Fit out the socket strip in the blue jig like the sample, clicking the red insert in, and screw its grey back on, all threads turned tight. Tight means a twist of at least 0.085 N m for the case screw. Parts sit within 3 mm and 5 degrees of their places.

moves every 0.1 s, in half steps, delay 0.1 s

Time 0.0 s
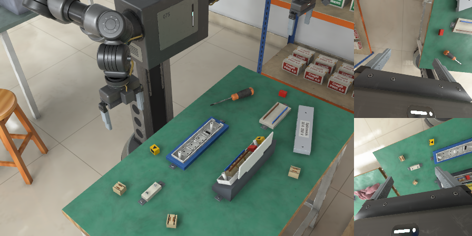C543 R453693460500600500574500568110e404614500 L618706599500600500426500432110e606621659

hold
B497500495
B490500483
B479501465
R492498503 L493496501 B470501449
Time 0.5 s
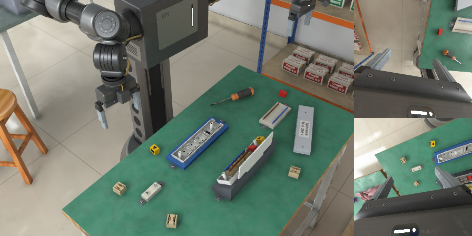C543 R447694462500600500575500566110e401614502 L617707597500600500424500435110e605621658

R488498506 L491494500 B462502437
R491498505 B457503429
B455503426
B458503431
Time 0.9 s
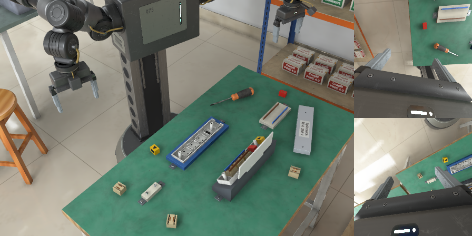C543 R408693482500600500586500550110e373614527 L600706583500600500414500450110e601621646

B462502439
B469502450
B478501466
L505504498 B489501481
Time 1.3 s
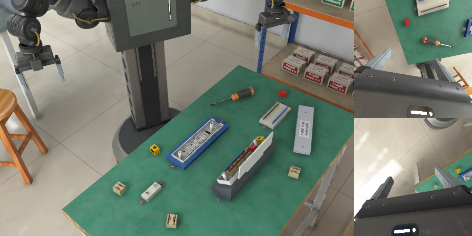C543 R378693507500600500593500536110e349614559 L583706574500600500406500465110e595621635

R507502495 B502500496
L505504498 B516500503
B531501505
B544501507
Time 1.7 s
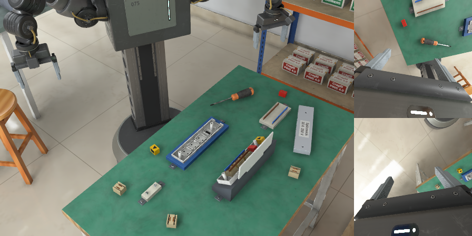C543 R378693505500600499594500534110e347614562 L584706572500600499406500466110e595621632

B554501507
B561501508
R501500498 B565501510
B564501510
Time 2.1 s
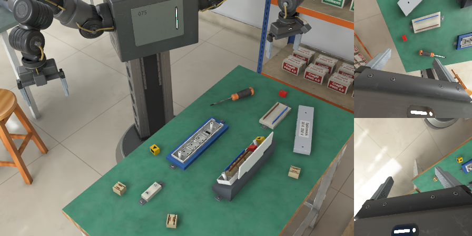C543 R390693482500600500593500537110e357614540 L594706554500600500407500463110e602621616

B560501510
B551500509
B539500506
B526500504
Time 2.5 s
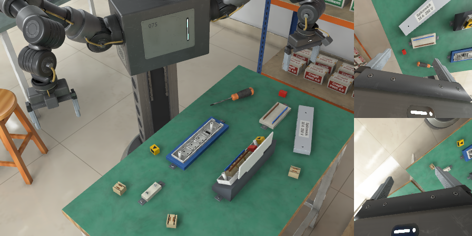C543 R403694458500600500592500540110e369614514 L605707535500600500408500461110e612621598

B512500504
hold
hold
hold
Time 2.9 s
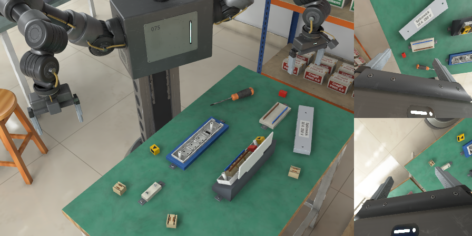C543 R405693453500600500592500540110e372614507 L607706532500600500408500460110e614621592

hold
hold
hold
hold
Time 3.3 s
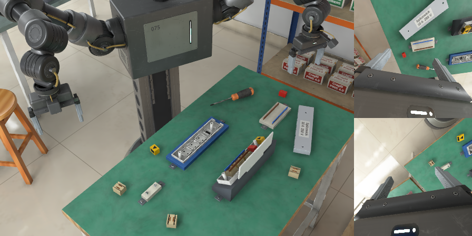C543 R405693453500600500592500540110e372614507 L607706532500600500408500460110e614621593

hold
hold
hold
hold
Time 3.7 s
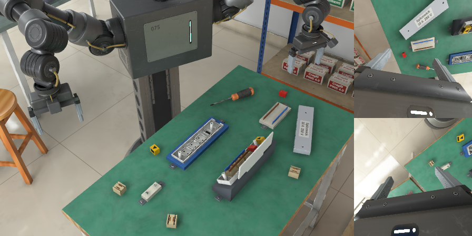C543 R405693453500600500592500540110e372614507 L607706532500600500408500460110e614621593

R498500499499498497500
R492500498498496495500
R487500496497494492500
R482500496496492489500
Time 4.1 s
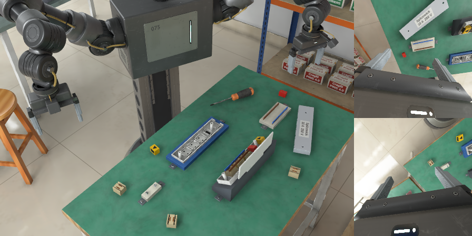C543 R404693453502600499591498542110e371614507 L607706532500600500408500460110e614621593

R478502494496490485500
R475504492493488481500e456526521
R472508489493484479500e450532525
R468510487490480475500e444542524
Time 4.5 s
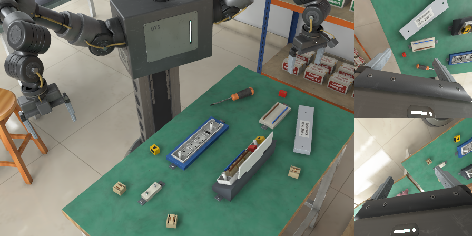C543 R400694452513599496587490549110e363619510 L607706532500600500408500460110e614621593

R469514485487476472500e437556525
R471520482482474469500e434566526
R476526482480470468500
R482532478476466466500
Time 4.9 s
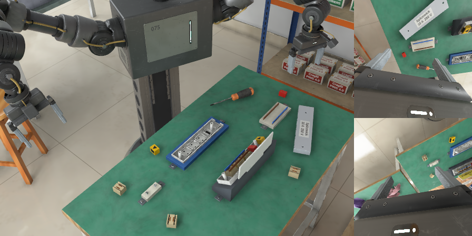C543 R394697448534594491574479564110e352629515 L607706532500600500408500460110e614621593

R490538475470464466500
R501544470466462464500
R515550465460458463500
R532552460455456465500e473622483
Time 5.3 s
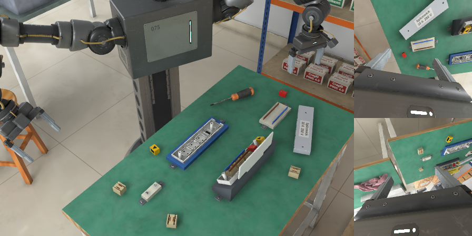C543 R393705443559580485550479584110e340648517 L607706532500600500408500460110e614621593

R553552454450454465500e486626469
R575548450445454467500e501624456
R597542447440452469500
R619534446435452469500e536614431
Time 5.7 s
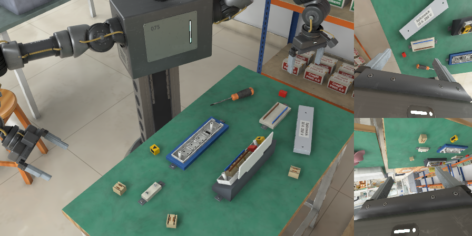C543 R405715434581557484517503598110e337672512 L607706532500600500408500460110e614621593

R636528448436454471500e554602420
R651524453441456476500e571582412
R664522459449460482500e586562404
R672520470458462486500e599542401
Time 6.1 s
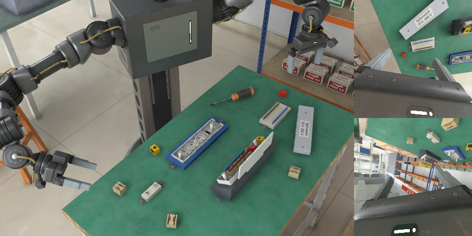C543 R432721425593535493491543590110e347693496 L607706532500600500408500460110e614621593

R678516481461464493500e607524403
R682506490461462499500e619502404
R678494499459462502500e625482411
R675484506454460507500e631456417
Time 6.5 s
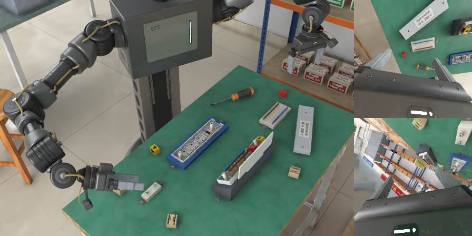C543 R468723422595531510471566570110e369698477 L607706532500600500408500460110e614621593

R667476512451460510500e635438427
R657472515447460514500e637422442
R642476519444460520500e637410455
R615492520444460524500e629406471
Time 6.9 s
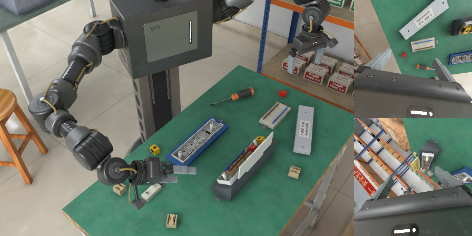C543 R501719424587543524451581532110e396687462 L607706532500600500408500460110e614621593

R580516514449462529500e619412488
R546534506458464533500
R514544498466470539500
R491542491473478542500
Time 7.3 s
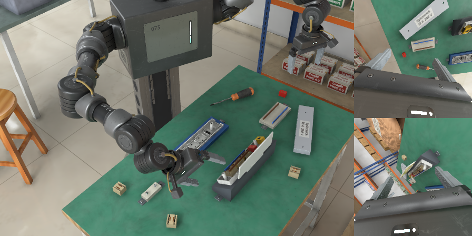C543 R515722427569567527433574491110e421670459 L607706532500600500408500460110e614621593

R475534483477484542500
R465522476480488541500
R457510470481494540500
R450498469484502539500
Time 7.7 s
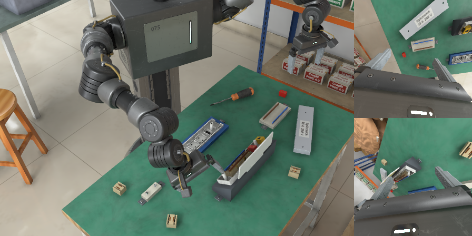C543 R510728423545587521418549472110e438659462 L607706532500600500408500460110e614621593

R444488469488512539500
R441480471493524539500
R439476475494532535500
R440474478496538531500
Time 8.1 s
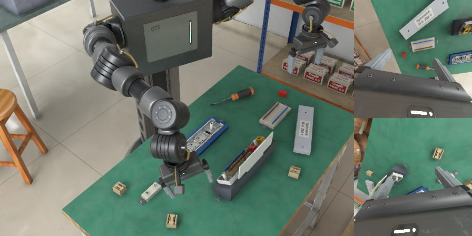C543 R499725417523597510405524478110e449652467 L607706532500600500408500460110e614621593

R442472481495540529500e523476516
R451472486495536524500
R460474490495530520500
R469478494495526515500
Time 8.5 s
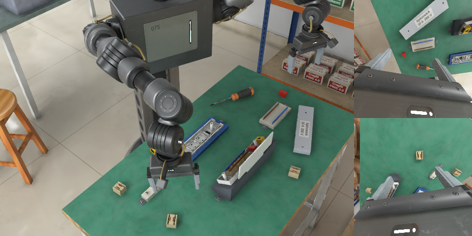C543 R489720413506600503400506503110e454648470 L607706532500600500408500460110e614621593

R478484496497518510500
R484490497497512505500
R492494498
R498498499499502502500
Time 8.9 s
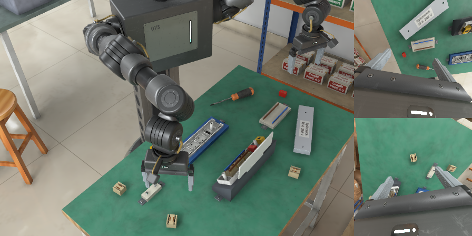C543 R485717412500600500401500514110e456646471 L607706532500600500408500460110e614621593

hold
hold
hold
R499514502500500500460
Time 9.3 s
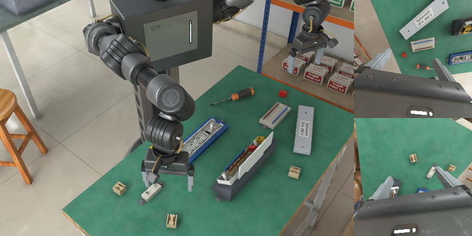C543 R485717412500600500401500515110e456646472 L607706532500600500408500460110e614621593

R499534502500500500460
R499564502500500500460
R498590499500500500460
R498604499500500500466
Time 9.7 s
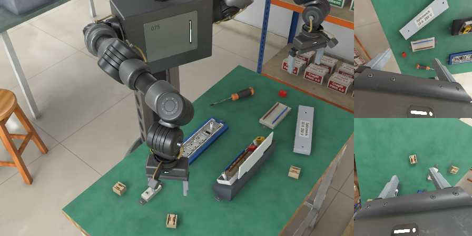C543 R485725412500600500401500515074e454649470 L607706532500600500408500460110e614621593

R499604497
R502592501
R500578500e495556487
R500558500
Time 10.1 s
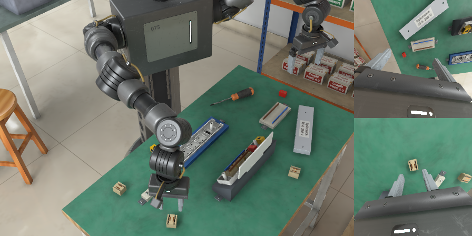C543 R485745412500600500401500515048e452660465 L607706532500600500408500460110e614621593

R500544500
R500526500
R500514500
hold
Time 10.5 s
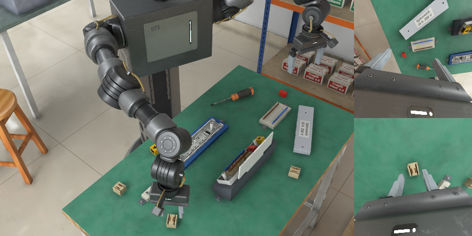C543 R485753412500600500401500515048e452667464 L607706532500600500408500460110e614621593

hold
R499500502
hold
hold
hold
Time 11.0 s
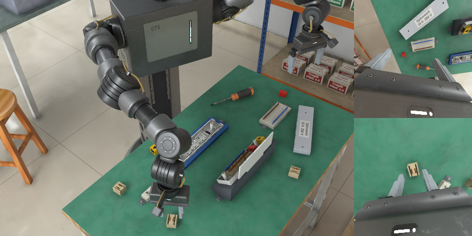C543 R485753412500600500401500515048e451668464 L607706532500600500408500460110e614621593

hold
R500508500
R499518502
R497534501e498530495
R497540501e498534495
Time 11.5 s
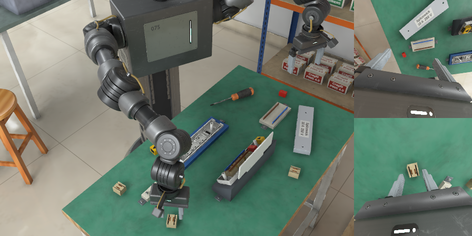C543 R485755413500600500401500515048e451669464 L607706532500600500408500460110e614621593

R497536501e500530496
R500520500500498500500
hold
R500502500
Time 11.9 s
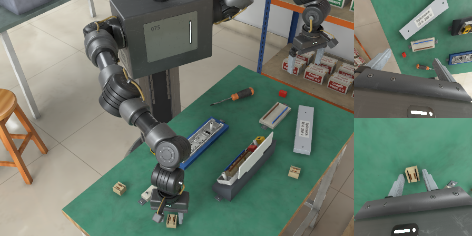C543 R484762413500600500401500514048e451674463 L607706532500600500408500460110e614621593

R500500500
R500500500500500500473
R500500500
hold
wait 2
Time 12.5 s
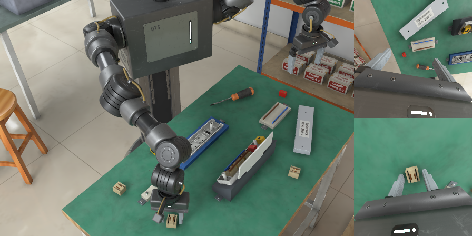C543 R484762413500600500401500514048e452674463 L607706532500600500408500460110e614621593

hold
hold
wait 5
R500494500
R500484500
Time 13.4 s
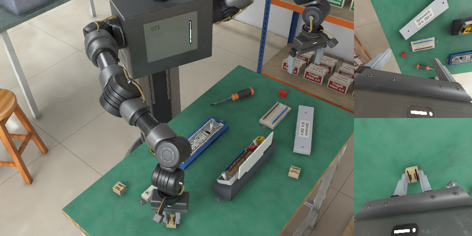C543 R484762413500600500401500514029e452674464 L607706532500600500408500460110e614621593

R501468507500502500500
R504452520500504500500
R511452545500510500500
R520462574500516500500
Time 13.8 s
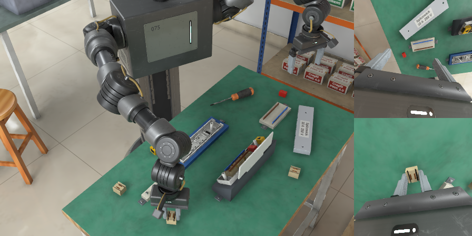C543 R485756414500600500401500515029e449670463 L607706532500600500408500460110e614621593

R526476599501520498500
R529484611501522498500e457466497
R530488617503524499500e473470500
R533490620502526501500e493468505
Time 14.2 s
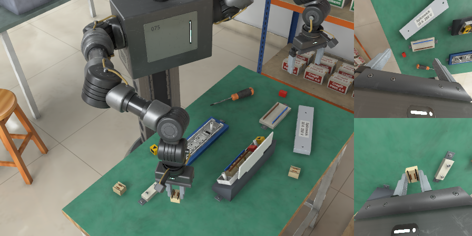C543 R489750431500600499404501527029e439663462 L607706532500600500408500460110e614621593

R532490622502526501500e504474506
R532490622502526501500e514480507
R533490620503526499500e521486508
R531490619503524499500e535474515
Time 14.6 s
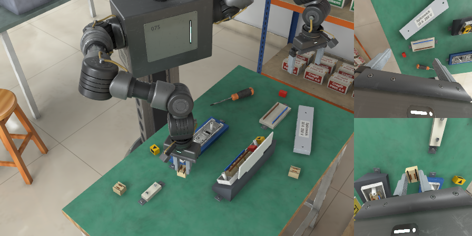C543 R495748455500600499410500544029e439657463 L607706532500600500408500460110e614621593

R531492619502524501500e543474516
R530492612502524501500
R529498601502522501500
R523502582502518501500
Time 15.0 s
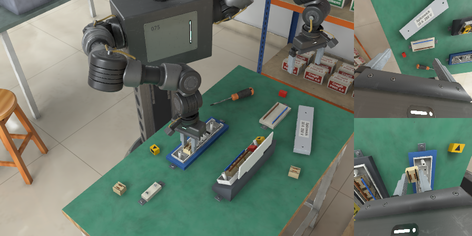C543 R501746478500600499419501558029e446653466 L607706532500600500408500460110e614621593

R515508561502512501500
R509514537500508500500
R505516522
R502512510
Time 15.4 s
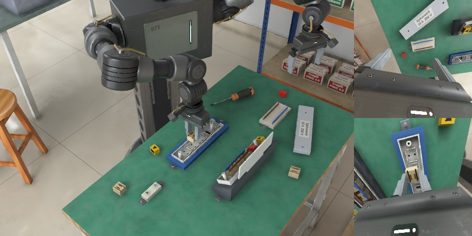C543 R505748491500600500424500566029e454655468 L607706532500600500408500460110e614621593

R501508503
hold
hold
hold
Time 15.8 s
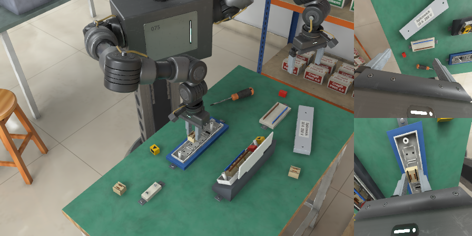C543 R505750492500600500425500566029e455656468 L607706532500600500408500460110e614621593

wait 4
R500506500
R499512502
R497522501502502501500
R497528501
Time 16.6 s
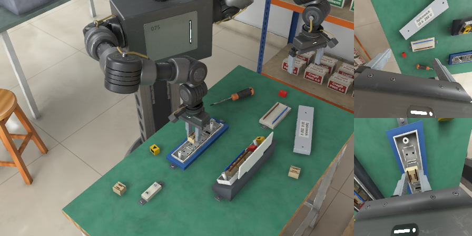C543 R505751492500600500425500566029e455657467 L607706532500600500408500460110e614621593

R497532501
R499528502
R500524500
R500524500
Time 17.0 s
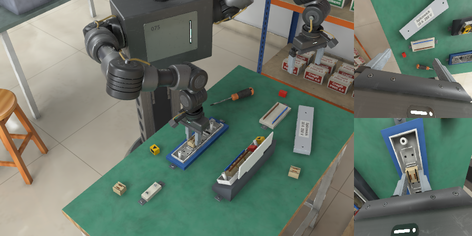C543 R505757492499600500425499567029e456662467 L607706532500600500408500460110e614621593

R500524500
R500526500
R500526500
R500530500e506514501
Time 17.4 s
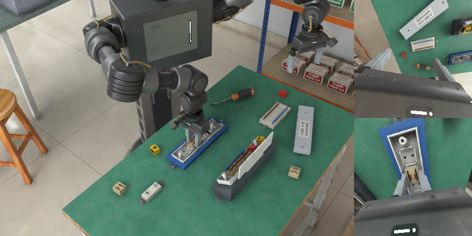C543 R505759492500600500425500567029e456664466 L607706533500600500408500460110e614621593

R500532500
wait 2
R500530500
R500524500
R500516500
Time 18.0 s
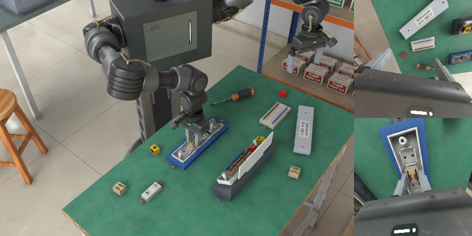C543 R505759492500600500425500567029e457663467 L607706533500600500408500460110e614621593

R500508500
R500502500
hold
R500500500
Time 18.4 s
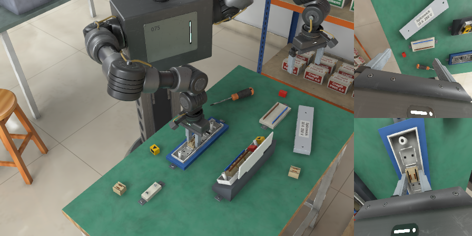C543 R505759492500600500425500567029e457663467 L607706532500600500408500460110e614621593

R500500500501500498500
hold
hold
R500500500500500500510
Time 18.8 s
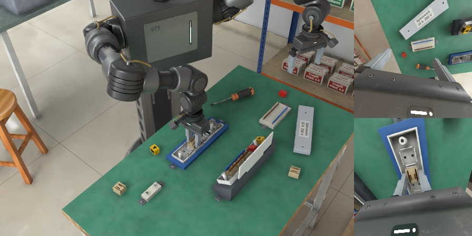C543 R505759492500600500425500567029e456663467 L607706532500600500408500460110e614621593

R500500500500500500509
hold
hold
R500496500
R499488502
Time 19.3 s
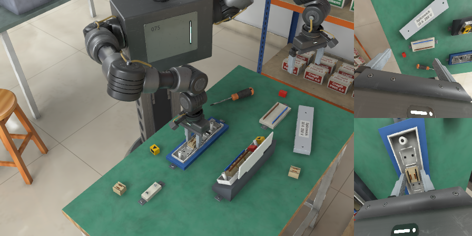C543 R505759492500600500425500567038e456663467 L607706532500600500408500460110e614621593

R498470499
R495452497
R479444492
R459448485
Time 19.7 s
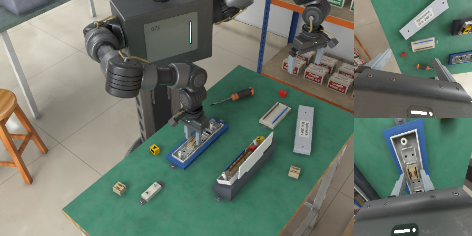C543 R504754492500600500426500567038e455659467 L607706532500600500408500460110e614621593

R433458472
R414468463
R403474458e392476486
R398478458e388478493
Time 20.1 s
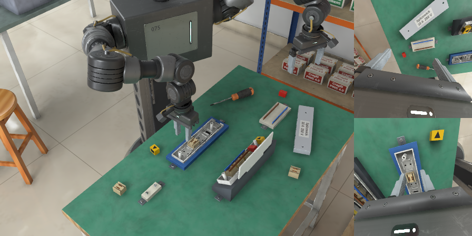C543 R493745487500600500425500567038e441653465 L607706532500600500408500460110e614621593

R398476458
R400478459e387476510
R403476458e393466520
R409478463e403474522
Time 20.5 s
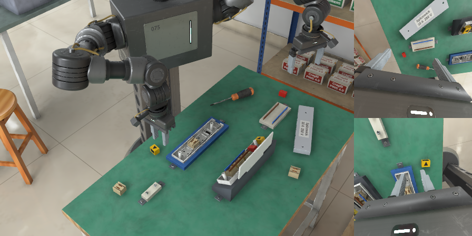C543 R473740478500600500425500567038e418648464 L607706532500600500408500460110e614621593

R420482468e413488520
R437486474
R454490480
R471492486
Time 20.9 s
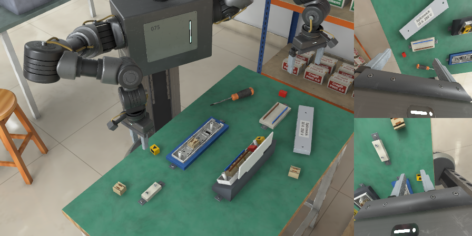C543 R457736471501600500425500567038e400645468 L607706532500600500408500460110e614621593

R484496492
hold
hold
hold
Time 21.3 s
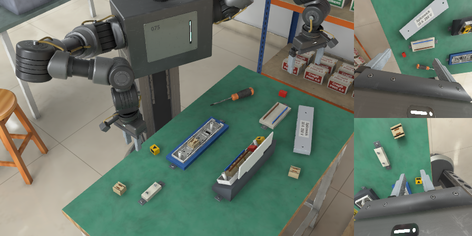C543 R453735469500600500425500567038e396645469 L607706532500600500408500460110e614621593

hold
L503498504
L507496508499500502500
L512494512496500503500
L518494518496502505500
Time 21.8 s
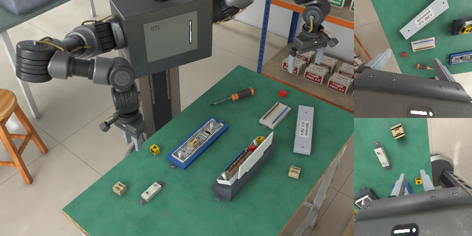C543 R453735469500600500425500567038e396645469 L608706533500600500408500460110e615621594

L523494522495502506500
L525494527493502510500e513512551
L527492531490504511500e514514562
L527494535488506512500e516522568
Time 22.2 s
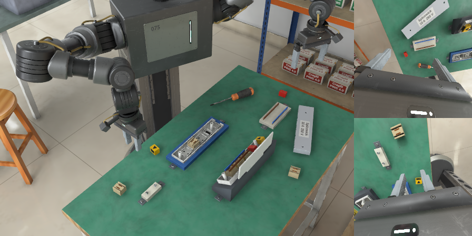C543 R453735469500600500425500567038e396645469 L612705537495600496408494461110e617623602

L527496537487506514500e521532572
L525502541486508515500e521542577
L521506539482510518500e522550579
L515514538479514521500e522562579
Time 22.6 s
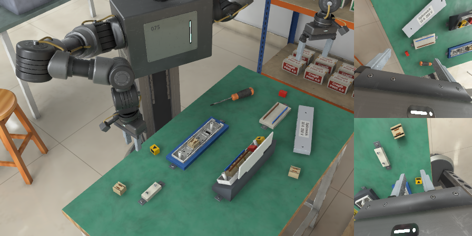C543 R453735469500600500425500567038e396645469 L617704544485598487408482466110e621629616

L509518533476518522500e522572575
L500526529474522523500e523586569
L491528518469524523500e521594557
L480532508466528526500e522606551
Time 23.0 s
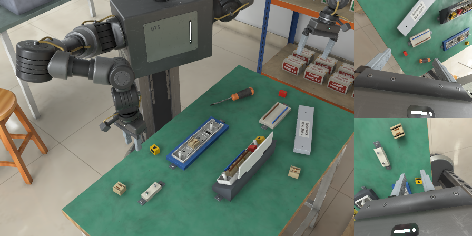C543 R453735470500600500425500567038e396645469 L619707551469592474408464482110e625643631

L469536496461534526500e521616535
L457536484457538526500e519624516
L445532471453542524500
L431524458448546524500
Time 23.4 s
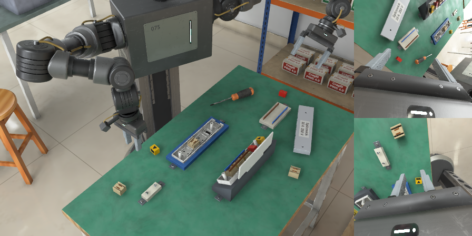C543 R453735470500600500425500567038e396645469 L613714551447576461416448513110e629666639

L418518445445550522500
L407508435441554521500e511624427
L395496427438556519500e508616404
L400494425444552515500e503586393
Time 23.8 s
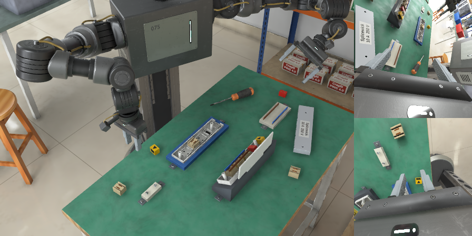C543 R453735470500600500425500567038e396645469 L598718541424550459436451559110e632691630

L415502423456542508500e501558387
L428510423470532499500e499532386
L430514424475528492500e497514386
L427510425475530488500e492498383
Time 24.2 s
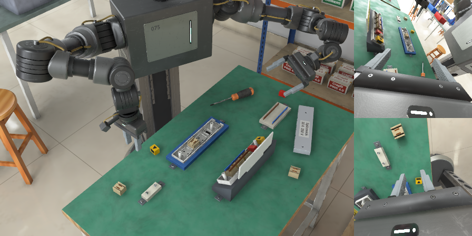C543 R453735469500600500425500567038e396645469 L580718525410534472462471588110e633704608

L426506427476532486500e489478379
L426506433476532482500e486466382
L429504439478532476500e480452384
L434504444478532472500e474440388
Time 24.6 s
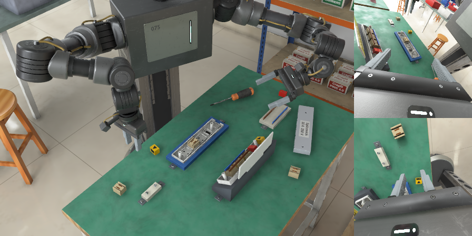C543 R453735469500600500425500567038e396645469 L566720511409539486481490598110e631701584

L454508447479528465500e473428398
L513528442480512450500e480414435
L580540439478492436500e495412473
L630536438477482429500e502408496
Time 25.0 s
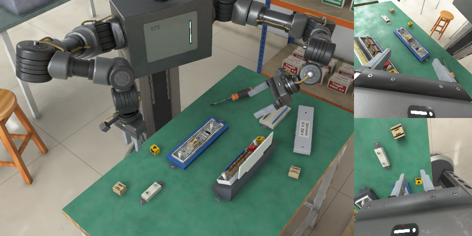C543 R453736469500600500425500567038e396645469 L558723499419559495498506600110e626688565

L638524453480486431500e495412497
L628512464485496435500e491412496
L612496474487504438500e486414493
L576488485495516451500e476420482
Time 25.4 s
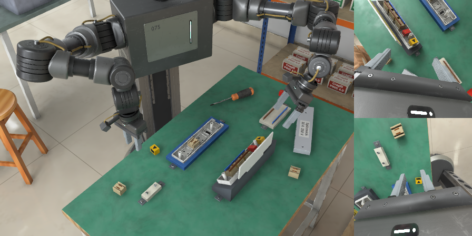C543 R453735470500600500425500567038e396645469 L583728490454587481497521598110e625670564

L530486497504526464500e465426467
L503488504509532473500e457432460
L498484504509530476500e456434463
L504482506510526478500e457438470
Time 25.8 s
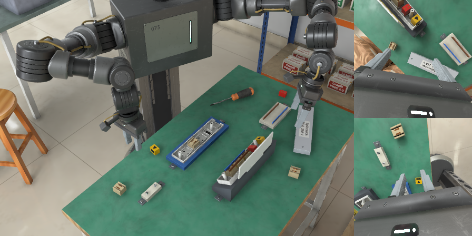C543 R453735469500600500425500567038e396645469 L592726488477596485518519597110e619655558

L510478507510520480500e458444476
L514478507509518482500e462450482
L517478506508516484500e465454485
L517478506507512486500e469460490
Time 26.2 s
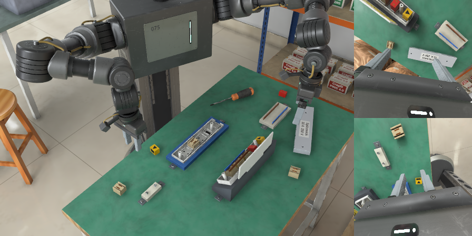C543 R453735469500600500425500567038e396645469 L594722489489599495535509593110e611644553

L513480504506510487500e473468491
L512484503503508490500e478474494
L509488504502506492500
L507490503503502495500
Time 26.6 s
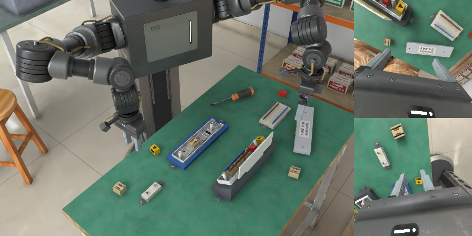C543 R453735469500600500425500567038e396645469 L597718490498600499543502590110e606637551

hold
hold
hold
hold
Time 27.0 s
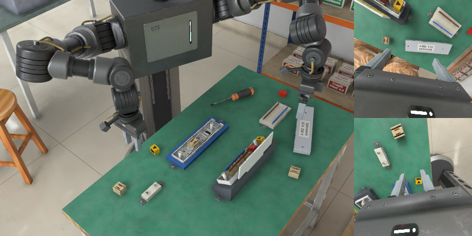C543 R453735469500600500425500567038e396645469 L598717490500600500544500590110e605636551

L499508493500500500460
L496518480500502500460
L490538460500502500460
L486554442
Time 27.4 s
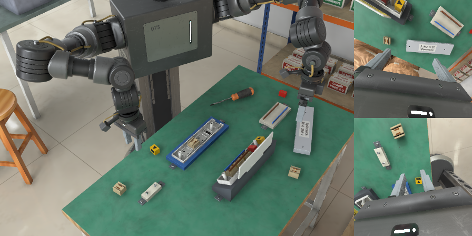C543 R453735470500600500425500567038e396645469 L598719488500600500544500590103e604637549

L483566430500500500460
L481570424498500499466
L482572422
L483574425
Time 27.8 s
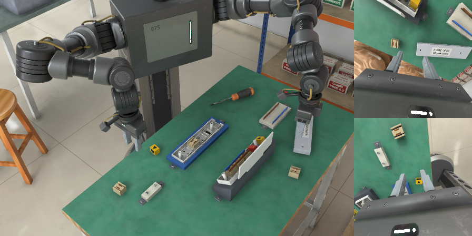C543 R453735469500600500425500567038e396645469 L594732474500600500544500590048e596646537

L485568430
L486562438
L489556448
L492548461
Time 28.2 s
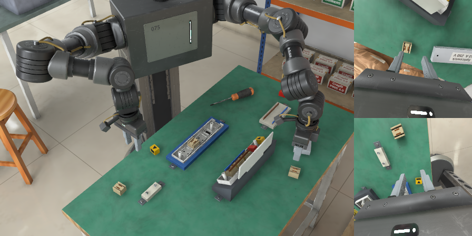C543 R453735469500600500425500567038e396645469 L591745461500600500544500590048e583660523

L494538475
L496528485
L498518495
L501510498
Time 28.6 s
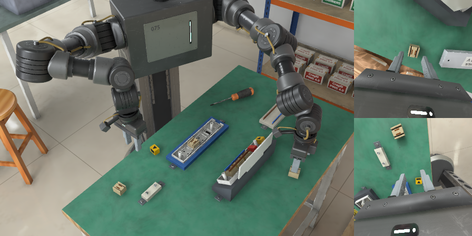C543 R453735469500600500425500567038e396645469 L590752456500600500544500590048e575669518

hold
hold
L500500500
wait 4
L501508503
L501518503500498500500
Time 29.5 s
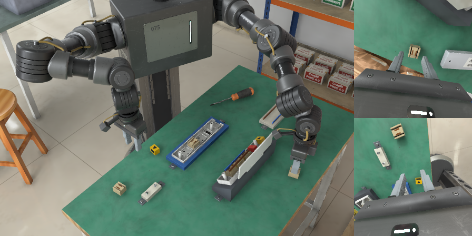C543 R453735469500600500425500567038e396645469 L590753456500600500544500590048e575670518

L500532504
L501538503
L501534503
L502522501
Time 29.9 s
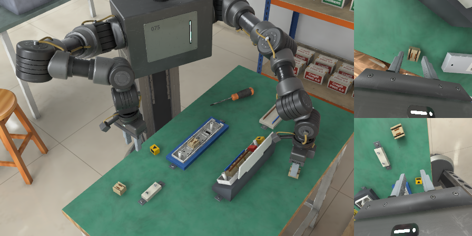C543 R453735469500600500425500567038e396645469 L590759457500600500543500590048e576674518

L500508500500500500500
hold
hold
L500500500500500500473
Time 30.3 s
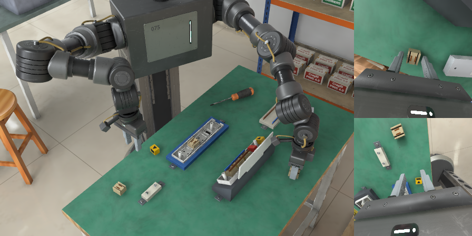C543 R453735469500600500425500567038e396645469 L590762457500600500543500590048e575676517

hold
hold
hold
hold
hold
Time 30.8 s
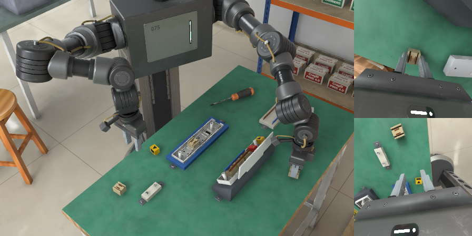C543 R453735469500600500425500567038e396645469 L590762457500600500543500590029e575676517

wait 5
L500490500
L500476500
L500448500500496500500
L499424502500492500500
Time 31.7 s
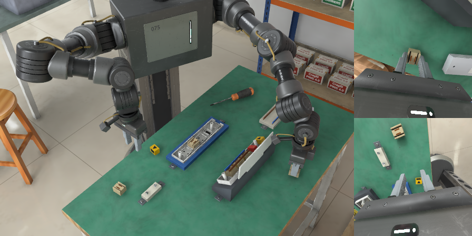C543 R453735469500600500425500567038e396645469 L590759457500600500543500590029e575675517

L499400502500484500500
L499390502500478500500
L491390505500472500500
L481400511502468501500e488432512
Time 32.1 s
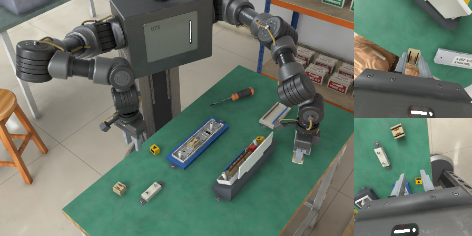C543 R453735469500600500425500567038e396645469 L590740457500600499532500595029e575664519

L463420522502468501500e507426523
L447442532502468501500e525432532
L427466545500468500500e541438540
L413482551500468500500e539448539
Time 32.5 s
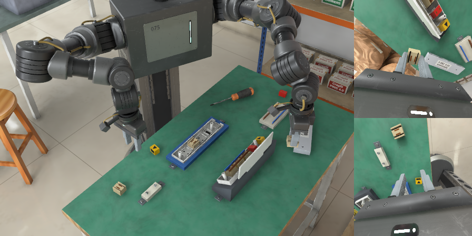C543 R453735469500600500425500567038e396645469 L582725461500600500511500599029e576650523

L402492557500468500500e531460533
L394496558501468503500e515464525
L391502561501468503500e507474517
L393502562501468503500e498482508
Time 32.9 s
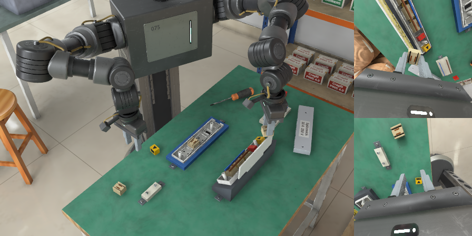C543 R453735469500600500425500567038e396645469 L563723472500600500488500599029e582641530

L395502561502468501500e487482505
L395500561502468501500e477484498
L393500562502468501500e470488492
L393500562502468501500
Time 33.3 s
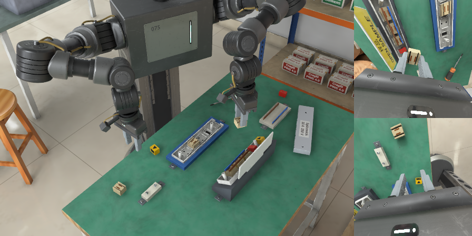C543 R453735469500600500425500567038e396645469 L542723484500600500467500595029e580637531

L395504561502468501500
L402508557500466500500
L414524550499466502500
L430540540499468502500
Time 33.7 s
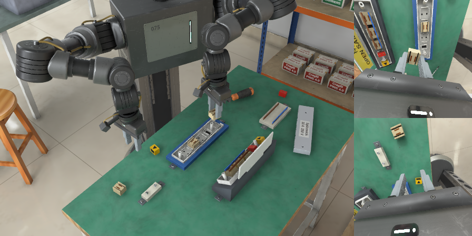C543 R453735469500600500425500567038e396645469 L522724495501600500447501585029e572637527

L450560529502470501500
L467574517502472501500e476550471
L485580508500476500500
L496576505500480500500
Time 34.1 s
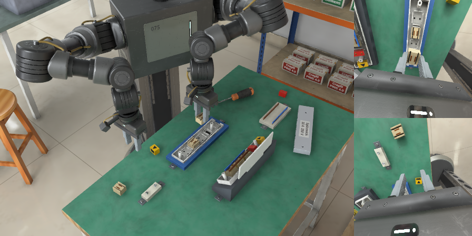C543 R453735469500600500425500567038e396645469 L512737500500600500431500573029e566645521

L502562501500486500500
L502546501500492500500
L500528500
L500514500
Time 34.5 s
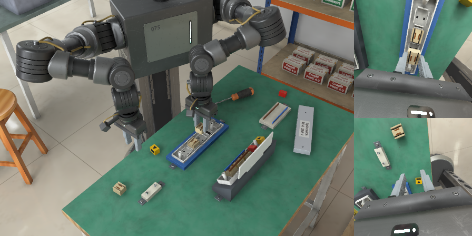C543 R453735469500600500425500567038e396645469 L512748500500600500425500566029e565654518

L500504500
hold
L500500500
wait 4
L500506500
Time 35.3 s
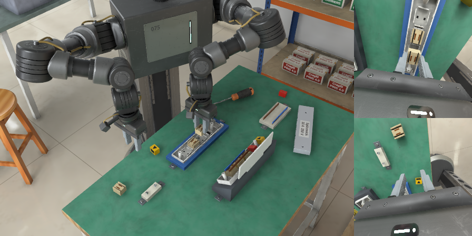C543 R453735469500600500425500567038e396645469 L512749500500600500425500566029e565656517

L500512500499500502500
L499522502
L500528500
L499530502
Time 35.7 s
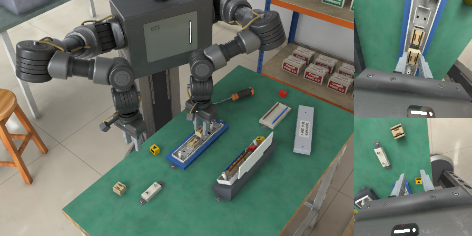C543 R453735469500600500425500567038e396645469 L512752500500600500425500566029e565658517

L498528499
L500526500
L500524500
L502524501
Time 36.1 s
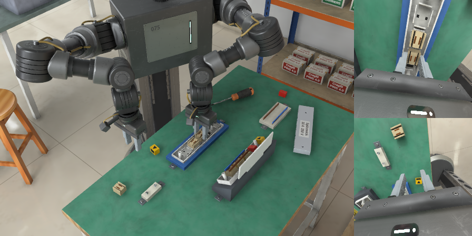C543 R453735469500600500425500567038e396645469 L512758500500600500425500566029e565662516

L502526501e497514496
L502530501e497514496
L502530501
L502532501
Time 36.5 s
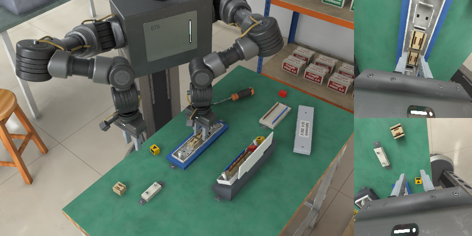C543 R453735470500600500425500567038e396645469 L512759500500600499425500566029e565663515

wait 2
L502530501
L502524501
L502516501
L502508501
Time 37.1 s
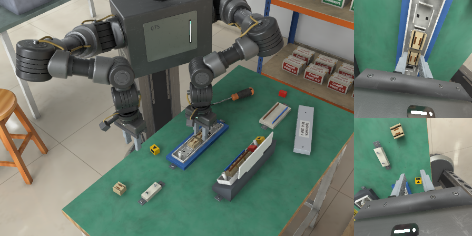C543 R453735470500600500425500567038e396645469 L512759500500600499425501566029e564663515

L502502501
hold
L502500501
hold
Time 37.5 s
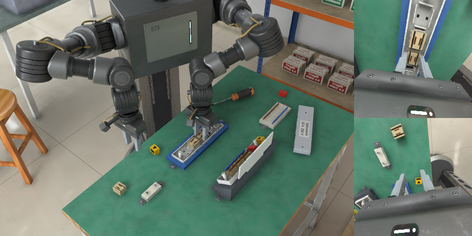C543 R453735469500600500425500567038e396645469 L512759500499600499425500566029e565663516

hold
R500500500 L500500500501500498510
L500500500501500498509
hold
hold
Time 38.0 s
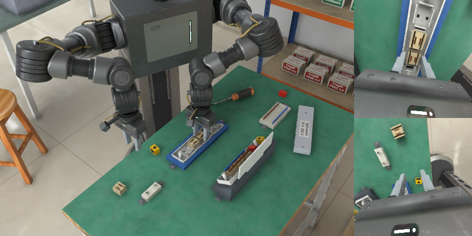C543 R453735469500600500425500567038e396645469 L512759500500600499425500566038e564663515

L499496502
L499486502
L500470500
L500452500
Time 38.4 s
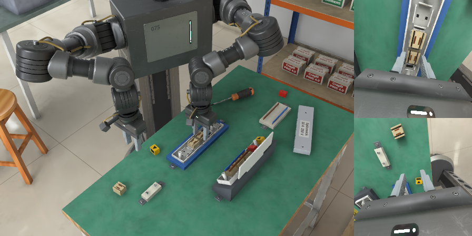C543 R453735469500600500425500567038e396645469 L512757500500600500425500566038e564662516

L502450501
L502458501
L500476500
hold
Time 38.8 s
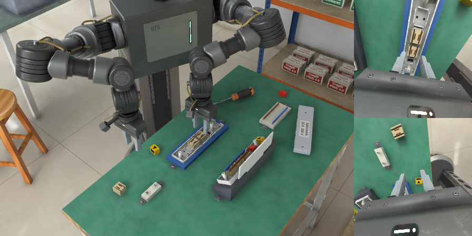C543 R453735469500600500425500567038e396645469 L512748500500600499425500566038e565656517

hold
hold
hold
R500496500 L499496502
R500488500e500488500 L499488502e502484501
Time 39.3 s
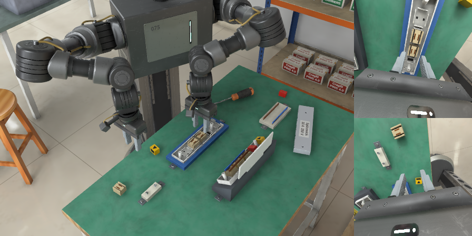C543 R453735469500600500425500567038e396645469 L512748500500600500425500566038e565655518

R500478500e500476500 L500476500e502472501
R499468502e501466498 L502468501e502464501
R499460502e501460498 L500460500e502460501
R502450501e500454500 L500452500e502452501
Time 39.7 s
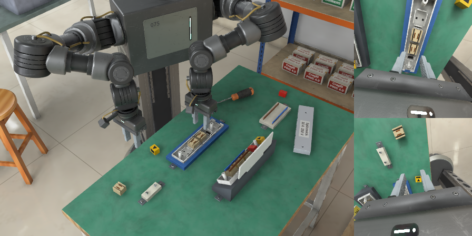C543 R453730469500600500425500567038e396641469 L512743500500600500425500566038e565650518

R502444501e499450502 L500446500e501448503
R500444500e498448504 L499444502e503446504
R499450502e499452502 L500448500e504452502
R500454500e500454500 L500454500e502454501
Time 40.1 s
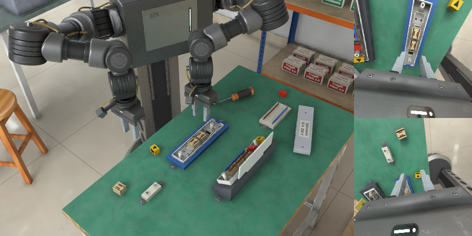C543 R453720469500600500425500567038e396631470 L512732500500600500425500566038e565640518

R500456500e500456500 L500456500e502456501
R500458500e500458500 L500458500e502458501
R500458500e500458500 L500458500e502458501
R500460500e501458498 L500460500e502458501
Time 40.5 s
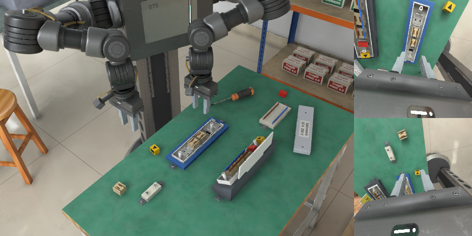C543 R453711469500600500425500567038e395622470 L512723500500600500425500566038e565631518

R500460500e501458498 L500460500e500458500
R502456501e501456498 L500456500e502456501
R500454500e500456500 L500456500e502456501
R499456502e500456500 L500456500e502456501
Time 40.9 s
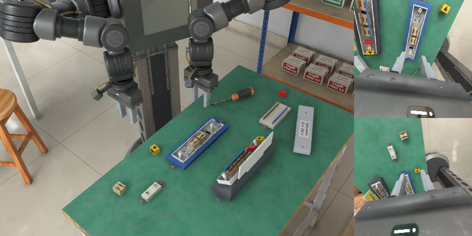C543 R453702469500600500425500567038e395614470 L512715500500600500425500566038e565623518

R499458502e500458500 L499458502e502458501
R502458501e501458498 L499458502e502458501
R500460500e501460498 L500460500e502458501
R500456500e500456500 L500456500e502456501
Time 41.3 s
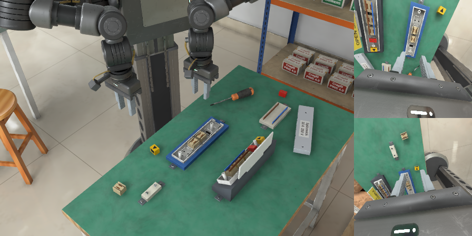C543 R453694469500600500425500567038e395605470 L512706500500600500425500566038e565614518

R500458500e500458500 L500458500e502458501
R500458500e501458498 L500458500e502458501
R500456500e501456498 L502456501e502456501
R500454500e500454500 L500454500e502454501
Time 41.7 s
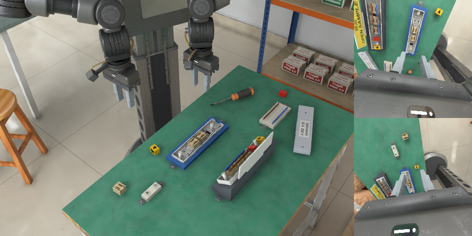C543 R453686469500600500425500567038e395597470 L512698500500600500425500566038e565606518

R502456501e500456500 L500456500e502456501
R501458503e500458500 L500458500e500456500
R499458502e501458498 L499458502e502456501
R500456500e500456500 L499456502e502454501
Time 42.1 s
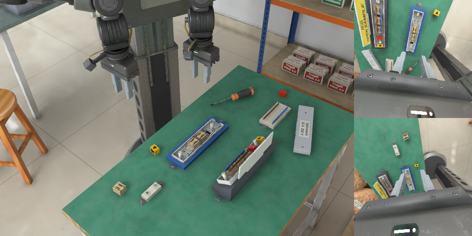C543 R453677469500600500425500567038e396588470 L512689500500600500425500566038e565597518

R500456500e500458500 L500456500e502458501
R500458500e500458500 L500458500e502460501
R500466500e501462498 L500466500e501464498
R500476500e503468495 L500476500e499470497
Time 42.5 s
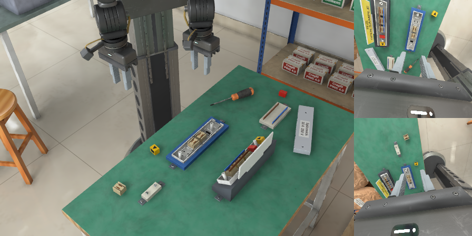C543 R453668469500600500425500567038e395580470 L512681500500600500425500566038e565589518

R500486500 L500486500e499482497
Le503494499
hold
hold
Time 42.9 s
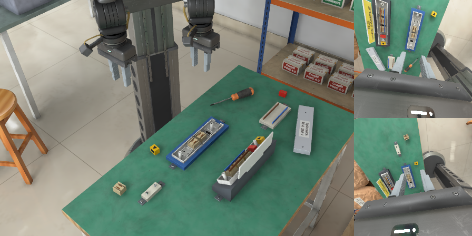C543 R453666469500600500425500567038e396576469 L512679500500600500425500566038e565585518

hold
R502510505500500500510 L512506508500498500510
R505528509 L525516517
R511556514500504500500 L549536532
R518580518 L568550544500498500500
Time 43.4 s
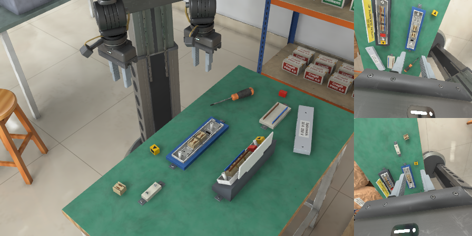C543 R453668470500600500426500567045e397577468 L514680502500600500425500566045e567586518

R523598522500506500500 L581560552e575538519
R524606525500506500500 L589564556500496500500e579540525
R523608526500506500500 L588566558e585546530
R521606526500506500500 L585564559500496500500e583552535
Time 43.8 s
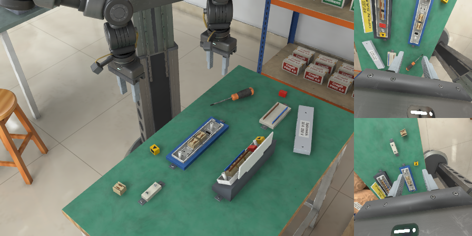C543 R457687474500600500428500569048e404589463 L528691511500600499424500565048e581594521

R519606525500506500500 L585564559e580554541
R519608525500506500500 L586564557500496500500e581552548
R521606526498506499500 L584564556
R521606526498506499500 L585564559500498500500
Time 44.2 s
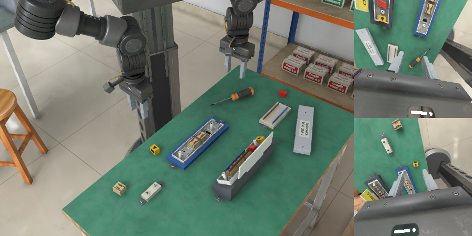C543 R461708479499600500431499572048e414606459 L545704523500600499422500563048e598604530

R520610527499506497500 L587568560500498500500
R519606525501506498500e536586508 L586564557500496500500
R519602525500506500500 L586564557
R517592519500506500500 L584564556500496500500e571560607
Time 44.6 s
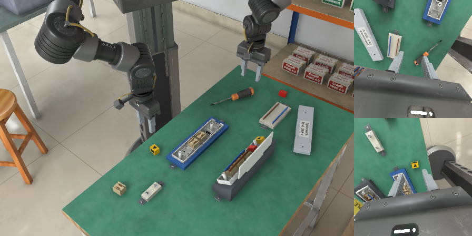C543 R465730484500600500434500575048e422625460 L562718535499600499421500561048e613616545

R515578516 L586562557500496500500
R511568514498502499500e499574521 L585566559
R506552510498502499500 L585564559500498500500e543544618
R502538505 L584564556500496500500e538540620
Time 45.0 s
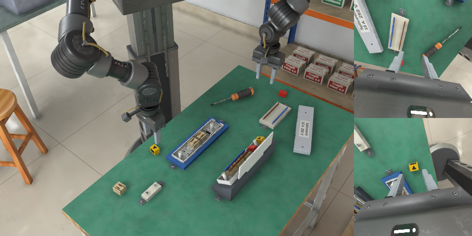C543 R468747488500600500436500577048e426639463 L579730546499600500420499560048e626626567

R502524501 L582562555e526530603
R501514503 L578560551498498499500
L564554542498498499500
L552550536
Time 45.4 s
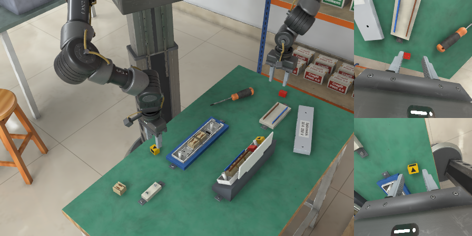C543 R469753488500600500437500578048e426645465 L595743557499600500419499558048e631632587

L532540522
L520532514
L509522504
L504514502
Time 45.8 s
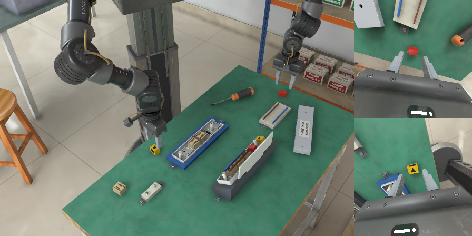C543 R469753489500600500437500577048e426645465 L603752562499600499418500557048e632635593

hold
hold
L498500499
hold
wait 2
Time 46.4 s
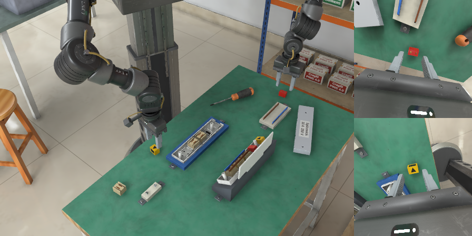C543 R469753488500600500437500577048e426645465 L603754562500600499418500557048e631636593

hold
R498508499
R498520499
R497534501500502500500
R498540499
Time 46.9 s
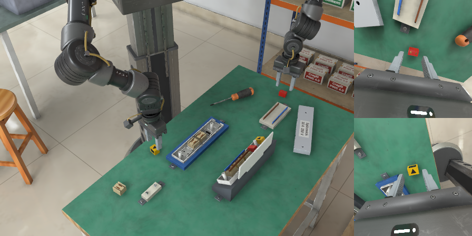C543 R468755488500600500437500578048e426646466 L603754563500600499418500557048e631636593

R500536500
R500522500500500500473
R499512502
hold
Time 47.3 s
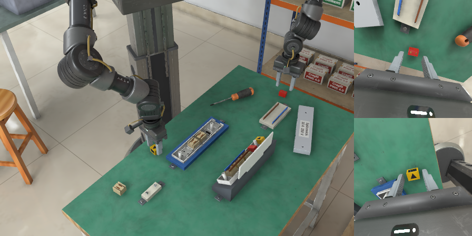C543 R468761488500600500437500578048e426650468 L603754562500600499418500557048e631636593

hold
hold
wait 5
R500498500
R500488500
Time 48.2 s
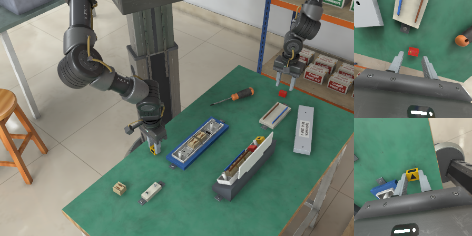C543 R468762488500600500437500578029e426651468 L603754563500600499418500557048e631636593

R502476501500498500500
R507460503500488500500
R516452508500474500500
R534458516500446500500e545464489
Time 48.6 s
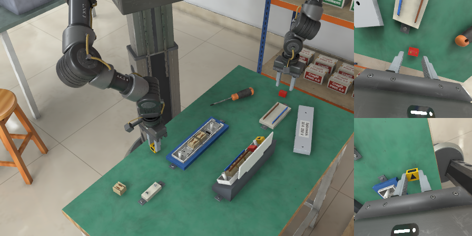C543 R469758489500600500435500576029e426648467 L603754562500600499418500557048e631636593

R550472524500420500500e571472496
R563484530500402500500e573492506
R567488532500394500500e576498512
R568492535500390500500e582494515
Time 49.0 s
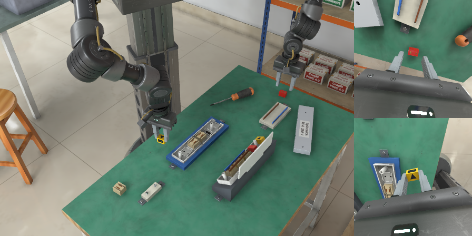C543 R477751493500600500407500537029e437643466 L603754563500600499418500557048e631636593

R568492533500388500500e580494518
R568492533500390500500e572498521
R570490534500390500500
R568490533500390500500
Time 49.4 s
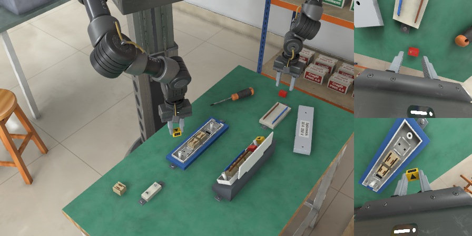C543 R491750500500600500407500464029e452642469 L603754562500600499418500557048e631636593

R569490531500390500500e570492529
R567492532500390500500
R566492534501390498500e560502536
R568492533501388498500e558502537
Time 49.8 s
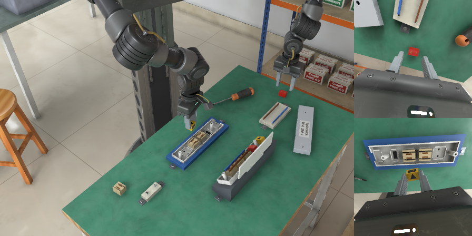C543 R504748506500600500456500410029e467641475 L603754563500600499418500557048e631637593

R567492532500390500500e546514538
R565492531498394499500e544518539
R561494529500400500500e539518539
R552500525500416500500e532520535
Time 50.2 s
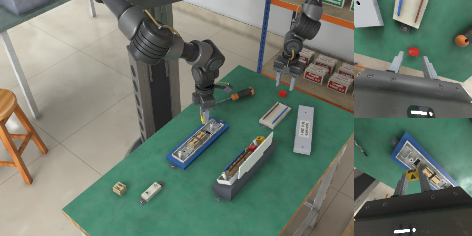C543 R518746513500600500530500405029e477642483 L603754562500600499418500557048e631636593

R541506520500432500500e527514531
R527512513501454498500e518514522
R516516508501472498500e510514516
R505514503e500516509
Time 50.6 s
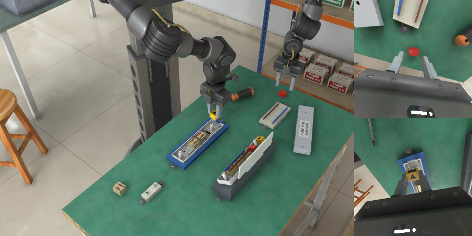C543 R526747517500600500571500430029e483645490 L603754563499600499418500557048e631636593

R501510503498496499500e497518507
Re496514505
hold
R501500498500500500500
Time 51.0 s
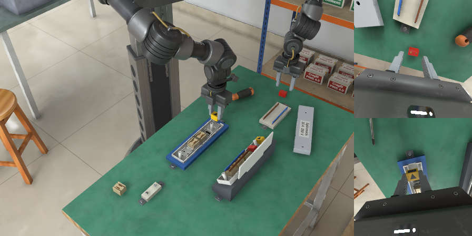C543 R527749518500600500575500434029e482648491 L603754562500600499418500557048e631636593

hold
hold
hold
hold
R499506502
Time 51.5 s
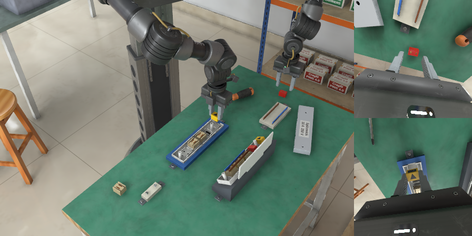C543 R527750517500600500575500434029e482648491 L603754563500600499418500557048e631636593

R499512502
R500522500
R500528500502498501500
R500530500
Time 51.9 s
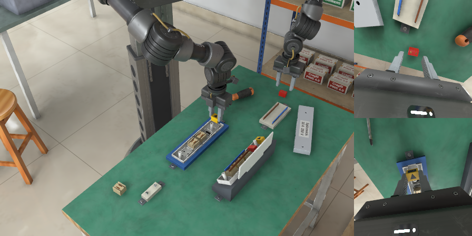C543 R527753518500600500575500434029e482650492 L603754563500600499418500557048e631636593

R500528500e494528513
R498526499e490530511
R498524499e491526509
R500522500e495518511
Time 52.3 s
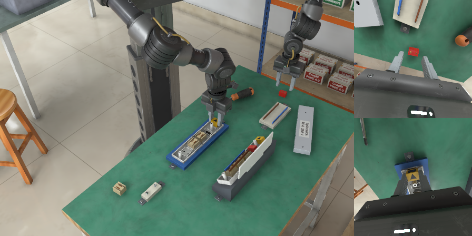C543 R527758518500600501575501434029e482655495 L603754563500600499418500557048e631636593

R500522500
R500526500 L500500500
R500530500
hold
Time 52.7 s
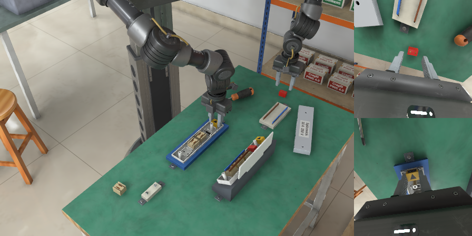C543 R527759518500600500575500434029e481656496 L603753563500600499418500557048e631636593

hold
hold
hold
R498520499
R498512499
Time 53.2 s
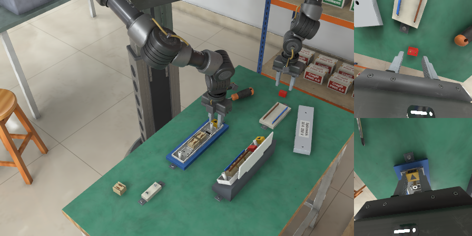C543 R527760518500600500575500434029e481657496 L603753563500600499418500557048e631636593

R498506499
R498498499
hold
hold
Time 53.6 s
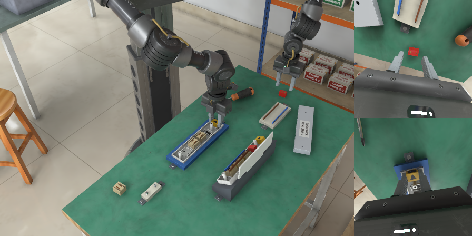C543 R527759518500600500575500434029e481657495 L603754563499600499418500557048e631636593

R499498502
hold
hold
hold
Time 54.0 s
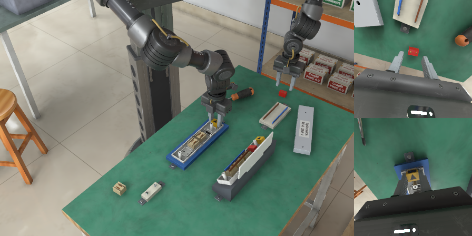C543 R527759518500600500575500434029e481656495 L603753563500600499418500557048e631636593

R500500500500500500510
R500500500500500500509
hold
hold
R500498500
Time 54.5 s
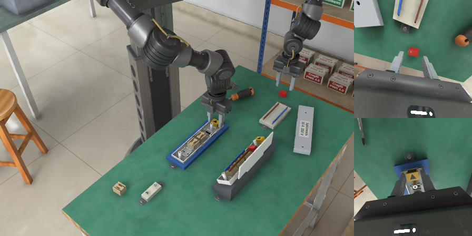C543 R527759518500600500575501434038e481656495 L603754563500600499418500557048e631636593

R500490500 L500508500
R500476500 L497518501
R498454499 L497532501503498499500
R495438496500504500510 L498540499
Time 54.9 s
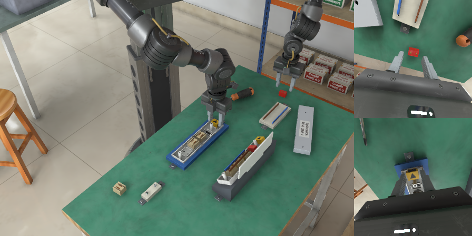C543 R527757518500600501575500434038e481655495 L603755563500600499418500557048e631637593

R478440481500516500500 L498534499
R454456462500528500500 L499522502500500500470
R429476444500536500500
R415490432500540500500 L498504499
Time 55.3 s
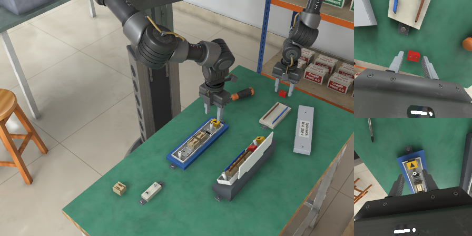C543 R523746514500600500569500427048e477649487 L603762563500600501418499557048e629642590

R408500429500542500500 L498500499
R409502427500542500500
R410502428500540500500
R411502426500540500500 L502498501
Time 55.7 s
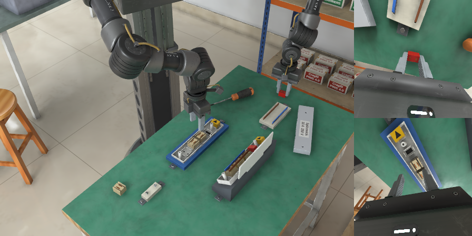C543 R506745500501600500546500411048e458649475 L603762563500600501418500557029e629642590

R410500428500540500500 L502490501
R409500427502542501500 L498478499e507482499
R409500427502542501500 L489462495
R409500427500540500500 L477452487500502500500
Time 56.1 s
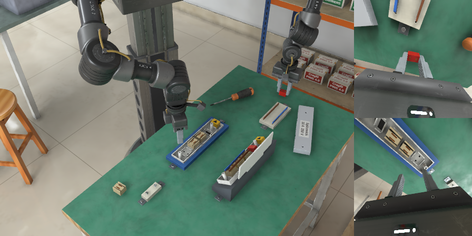C543 R489745486500600500519500402048e437648468 L603760563500600500417500556029e630641591

R409500425499540502500 L454456471
R410500428500542500500 L430470455500504500500
R410500428500542500500 L412484442e472516415
R407502426500542500500 L405490439500504500500e460522403
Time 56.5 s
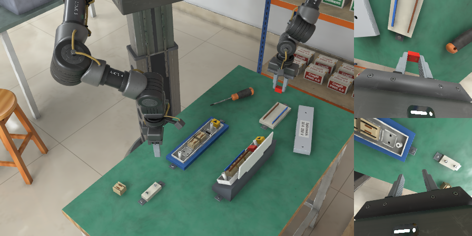C543 R471745471500600500491500400048e419645465 L595752558500600500418500558029e629638586

R411502426500540500500 L400492436500504500500e450524396
R409500427499540502500 L399492438500504500500e445524398
R410498428499542502500 L399492438500504500500
R416502431498542499500 L402492437500504500500
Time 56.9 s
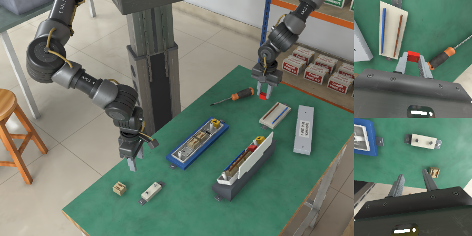C543 R453745456500600500464500407048e403642466 L576750545500600500420500560029e621643566

R437520447498534499500 L400492436500504500500
R460536472500524500500 L402492437500504500500e418514412
R485538490500514500500 L401492439500504500500e414510416
R497530496 L402490437500504500500e409506421
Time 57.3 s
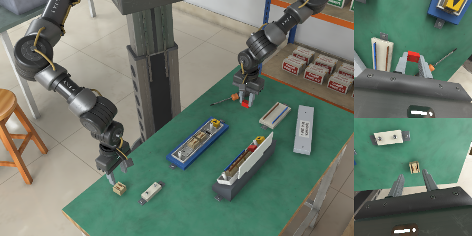C543 R440749445500600500442500418048e396643468 L556749532500600500422500562029e607647548

R502520501 L401490439500504500500e408506429
R502512501 L402492437497504501500e407502435
L404494441499504502500e409504445
L413496445500504500500
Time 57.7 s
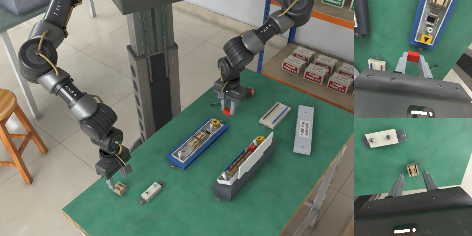C543 R440753445500600500440500420048e398646469 L537747520500600500423500564029e589648533

L430500457
L443506466
L464512478497502501500
L478516485
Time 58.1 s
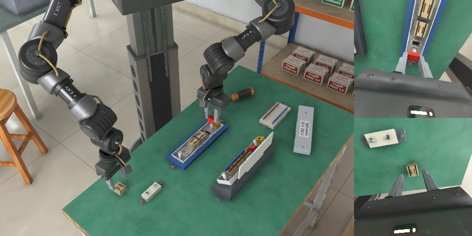C543 R440753445500600500440500420048e398646469 L522747510500600500424500565029e574649525

L492514494
L498510499500500500500
hold
L500502500
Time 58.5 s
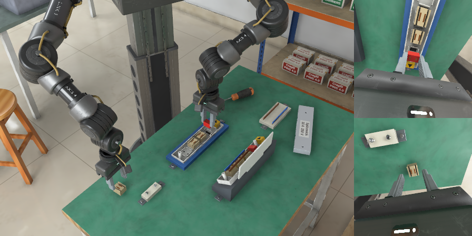C543 R440753445500600500440500420048e398646469 L519750508500600499425500566029e570651525

hold
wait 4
L502506501
L502512501
L501522503
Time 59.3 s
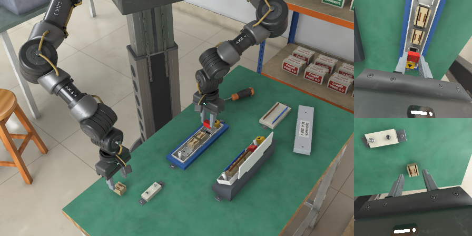C543 R440753445500600500440500420048e398646469 L519750508500600499425500566029e570651525

L500528500501500498500
L499530502
L498526499
L500524500
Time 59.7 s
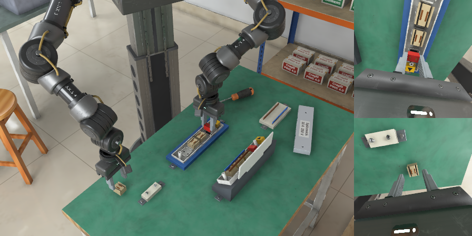C543 R440753445500600500440500420048e398646469 L519755508500600500425500566029e568654526

L500524500
L501524503
L500522500
L502526501
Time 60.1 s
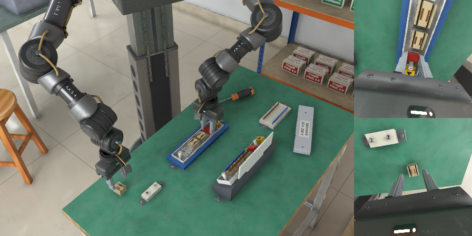C543 R440753445500600500440500420048e398646469 L519759508500600500425500566029e567657527

L502530501e489512504
L502532501
hold
hold
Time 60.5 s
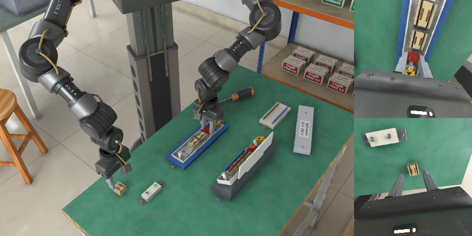C543 R440753446500600500440500420048e398646469 L519759508501600500425501566029e566656527

L502530501
L502524501
L502516501
L502508501
L502502501
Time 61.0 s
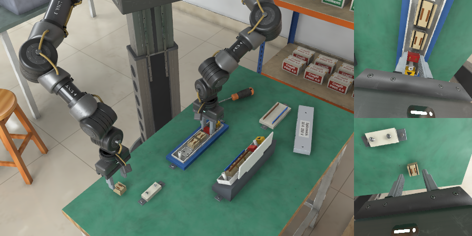C543 R440753445500600500440500420048e398646469 L519759508501600500425501566029e566656527

hold
hold
hold
hold
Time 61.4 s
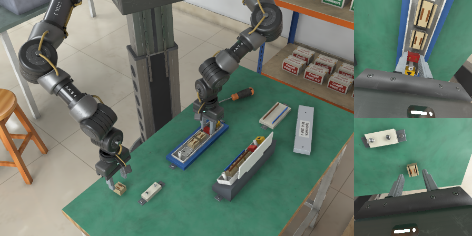C543 R440753445500600500440500420048e398646469 L519759508500600500425500566029e567656527

hold
L502500501502500501510
L502500501502500501509
hold
L500502500
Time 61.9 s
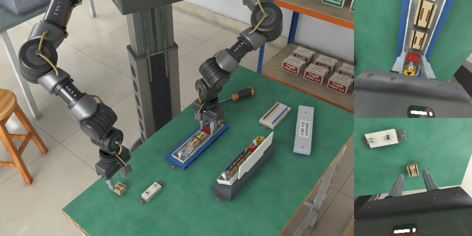C543 R440753445500600500440500420048e398646469 L519759508500600501425500566038e567656527

R500506500 L500496500
R499514502 L500486500
R498526504 L502470501
R498536504 L505452503
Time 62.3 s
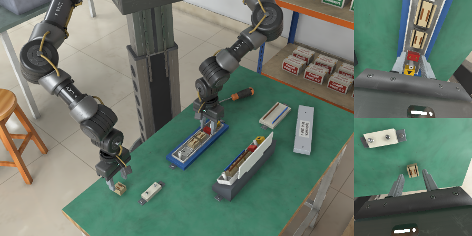C543 R440755445500600500440500420048e398646469 L519757508500600501425500566038e567656527

R499536502 L522448509500500500482
R500526500 L548458516e557468505
R500516500499500502473 L575478529e577474519
R502506501 L595492537e590480534
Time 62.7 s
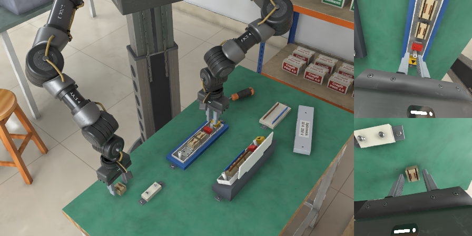C543 R439761445500600500440500420048e401650470 L525749511500600500425500566020e574650526

L605500540e597486547
L610502539e597486556
L609504541500500500500e595486561
L609502541e590480563
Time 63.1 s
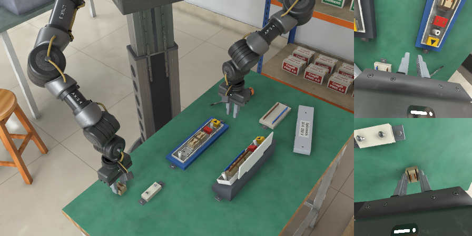C543 R440762445499600500440499420029e401651470 L546748519500600500425500566020e592647535

R500494500 L607502540e585480568
R500484500 L607502540e581478572
R505468503500496500500 L603504539e572480572
R515454510500490500500 L597504538e562480570
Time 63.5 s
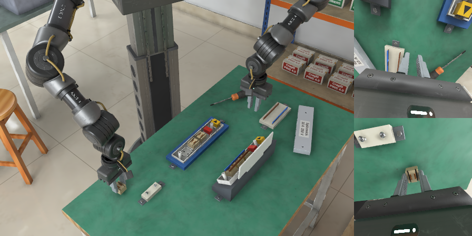C543 R440760445500600500440499420029e401650470 L567749527500600500425500566020e609643548

R537452524500474500500 L582508533e548484561
R564462542502454501500 L567512526e536490550
R586476557502436501500 L549516517e523498535
R598482560502428501500 L532518511e512502521
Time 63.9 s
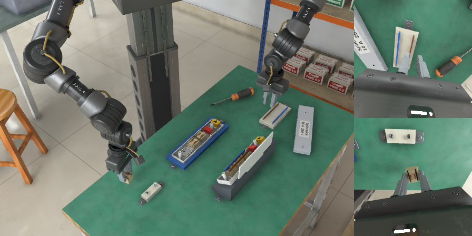C543 R448751451500600500460499409029e401645468 L582750533500600500425500566020e619640561

R602486565501424498500 L517516506e506504512
R602486565501424498500 L505512503e500506504
R602490569500424500500 L500508500e499506502
R603488567500424500500
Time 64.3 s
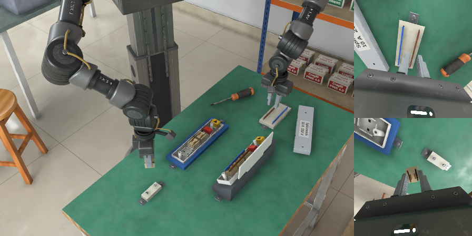C543 R468749464500600500510500401029e415645465 L586753534500600500425500566020e620641564

R601488566500426500500
R595490561502430501500 L500500500499500502500
R585494554500440500500
R570500545500450500500 L499500502
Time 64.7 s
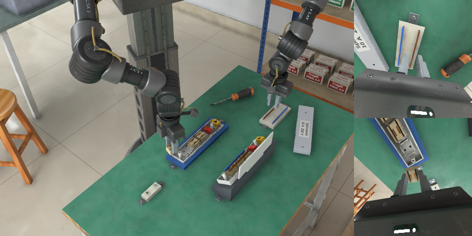C543 R487747477500600500556500417029e435644466 L586754534499600500425500566020e620642564

R551506533500462500500
R533512520501476498500
R516516512501486498500
R505514504
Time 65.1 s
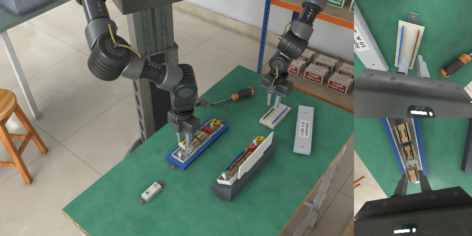C543 R497748483500600500574500433029e447645469 L586754534499600500425500566020e620642564

R502508501
hold
R500500500
hold
hold
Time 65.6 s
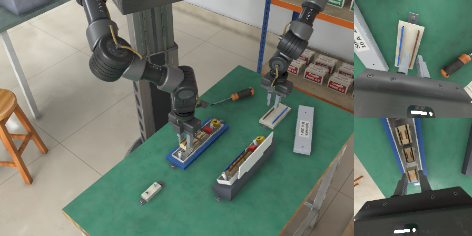C543 R497750483500600500575500434029e448646470 L586754534499600500425500566020e620642564

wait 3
R500506500
R500512500
R499522502499500502500
R500528500
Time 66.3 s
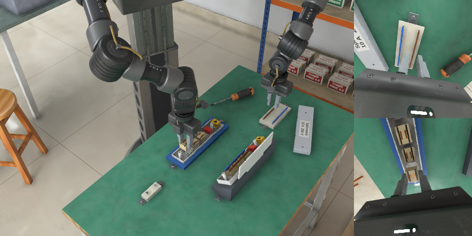C543 R497751483500600500575500434029e448647470 L586754534499600500425500566020e620642564

R499530502
R498528499
R500524500
R500524500
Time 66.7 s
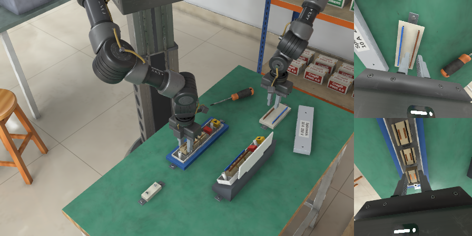C543 R497756483499600500575500434029e450650472 L586754534499600500425500566020e620642564

R499524502
R497526501
R498528499
R498530499
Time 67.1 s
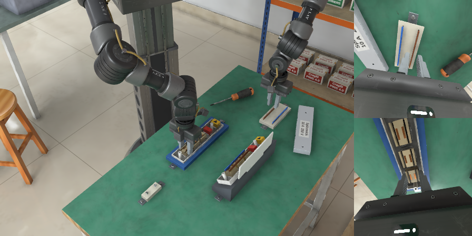C543 R497759483500600499575500434029e450652473 L585754534499600500425500566020e620641564

hold
hold
hold
hold
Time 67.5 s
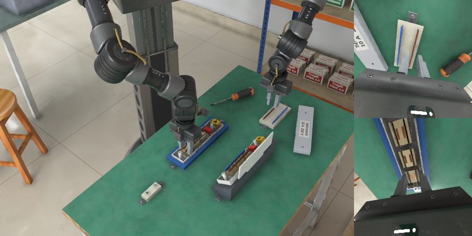C543 R497759483500600499575500434029e450652473 L585754535499600499425500566020e620642564

R497524501
R497516501
R498508499
R498502499
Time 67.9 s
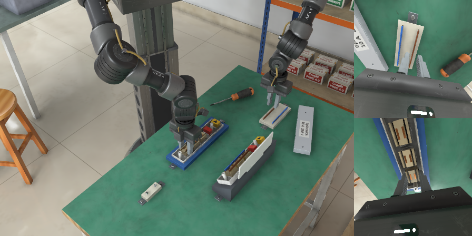C543 R497759483500600499575500434029e450652473 L585754534499600500425500566020e620642564

R498500499
hold
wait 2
R500500500500500500510
R500500500500500500509
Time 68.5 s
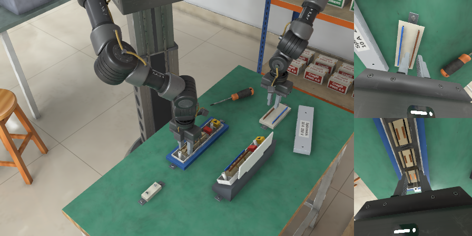C543 R497759483500600499575500434029e450652473 L586754534499600500425500566020e620641564

hold
hold
hold
R499492502 L500506500
R498480499 L498516499501500498500
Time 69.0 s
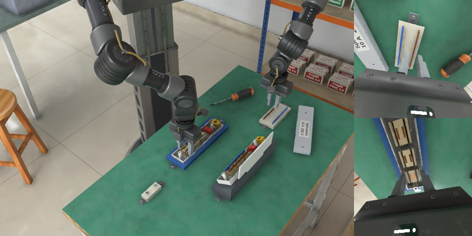C543 R497759483499600499575500434038e450652473 L586754534499600500425500566020e620641564

R497460496 L496528500
R491446491500500500483 L496534500
R478444476501502498500 L498528499
R459454456502504501500 L500518500498500499480
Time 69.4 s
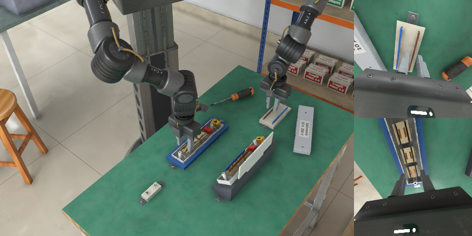C543 R497752483500600499575500434037e448647470 L585758534500600500425500566020e618645563

R444464437502506501500
R432472425
R425476420500506500500 L498500499
R425478420500506500500
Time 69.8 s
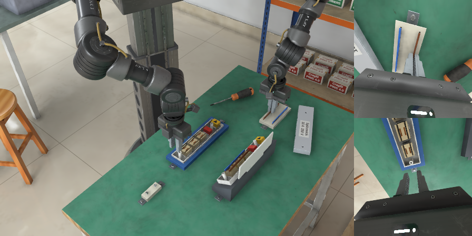C543 R487744471500600500573500432021e437640465 L585761534500600500425500566003e618647563

R426478418500506500500
R426478418500506500500e439462488
R431478422500506500500e449466491 L500490500e501490494
R436480429500506500500 L498478499
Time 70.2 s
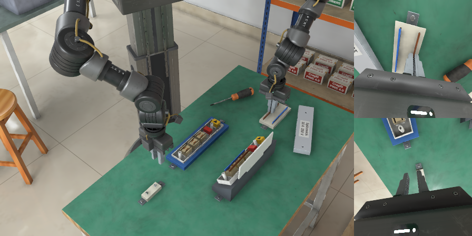C543 R472740455500600500570500429021e424634462 L585761534500600500425501566003e618647563

R447484444 L489460495
R457486455500502500500 L477452489
R473490469500502500500 L450454474
R483494481 L426468460
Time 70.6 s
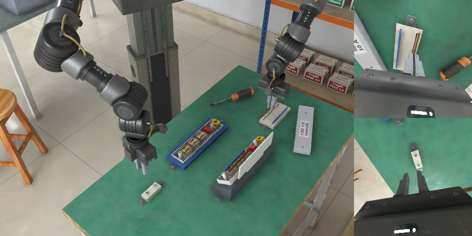C543 R461736443500600500568500427021e416629461 L583754533500600499425501566003e619642562

L407480449e442506423
L398486444e431508418
L394488443e424510419
L394488444e417510423
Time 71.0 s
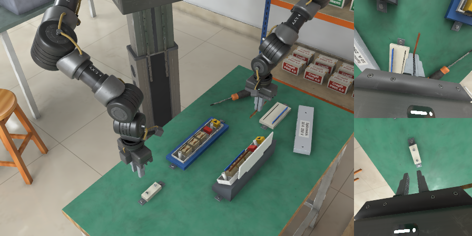C543 R459735440500600500568500426021e415628461 L567749524500600500425501566003e609643548

L396488443
L396488443
L395488445
L394488444
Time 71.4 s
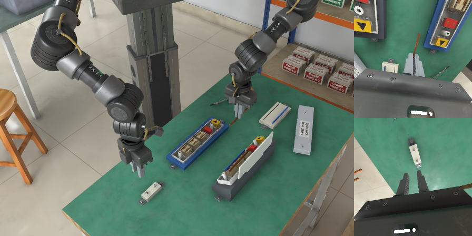C543 R459735440500600500568500426021e415629461 L546747512500600500425500566003e593645534

L394488443e400498450
L395488445499500502500e396496452
L400488445
L410492452
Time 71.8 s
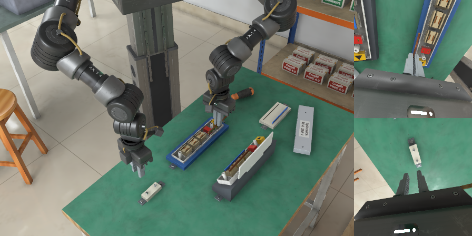C543 R459735440500600500568500426021e415628461 L525744501500600500425500566003e573645523

L424496459
R500500500 L441504470
L461510479
L477514487
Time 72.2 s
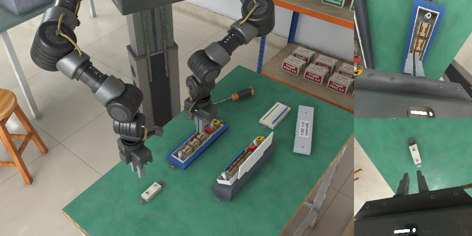C543 R459735440500600500568500426021e415629461 L509744492500600500425500566003e556646519

L490514493
L496510498
L500506500
L502502501
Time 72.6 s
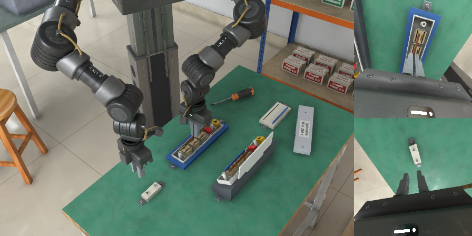C543 R459736440500600500568500426021e415629461 L506746490499600500425500566003e551647519

hold
hold
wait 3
L500508500
L500516500
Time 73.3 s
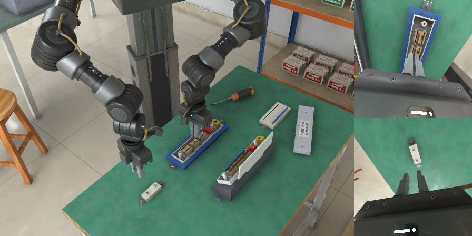C543 R459736440500600500568500426021e415629461 L506747490499600499425500566003e551647519

L498528499
L498534499501500498500
L499530502
L499520502
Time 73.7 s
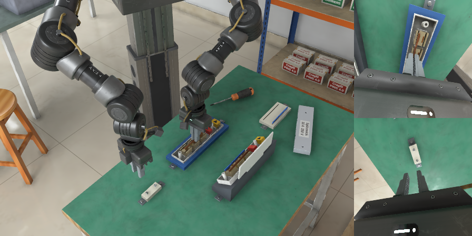C543 R459736440500600500568500426021e415629461 L506752490500600500425500566003e549650520

L500514500
L500510500
L503506499
L503504499
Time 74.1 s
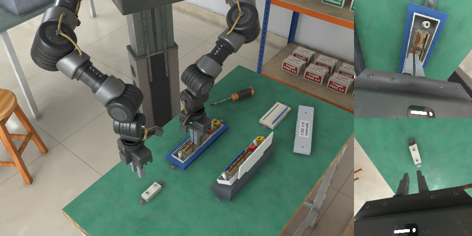C543 R459736440500600500568500426021e415629461 L506755490500600500425500566003e547653521

L503506499
L503506499
hold
hold
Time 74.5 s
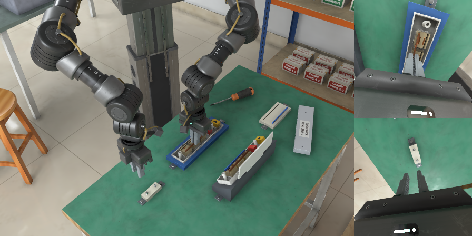C543 R459736440500600500568500426021e415629461 L506756490500600500425500566003e547653521

R500500500500500500517 L503502499500500500510
L503502499500500500507
hold
hold
R502498501 L500498500
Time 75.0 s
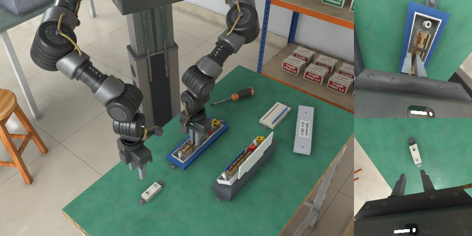C543 R459736440500600500568500426038e415629461 L507756490500600500425500566010e547653521

R502492501 L500490500
R500484500 L500478500
R500468500 L504460502e519470487
R500456500 L513448506500500500511
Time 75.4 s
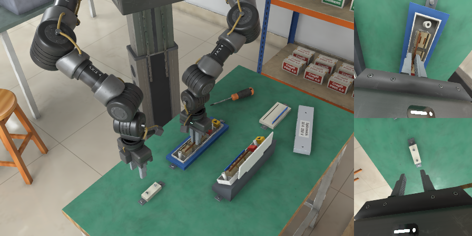C543 R459734440500600500568500426038e415628460 L507754490500600500425500566010e548652521

R502452501 L535454515
R502456501 L560468527
R502468501 L585486536
R502480501 L599498543
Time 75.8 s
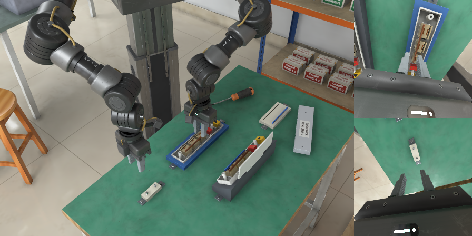C543 R459726440500600500568500426038e412622460 L513746493500600500425500566021e558646520

R499492502 L607506545e604492532
L605506544e602490538
L605506544e599488543
L606506547e598492549
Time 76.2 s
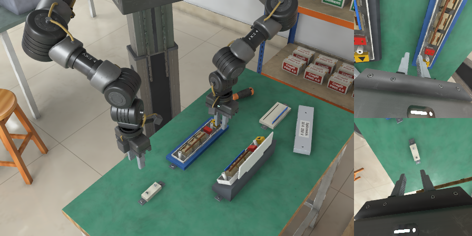C543 R459723440500600500568500426038e412620460 L533746501500600500425500566021e579645526

L607506545e594488554
L609506546e589488559
L607506545e584484560
L604506546e580484565
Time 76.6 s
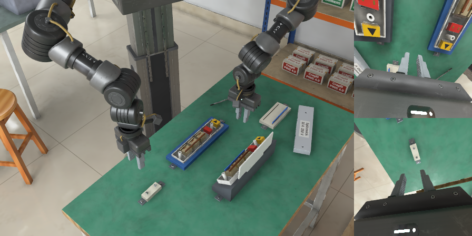C543 R459723440500600500568500426038e412620460 L554747510500600500425500566021e597643537

L607504545e575486570
L605504544e569480569
R500500500 L600506541499500502500
L590508539
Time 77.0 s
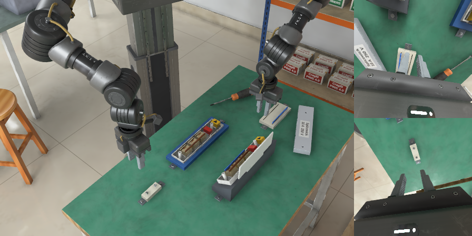C543 R459723440500600500568500426038e412620460 L575748520500600500425500566021e612640550

L573512533
L557516525
L537516516
L522518509
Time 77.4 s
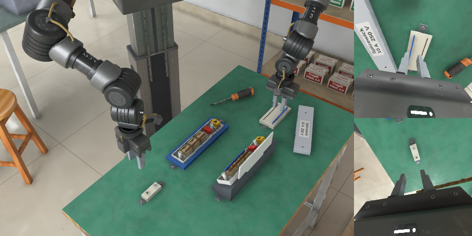C543 R459723440500600500568500426038e412620460 L590750526499600499425500566021e620638561

L510514503
L504512502
hold
hold
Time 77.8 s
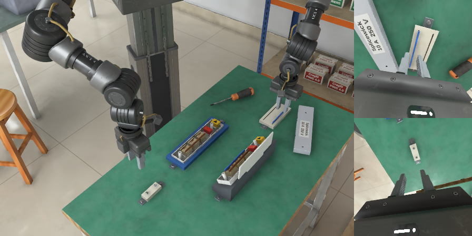C543 R459723440500600500568500426038e412620460 L593753528499600500425500566021e620640563

hold
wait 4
L498506499
L496516498501500498500
L496528500
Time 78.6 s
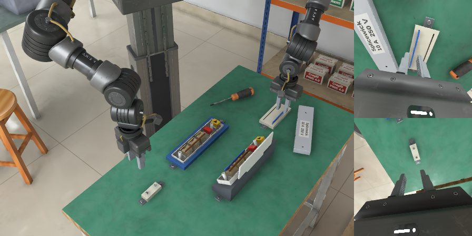C543 R459723440500600500568500426038e412620460 L593754527499600500425500566021e620640563

L496534500
L497528501
L500518500e491508491
hold
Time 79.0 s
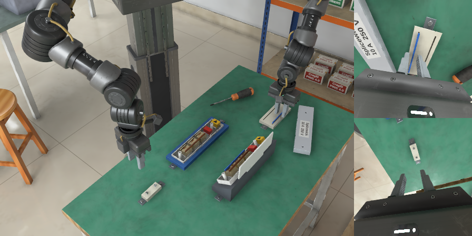C543 R459723440500600500568500426038e412620460 L592760527500600500425500566021e617645561

L500502500
hold
L500500500500500500479
hold
hold
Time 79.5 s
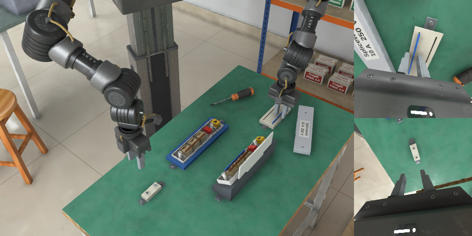C543 R459723440500600500568500426038e412620460 L592761527500600500425500566021e617645560

hold
hold
hold
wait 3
L500490500
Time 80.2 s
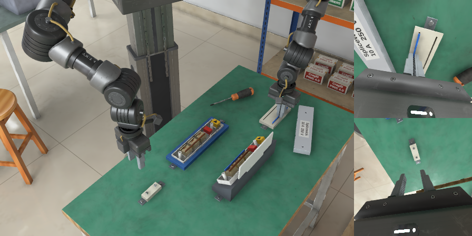C543 R459723440500600500568500426038e412620460 L592761527500600500425500566003e617645560

L498480499
L491462496
L478452491
L452456484
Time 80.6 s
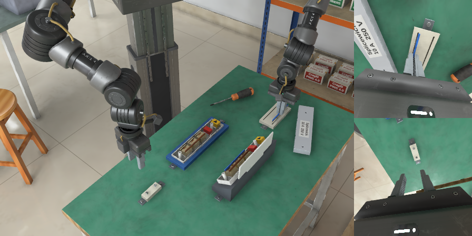C543 R459723440500600500568500426038e412620460 L591756527500600500425500566003e618642561

L426468473
L406480466e456504439
L395484460e444508431
L388488460e436512429
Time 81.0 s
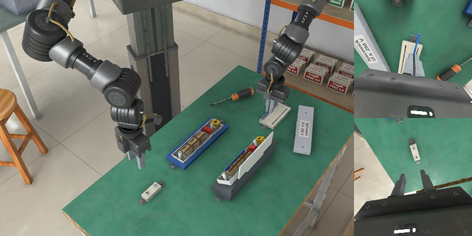C543 R459723440500600500568500426038e412620460 L577750521500600500425500566003e614641554

L390488461e430516433
L392490461e426512433
L394488462e421510438
L394488462e418508440
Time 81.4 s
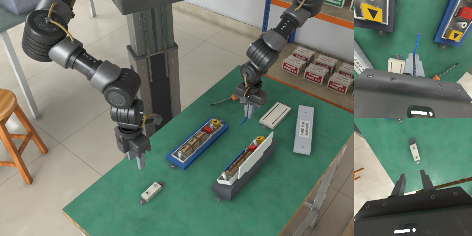C543 R459723440500600500568500426038e412620460 L555748513500600500425500566003e601643540

L392488461e413508445
L392490461e409508450
L393488460e406506455
L390488461e402506459
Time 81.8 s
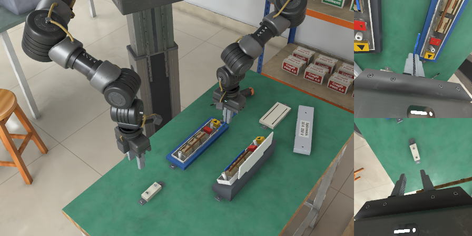C543 R459723440500600500568500426038e412620460 L534745505500600500425500566003e584645529

L394488462e400502463
L399490465e404498469
L410494466
L425500471497500501500
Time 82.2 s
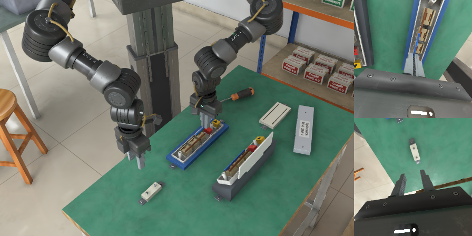C543 R459723440500600500568500426038e412620460 L514743497500600500425500566003e564645521

L442504479
L462510486
L478514494
L490514497
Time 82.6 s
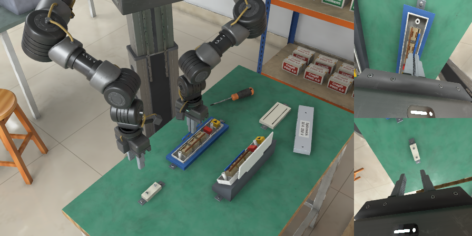C543 R459723440500600500568500426038e412620460 L503745493500600499425500566003e551646519

L498510499
hold
L502502501
hold
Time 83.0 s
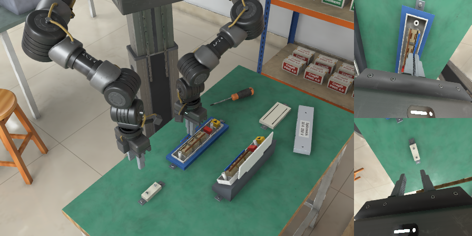C543 R459723440500600500568500426038e412620460 L502746493500600499425500566003e549648519

L500500500
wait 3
L500508500
L502516501503500499500
L501528503
L499534502
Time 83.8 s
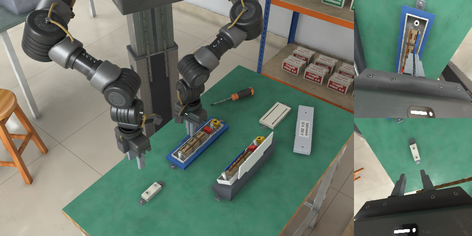C543 R459723440500600500568500426038e412620460 L503748493500600500425500566003e548649519

L499530502
L502522501
L502514501
L500510500
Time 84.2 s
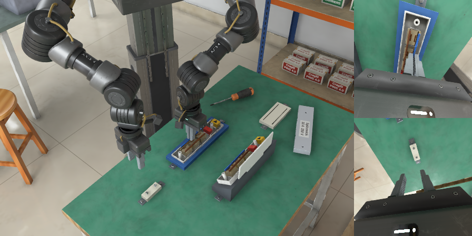C543 R459723440500600500568500426038e412620460 L502754493500600501425500566003e546652521

L497506501
L497504501
L499504502500502500500
L499506502
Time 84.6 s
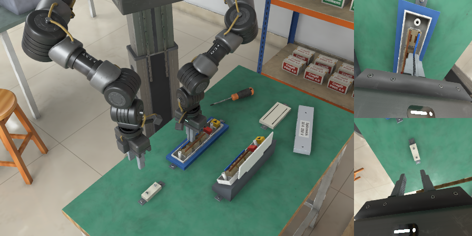C543 R459723440500600500568500426038e412620460 L502755493500600500425500566003e545653521

hold
hold
hold
L499500502500500500510
L499500502500500500507
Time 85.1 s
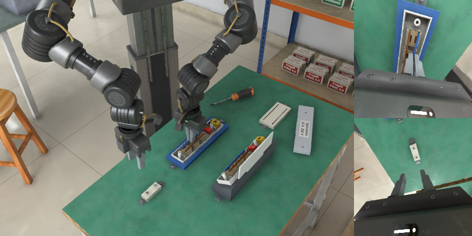C543 R459723440500600500568500426038e412620460 L502756493500600500425500566003e545654522

hold
hold
L500494500
L500484500
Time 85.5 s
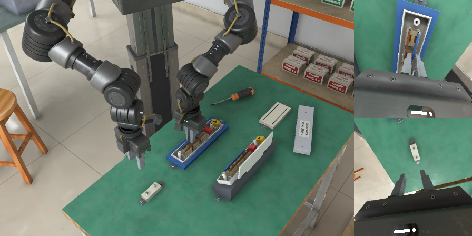C543 R459723440500600500568500426038e412620460 L502756494500600500425500566010e545654522

L504468500
L511450501e529466485
L530444503500496500540e548464488
L558454508500492500540e571468494
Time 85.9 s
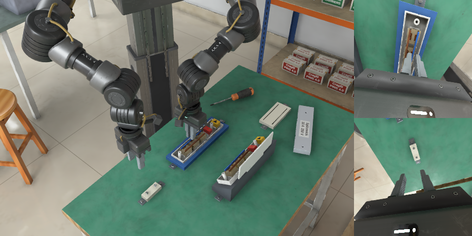C543 R459723440500600500568500426038e412621460 L503750494500600500425500567010e548650520

L588472511500490500540e592478507
L608484512502488501540e603482516
L617490514502488501535e608486525
L622490514500486500500e609484532
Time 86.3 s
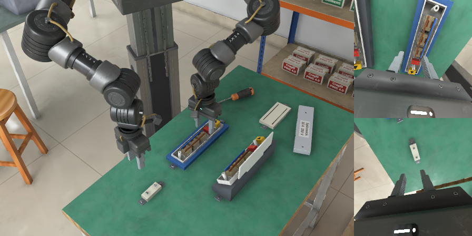C543 R459723440500600500568500426038e412620460 L518743496500600500421500562055e565645521

L619492515500486500500e603484536
L617492514500486500500e596482540
L617494514500488500500
L617496514500488500500
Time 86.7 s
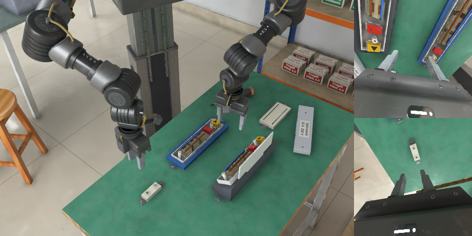C543 R459723440500600500568500426038e412621460 L542742499500600500416500554076e585642528

L621502516500486500500
L617506514500486500500
L619510515500486500500e562488550
L617514514500488500500e554488548
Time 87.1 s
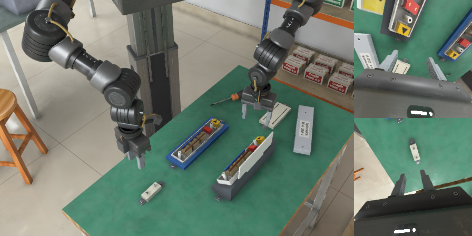C543 R459723440500600500568500426038e412621460 L565742502500600500411500546076e601640539

L619516515500488500500e550492548
L617516514500488500500e544494548
L613516514500486500500
L609516513498488499500
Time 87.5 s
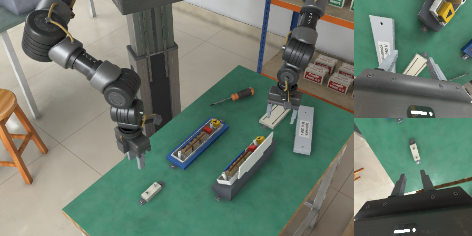C543 R459723440500600500568500426038e412621460 L588745505499600500408499538076e611638548

L594518512498490499500
L580518510500492500500
L556520507500492500500
L536522504
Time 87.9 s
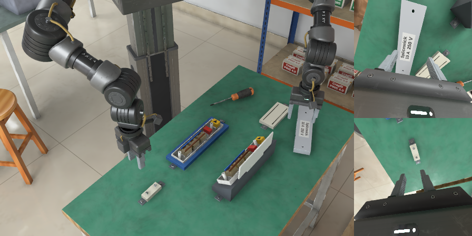C543 R459723440500600500568500426038e412620460 L608748508499600500405499532076e615639554

L519520502
L506514501
L500508500
hold
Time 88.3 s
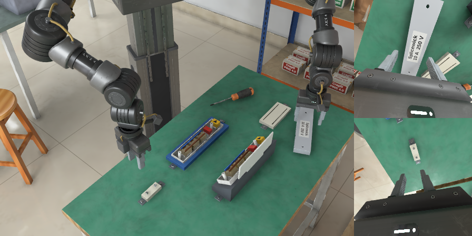C543 R459723440500600500568500426038e412620460 L613752508499600500404499530076e615642555

hold
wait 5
L500504500
L497512501501500498500
L495524502
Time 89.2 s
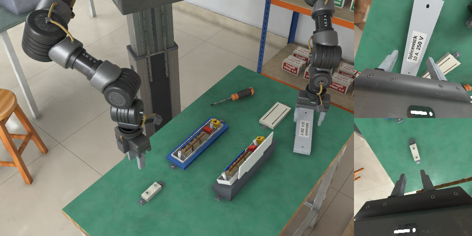C543 R459723440500600500568500426038e412620460 L613753508499600499404500530076e614642554

L493530501
L496534500
L498530499500502500500
L499522502
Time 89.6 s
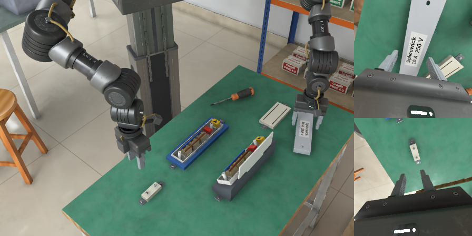C543 R459723440500600500568500426038e412620460 L612758508500600500404500529076e611646553

L499512502
L500506500
hold
hold
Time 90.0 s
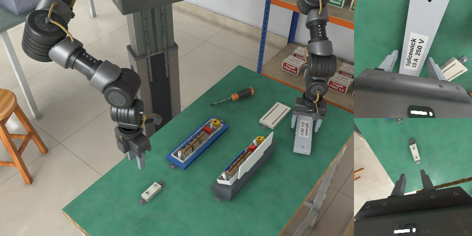C543 R459723440500600500568500426038e412620460 L612761508500600500405500530076e609649552

L500500500500500500477
hold
hold
hold
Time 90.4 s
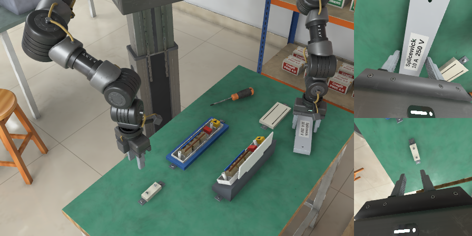C543 R459723440500600500568500426038e412620460 L612762508500600500405500530060e609649552

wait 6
L500498500
L500490500
L500476500
L500450500e526458506
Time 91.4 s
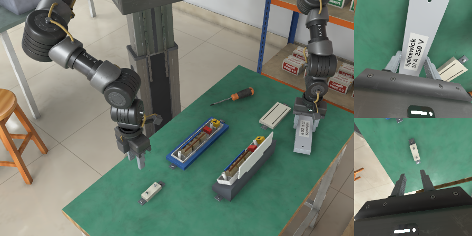C543 R459723440500600500568500426038e412620460 L612761508500600500405500530058e610648552

L500426500500502500500
L500402500500504500500
L497392501500508500500
L492390498500508500500
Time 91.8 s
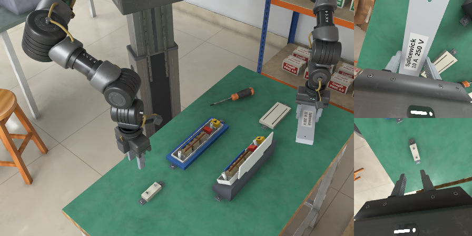C543 R459723440500600500568500426038e412620460 L612745508500600500405501532058e616639555

L481400498502510501500e522434506
L461418493502510501500e509446495
L442438487502510501500e495464482
L419464483500510500500e483482470
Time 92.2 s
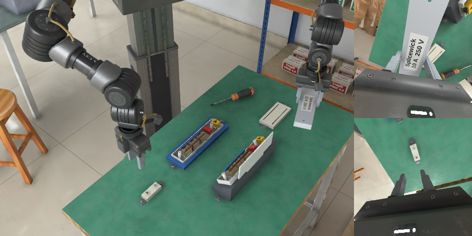C543 R459723440500600500568500426038e412621460 L607727507501600500408501538058e621626557

L403482480500510500500e472494457
L388494479500510500500e461506448
L384496478501510503500e453508442
L382500477501510503500
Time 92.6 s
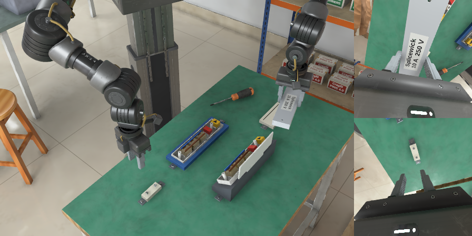C543 R459723440500600500568500426038e412620460 L587723503501600500410501544058e616624550

L382500477500510500500
L382500477500510500500
L381500476500510500500
L384500478499510502500
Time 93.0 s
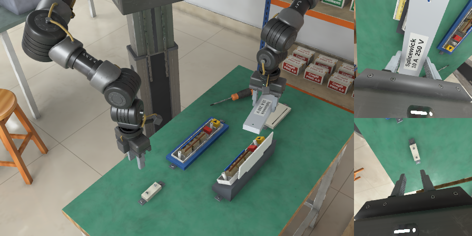C543 R459723440500600500568500426038e412620460 L564724498500600500414500550058e605626537

L382498477499510502500e417506442
L382498477500510500500
L383500475500510500500
L389506478500510500500
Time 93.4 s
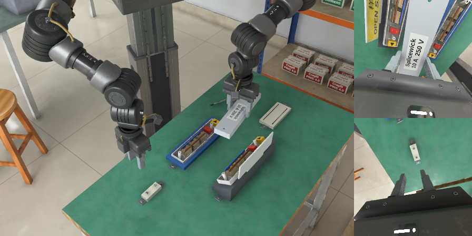C543 R459723440500600500568500426038e412620460 L541723493500600500417500556058e589628526

L400516481498510499500
L418534485497510501500
L439554488499510502500
L463570493499510502500e447540495
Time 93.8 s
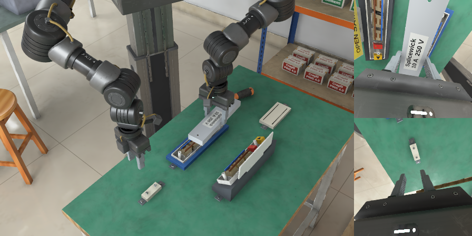C543 R459723440500600500568500426038e412620460 L523728489500600500421500562058e571632518

L481576498500508500500
L494570499498506499500
L498558499
L500536500
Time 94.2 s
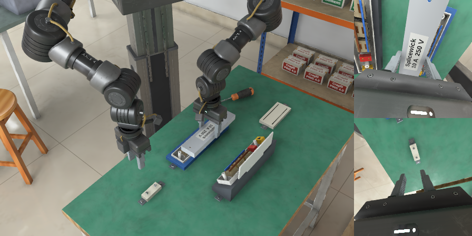C543 R459723440500600500568500426038e412621460 L519742488500600500425500566058e562641518

L502520501
hold
hold
hold
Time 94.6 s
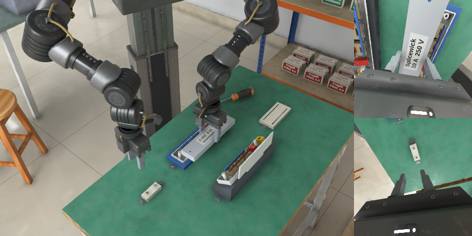C543 R459723440500600500568500426038e412620460 L519746488500600499425500566058e560644519

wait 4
L496502505
L490502511502502501500
L481506522
L473506529
L468508534
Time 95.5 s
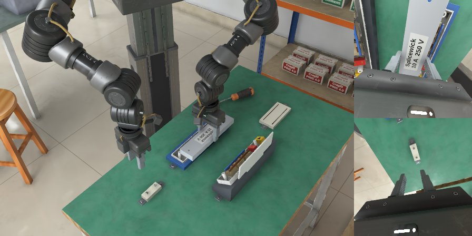C543 R459723440500600500568500426038e412620460 L517747490499600500425500566058e560645520

L469508532
L475514528
L481518522
L489522513
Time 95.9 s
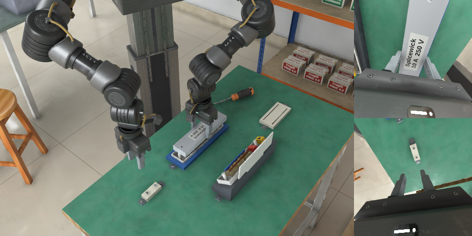C543 R459723440500600500568500426038e412620460 L511749496499600500425500566058e558648520

L495524506
L499522502
L500516500
L500512500
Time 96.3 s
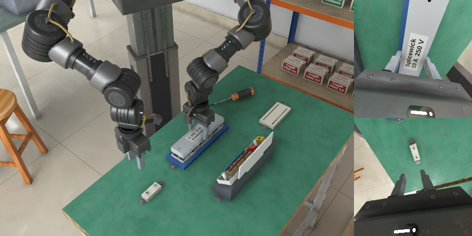C543 R459723440500600500568500426038e412621460 L509754498499600500425499566058e556652522

L498510499
L499508497
L498508499
L500508500
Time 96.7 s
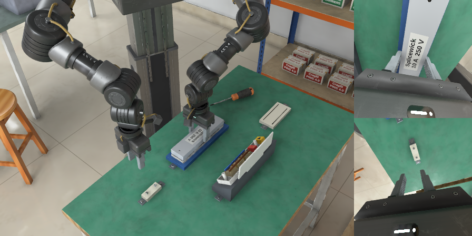C543 R459723440500600500568500426038e412620460 L509756498499600500425499566058e555653522

L500508500
hold
L500504500
hold
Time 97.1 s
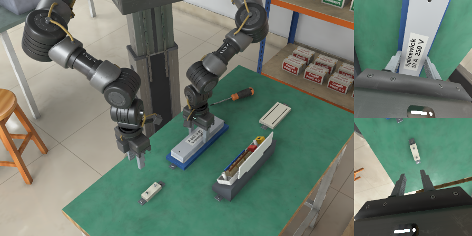C543 R459723440500600500568500426038e412620460 L509757498500600500425500566058e554654522

hold
L500504500500500500510
L500504500500500500508
hold
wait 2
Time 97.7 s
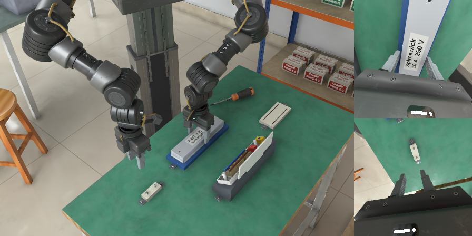C543 R459723440500600500568500426038e412621460 L509757498500600500425500566066e554654522

hold
R504504502500500500483 L499494502
R509516504500498500500 L500484500e503484493
R518540509500492500500 L502466501500504500500
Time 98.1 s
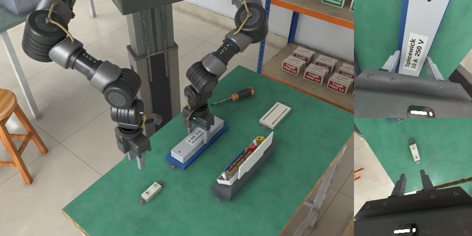C543 R460724440500600500568500426030e412621460 L509757498500600500425500566066e554654522

R527564513500488500500 L506448505500510500500
R535580515500486500500 L517444519500528500486
R539586516500486500500 L532454535500554500500
R535580515498486499500 L546470553500582500500
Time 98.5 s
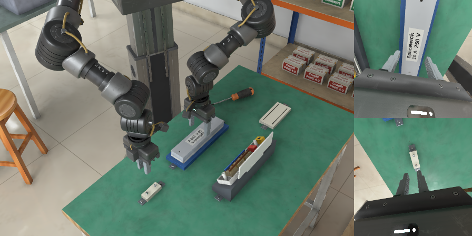C543 R465736443500600501573500432021e419628460 L511747500500600500434500575066e558648520

R529570514498488499500 L555482566502600501500e556458498
R520554510 L559488571503606499500e555454500
R512544508500496500500 L560488573501610498500
R506528501 L558488572500610500500e563480517
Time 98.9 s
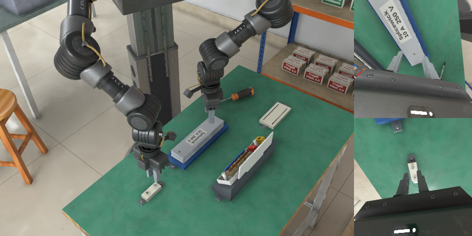C543 R470750445500600500578500437021e427638463 L522744513500600500496500600052e569639520

R502518501 L560488573502610501500e573496528
L563490572502612501500e576506536
L561490572500612500500e575512543
R500500500 L559490571500610500500e571512545
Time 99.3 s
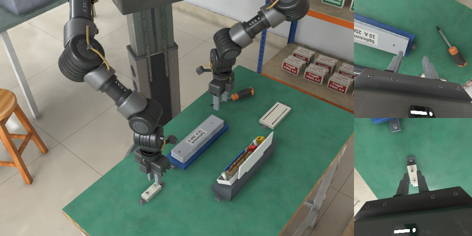C543 R471753445500600500578500438021e430641464 L533741527500600500566500576052e583637525

L558488572500612500500e574514553
L561488572501612498500e571510554
L561490572501610498500e573516564
L563490572503612499500
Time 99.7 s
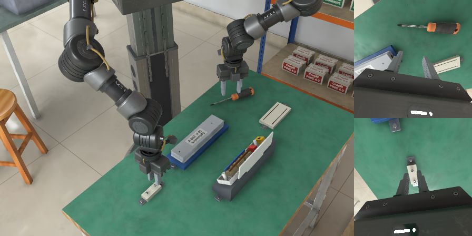C543 R471753445500600500578500438021e430641464 L545739541500600500600500509052e597639535

L558490572502610501500e572510577
L558488568500608500500e571508583
L556490569500604500500e566504585
L549492559500592500500
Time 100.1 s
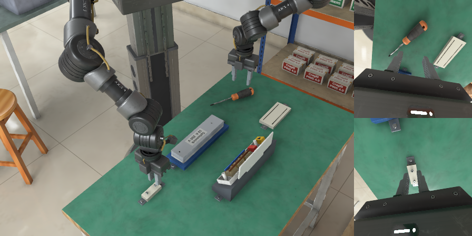C543 R471753445500600500578500438021e430641464 L557737556501600500579500439052e611641550

L541492549500576500500
L530494534500556500500
L519496525500540500500
L509500513502522501500e508504524
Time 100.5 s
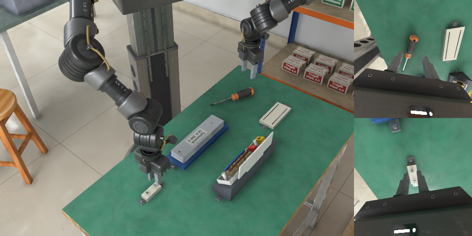C543 R471753445500600500578500438021e430641464 L564735565500600499542499409052e621640564

Le505504513
hold
hold
hold
L500498500500500500514
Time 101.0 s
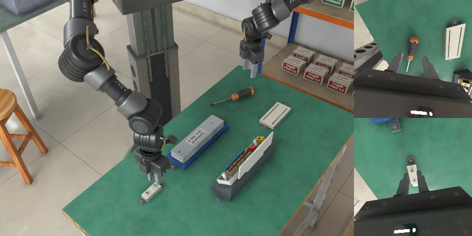C543 R471753445500600500578500438021e430641464 L565735566500600500536500407052e622640567

hold
hold
hold
hold
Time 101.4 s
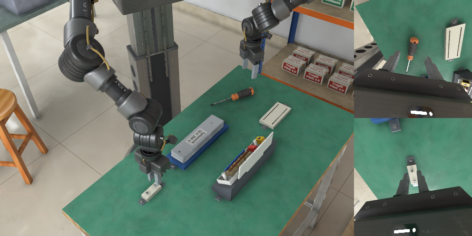C543 R471753445500600500578500438021e430641464 L565735566500600500536500407066e622640567

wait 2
R499506502 L500494500
R499516502 L500484500
R498528504500498500500 L500468500
R497532501 L500456500
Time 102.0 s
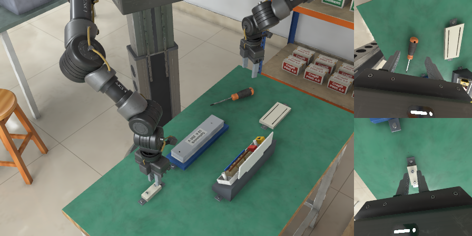C543 R471755446500600500578500438021e430642465 L565733566500600500536500407066e622639567

R497528501 L500454500
R498518499499500502479 L500458500
L500468500
R500502500 L500480500
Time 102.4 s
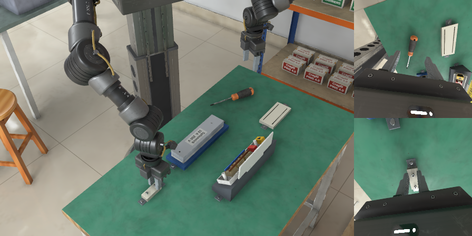C543 R470760446500600500579500438021e432646466 L565724566500600500536500407066e623633563

hold
hold
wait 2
R500490500
R501478503
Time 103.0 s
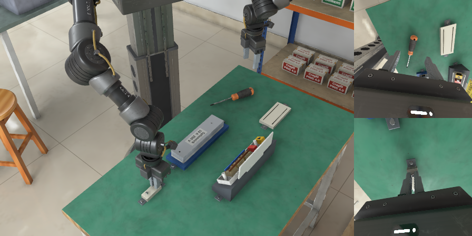C543 R470760446499600500579500438008e432646466 L565723566500600500536500407066e622631562

R505462507498498499500
R514454518501494498500
R532456540501486498500
R550466562500478500500
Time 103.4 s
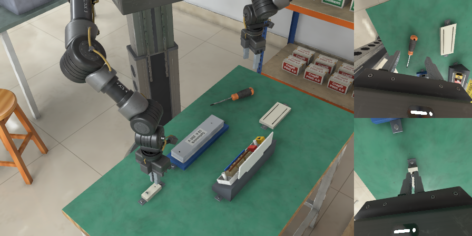C543 R471754447500600499580500440008e430642464 L565723566500600500536500407066e622631562

R566480580500472500500
R570488585502470501500
R572492590502468501500
R570492589500468500500
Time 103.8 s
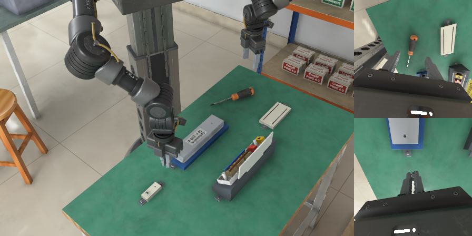C543 R483749461500600500589500454008e436639464 L565723566500600500536500407066e622631562

R572490590500468500500
R572490590500468500500
R572490590500468500500
R572492590502468501500
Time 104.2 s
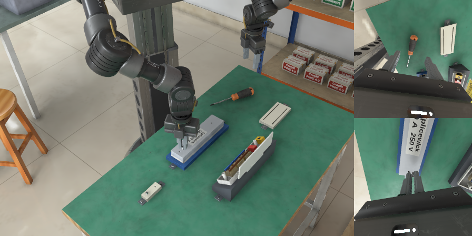C543 R497747479500600500597500475008e450640468 L565723566500600500536500407066e622631562

R572490590500468500500
R570490589500468500500
R567492583500470500500
R559496575500474500500
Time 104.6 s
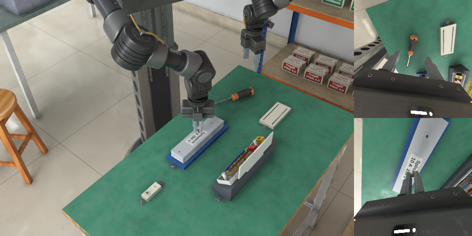C543 R511745497500600500600500497008e466640475 L565723566500600500536500407066e622631562

R550502562500478500500
R537506547500482500500
R526512530501488498500
R515514520501494498500
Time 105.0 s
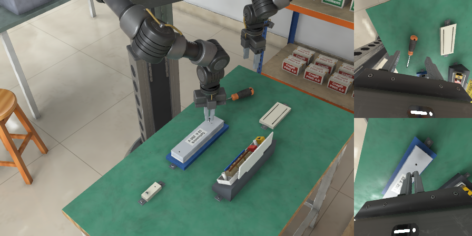C543 R521745510500600500599500513008e478641484 L565723566500600500536500407066e622631562

R506514510500498500500
R501510503
hold
hold
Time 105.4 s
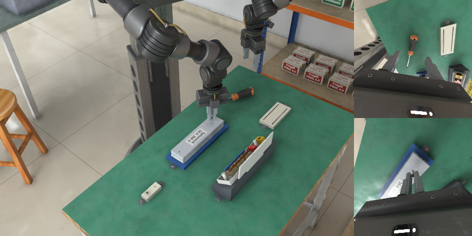C543 R523748513500600500599500516008e480643487 L565723566500600500536500407066e622631562

R500500500
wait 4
R500504500
R500510500
R500512500
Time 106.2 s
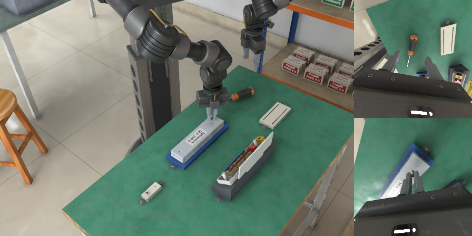C543 R523749513500600500599500516008e480644487 L565723566500600500536500407066e622631562

R500512500
R500510500
R499508502
R500506500
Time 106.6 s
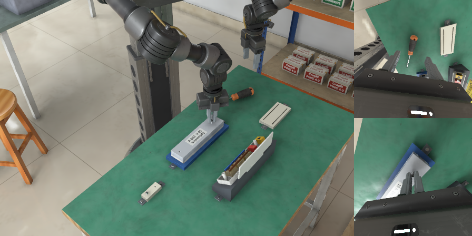C543 R523751513500600500599500516008e481645488 L565723566500600500536500407066e622631562

R500506500
hold
R500504500
hold
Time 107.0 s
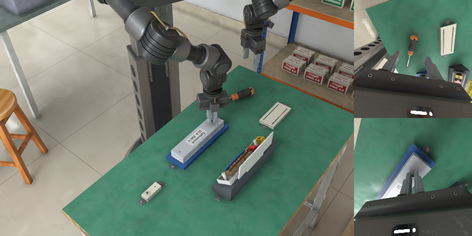C543 R523752513500600500599500516008e481646488 L565723566500600500536500407066e622631562

hold
hold
R500502500
R500504500500504500500
R498504499500528500500
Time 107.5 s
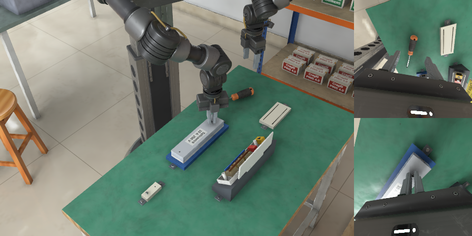C543 R523752513500600500599500516008e481646488 L565723566500600500536500407066e622631562

R498504499500558500500
R500504500500592500500
R500504500500616500500
R498504499500628500500
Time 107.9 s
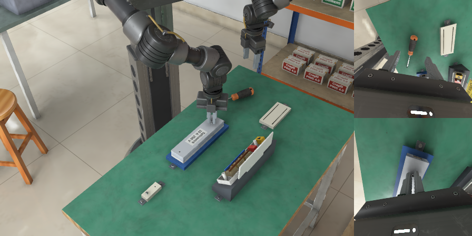C543 R523752513500600500596500472008e479650488 L565723566500600500536500407066e622631562

R498504499500632500500
R498504499500632500500
R498504499500632500500
R498504499500630500500
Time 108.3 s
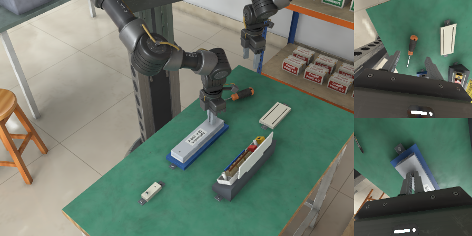C543 R523753513500600500539500408008e474657489 L565723566500600500536500407066e622631562

R498504499500632500500e483530512
R498504499500630500500e489520508
R498504499500630500500e496508503
R498504499500632500500e500502500
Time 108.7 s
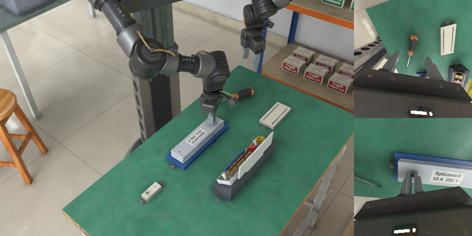C543 R523753513500600500454500411008e471663491 L565723566500600500536500407066e622631562

R498504499500634500500e502500501
R498504499500632500500e498506504
R498504499500630500500e499504502
R498504499500632500500e502500501
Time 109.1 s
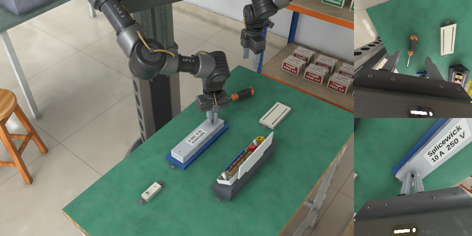C543 R523753513500600500402500481008e470663491 L565723566500600500536500407066e622631562

R498504499500632500500e503498499
R498504499500632500500e499504502
R498504499500632500500e498506504
R498504499500630500500e501502503
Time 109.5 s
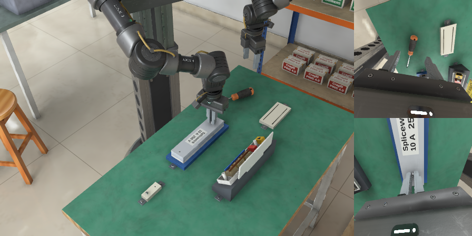C543 R523753513500600500424500565008e470663491 L565723566500600500536500407066e622631562

R498504499500632500500e499504502
R498504499500632500500e499504502
R498504499500632500500e499502502
R498504499500630500500e502500501
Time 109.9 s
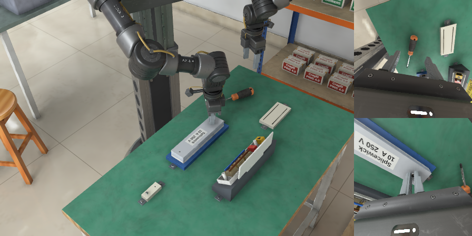C543 R523753513500600500502500600008e470663491 L565723566500600500536500407066e622631562

R498504499500628500500e496508503
R498504499500612500500
R498504499500588500500
R498504499500550500500
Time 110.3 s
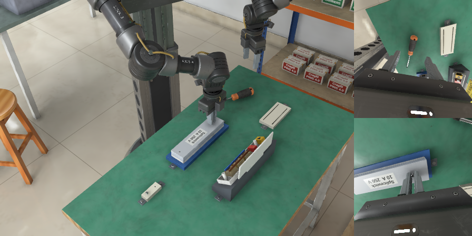C543 R523753513500600500573500568008e470665492 L565723566500600500536500407066e622631562

R498504499500520500500
hold
hold
R498504499500500500510
R498504499500500500509
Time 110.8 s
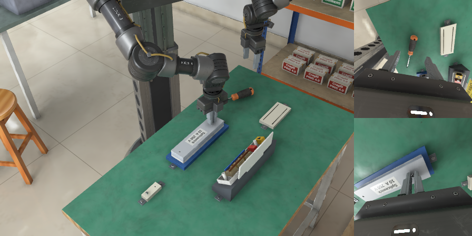C543 R523753513500600500582500557008e469666493 L565723566500600500536500407066e622631562

hold
hold
R500498500 L498500499500500500486
R499488502 L496510498
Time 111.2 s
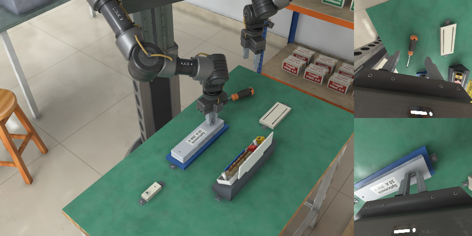C543 R523753513500600500583500557017e469667493 L565723566500600500536500407066e622631562

R500476500 L494526499
R497458496500496500500e506464474 L488550497
R492448489500486500504e509440458 L484570492
R476454471500462500500e501422443 L480580490
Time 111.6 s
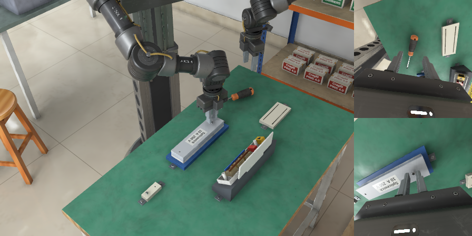C543 R523749513500600500582500557017e469664491 L564728565500600500536500407052e621636562

R461472452502436501500e486418438 L482580491
R445490434502412501500e467428440 L485570495498500499500
R437502423502400501500e453446446 L487558496
R433506419500392500500e441464452 L490546497
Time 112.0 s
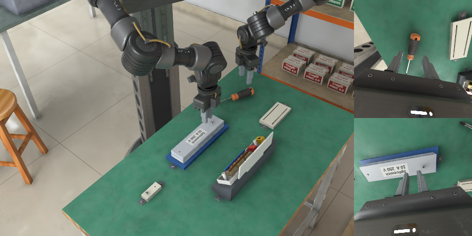C543 R517743504500600500555500584021e467649479 L561743564500600501536500407052e618648564

R435508422500392500500e440470458 L495532497
R436508420500390500500 L498520499
R436506420500390500500 L500510500
R434506420500390500500 L500504500
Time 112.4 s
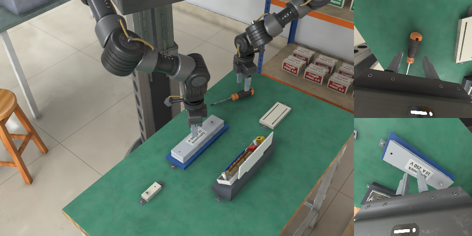C543 R504744488500600500484500599021e455642470 L559751563501600500536500407052e616653566

R436506420500392500500
R436508420500392500500e448474479
R436506420500392500500e448488484 L500500500
R435506422500392500500e442500487
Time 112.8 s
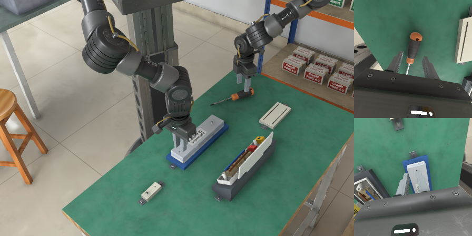C543 R491745472500600500421500562021e446635465 L559751563500600500536500407052e616653566

R436508420498390499500e443504490
R435508422498392499500e444504493
R436506420498392499500e452502494
R440508427500396500500e461504497
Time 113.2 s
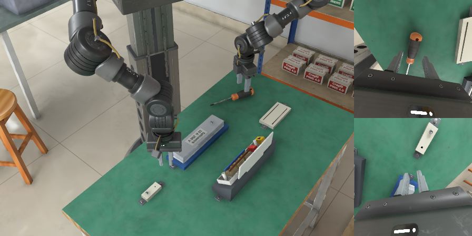C543 R479747456500600500400500492021e434635463 L559751563500600500536500407052e616653567

R443510430500402500500e470506499
R453512442500418500500
R463514453500436500500
R477518469500456500500
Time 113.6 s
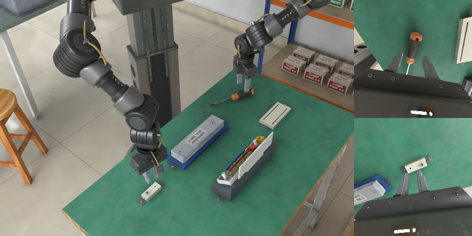C543 R467749442500600500425500434021e428636462 L559751563500600500536500407052e616653567

R486518482498474499500
R493516492498488499500e497518505
R496512498500496500500e495520506
hold
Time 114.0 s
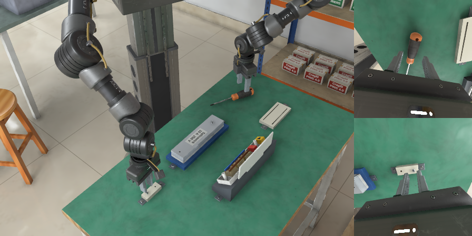C543 R464752438500600500442500419021e429638463 L560751563500600500536500407052e616653567

hold
hold
hold
hold
hold
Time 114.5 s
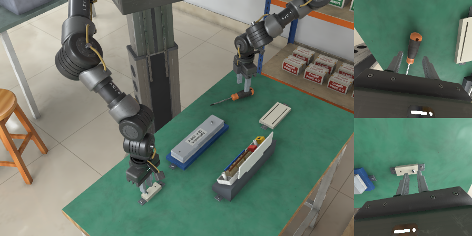C543 R464753438500600500442500419021e428639463 L559751563500600500536500407052e616653567

hold
R500508500
R499516502
R498528504
R499532502
R499528502498500499500
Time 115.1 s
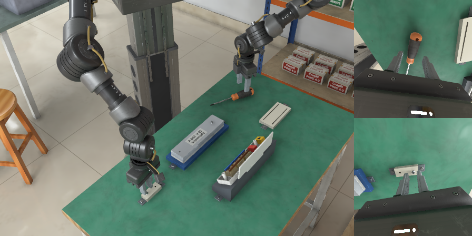C543 R464756438500600500442500419021e429642464 L559751563500600500536500407052e616653567

R500518500498500499479
R500508500
R500504500
hold
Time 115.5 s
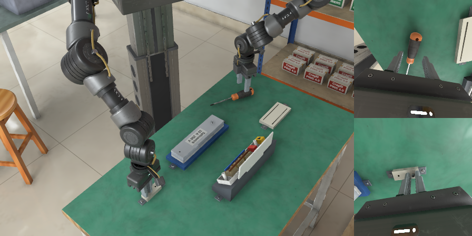C543 R464760438500600500442500419008e431645466 L559751563500600500536500407052e616653567

hold
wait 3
R499500502
R499492502
R499480502500498500500
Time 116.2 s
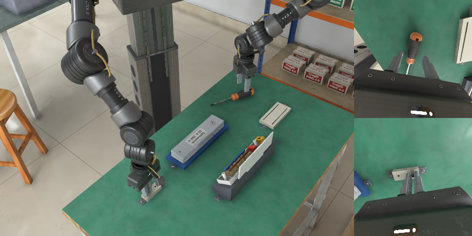C543 R464760438500600499442500419008e431645466 L559751563500600500536500407052e616653567

R504462506500490500500
R511450514500476500500
R526452533502450501500
R536466550502426501500e501478494
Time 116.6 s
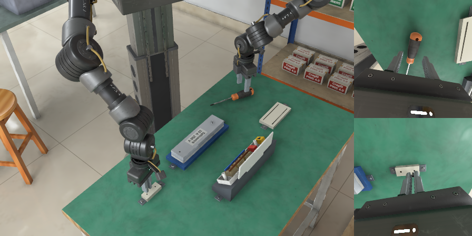C543 R465754439500600499448500415008e428639463 L559751563501600500536500407052e616653567

R547480565502406501500e510492498
R549486568500398500500e515498501
R553488570500394500500e533494500
R553486570500394500500e537496502
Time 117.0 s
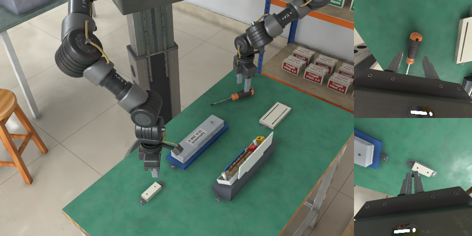C543 R473749451500600500504500400008e430636462 L559751563500600500536500407052e616653567

R552488572500394500500e539496503
R552488572500394500500e547490505
R549490568502400501500
R544492561502408501500
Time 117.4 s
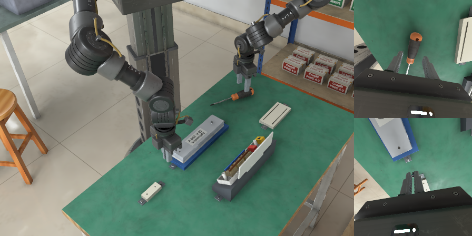C543 R483746465500600500569499428008e438635463 L559751563500600500536500407052e616653567

R537498551502424501500
R529504541500438500500
R520512527500460500500
R512516517501476498500
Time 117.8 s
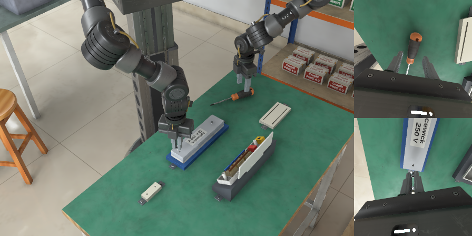C543 R490746476500600500597500475008e448632465 L559751563500600500536500407052e616653567

R504514506500488500500
R499510502
hold
R500502500
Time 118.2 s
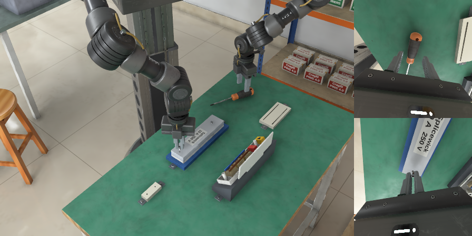C543 R492748478500600500599500486008e451634466 L559751563500600500536500407052e616653567

hold
hold
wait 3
R500504500
R500510500
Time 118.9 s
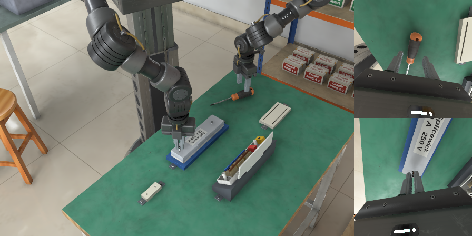C543 R492749478500600500599500486008e451634466 L559751563500600500536500407052e616653567

R498512499501502498500
R498510499
R498508499
R499508502
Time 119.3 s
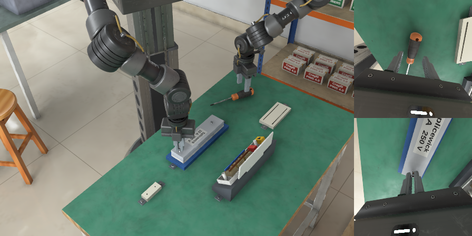C543 R492751477501600500599500485008e451636467 L559751563500600500536500407052e616653567

R499508502
R500506500
hold
R500500500
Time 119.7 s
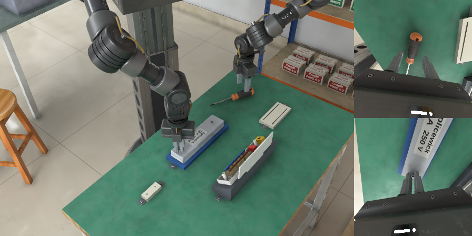C543 R492752478501600500599500485008e451637467 L559751563500600500536500407052e616653567

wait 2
R500502500
R500504500500504500500
R500504500500526500500
R500504500500556500500
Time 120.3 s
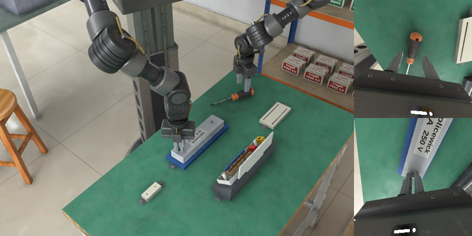C543 R492752478500600500599500484008e451637467 L559751563500600500536500407052e616653567

R500504500500590500500
R500504500500616500500
R499504502500630500500
R497504501500632500500
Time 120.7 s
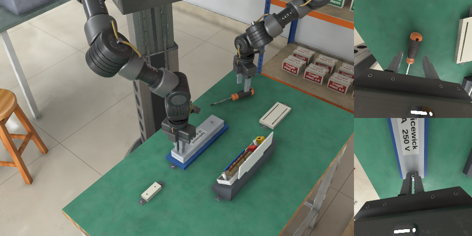C543 R492752478500600500577500436008e447642468 L559751563500600500536500407052e616653567

R497504501500630500500
R498504499500632500500
R500504500500632500500
R499504502500632500500
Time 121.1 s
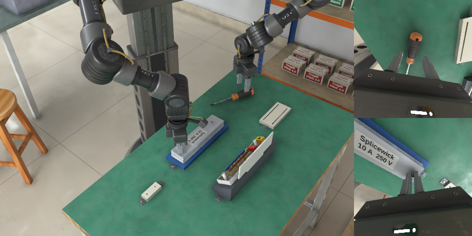C543 R492753478500600500499500400008e442649469 L559751563500600500536500407052e616653567

R499504502500630500500
R499504502500634500500
R499504502500634500500e489530514
R499504502500632500500
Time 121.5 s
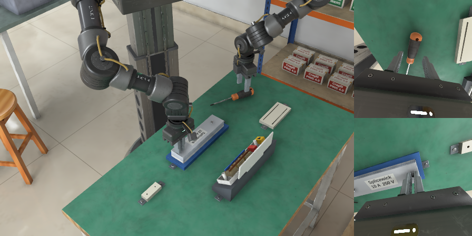C543 R492753478500600500422500438008e438656472 L559751563500600500536500407052e616653567

R499504502500630500500
R499504502500632500500
R499504502502634501500e496518509
R500504500502634501500e498508504
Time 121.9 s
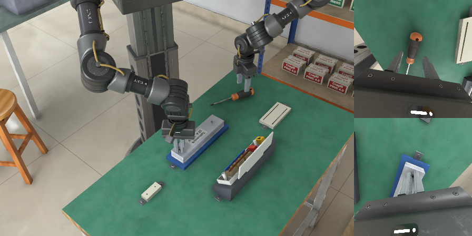C543 R492753478500600500402500521008e436661475 L559751563500600500536500407052e616653567

R500504500500632500500e499504502
R500504500500630500500e498504504
R500504500500630500500e499502502
R500504500500632500500e500500500
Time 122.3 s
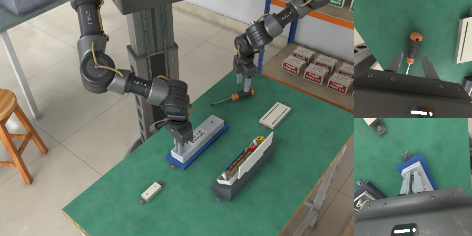C543 R492753478500600500455500590008e435662475 L559751563500600500536500407052e616653567

R500504500500632500500e499502502
R500504500500634500500e498506504
R500504500500632500500e499504502
R500504500500628500500
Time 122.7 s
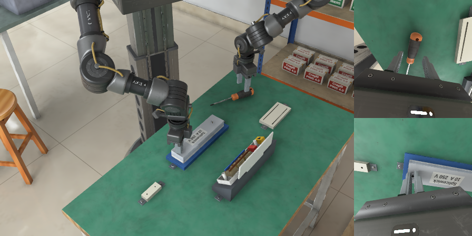C543 R492753478500600500542500591008e435663475 L559751563501600500536500407052e616653567

R501502498500610500500e497512507
R500502500500584500500
R500504500500548500500
hold
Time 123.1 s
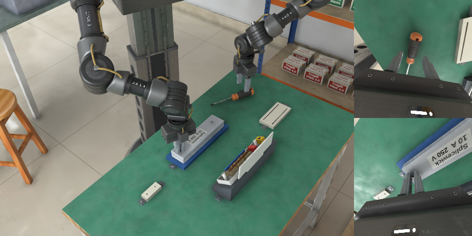C543 R492753478500600500592500538008e435664476 L559751563500600500536500407052e616653567

R500502500500504500500
hold
hold
R500502500500500500510
R500502500500500500509
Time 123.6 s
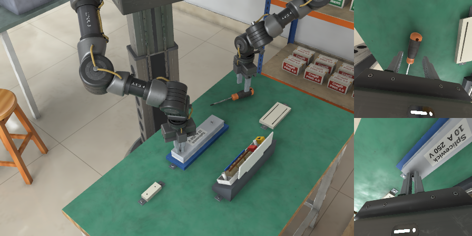C543 R492753478500600500595500530008e434665477 L559751563500600500536500407052e616653567

hold
R500502500
R500494500 L500504500
R500484500e498486490 L499512502
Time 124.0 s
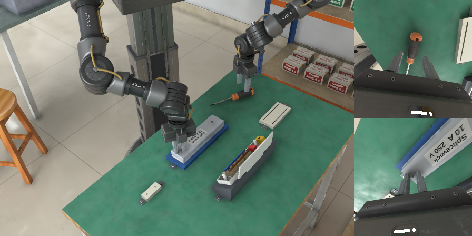C543 R492753478500600500595500530017e434665477 L559751563500600500536500407052e616653567

R502464501500496500500e501466479 L501526503
R503444504500490500500e505446467 L501538503
R509430509500470500535e515424459 L502544501
R515428516500444500500e533402454 L500544500
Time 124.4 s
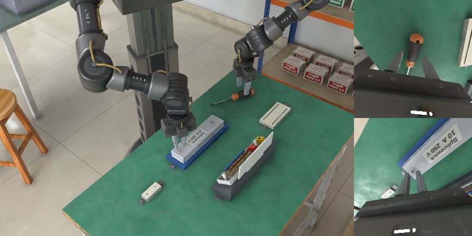C543 R492745478501600500594500534017e435660473 L560757563501600500536500407052e615656568

R522430524500418500500e549390459 L500536500
R526434528500400500500e553402472 L499526502
R531436533502392501500e553418486 L502514501499500502469
R530438534502390501500e550432493
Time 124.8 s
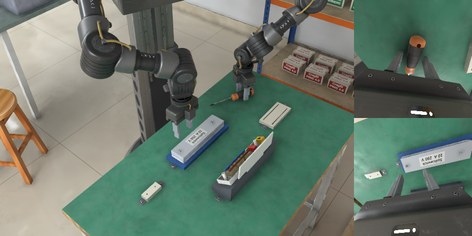C543 R497732483501600500560500580052e442640466 L559764563501600500536500407052e614660570

R530438534500390500500e550434497 L500502500
R531438533500388500500
R532436531500388500500
R531436533500388500500e556416509
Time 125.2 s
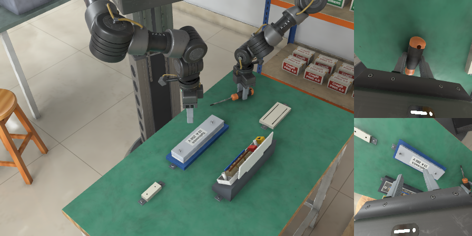C543 R503719489500600500488500599052e452627465 L560764563500600500536500407033e614660571

R531438533500390500500e554412513 L500496500501500498500
R531436533499388502500e552418516 L500486500
R531438533500390500500e541434520 L500466500500498500500
R528440534500390500500 L497442501498490504500
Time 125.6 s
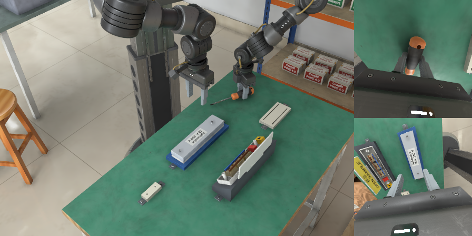C543 R509707496500600500423500564052e462611467 L560762563501600500536500407033e614659570

R527440531500392500500 L498418499497476512500
R527440531500396500500 L494402499494454522500
R526448528500408500500 L491392496496434531500
R522456524500424500500 L487388494498418541500e564422593
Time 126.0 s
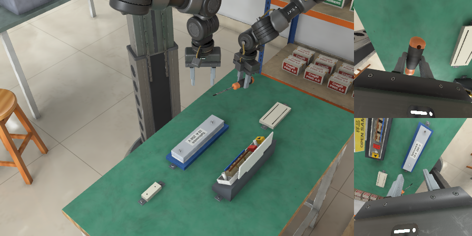C543 R514695502500600500400500496052e469599472 L559746563491600496556502417033e621651574

R515468519502444501500 L482394482503410548500
R508480511502462501500 L470408470508408553500
R505490504500480500500 L460428454515410556500
R502496501500492500500 L450448438521414559500
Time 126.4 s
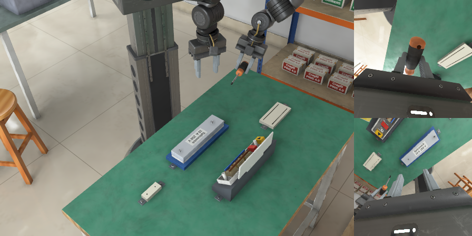C543 R517689505500600500408500461052e472592475 L555726559465592485589528463033e631637592

L444466427528418562500
L440474422534422563500e494518490
L437480419539424566500e488530479
L436480416545428568500
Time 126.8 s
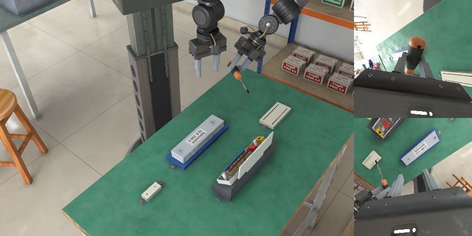C543 R517689506500600500409500459052e472592475 L544719545440576475573565521033e631638596

R498500499 L437480419548434570500
L439478420552442572500
L439480420556448573500
L440480418561454576500
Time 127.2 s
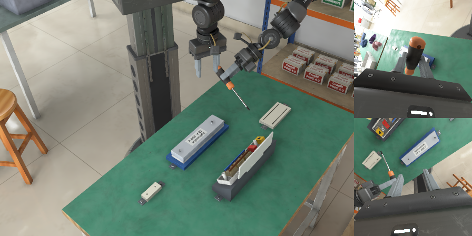C543 R517689505500600500409500460052e472592475 L532715529421551467519572566033e628646591

L441478420564462575500
L443478424565470573500e451566463
L449480431561478567500e449562467
L457484442552484558500e450556474
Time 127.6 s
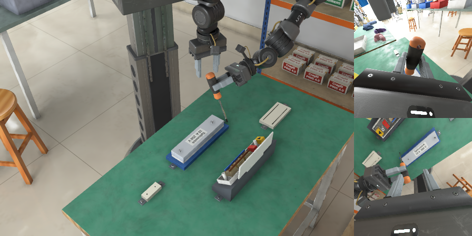C543 R517689505500600500409500460052e472592475 L521710513410523462471534589033e619660584

L468488456539490543500
L480492473526494528500
L489494486515498516500
hold
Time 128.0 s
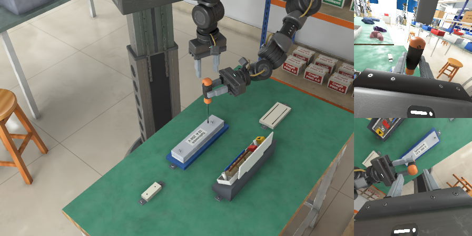C543 R517689505500600500409500460052e472592475 L515708505409507460460502592033e611668579

L498500499
hold
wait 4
R500510500
R500520500
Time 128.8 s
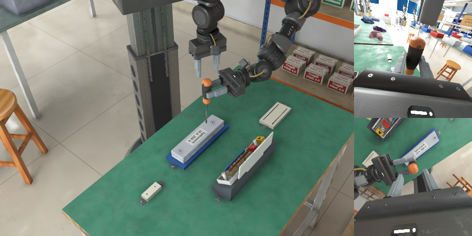C543 R517689505500600500409500460052e472592475 L515708504408506460460500592033e610669579

R500538500498500499500
R501550498e511530501
R501558498
R501554498
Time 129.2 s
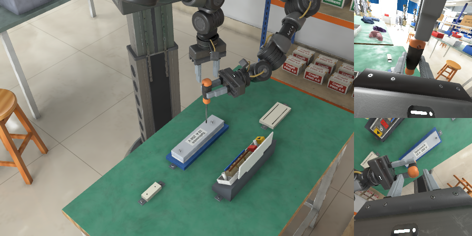C543 R517695505500600499409500460052e474597475 L515708504408506460460500592033e610669579

R500540500
R500526500
hold
R499504502
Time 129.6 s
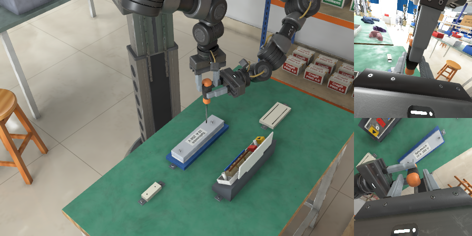C543 R518704505500600499409500460052e475603475 L515708504408506460460500592033e610669579

hold
R500500500501500498468
hold
hold
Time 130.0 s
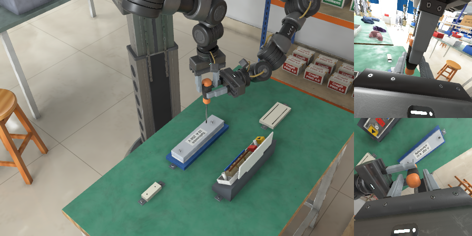C543 R518704505500600499409500460048e475603475 L515708504408506460460500592033e610669579

hold
hold
hold
hold
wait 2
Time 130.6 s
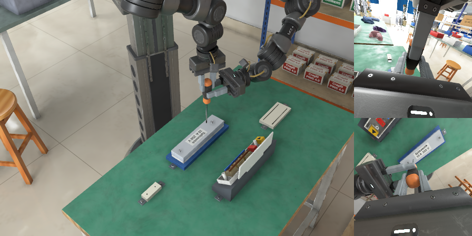C543 R518704505501600500409500460028e475603475 L515708504408506460460500592033e610669579

hold
R499500502
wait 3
L500498500500500500519
hold
hold
L500500500
hold
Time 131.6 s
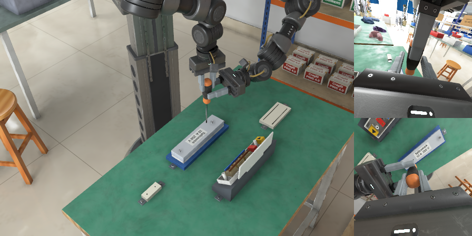C543 R517705505501600500409501460028e475604475 L515708504408506460460500592051e610669579

hold
hold
L509500504
L522500510
L544500519
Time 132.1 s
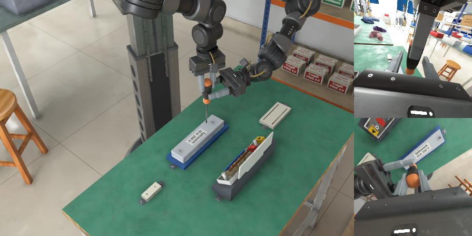C543 R517705505501600500409501460028e475604475 L516708505408506460460500592052e611669579

L562500528
L576500532
R498500499500496500500 L577500533
R493500492500478500500 L574498531
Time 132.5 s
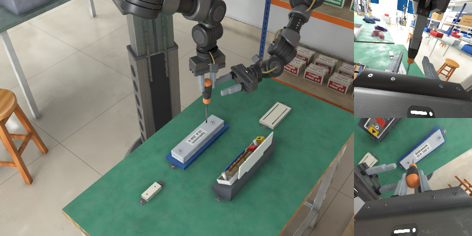C543 R517705505501600500409501459028e475604475 L528708510408506460460500592052e616665586

R483500481500454500500 L564498529
R469498467500420500500 L548500521
R459498460500396500500 L530500512
R453498455500382500500e463464484 L513500504
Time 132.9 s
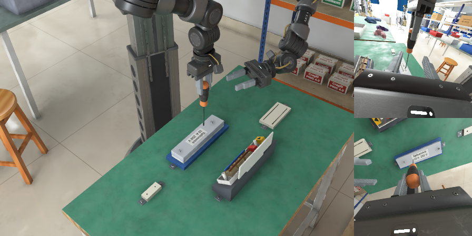C543 R514705501501600500431500428028e472602473 L540708516408506460460500592052e621660593

R454500453500380500500
R455498454500378500500
R455498454500378500500
R455500454499378502500e452492479
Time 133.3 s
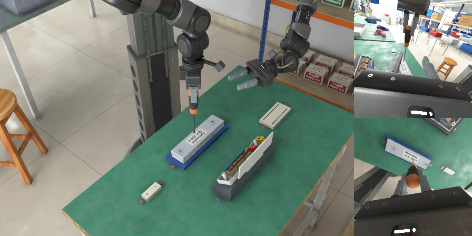C543 R505705492501600500506500400028e464596470 L541708516408506460460500592052e621660594

R455500454499378502500e447500477
R455500456500378500500e444508478
R457500455500380500500e440514478
R465506466500384500500e452514484
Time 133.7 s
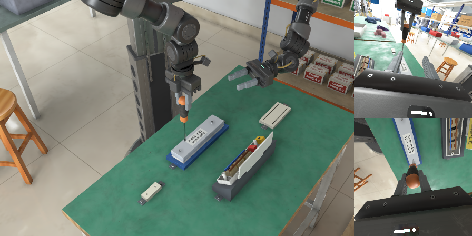C543 R496705482500600500577500437028e454595465 L541708516408506460460500592052e621660594

R475512474500392500500 Le503498499
R486514487500412500500
R496512494498438499500
R500508500500466500500
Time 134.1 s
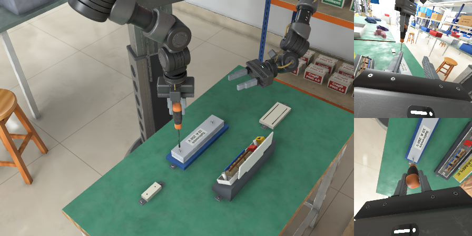C543 R492707478500600500600500498028e448596463 L541708516408506460460500592052e621659594

hold
hold
hold
hold
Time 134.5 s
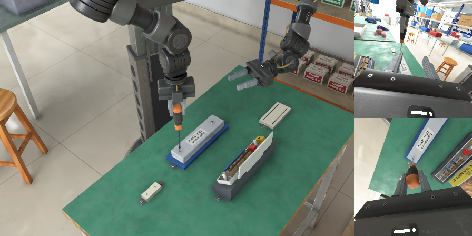C543 R492708478500600500600500508028e448597463 L541708516408506460460500592052e621659594

hold
R501506503
R499512502
R499518502
R499518502498504499500
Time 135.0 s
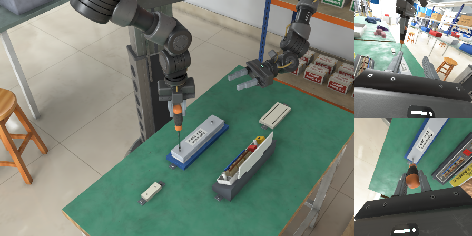C543 R492709478500600500600500508028e448598463 L541708516408506460460500592052e621660594

R499512502498524499500
R500504500500552500500
R503506499500586500500e482534491
R504506497500612500500
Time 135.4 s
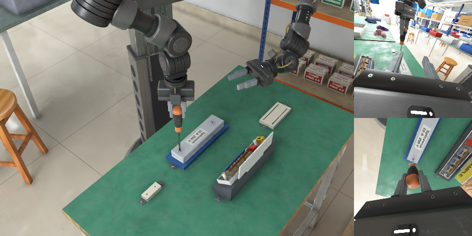C543 R492711478500600500599500486028e448600463 L541708516408506460460500592052e621659594

R502506496500624500500
R502506496501630498500
R502506496498628499500
R502506496498630499500
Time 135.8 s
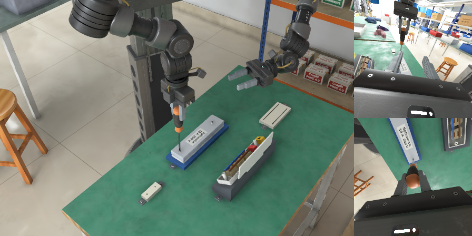C543 R493711478500600500556500417028e445606462 L541708516408506460460500592052e621659594

R501506494501630498500
R499506493501630498500
R499506493498630499500e486522498
R498506495498630499500e492514498
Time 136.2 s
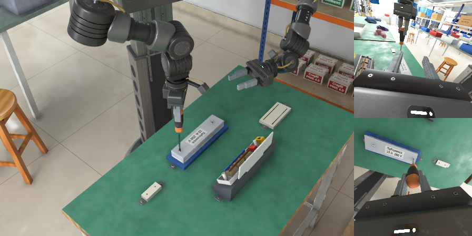C543 R493711477499600501472501404028e442612461 L541708516408506460460500592052e621659594

R496506494498630499500
R495506496498630499500
R495506496497630501500
R495506496498630499500e489516499
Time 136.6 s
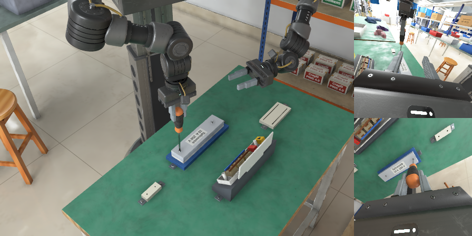C543 R492711477500600501409500460028e440615460 L541708516408506460460500592052e622660594

R495506497500630500500
R495506497500630500500e500498500
R496506500499628502500e504492500
R496506500499630502500
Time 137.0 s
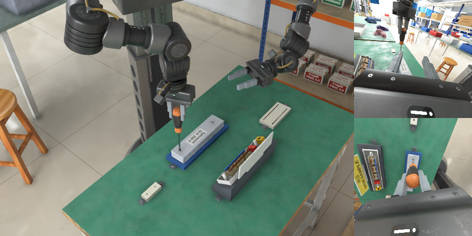C543 R491711476500600501410500544028e439617460 L541708516408506460460500592052e621659594

R496504503499630502500e500500500
R496506503499630502500e500496500
R496506503499632502500
R498504504499628502500e502508501
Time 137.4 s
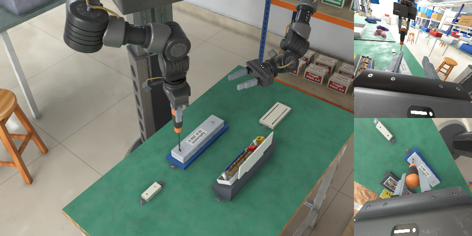C543 R491711477500600500477500597028e439616460 L541708516408506460460500592052e621659594

R499506502500630500500e500500500
R499506502500626500500
R499504502500606500500
R499502502500576500500
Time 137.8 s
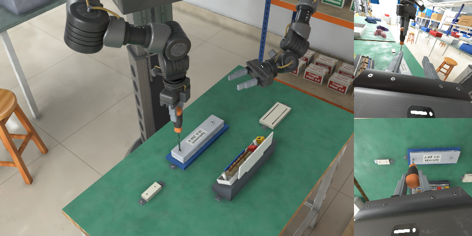C543 R491711478500600500558500581028e439616460 L541708516408506460460500592052e621659594

R500492500500532500500
R498482499500494500500
R499482497500462500500e501476498
R498490499500442500500e503478499
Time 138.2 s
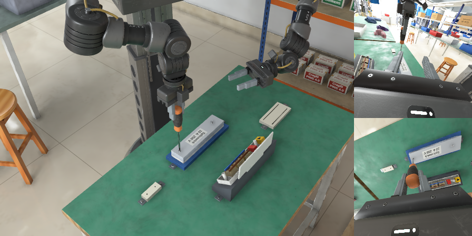C543 R491709478500600500570500571028e438617460 L541708516408506460460500592052e621659594

R498498499499416502500e506480501
R499500497500392500500
R500502496500378500500
R500500496500374500500
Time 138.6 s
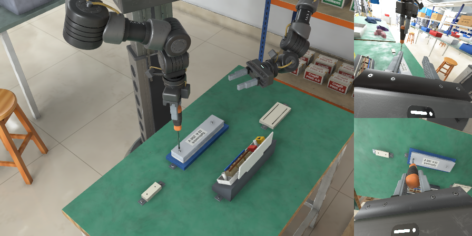C543 R491709477500600500516500599028e439613460 L541708516408506460460500592052e621659593

R502498496500374500500
R502498496500374500500
R504500497500374500500
R504500497500374500500
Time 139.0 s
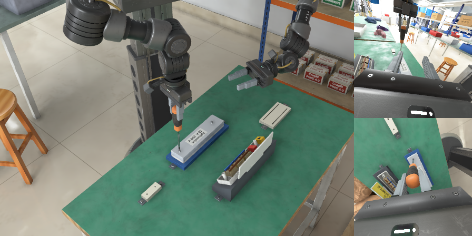C543 R491709476500600500436500577028e440611460 L541708516408506460460500592052e621659593

R503500499500374500500
R503500499500376500500e513474502
R504500500501376498500
R504498500500374500500
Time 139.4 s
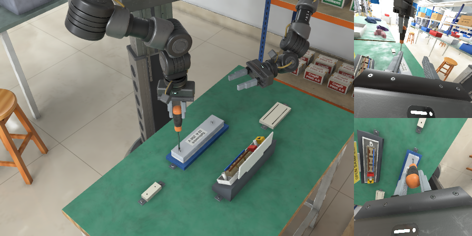C543 R492709476500600500400500502028e442607461 L541708516408506460460500592052e621659593

R503500504500374500500
R503498504500374500500e517474506
R503500504501374498500
R501500503500374500500e504492502
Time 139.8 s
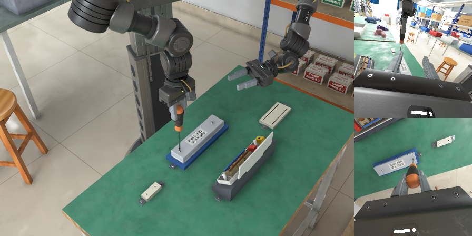C543 R492709476500600500433500426028e446603462 L541708516408506460460500592052e621659593

R500500504500372500500
R500500504500372500500
R498498504500374500500e498500499
R498500504500380500500
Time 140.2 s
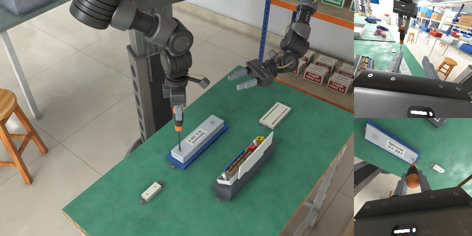C543 R493709477500600500514500401028e447601463 L541708516408506460460500592052e621660594

R496502503500400500500
R499500502500424500500
R499498502500458500500
hold
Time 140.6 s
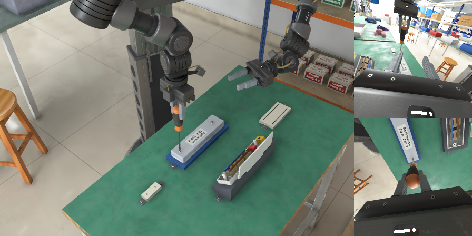C543 R492709478500600500570500428028e447601463 L541708516408506460460500592052e621659594

hold
R500500500500500500500
hold
R499502502
R498504504
R498508504
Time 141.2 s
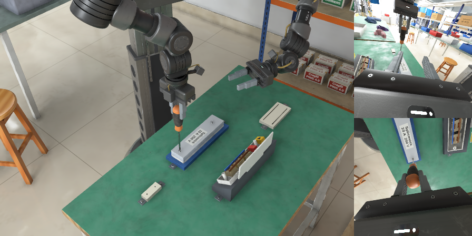C543 R492709478500600500572500431028e448600463 L541708516408506460460500592052e621659594

R499512502e495518497
R500514500500512500500e489532495 Le500498500
R500508500500536500500e486530493
R501506498501570498500
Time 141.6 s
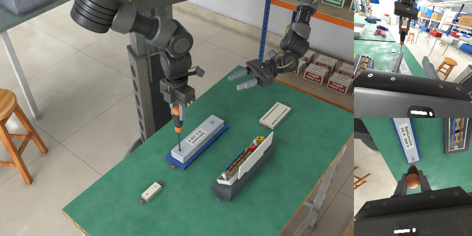C543 R492711478500600499568500427028e447604462 L541708516408506460460500592052e622660594

R500506496501600498500
R500506496501620498500
R500506496500628500500
R500506496500632500500
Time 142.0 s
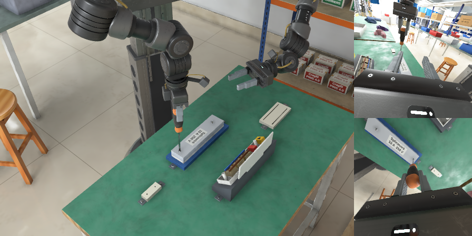C543 R492711478500600500507500400028e444608461 L541708516408506460460500592052e621659593

R498506495500630500500e486524498
R495506496500630500500
R495506496500632500500e492512498
R495506497500632500500
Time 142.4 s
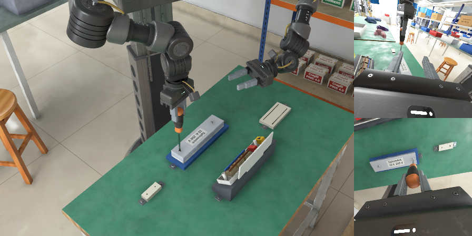C543 R492711477500600500428500431028e442613461 L541708516408506460460500592052e621659593

R495506497500630500500
R494506499499630502500e489522499
R494506499500630500500
R493506501500630500500e496512500
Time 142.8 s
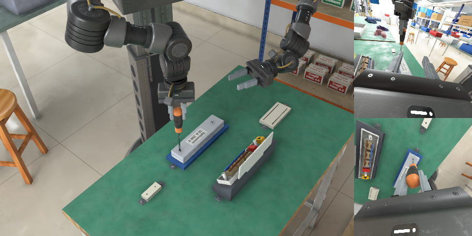C543 R492711477500600500401500512028e439616460 L541708516408506460460500592052e621659594

R495506502499630502500
R495506502501630503500e506496501 L500500500
R496506503501630503500e506498501
R496506505502628501500e500500500
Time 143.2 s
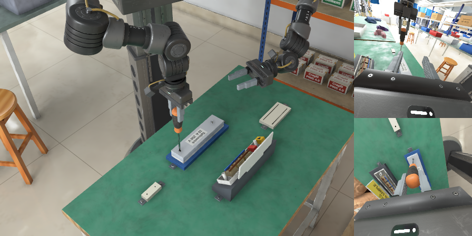C543 R491711477501600500446500584028e438617460 L541708516408506460460500592052e621659594

R497506505500630500500e506496501
R497506505502632501500
R500506504502630501500
R500506504502616501500
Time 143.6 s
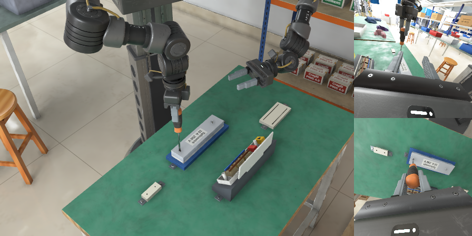C543 R491711478501600500531500595028e439616460 L541708516408506460460500592052e621659594

R499506502502592501500e497514501
R499500502502556501500
R497488501502514501500e507472499
R497482501500476500500e512460499
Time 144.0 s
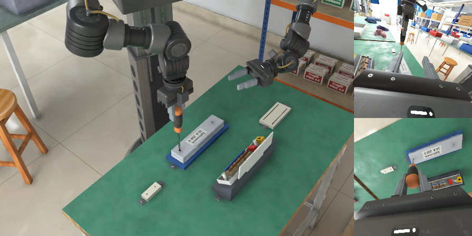C543 R491711478500600500575500566028e438619460 L541708516408506460460500592052e621659594

R498484499500452500500e507462499
R500494500500430500500
R499498497500402500500
R498500495500382500500
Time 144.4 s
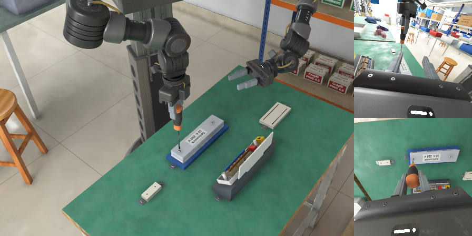C543 R491709478500600500546500589028e439613460 L541708516408506460460500592052e621659594

R498500495500374500500
R500500496500376500500
R502500496500376500500
R504500497500374500500
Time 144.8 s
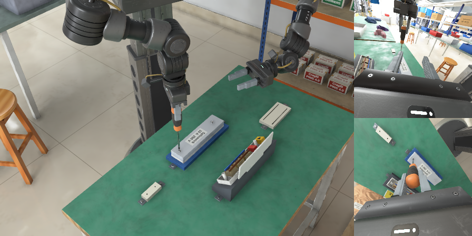C543 R491709477500600500464500593028e440610460 L541708516408506460460500592052e621659594

R504500497500372500500e513476502
R503500499500374500500
R503500499498374499500
R502500501500374500500
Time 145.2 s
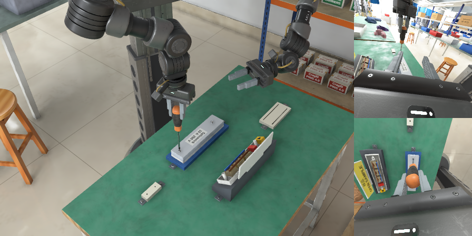C543 R491709477500600500406499533028e443606461 L541708516408506460460500592052e621659593

R504498500500374500500e515476505
R504498502500374500500
R503500504500372500500
R503498504500374500500e502496501
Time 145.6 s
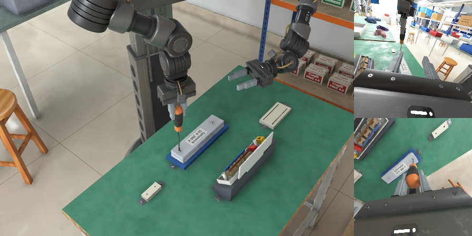C543 R492709477500600500413500450028e446603462 L541708516408506460460500592052e621660594

R503500504500374500500
R503500504500374500500e501504498
R501500503500372500500
R500502504500376500500
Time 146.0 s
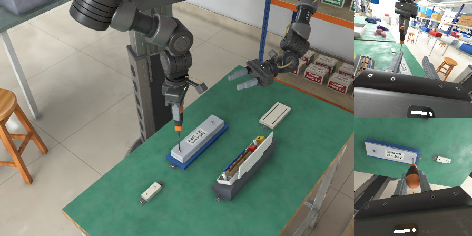C543 R493709477500600500482500402028e447602462 L541708516408506460460500592052e622659594

R497504505500374500500e504496502
R498498504500388500500
R498498504502408501500e487514496
R497498501502442501500
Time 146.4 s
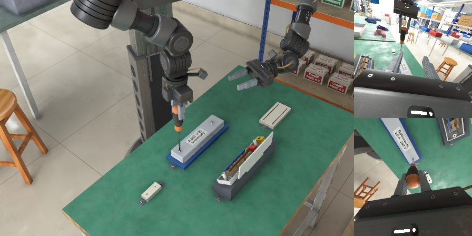C543 R492710478500600499558500418028e448601463 L541708516408506460460500592052e621659593

R497500501500472500500
hold
hold
hold
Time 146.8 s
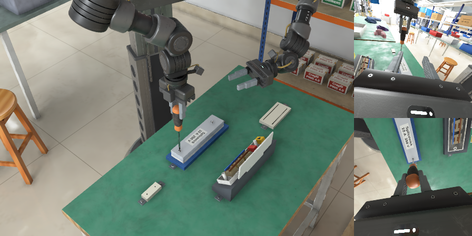C543 R492709478500600500572500431028e446603462 L541708516408506460460500592052e621659594

R500502500
R499506497
R498512499
R498514499500504500500
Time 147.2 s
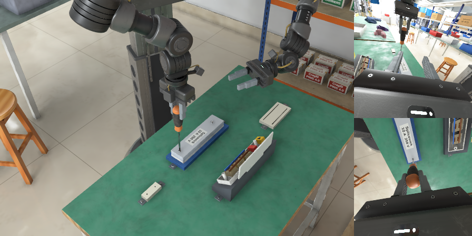C543 R492710478500600500572500431028e446603462 L541708516408506460460500592052e621659594

R500510500500524500500
R501506498500550500500
R502506496500586500500
R501506494500612500500
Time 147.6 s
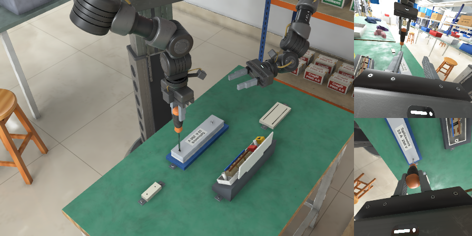C543 R492711478500600500555500417028e446605462 L541708516408506460460500592052e621659594

R501506494500628500500
R498506495498630499500e484524497 Le500498500
R498506495498630499500
R496506494498632499500
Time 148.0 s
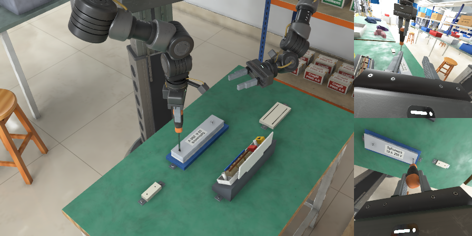C543 R493711477500600500474500403028e444610461 L541708516408506460460500592052e621659594

R496506494500630500500
R495506496498630499500e487526498
R495506496498632499500
R495506497497630501500
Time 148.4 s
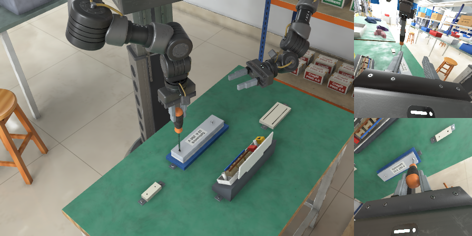C543 R492711477500600500409500458028e441614461 L541708516408506460460500592052e621659594

R493506497500630500500e489520499
R495506497500630500500e494504499
R494506499499632502500e500502500
R495506502499632502500
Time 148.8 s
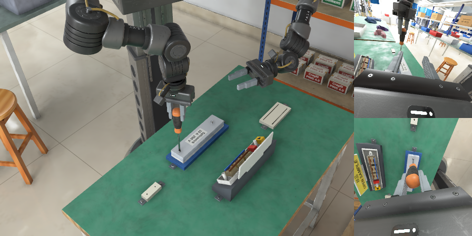C543 R491711476501600501410500544028e438617460 L541708516408506460460500592052e621659594

R495506502499630502500e500500500
R495506502499630502500e506496501
R496506503499630502500
R498506504499630502500e506502501
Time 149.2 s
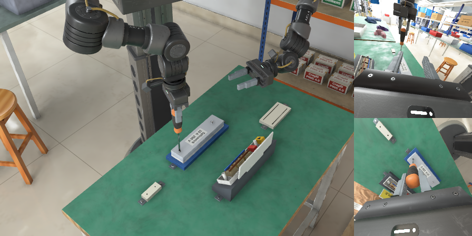C543 R491711477501600500476500597028e438617460 L541708516408506460460500592052e621659594

R498506504500630500500e506498501
R498506504500628500500
R499506502500608500500
R499504502502578501500
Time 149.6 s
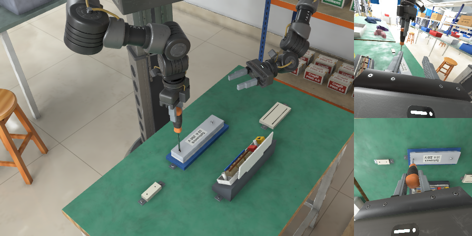C543 R491711478501600499558500582028e438617460 L541708516408506460460500592052e621659594

R498494499502534501500
R498484499500494500500
R498482499500462500500
R498490499499442502500e503478499
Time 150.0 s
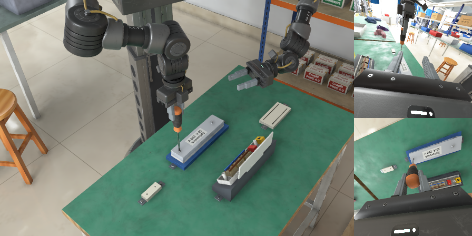C543 R491710478501600500570500571028e438618460 L541708516408506460460500592052e621659594

R498498499499416502500e504478500
R500498496500392500500
R500500496500378500500
R500502496500374500500e506480501
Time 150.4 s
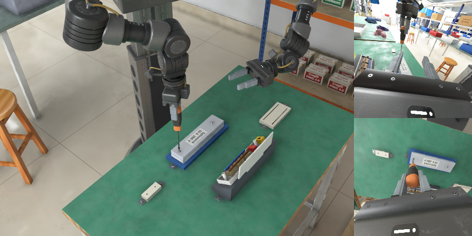C543 R490709477500600500517500599028e439614460 L541708516408506460460500592052e621659593

R502500496500374500500
R502498496500374500500
R501498498500374500500
R504500497500374500500
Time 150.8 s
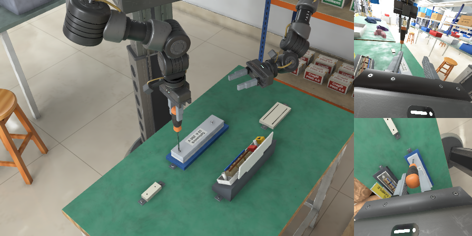C543 R491709477500600500436500577028e440611460 L541708516408506460460500592052e621659593

R504500497500374500500
R504500500500374500500
R504500500500374500500
R505500503500374500500
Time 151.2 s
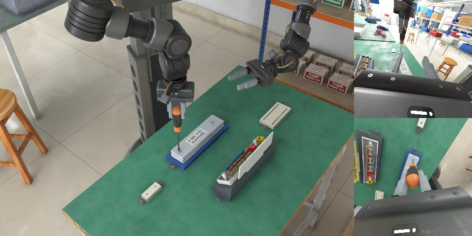C543 R491710476500600500400500502028e442608461 L541708516408506460460500592052e621659593

R504500502500372500500e513478504
R503498504501374498500
R501498503500376500500e515476505
R501498503500374500500
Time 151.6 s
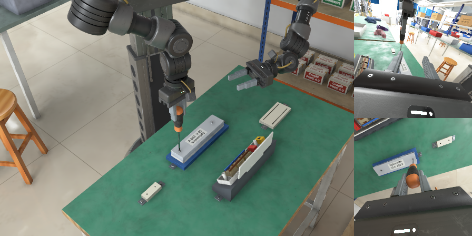C543 R492710477500600500433500426028e445605462 L541708516408506460460500592052e622660594

R502500505500372500500e510492503
R499502506500374500500
R500500504500374500500e496506498
R498500504500376500500
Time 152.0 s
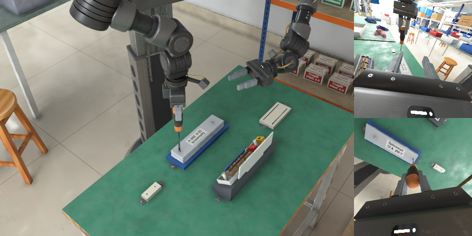C543 R492710478500600500513500401028e447602462 L541708516408506460460500592052e621659594

R496500503500398500500
R498500504500424500500
R499498502500458500500
hold
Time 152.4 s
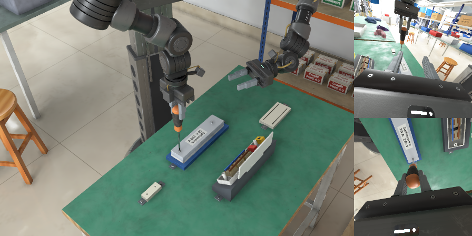C543 R492710478500600500570500428028e447601462 L541708516408506460460500592052e621659593

R500498500500498500500
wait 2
R500502500
R499506502
R499512502
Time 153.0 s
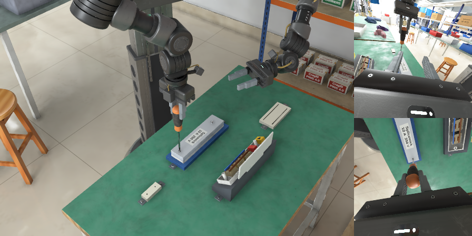C543 R492710478500600500572500431028e448601463 L541708516408506460460500592052e621659593

R500514500500504500500
R501512498500524500500
R501506498500550500500
R501506498500584500500
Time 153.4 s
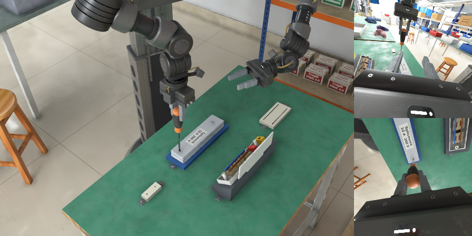C543 R492712478500600500568500427028e448603462 L541708516408506460460500592052e621659593

R500506496501610498500
R500506496501624498500
R498506495501626498500
R498506495500628500500e485528495
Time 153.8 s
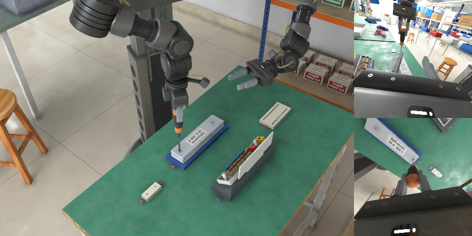C543 R493712478500600500508500400028e445607462 L541708516408506460460500592052e621659593

R498506495500626500500
R497506496498626499500
R495506496498628499500e486526498
R495506497498630499500
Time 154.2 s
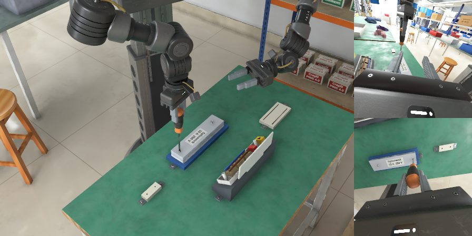C543 R492712477500600500430500428028e442612461 L541708516408506460460500592052e621659594

R495506497500628500500
R494506499500630500500e489524499
R494506499500628500500
R494506499499626502500
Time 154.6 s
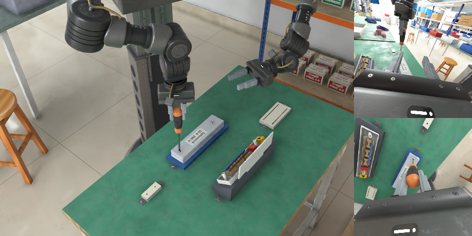C543 R492712477500600500400500508028e439616460 L541708516408506460460500592052e621659593

R495506502499628502500e500502500
R495506502499628502500
R495506502499628502500e500500500
R496506503500626500500e506496501
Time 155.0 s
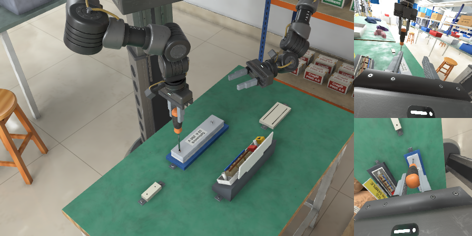C543 R491712477500600500441500581028e438617460 L541708516408506460460500592052e621659594

R496506503500624500500
R498506504499604502500
R499506502500578500500
R497506501502544501500
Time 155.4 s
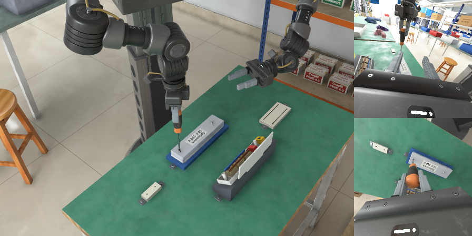C543 R491712478500600500517500599028e438618460 L541708516408506460460500592052e621659594

hold
R497506501500504500500
hold
hold
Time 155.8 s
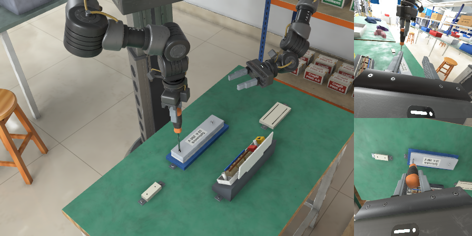C543 R491712478501600500536500593028e438619460 L541708516408506460460500592052e621659594

R500506500501522503500e504492500
R499506502502544501500e511486501
R499506502500558500500
R498506504500556500500
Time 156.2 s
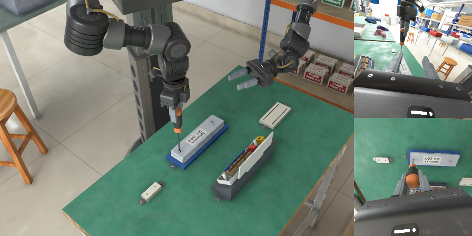C543 R491712478500600500548500588028e439617460 L541708516408506460460500592052e621659594

R499506502502538501500
R498506499502518501500
hold
hold
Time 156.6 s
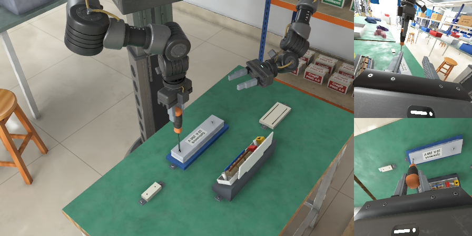C543 R491712478500600500569500573028e438618460 L541708516408506460460500592052e621659594

hold
R497504501499492502500e504492500
R497504501499484502500
R498500499500484500500
R498494499
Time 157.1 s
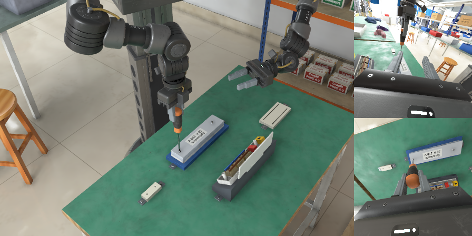C543 R491712478501600500565500576028e439617460 L541708516408506460460500592052e621659594

R498486499
R499478502499494502500
R505482507499476502500
R511490514500452500500
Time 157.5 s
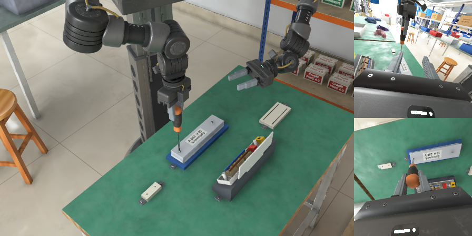C543 R490710478500600500562500579028e439615460 L541708516408506460460500592052e621659594

R517496519500420500500
R522496524500394500500e535482506
R525496526500380500500e542476509
R525496527500378500500
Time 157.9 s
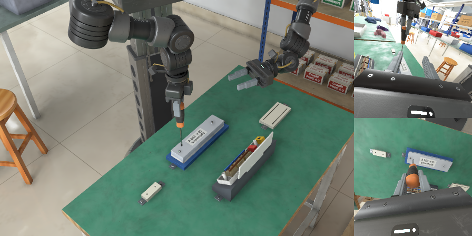C543 R494708481500600500517500599028e443613461 L541708516408506460460500592052e621659594

R526496528500378500500
R524498529500378500500
R525496527500376500500e542476514
R525496527500378500500
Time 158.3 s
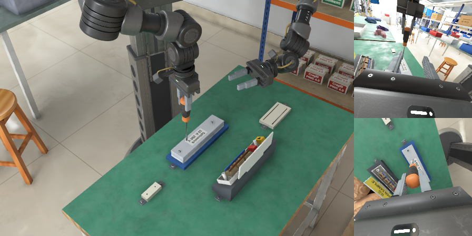C543 R499708487500600500438500578028e451609463 L541708516408506460460500592052e621659594

R526496528500376500500
R526496528500378500500
R525496527500376500500e543480521
R525496527500376500500e541474520
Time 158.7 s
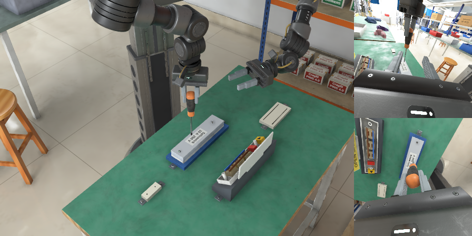C543 R504707493500600500400500506028e459605466 L541708516408506460460500592052e621659594

R525496527500376500500e542476523
R527494526500376500500e539476521
R525498527500376500500e538480523
R525496527500376500500e539476525
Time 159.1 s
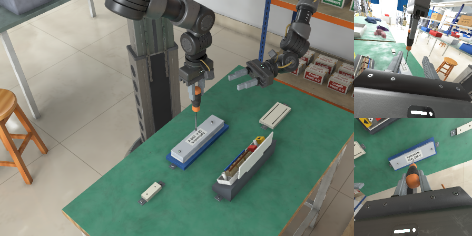C543 R509706498500600500429500429028e468601471 L541708516408506460460500592052e621659594

R524496529500376500500e540476528
R524496529500378500500e541474531
R526496528502378501500e534486525
R525496527500378500500e528500520
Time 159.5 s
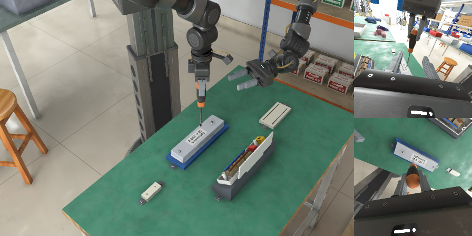C543 R513706504500600500506500400028e476596477 L541708516408506460460500592052e621659594

R526496528501376498500e517510510
R525498527500378500500e522508515
R524498525500378500500e522516515
R523498526500378500500e524510518
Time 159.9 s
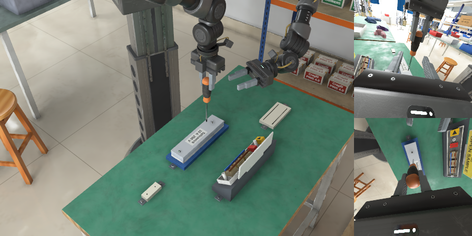C543 R518705509500600500578500437028e481597480 L541708516408506460460500592052e621659594

R518502522500382500500e515518510
R515508516500390500500e516512512
R507514508500412500500
R504514502500436500500
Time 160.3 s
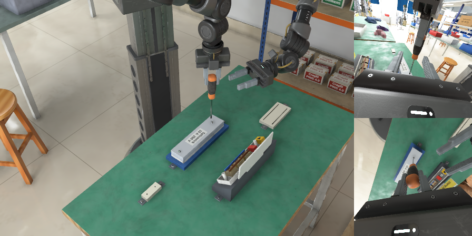C543 R522706514500600500599500513028e484599483 L541708516408506460460500592052e621659594

R500508500500468500500
R500502500500488500500
hold
hold
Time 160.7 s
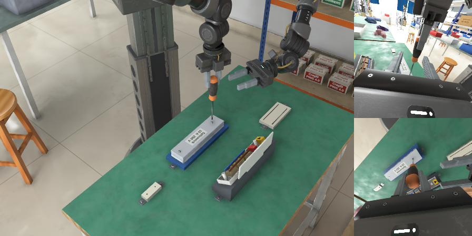C543 R523708514500600500591500541028e486599484 L541708516408506460460500592052e621659594

hold
R497506501
R497512501
R497516501
R500516500500504500500
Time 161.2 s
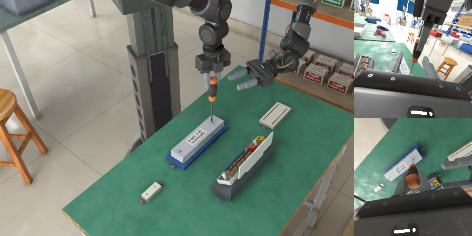C543 R523709514500600500591500541028e486600484 L541708516408506460460500592052e621659594

R500512500500524500500e492534489
R502506501500550500500e485544484
R502506501501584498500
R503506499503610499500
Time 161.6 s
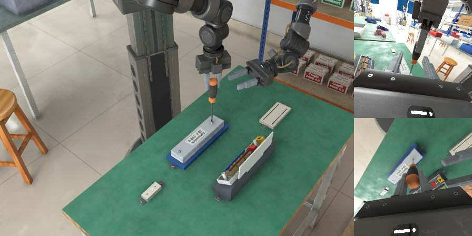C543 R523711514500600499598500520028e485605483 L541708516408506460460500592052e621659594

R504506497503624499500
R503506499501628498500
R503506499501630498500
R504506497501630498500e492522494
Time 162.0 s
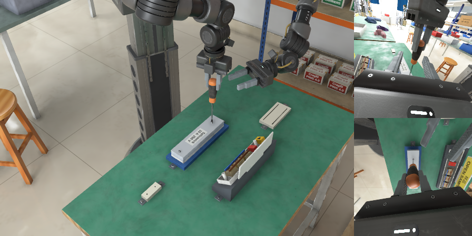C543 R524711514500600499581500442028e483612481 L541708516408506460460500592052e621659594

R503506495501630498500
R503506495501630498500
R500506496500628500500e491526496
R501506494500628500500e495510497
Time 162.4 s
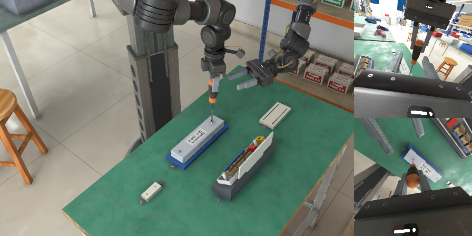C543 R524711513500600500508500400028e481616479 L541708516408506460460500592052e622660594

R498506495500628500500e498498499
R498506495498630499500
R495506496498628499500e498498499
R495506496500630500500
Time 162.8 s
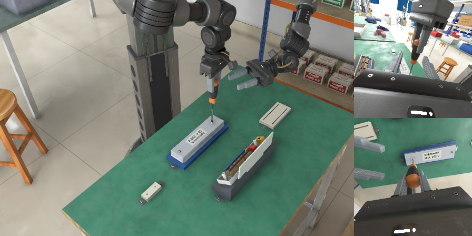C543 R524711512500600500429500429028e480617479 L541708516408506460460500592052e621659593

R495506496500630500500e497498496
R495506497500628500500e495500496
R494506499500628500500e497498496
R495506502500628500500e500502500
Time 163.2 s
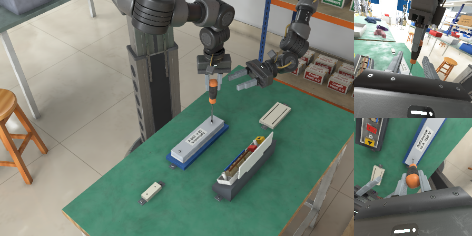C543 R523711512500600501400500508028e480617478 L541708516408506460460500592052e621660594

R495506502499630502500
R495506502500628500500e500500500
R495506502500628500500
R496506503500630500500e500498500
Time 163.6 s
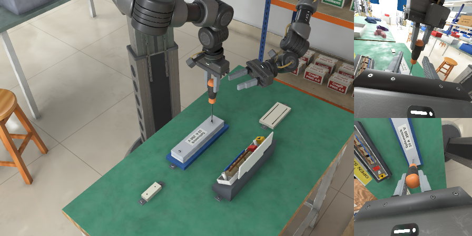C543 R522711512501600500442500581028e479617478 L541708516408506460460500592052e621659594

R498506504499628502500e506506505
R498506504502624501500
R498506504500606500500e499522502
R499504502502576501500
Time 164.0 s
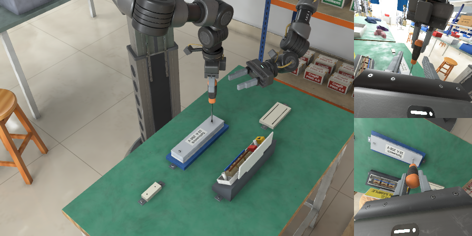C543 R522711513500600500522500598028e479618478 L541708516408506460460500592052e621659594

R500492500502532501500
R498482499502494501500
R498482499500464500500e495490496
R498492499500444500500
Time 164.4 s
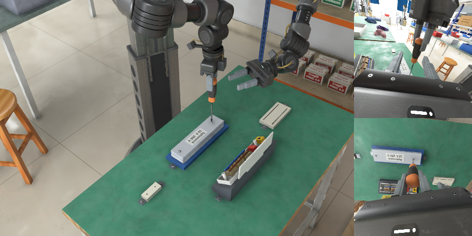C543 R522709513500600500537500593028e479618478 L541708516408506460460500592052e621659594

R499498497500414500500
R500500496500392500500
R502500496500378500500e509472504
R502500496500376500500
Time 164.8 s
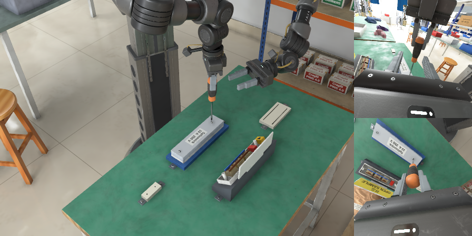C543 R522709513500600500477500597028e479616478 L541708516408506460460500592052e621659594

R502498496500374500500
R504498497500372500500e512468508
R504500497500372500500
R504500497501374498500
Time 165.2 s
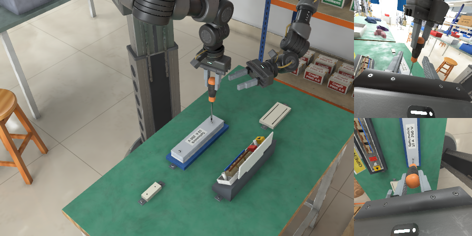C543 R523708512500600500411500546028e481611479 L541708516408506460460500592052e622659594

R504502502501374498500e511470510
R504500500500374500500
R504498502500374500500e514476513
R503498504500374500500e505494504
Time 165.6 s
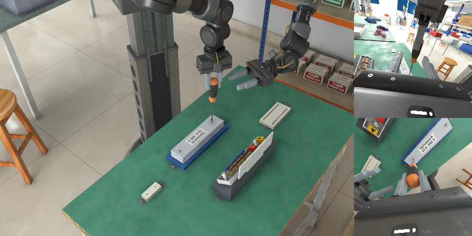C543 R524709512500600500407500463028e483605481 L541708516408506460460500592052e621659594

R503500504501374498500
R503500504500376500500e502502501
R501498503500374500500
R499500506500374500500e502504501
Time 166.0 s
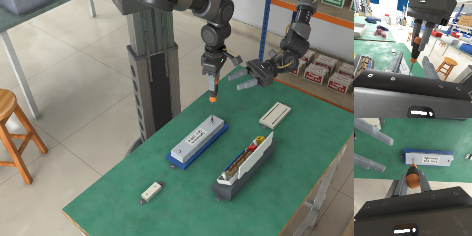C543 R524709512500600500467500406028e485603483 L541708516408506460460500592052e621659594

R499500506500374500500e502500501
R497502505500374500500e497510496
R496500503500374500500
R496500503500376500500e497502496
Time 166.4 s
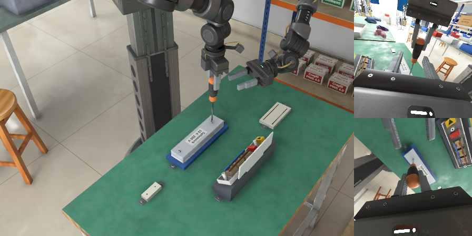C543 R524709514500600500550500414028e485604483 L541708516408506460460500592052e621659594

R497498501500398500500e495512496
R498500504502426501500
R498500499500458500500
R500500500500482500500
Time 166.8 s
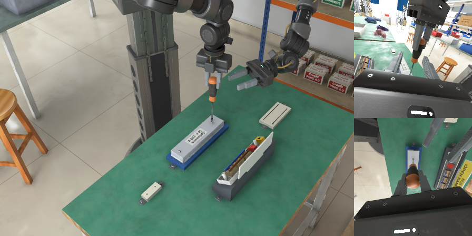C543 R524709514500600500592500461028e484605482 L541708516408506460460500592052e621659594

hold
hold
R498498499
hold
hold
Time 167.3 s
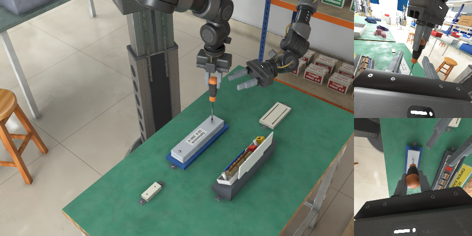C543 R524709514500600500593500464028e485605482 L541708516408506460460500592052e621659594

R498498499
hold
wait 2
R497502501
R497506501
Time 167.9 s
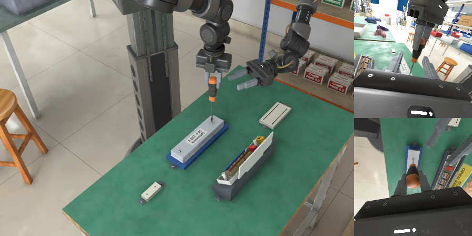C543 R523709514500600500593500464028e484604482 L541708516408506460460500592052e621659594

R497512501e497518496
R500516500500504500500e495530493
R500512500500524500500e492538489
R501504498500552500500
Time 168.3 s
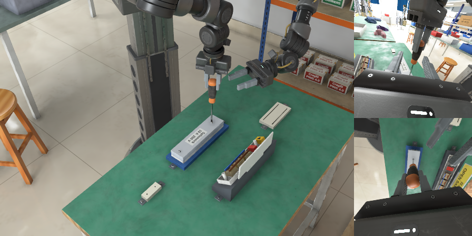C543 R523711514500600500592500462028e484607482 L541708516408506460460500592052e621660594

R501504498500586500500
R502504496500612500500
R503504495500626500500e492524494
R501504494500628500500
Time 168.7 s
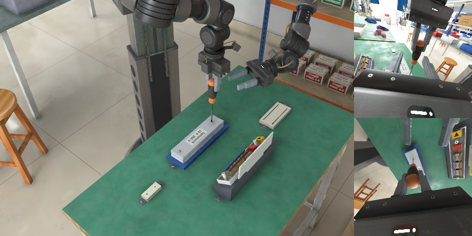C543 R524711514500600500554500416028e482613480 L541708516408506460460500592052e621659594

R500504496498630499500
R500504496498630499500e493522497
R498504495500632500500e495512497
R496504494500630500500e500498500
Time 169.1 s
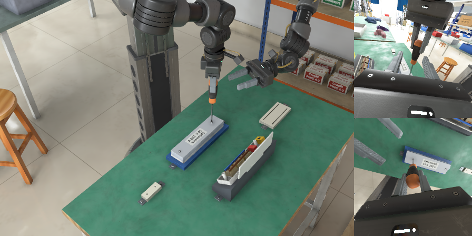C543 R524711513500600500470500405028e480617479 L541708516408506460460500592052e622660594

R496504494498628499500
R495504496497628501500e502496501
R495504496499630502500e502502501
R495504497499632502500e504496502
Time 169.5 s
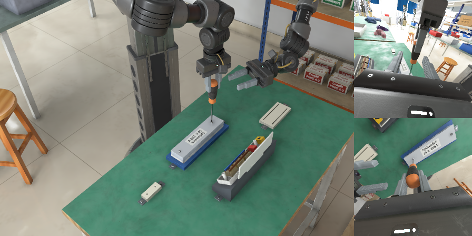C543 R523711512500600501407501462028e479618478 L541708516408506460460500592052e621659593

R494504499497630501500e500498500
R494504499497630501500e500500500
R494504499499628502500e500498500
R496504500499628502500
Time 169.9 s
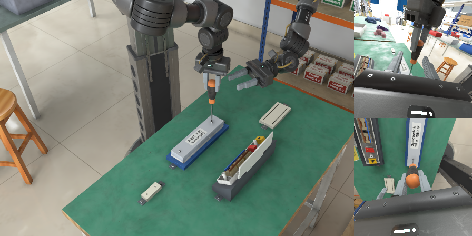C543 R522711512501600500412500547028e479617478 L541708516408506460460500592052e621659594

R495504502499630502500e506500505
R496504505499630502500e506504505
R496504503499632502500e504496502
R498504504499626502500e504498502
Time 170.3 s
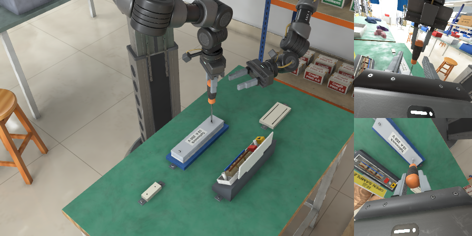C543 R522711513501600500481500598028e479617478 L541708516408506460460500592052e621659593

R498504504499604502500
R499502502499576502500
R497492501500532500500
R496482498502492501500
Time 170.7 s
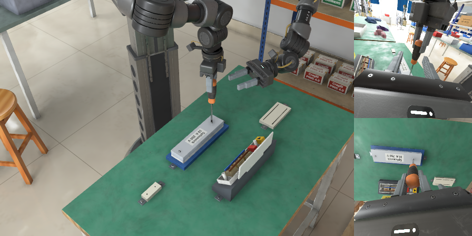C543 R522711513500600500543500590028e479618478 L541708516408506460460500592052e622660594

R498482499499462502500
R501490498500442500500e507474503
R501498498500414500500
R500498496500390500500
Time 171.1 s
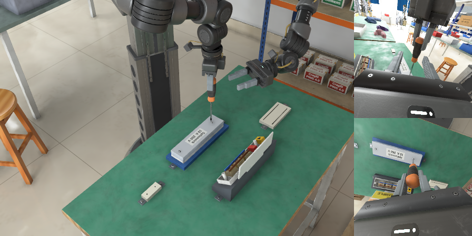C543 R522709513500600500517500599028e479615478 L541708516408506460460500592052e622660594

R500500496500378500500
R500500496500374500500
R502500496500374500500
R504500497500376500500
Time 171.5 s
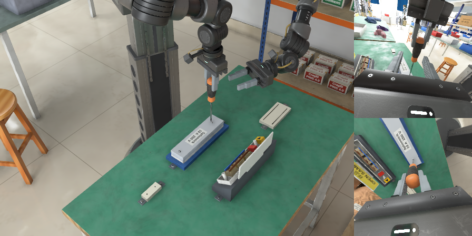C543 R522709512500600500439500579028e480611479 L541708516408506460460500592052e621659594

R505500498500374500500
R504500500500374500500
R504500500500372500500e515468514
R504498500500372500500
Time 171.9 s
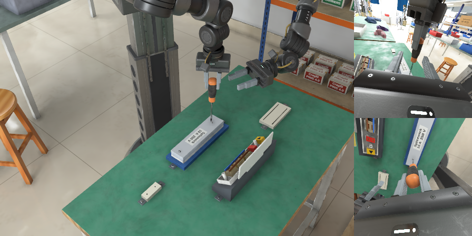C543 R523709512500600500400500505028e482606480 L541708516408506460460500592052e621659594

R504498502500374500500e506488505
R503500504501374498500e500502500
R501502503501374498500e495510496
R501500503500374500500
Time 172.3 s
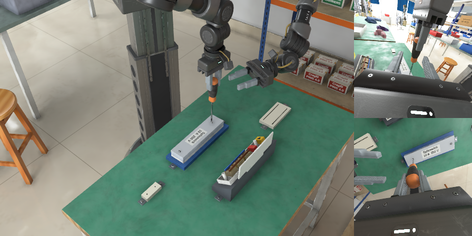C543 R523709512500600500431500428028e484603482 L541708516408506460460500592052e621659593

R500498504500374500500e500506500
R502498505500374500500
R499502506500374500500e497510496
R500500504500374500500e499506497
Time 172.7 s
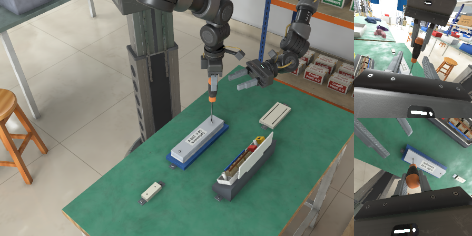C543 R524709513500600500510500401028e484604482 L541708516408506460460500592052e621659594

R496500505500376500500e495514496
R497498501500378500500
R496502503500398500500e495510496
R499498502500422500500e495512496
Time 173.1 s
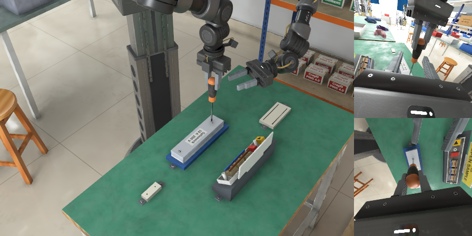C543 R523709513500600500581500441028e484605482 L541708516408506460460500592052e622660594

R496500503500458500500
hold
hold
hold
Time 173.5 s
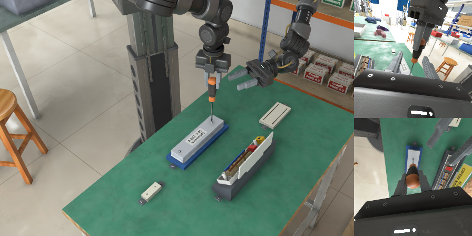C543 R523709514500600500593500464028e484606481 L541708516408506460460500592052e621659594

hold
hold
R502500501
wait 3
R499502502
R499504502
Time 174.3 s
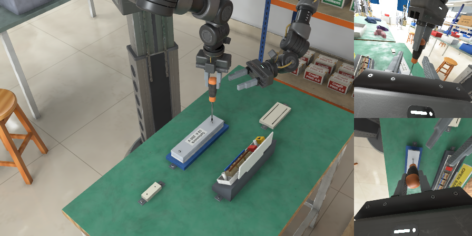C543 R523709514500600500593500464028e484606482 L541708516408506460460500592052e621659594

R500510500
R500514500500504500500
R500512500500524500500
R502506501500550500500
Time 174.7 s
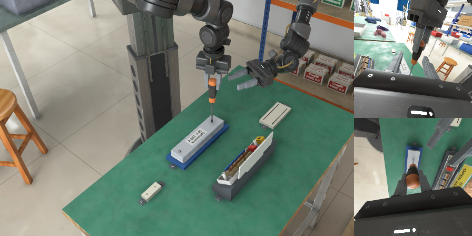C543 R523711514500600500593500463028e484608482 L541708516408506460460500592052e621659594

R503506499500586500500
R504506497503612499500
R503506495503628499500
R500506496501630498500
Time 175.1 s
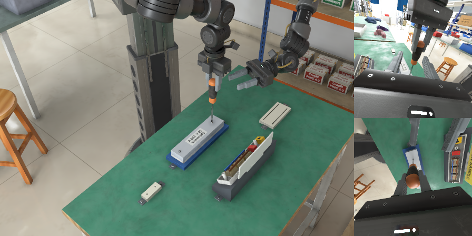C543 R524711514499600499563500423028e483612481 L541708516408506460460500592052e621659594

R500506496501630498500
R498506495501630498500e486524491
R498506495500630500500e496510498
R498506495500630500500
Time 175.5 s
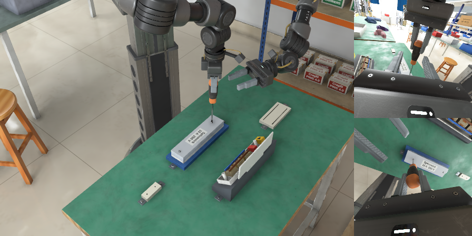C543 R524711513500600500480500402028e481617479 L541708516408506460460500592052e621659594

R497506496500630500500e498504499
R495506496500630500500e494502495
R495506497500630500500e499494497
R494506499500630500500e496506498
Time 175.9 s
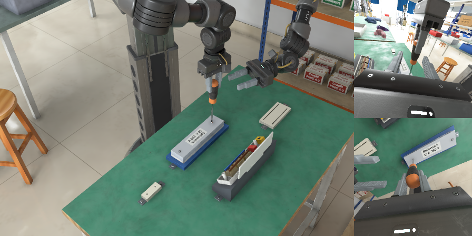C543 R524711512500600500412500452028e480617479 L541708516408506460460500592052e621659594

R494506499500630500500e496504498
R494506499500630500500e498502499
R493506501500630500500
R495506502500630500500e500502500
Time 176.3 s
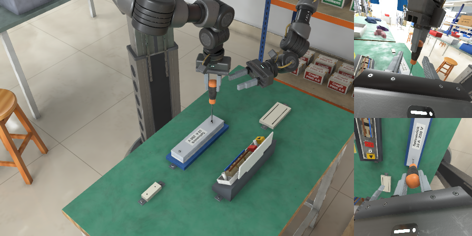C543 R523711512500600500407500537028e479617478 L541708516408506460460500592052e621659593

R496506503500630500500
R496506503500630500500e504492502
R497506505500630500500
R498506504502626501500e501514503
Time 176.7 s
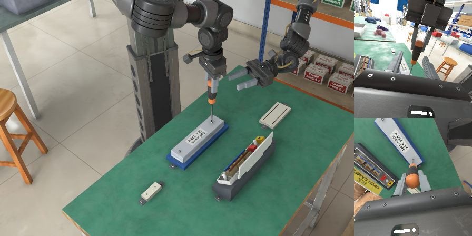C543 R522711513500600500470500595028e479618478 L541708516408506460460500592052e621659594

R498506504502606501500
R499504502502578501500e498502499
R499494502500534500500e507478503
R497482501500494500500
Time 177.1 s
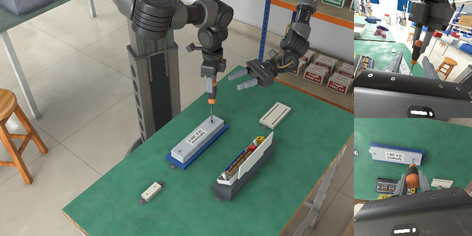C543 R522712513500600500540500592028e479619478 L541708516408506460460500592052e621659593

R498482499500462500500
R498492499500442500500
R500498496500414500500e505474503
R500498496500390500500e505478503
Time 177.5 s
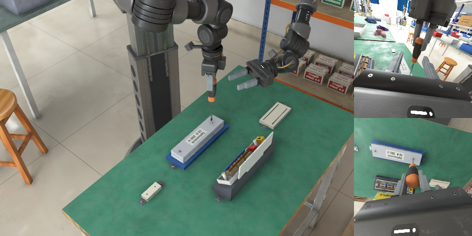C543 R522709513500600500523500597028e480614478 L541708516408506460460500592052e621659593

R500500496499378502500
R502498496500376500500
R504500497500376500500
R504500497500374500500
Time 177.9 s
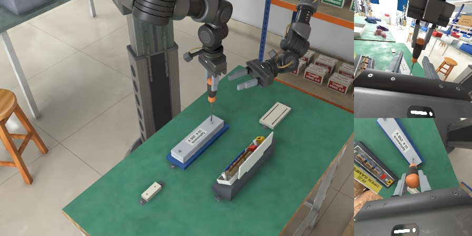C543 R522709513500600500447500585028e481610479 L541708516408506460460500592052e621659594

R504500497500374500500e515468514
R505500498500376500500
R504500500500374500500e509482509
R504500502500374500500
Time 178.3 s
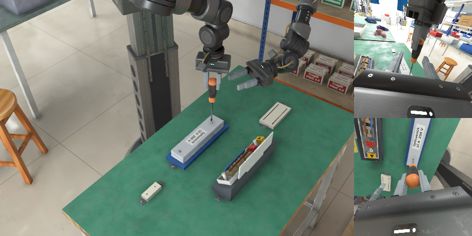C543 R523709512500600500401500516028e483605481 L541708516408506460460500592052e621659594

R504498502500374500500e502502501
R504498502500374500500
R503502504500374500500e499510497
R503500504501374498500
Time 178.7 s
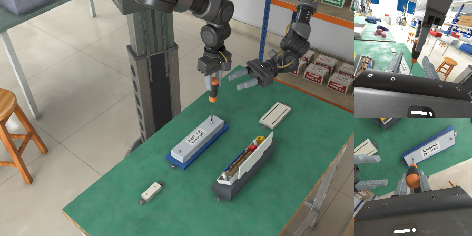C543 R524709512500600500424500435028e484604482 L541708516408506460460500592052e621659594

R500500504500374500500e497508496
R500498504500376500500e497512496
R499500506500374500500e495514493
R497500505500374500500e497508496
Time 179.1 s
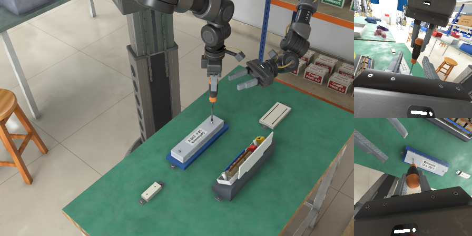C543 R524709513500600500499500400028e484605482 L541708516408506460460500592052e621659594

R496500505500374500500e500502500
R496500505500380500500
R496500503500396500500e500494500
R497500501500424500500
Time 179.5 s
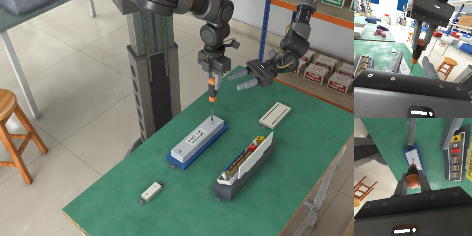C543 R524710514500600500575500434028e484606482 L541708516408506460460500592052e621659594

R497500501500458500500
R498498499500484500500
hold
R500500500
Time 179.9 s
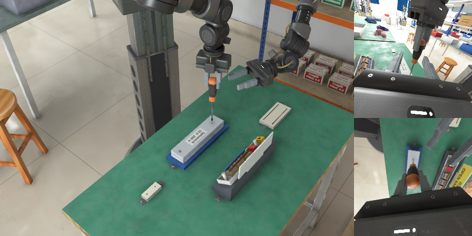C543 R523710514500600500593500464028e485605482 L541708516408506460460500592052e621659594

hold
R500502500
R498504499
R496508498
R498512499e497518496
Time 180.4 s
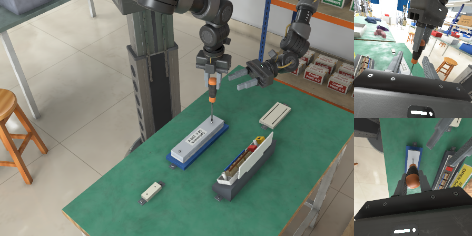C543 R523710514500600500593500464028e485605482 L541708516408506460460500592052e621659594

R500514500500512500500e494536490
R500508500500536500500e492538489
R501506498500568500500
R502506496500600500500
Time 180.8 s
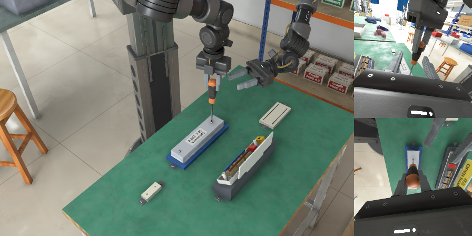C543 R523712514500600500587500450028e483610481 L541708516408506460460500592052e621659594

R502506496500620500500
R501506494500628500500e488526492
R501506494500628500500
R500506496500630500500
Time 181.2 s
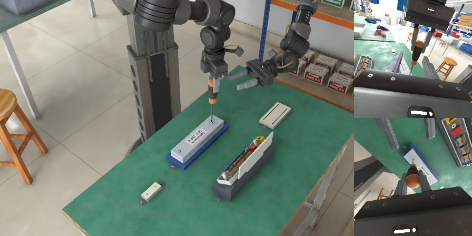C543 R524712513500600500526500403028e482615480 L541708516408506460460500592052e622660594

R498506495498630499500e491518496
R498506495500628500500e495504497
R496506494500628500500e500498500
R495506496498630499500e500504500
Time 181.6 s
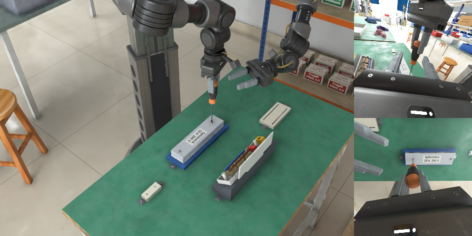C543 R524712512500600501443501418028e480618479 L541708516408506460460500592052e621659594

R495506497497630501500e500498500
R495506497499630502500
R495506497499628502500e500498500
R494506499500630500500e500504500
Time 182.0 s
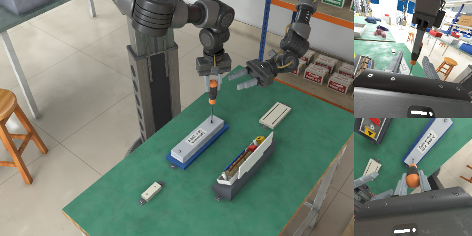C543 R523712512500600500400500491028e479618478 L541708516408506460460500592052e621659594

R494506499499630502500e500496500
R493506501499628502500e500500500
R495506502499630502500e500502500
R494506504499628502500e506502505
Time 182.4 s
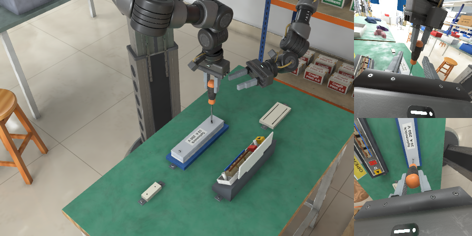C543 R522712512501600500429500571028e479618478 L541708516408506460460500592052e621659594

R496506503499616502500
R496506503499592502500
R497506501499562502500e498510499
R497506501502530501500
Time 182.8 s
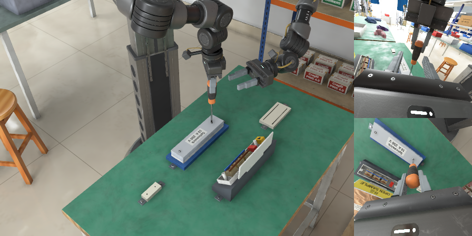C543 R522712513501600500493500600028e479619478 L541708516408506460460500592052e621659593

R498506499
hold
R497506501499500502500
R497506501
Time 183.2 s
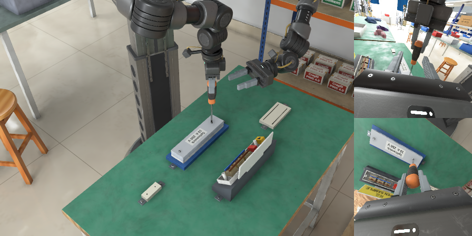C543 R522712513501600500501500600028e478619478 L541708516408506460460500592052e622659594

hold
R498506499501504503500
R498506499501522503500e508490506
R497506501499544502500e508488506
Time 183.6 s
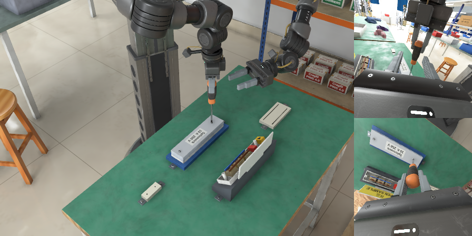C543 R522712513501600500503500600028e479619478 L541708516408506460460500592052e621659594

R496506503499556502500
R498506504499556502500
R497506501501538503500
hold
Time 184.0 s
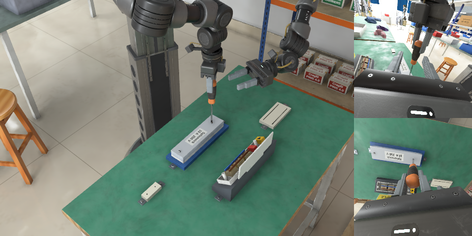C543 R522712513501600499537500593028e479618478 L541708516408506460460500592052e621659593

R498506499502504501500
hold
hold
R497506501499516502500
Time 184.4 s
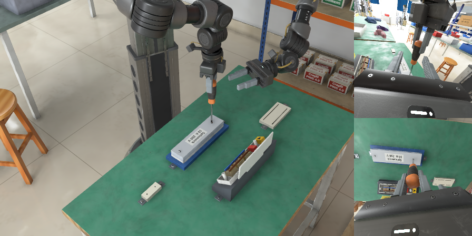C543 R522712513501600500540500592028e479619478 L541708516408506460460500592052e621659593

R499506502499530502500
R499506502502540501500
R500506500502538501500
R498506499502526501500
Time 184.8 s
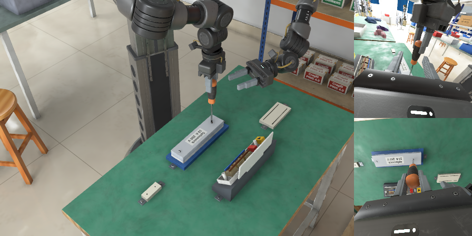C543 R522712514501600500555500583028e479620478 L541708516408506460460500592052e621659593

hold
hold
hold
R497504501499492502500
R497504501499482502500
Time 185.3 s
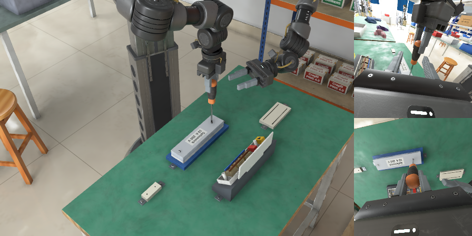C543 R522712514501600500561500579028e478621478 L541708516408506460460500592052e621659593

R498500499501482503500
R498494499
R498486499
R497478501500496500500
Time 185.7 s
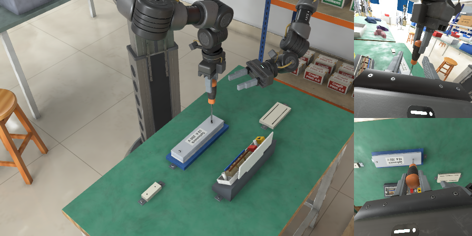C543 R522712513500600500553500585028e478620478 L541708516408506460460500592052e621659593

R498480499500480500500
R497488496500458500500
R495494491500430500500e503476499
R494496488500404500500e503470499
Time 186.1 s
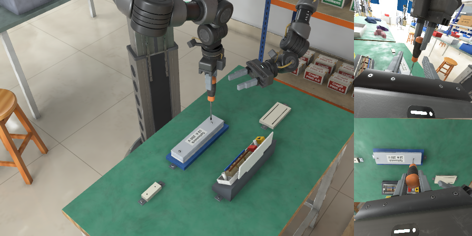C543 R521708513500600500542500591028e478617478 L541708516408506460460500592052e621659593

R493494488499390502500e504466500
R492492489499388502500e504468500
R493492488499386502500e503466499
R493492488499388502500e502464501
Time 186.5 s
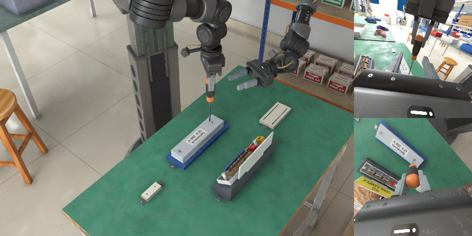C543 R520708511499600499474500596028e479611477 L541708516408506460460500592052e621659593

R493494488499388502500 L492502498
R493494488499386502500 L484500492
R494492486500388500500 L468500487
R494494486498388499500 L458500482
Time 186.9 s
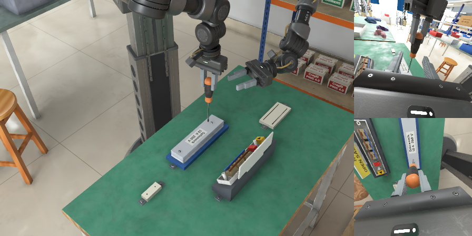C543 R519706508499600498414500551028e479605478 L540708515408506460460500592052e621659593

R493492488498392499500e497466501 L450500480
R494494490498400499500e502470505 L450498478
R497494492500426500500e497478501 L463500484
R497498496500452500500 L476500491
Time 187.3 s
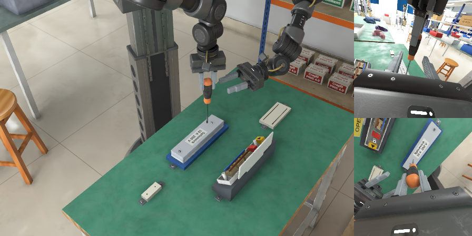C543 R518705506501600497402501480028e478599478 L531708511408506460460500592052e617663588

R499498497500476500500 L489500495
hold
L500500500
hold
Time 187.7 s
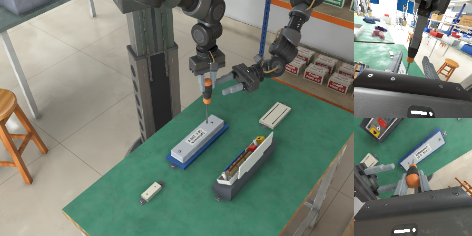C543 R518705505502600497409501459028e478598478 L528708510408506460460500592052e616664586

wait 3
L493500497
L483500494
L468500487
L458500482
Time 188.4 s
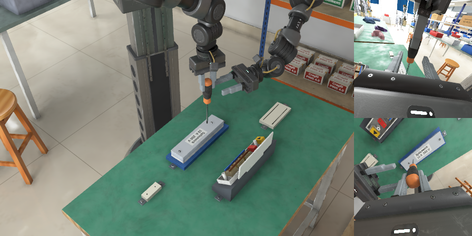C543 R518705505502600497409501459028e478598478 L527708509408506460460500592052e615665586

L452500479
L456500481
L467498486
L478498491
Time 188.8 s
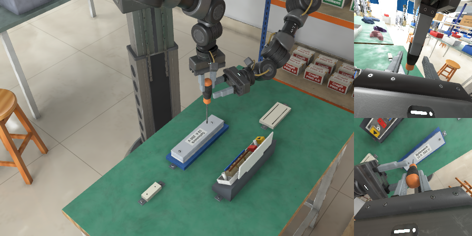C543 R518705505502600497409501459028e478598478 L518708506408506460460500592052e611668581

L490500497
hold
hold
L500500500500500500469
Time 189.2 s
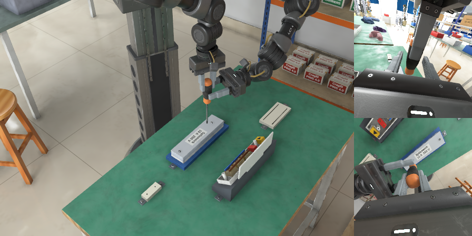C543 R518705505502600497409501459028e478598478 L515708504408506460460500592052e610669580

hold
hold
hold
hold
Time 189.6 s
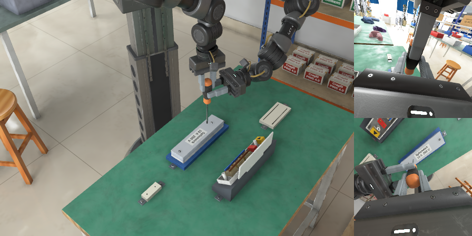C543 R518705505502600497409501459028e478598478 L515708505408506460460500592033e610669580

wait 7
R499500502500500500524
hold
hold
hold
hold
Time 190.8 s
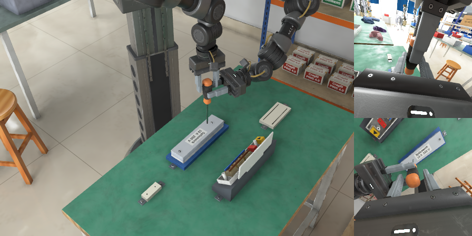C543 R518705505502600497409501459052e478598478 L516708504408506460460500592033e610669580

hold
R498492499
R498480499
R498462499
R496446498
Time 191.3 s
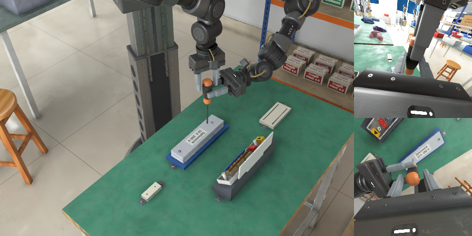C543 R518702505502600497409501459052e477596477 L516708504408506460460500592033e610669580

R487440494
R470448488
R450464480e453460482 L502504505495500496500
R428480470 L508508515487500485500
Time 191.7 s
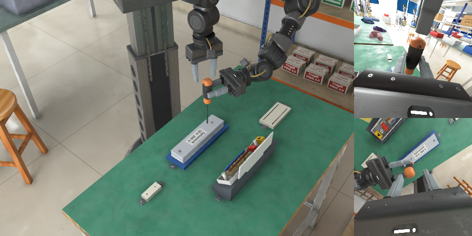C543 R514692504502600497409501459052e473588476 L516708505408506460460500592033e610669580

R417488465 L522518533471504468500
R412492462 L537528553454510447500e546448515
R419492465 L547538569441518434500
R429494472 L556542578434526424500
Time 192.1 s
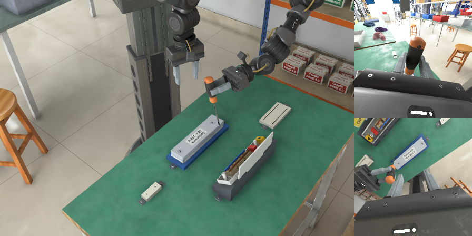C543 R498689496502600497409501459052e459583470 L520712512410521461468531590033e615664582

R448496479 L557544581434536424500
R465498485 L558544581437542423500
R480498490 L558544581440548427500
L561542580443554426500e529450523
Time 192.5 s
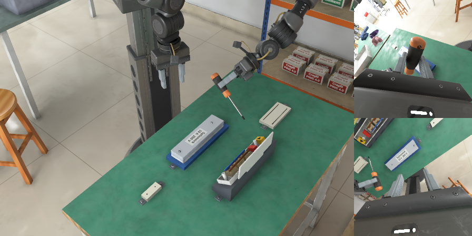C543 R488688492502600497409501459052e447583466 L531721528421550466516571568033e624652588

L561542580446562427500
L561540580453568431500
L560542582457574433500
L560542582462578435500
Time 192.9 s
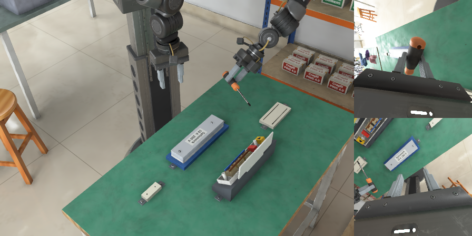C543 R488688492502600497409501459052e446582466 L544729544439575474571566523033e628644593

L557542576468582438500
L552544567474586439500e497496479
L544550552481590442500e488510452
L534554536487592445500e473524423
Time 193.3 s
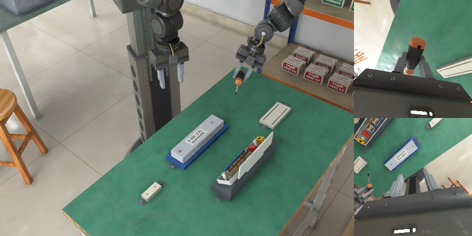C543 R488688492502600497409500459052e446582466 L554738559463592485589530465033e630641594

L523560522494592448500
L514560509499586455500e447548399
L507564503505576462500e441558414
R499500502 L505564503507558472500e444556437
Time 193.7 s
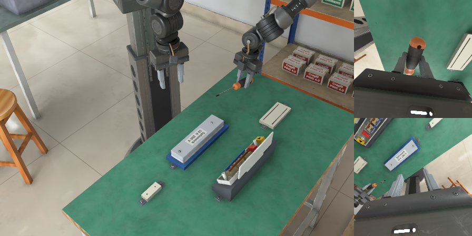C543 R488688492502600497409501459052e446582466 L559750563490599496557502418033e623647577

L503560504504538482500
L502554501503520490500
L499542502
L498528499
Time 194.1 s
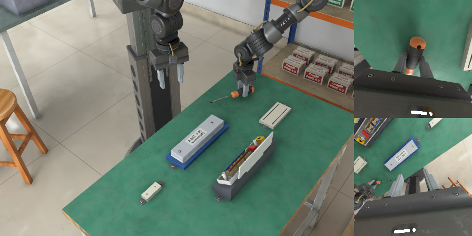C543 R488688492502600497409501459052e446582466 L560761563501600500536500407033e614657568

L498514499
hold
hold
hold
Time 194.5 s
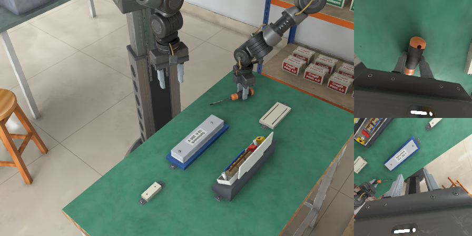C543 R488688492502600497409501459052e446582466 L560764563501600500536500407033e613659569

L500502500500500500519
hold
hold
hold
L497496501
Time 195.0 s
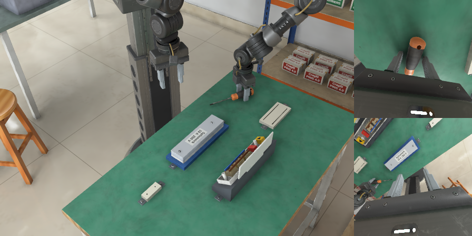C543 R488688492502600497409501459052e446583466 L560764563501600500536500407052e613659569

L497486501
L500472500
L501446498
L500422500
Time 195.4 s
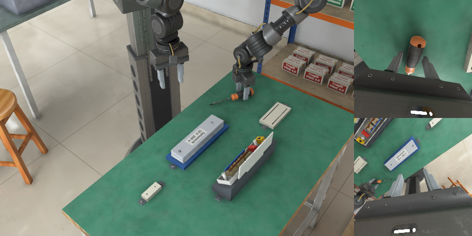C543 R488688492502600497409501459052e446582466 L560762564501600500536500407052e613658568

L500404500
L500400500e511440459
L501408498e505438453
L500422500
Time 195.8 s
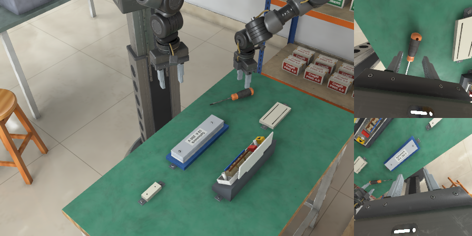C543 R488688492502600497409501459052e446582466 L560744563501600500536500407052e616648564

L500444500
L500464500
hold
L502494501
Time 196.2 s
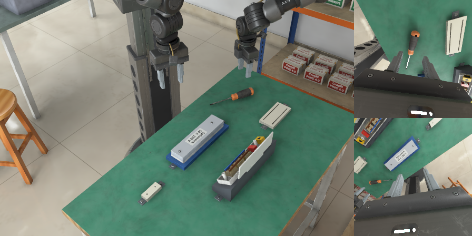C543 R488688492502600497409501459052e446582466 L560732563501600500536500407052e616640557

hold
hold
hold
hold
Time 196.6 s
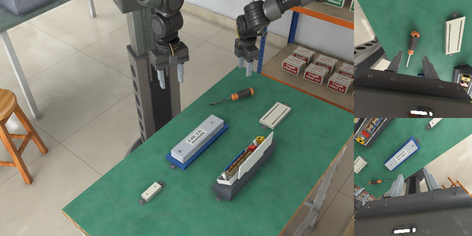C543 R488688492502600497409501459052e446582466 L560732563501600500536500407052e616639557

hold
hold
hold
hold
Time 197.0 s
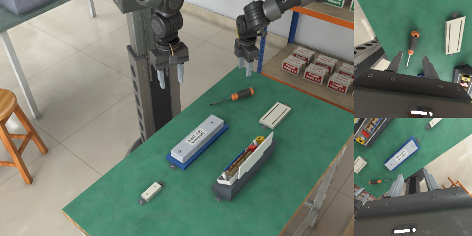C543 R488688492502600497409501459052e446582466 L560732563501600500536500407052e616639557

done
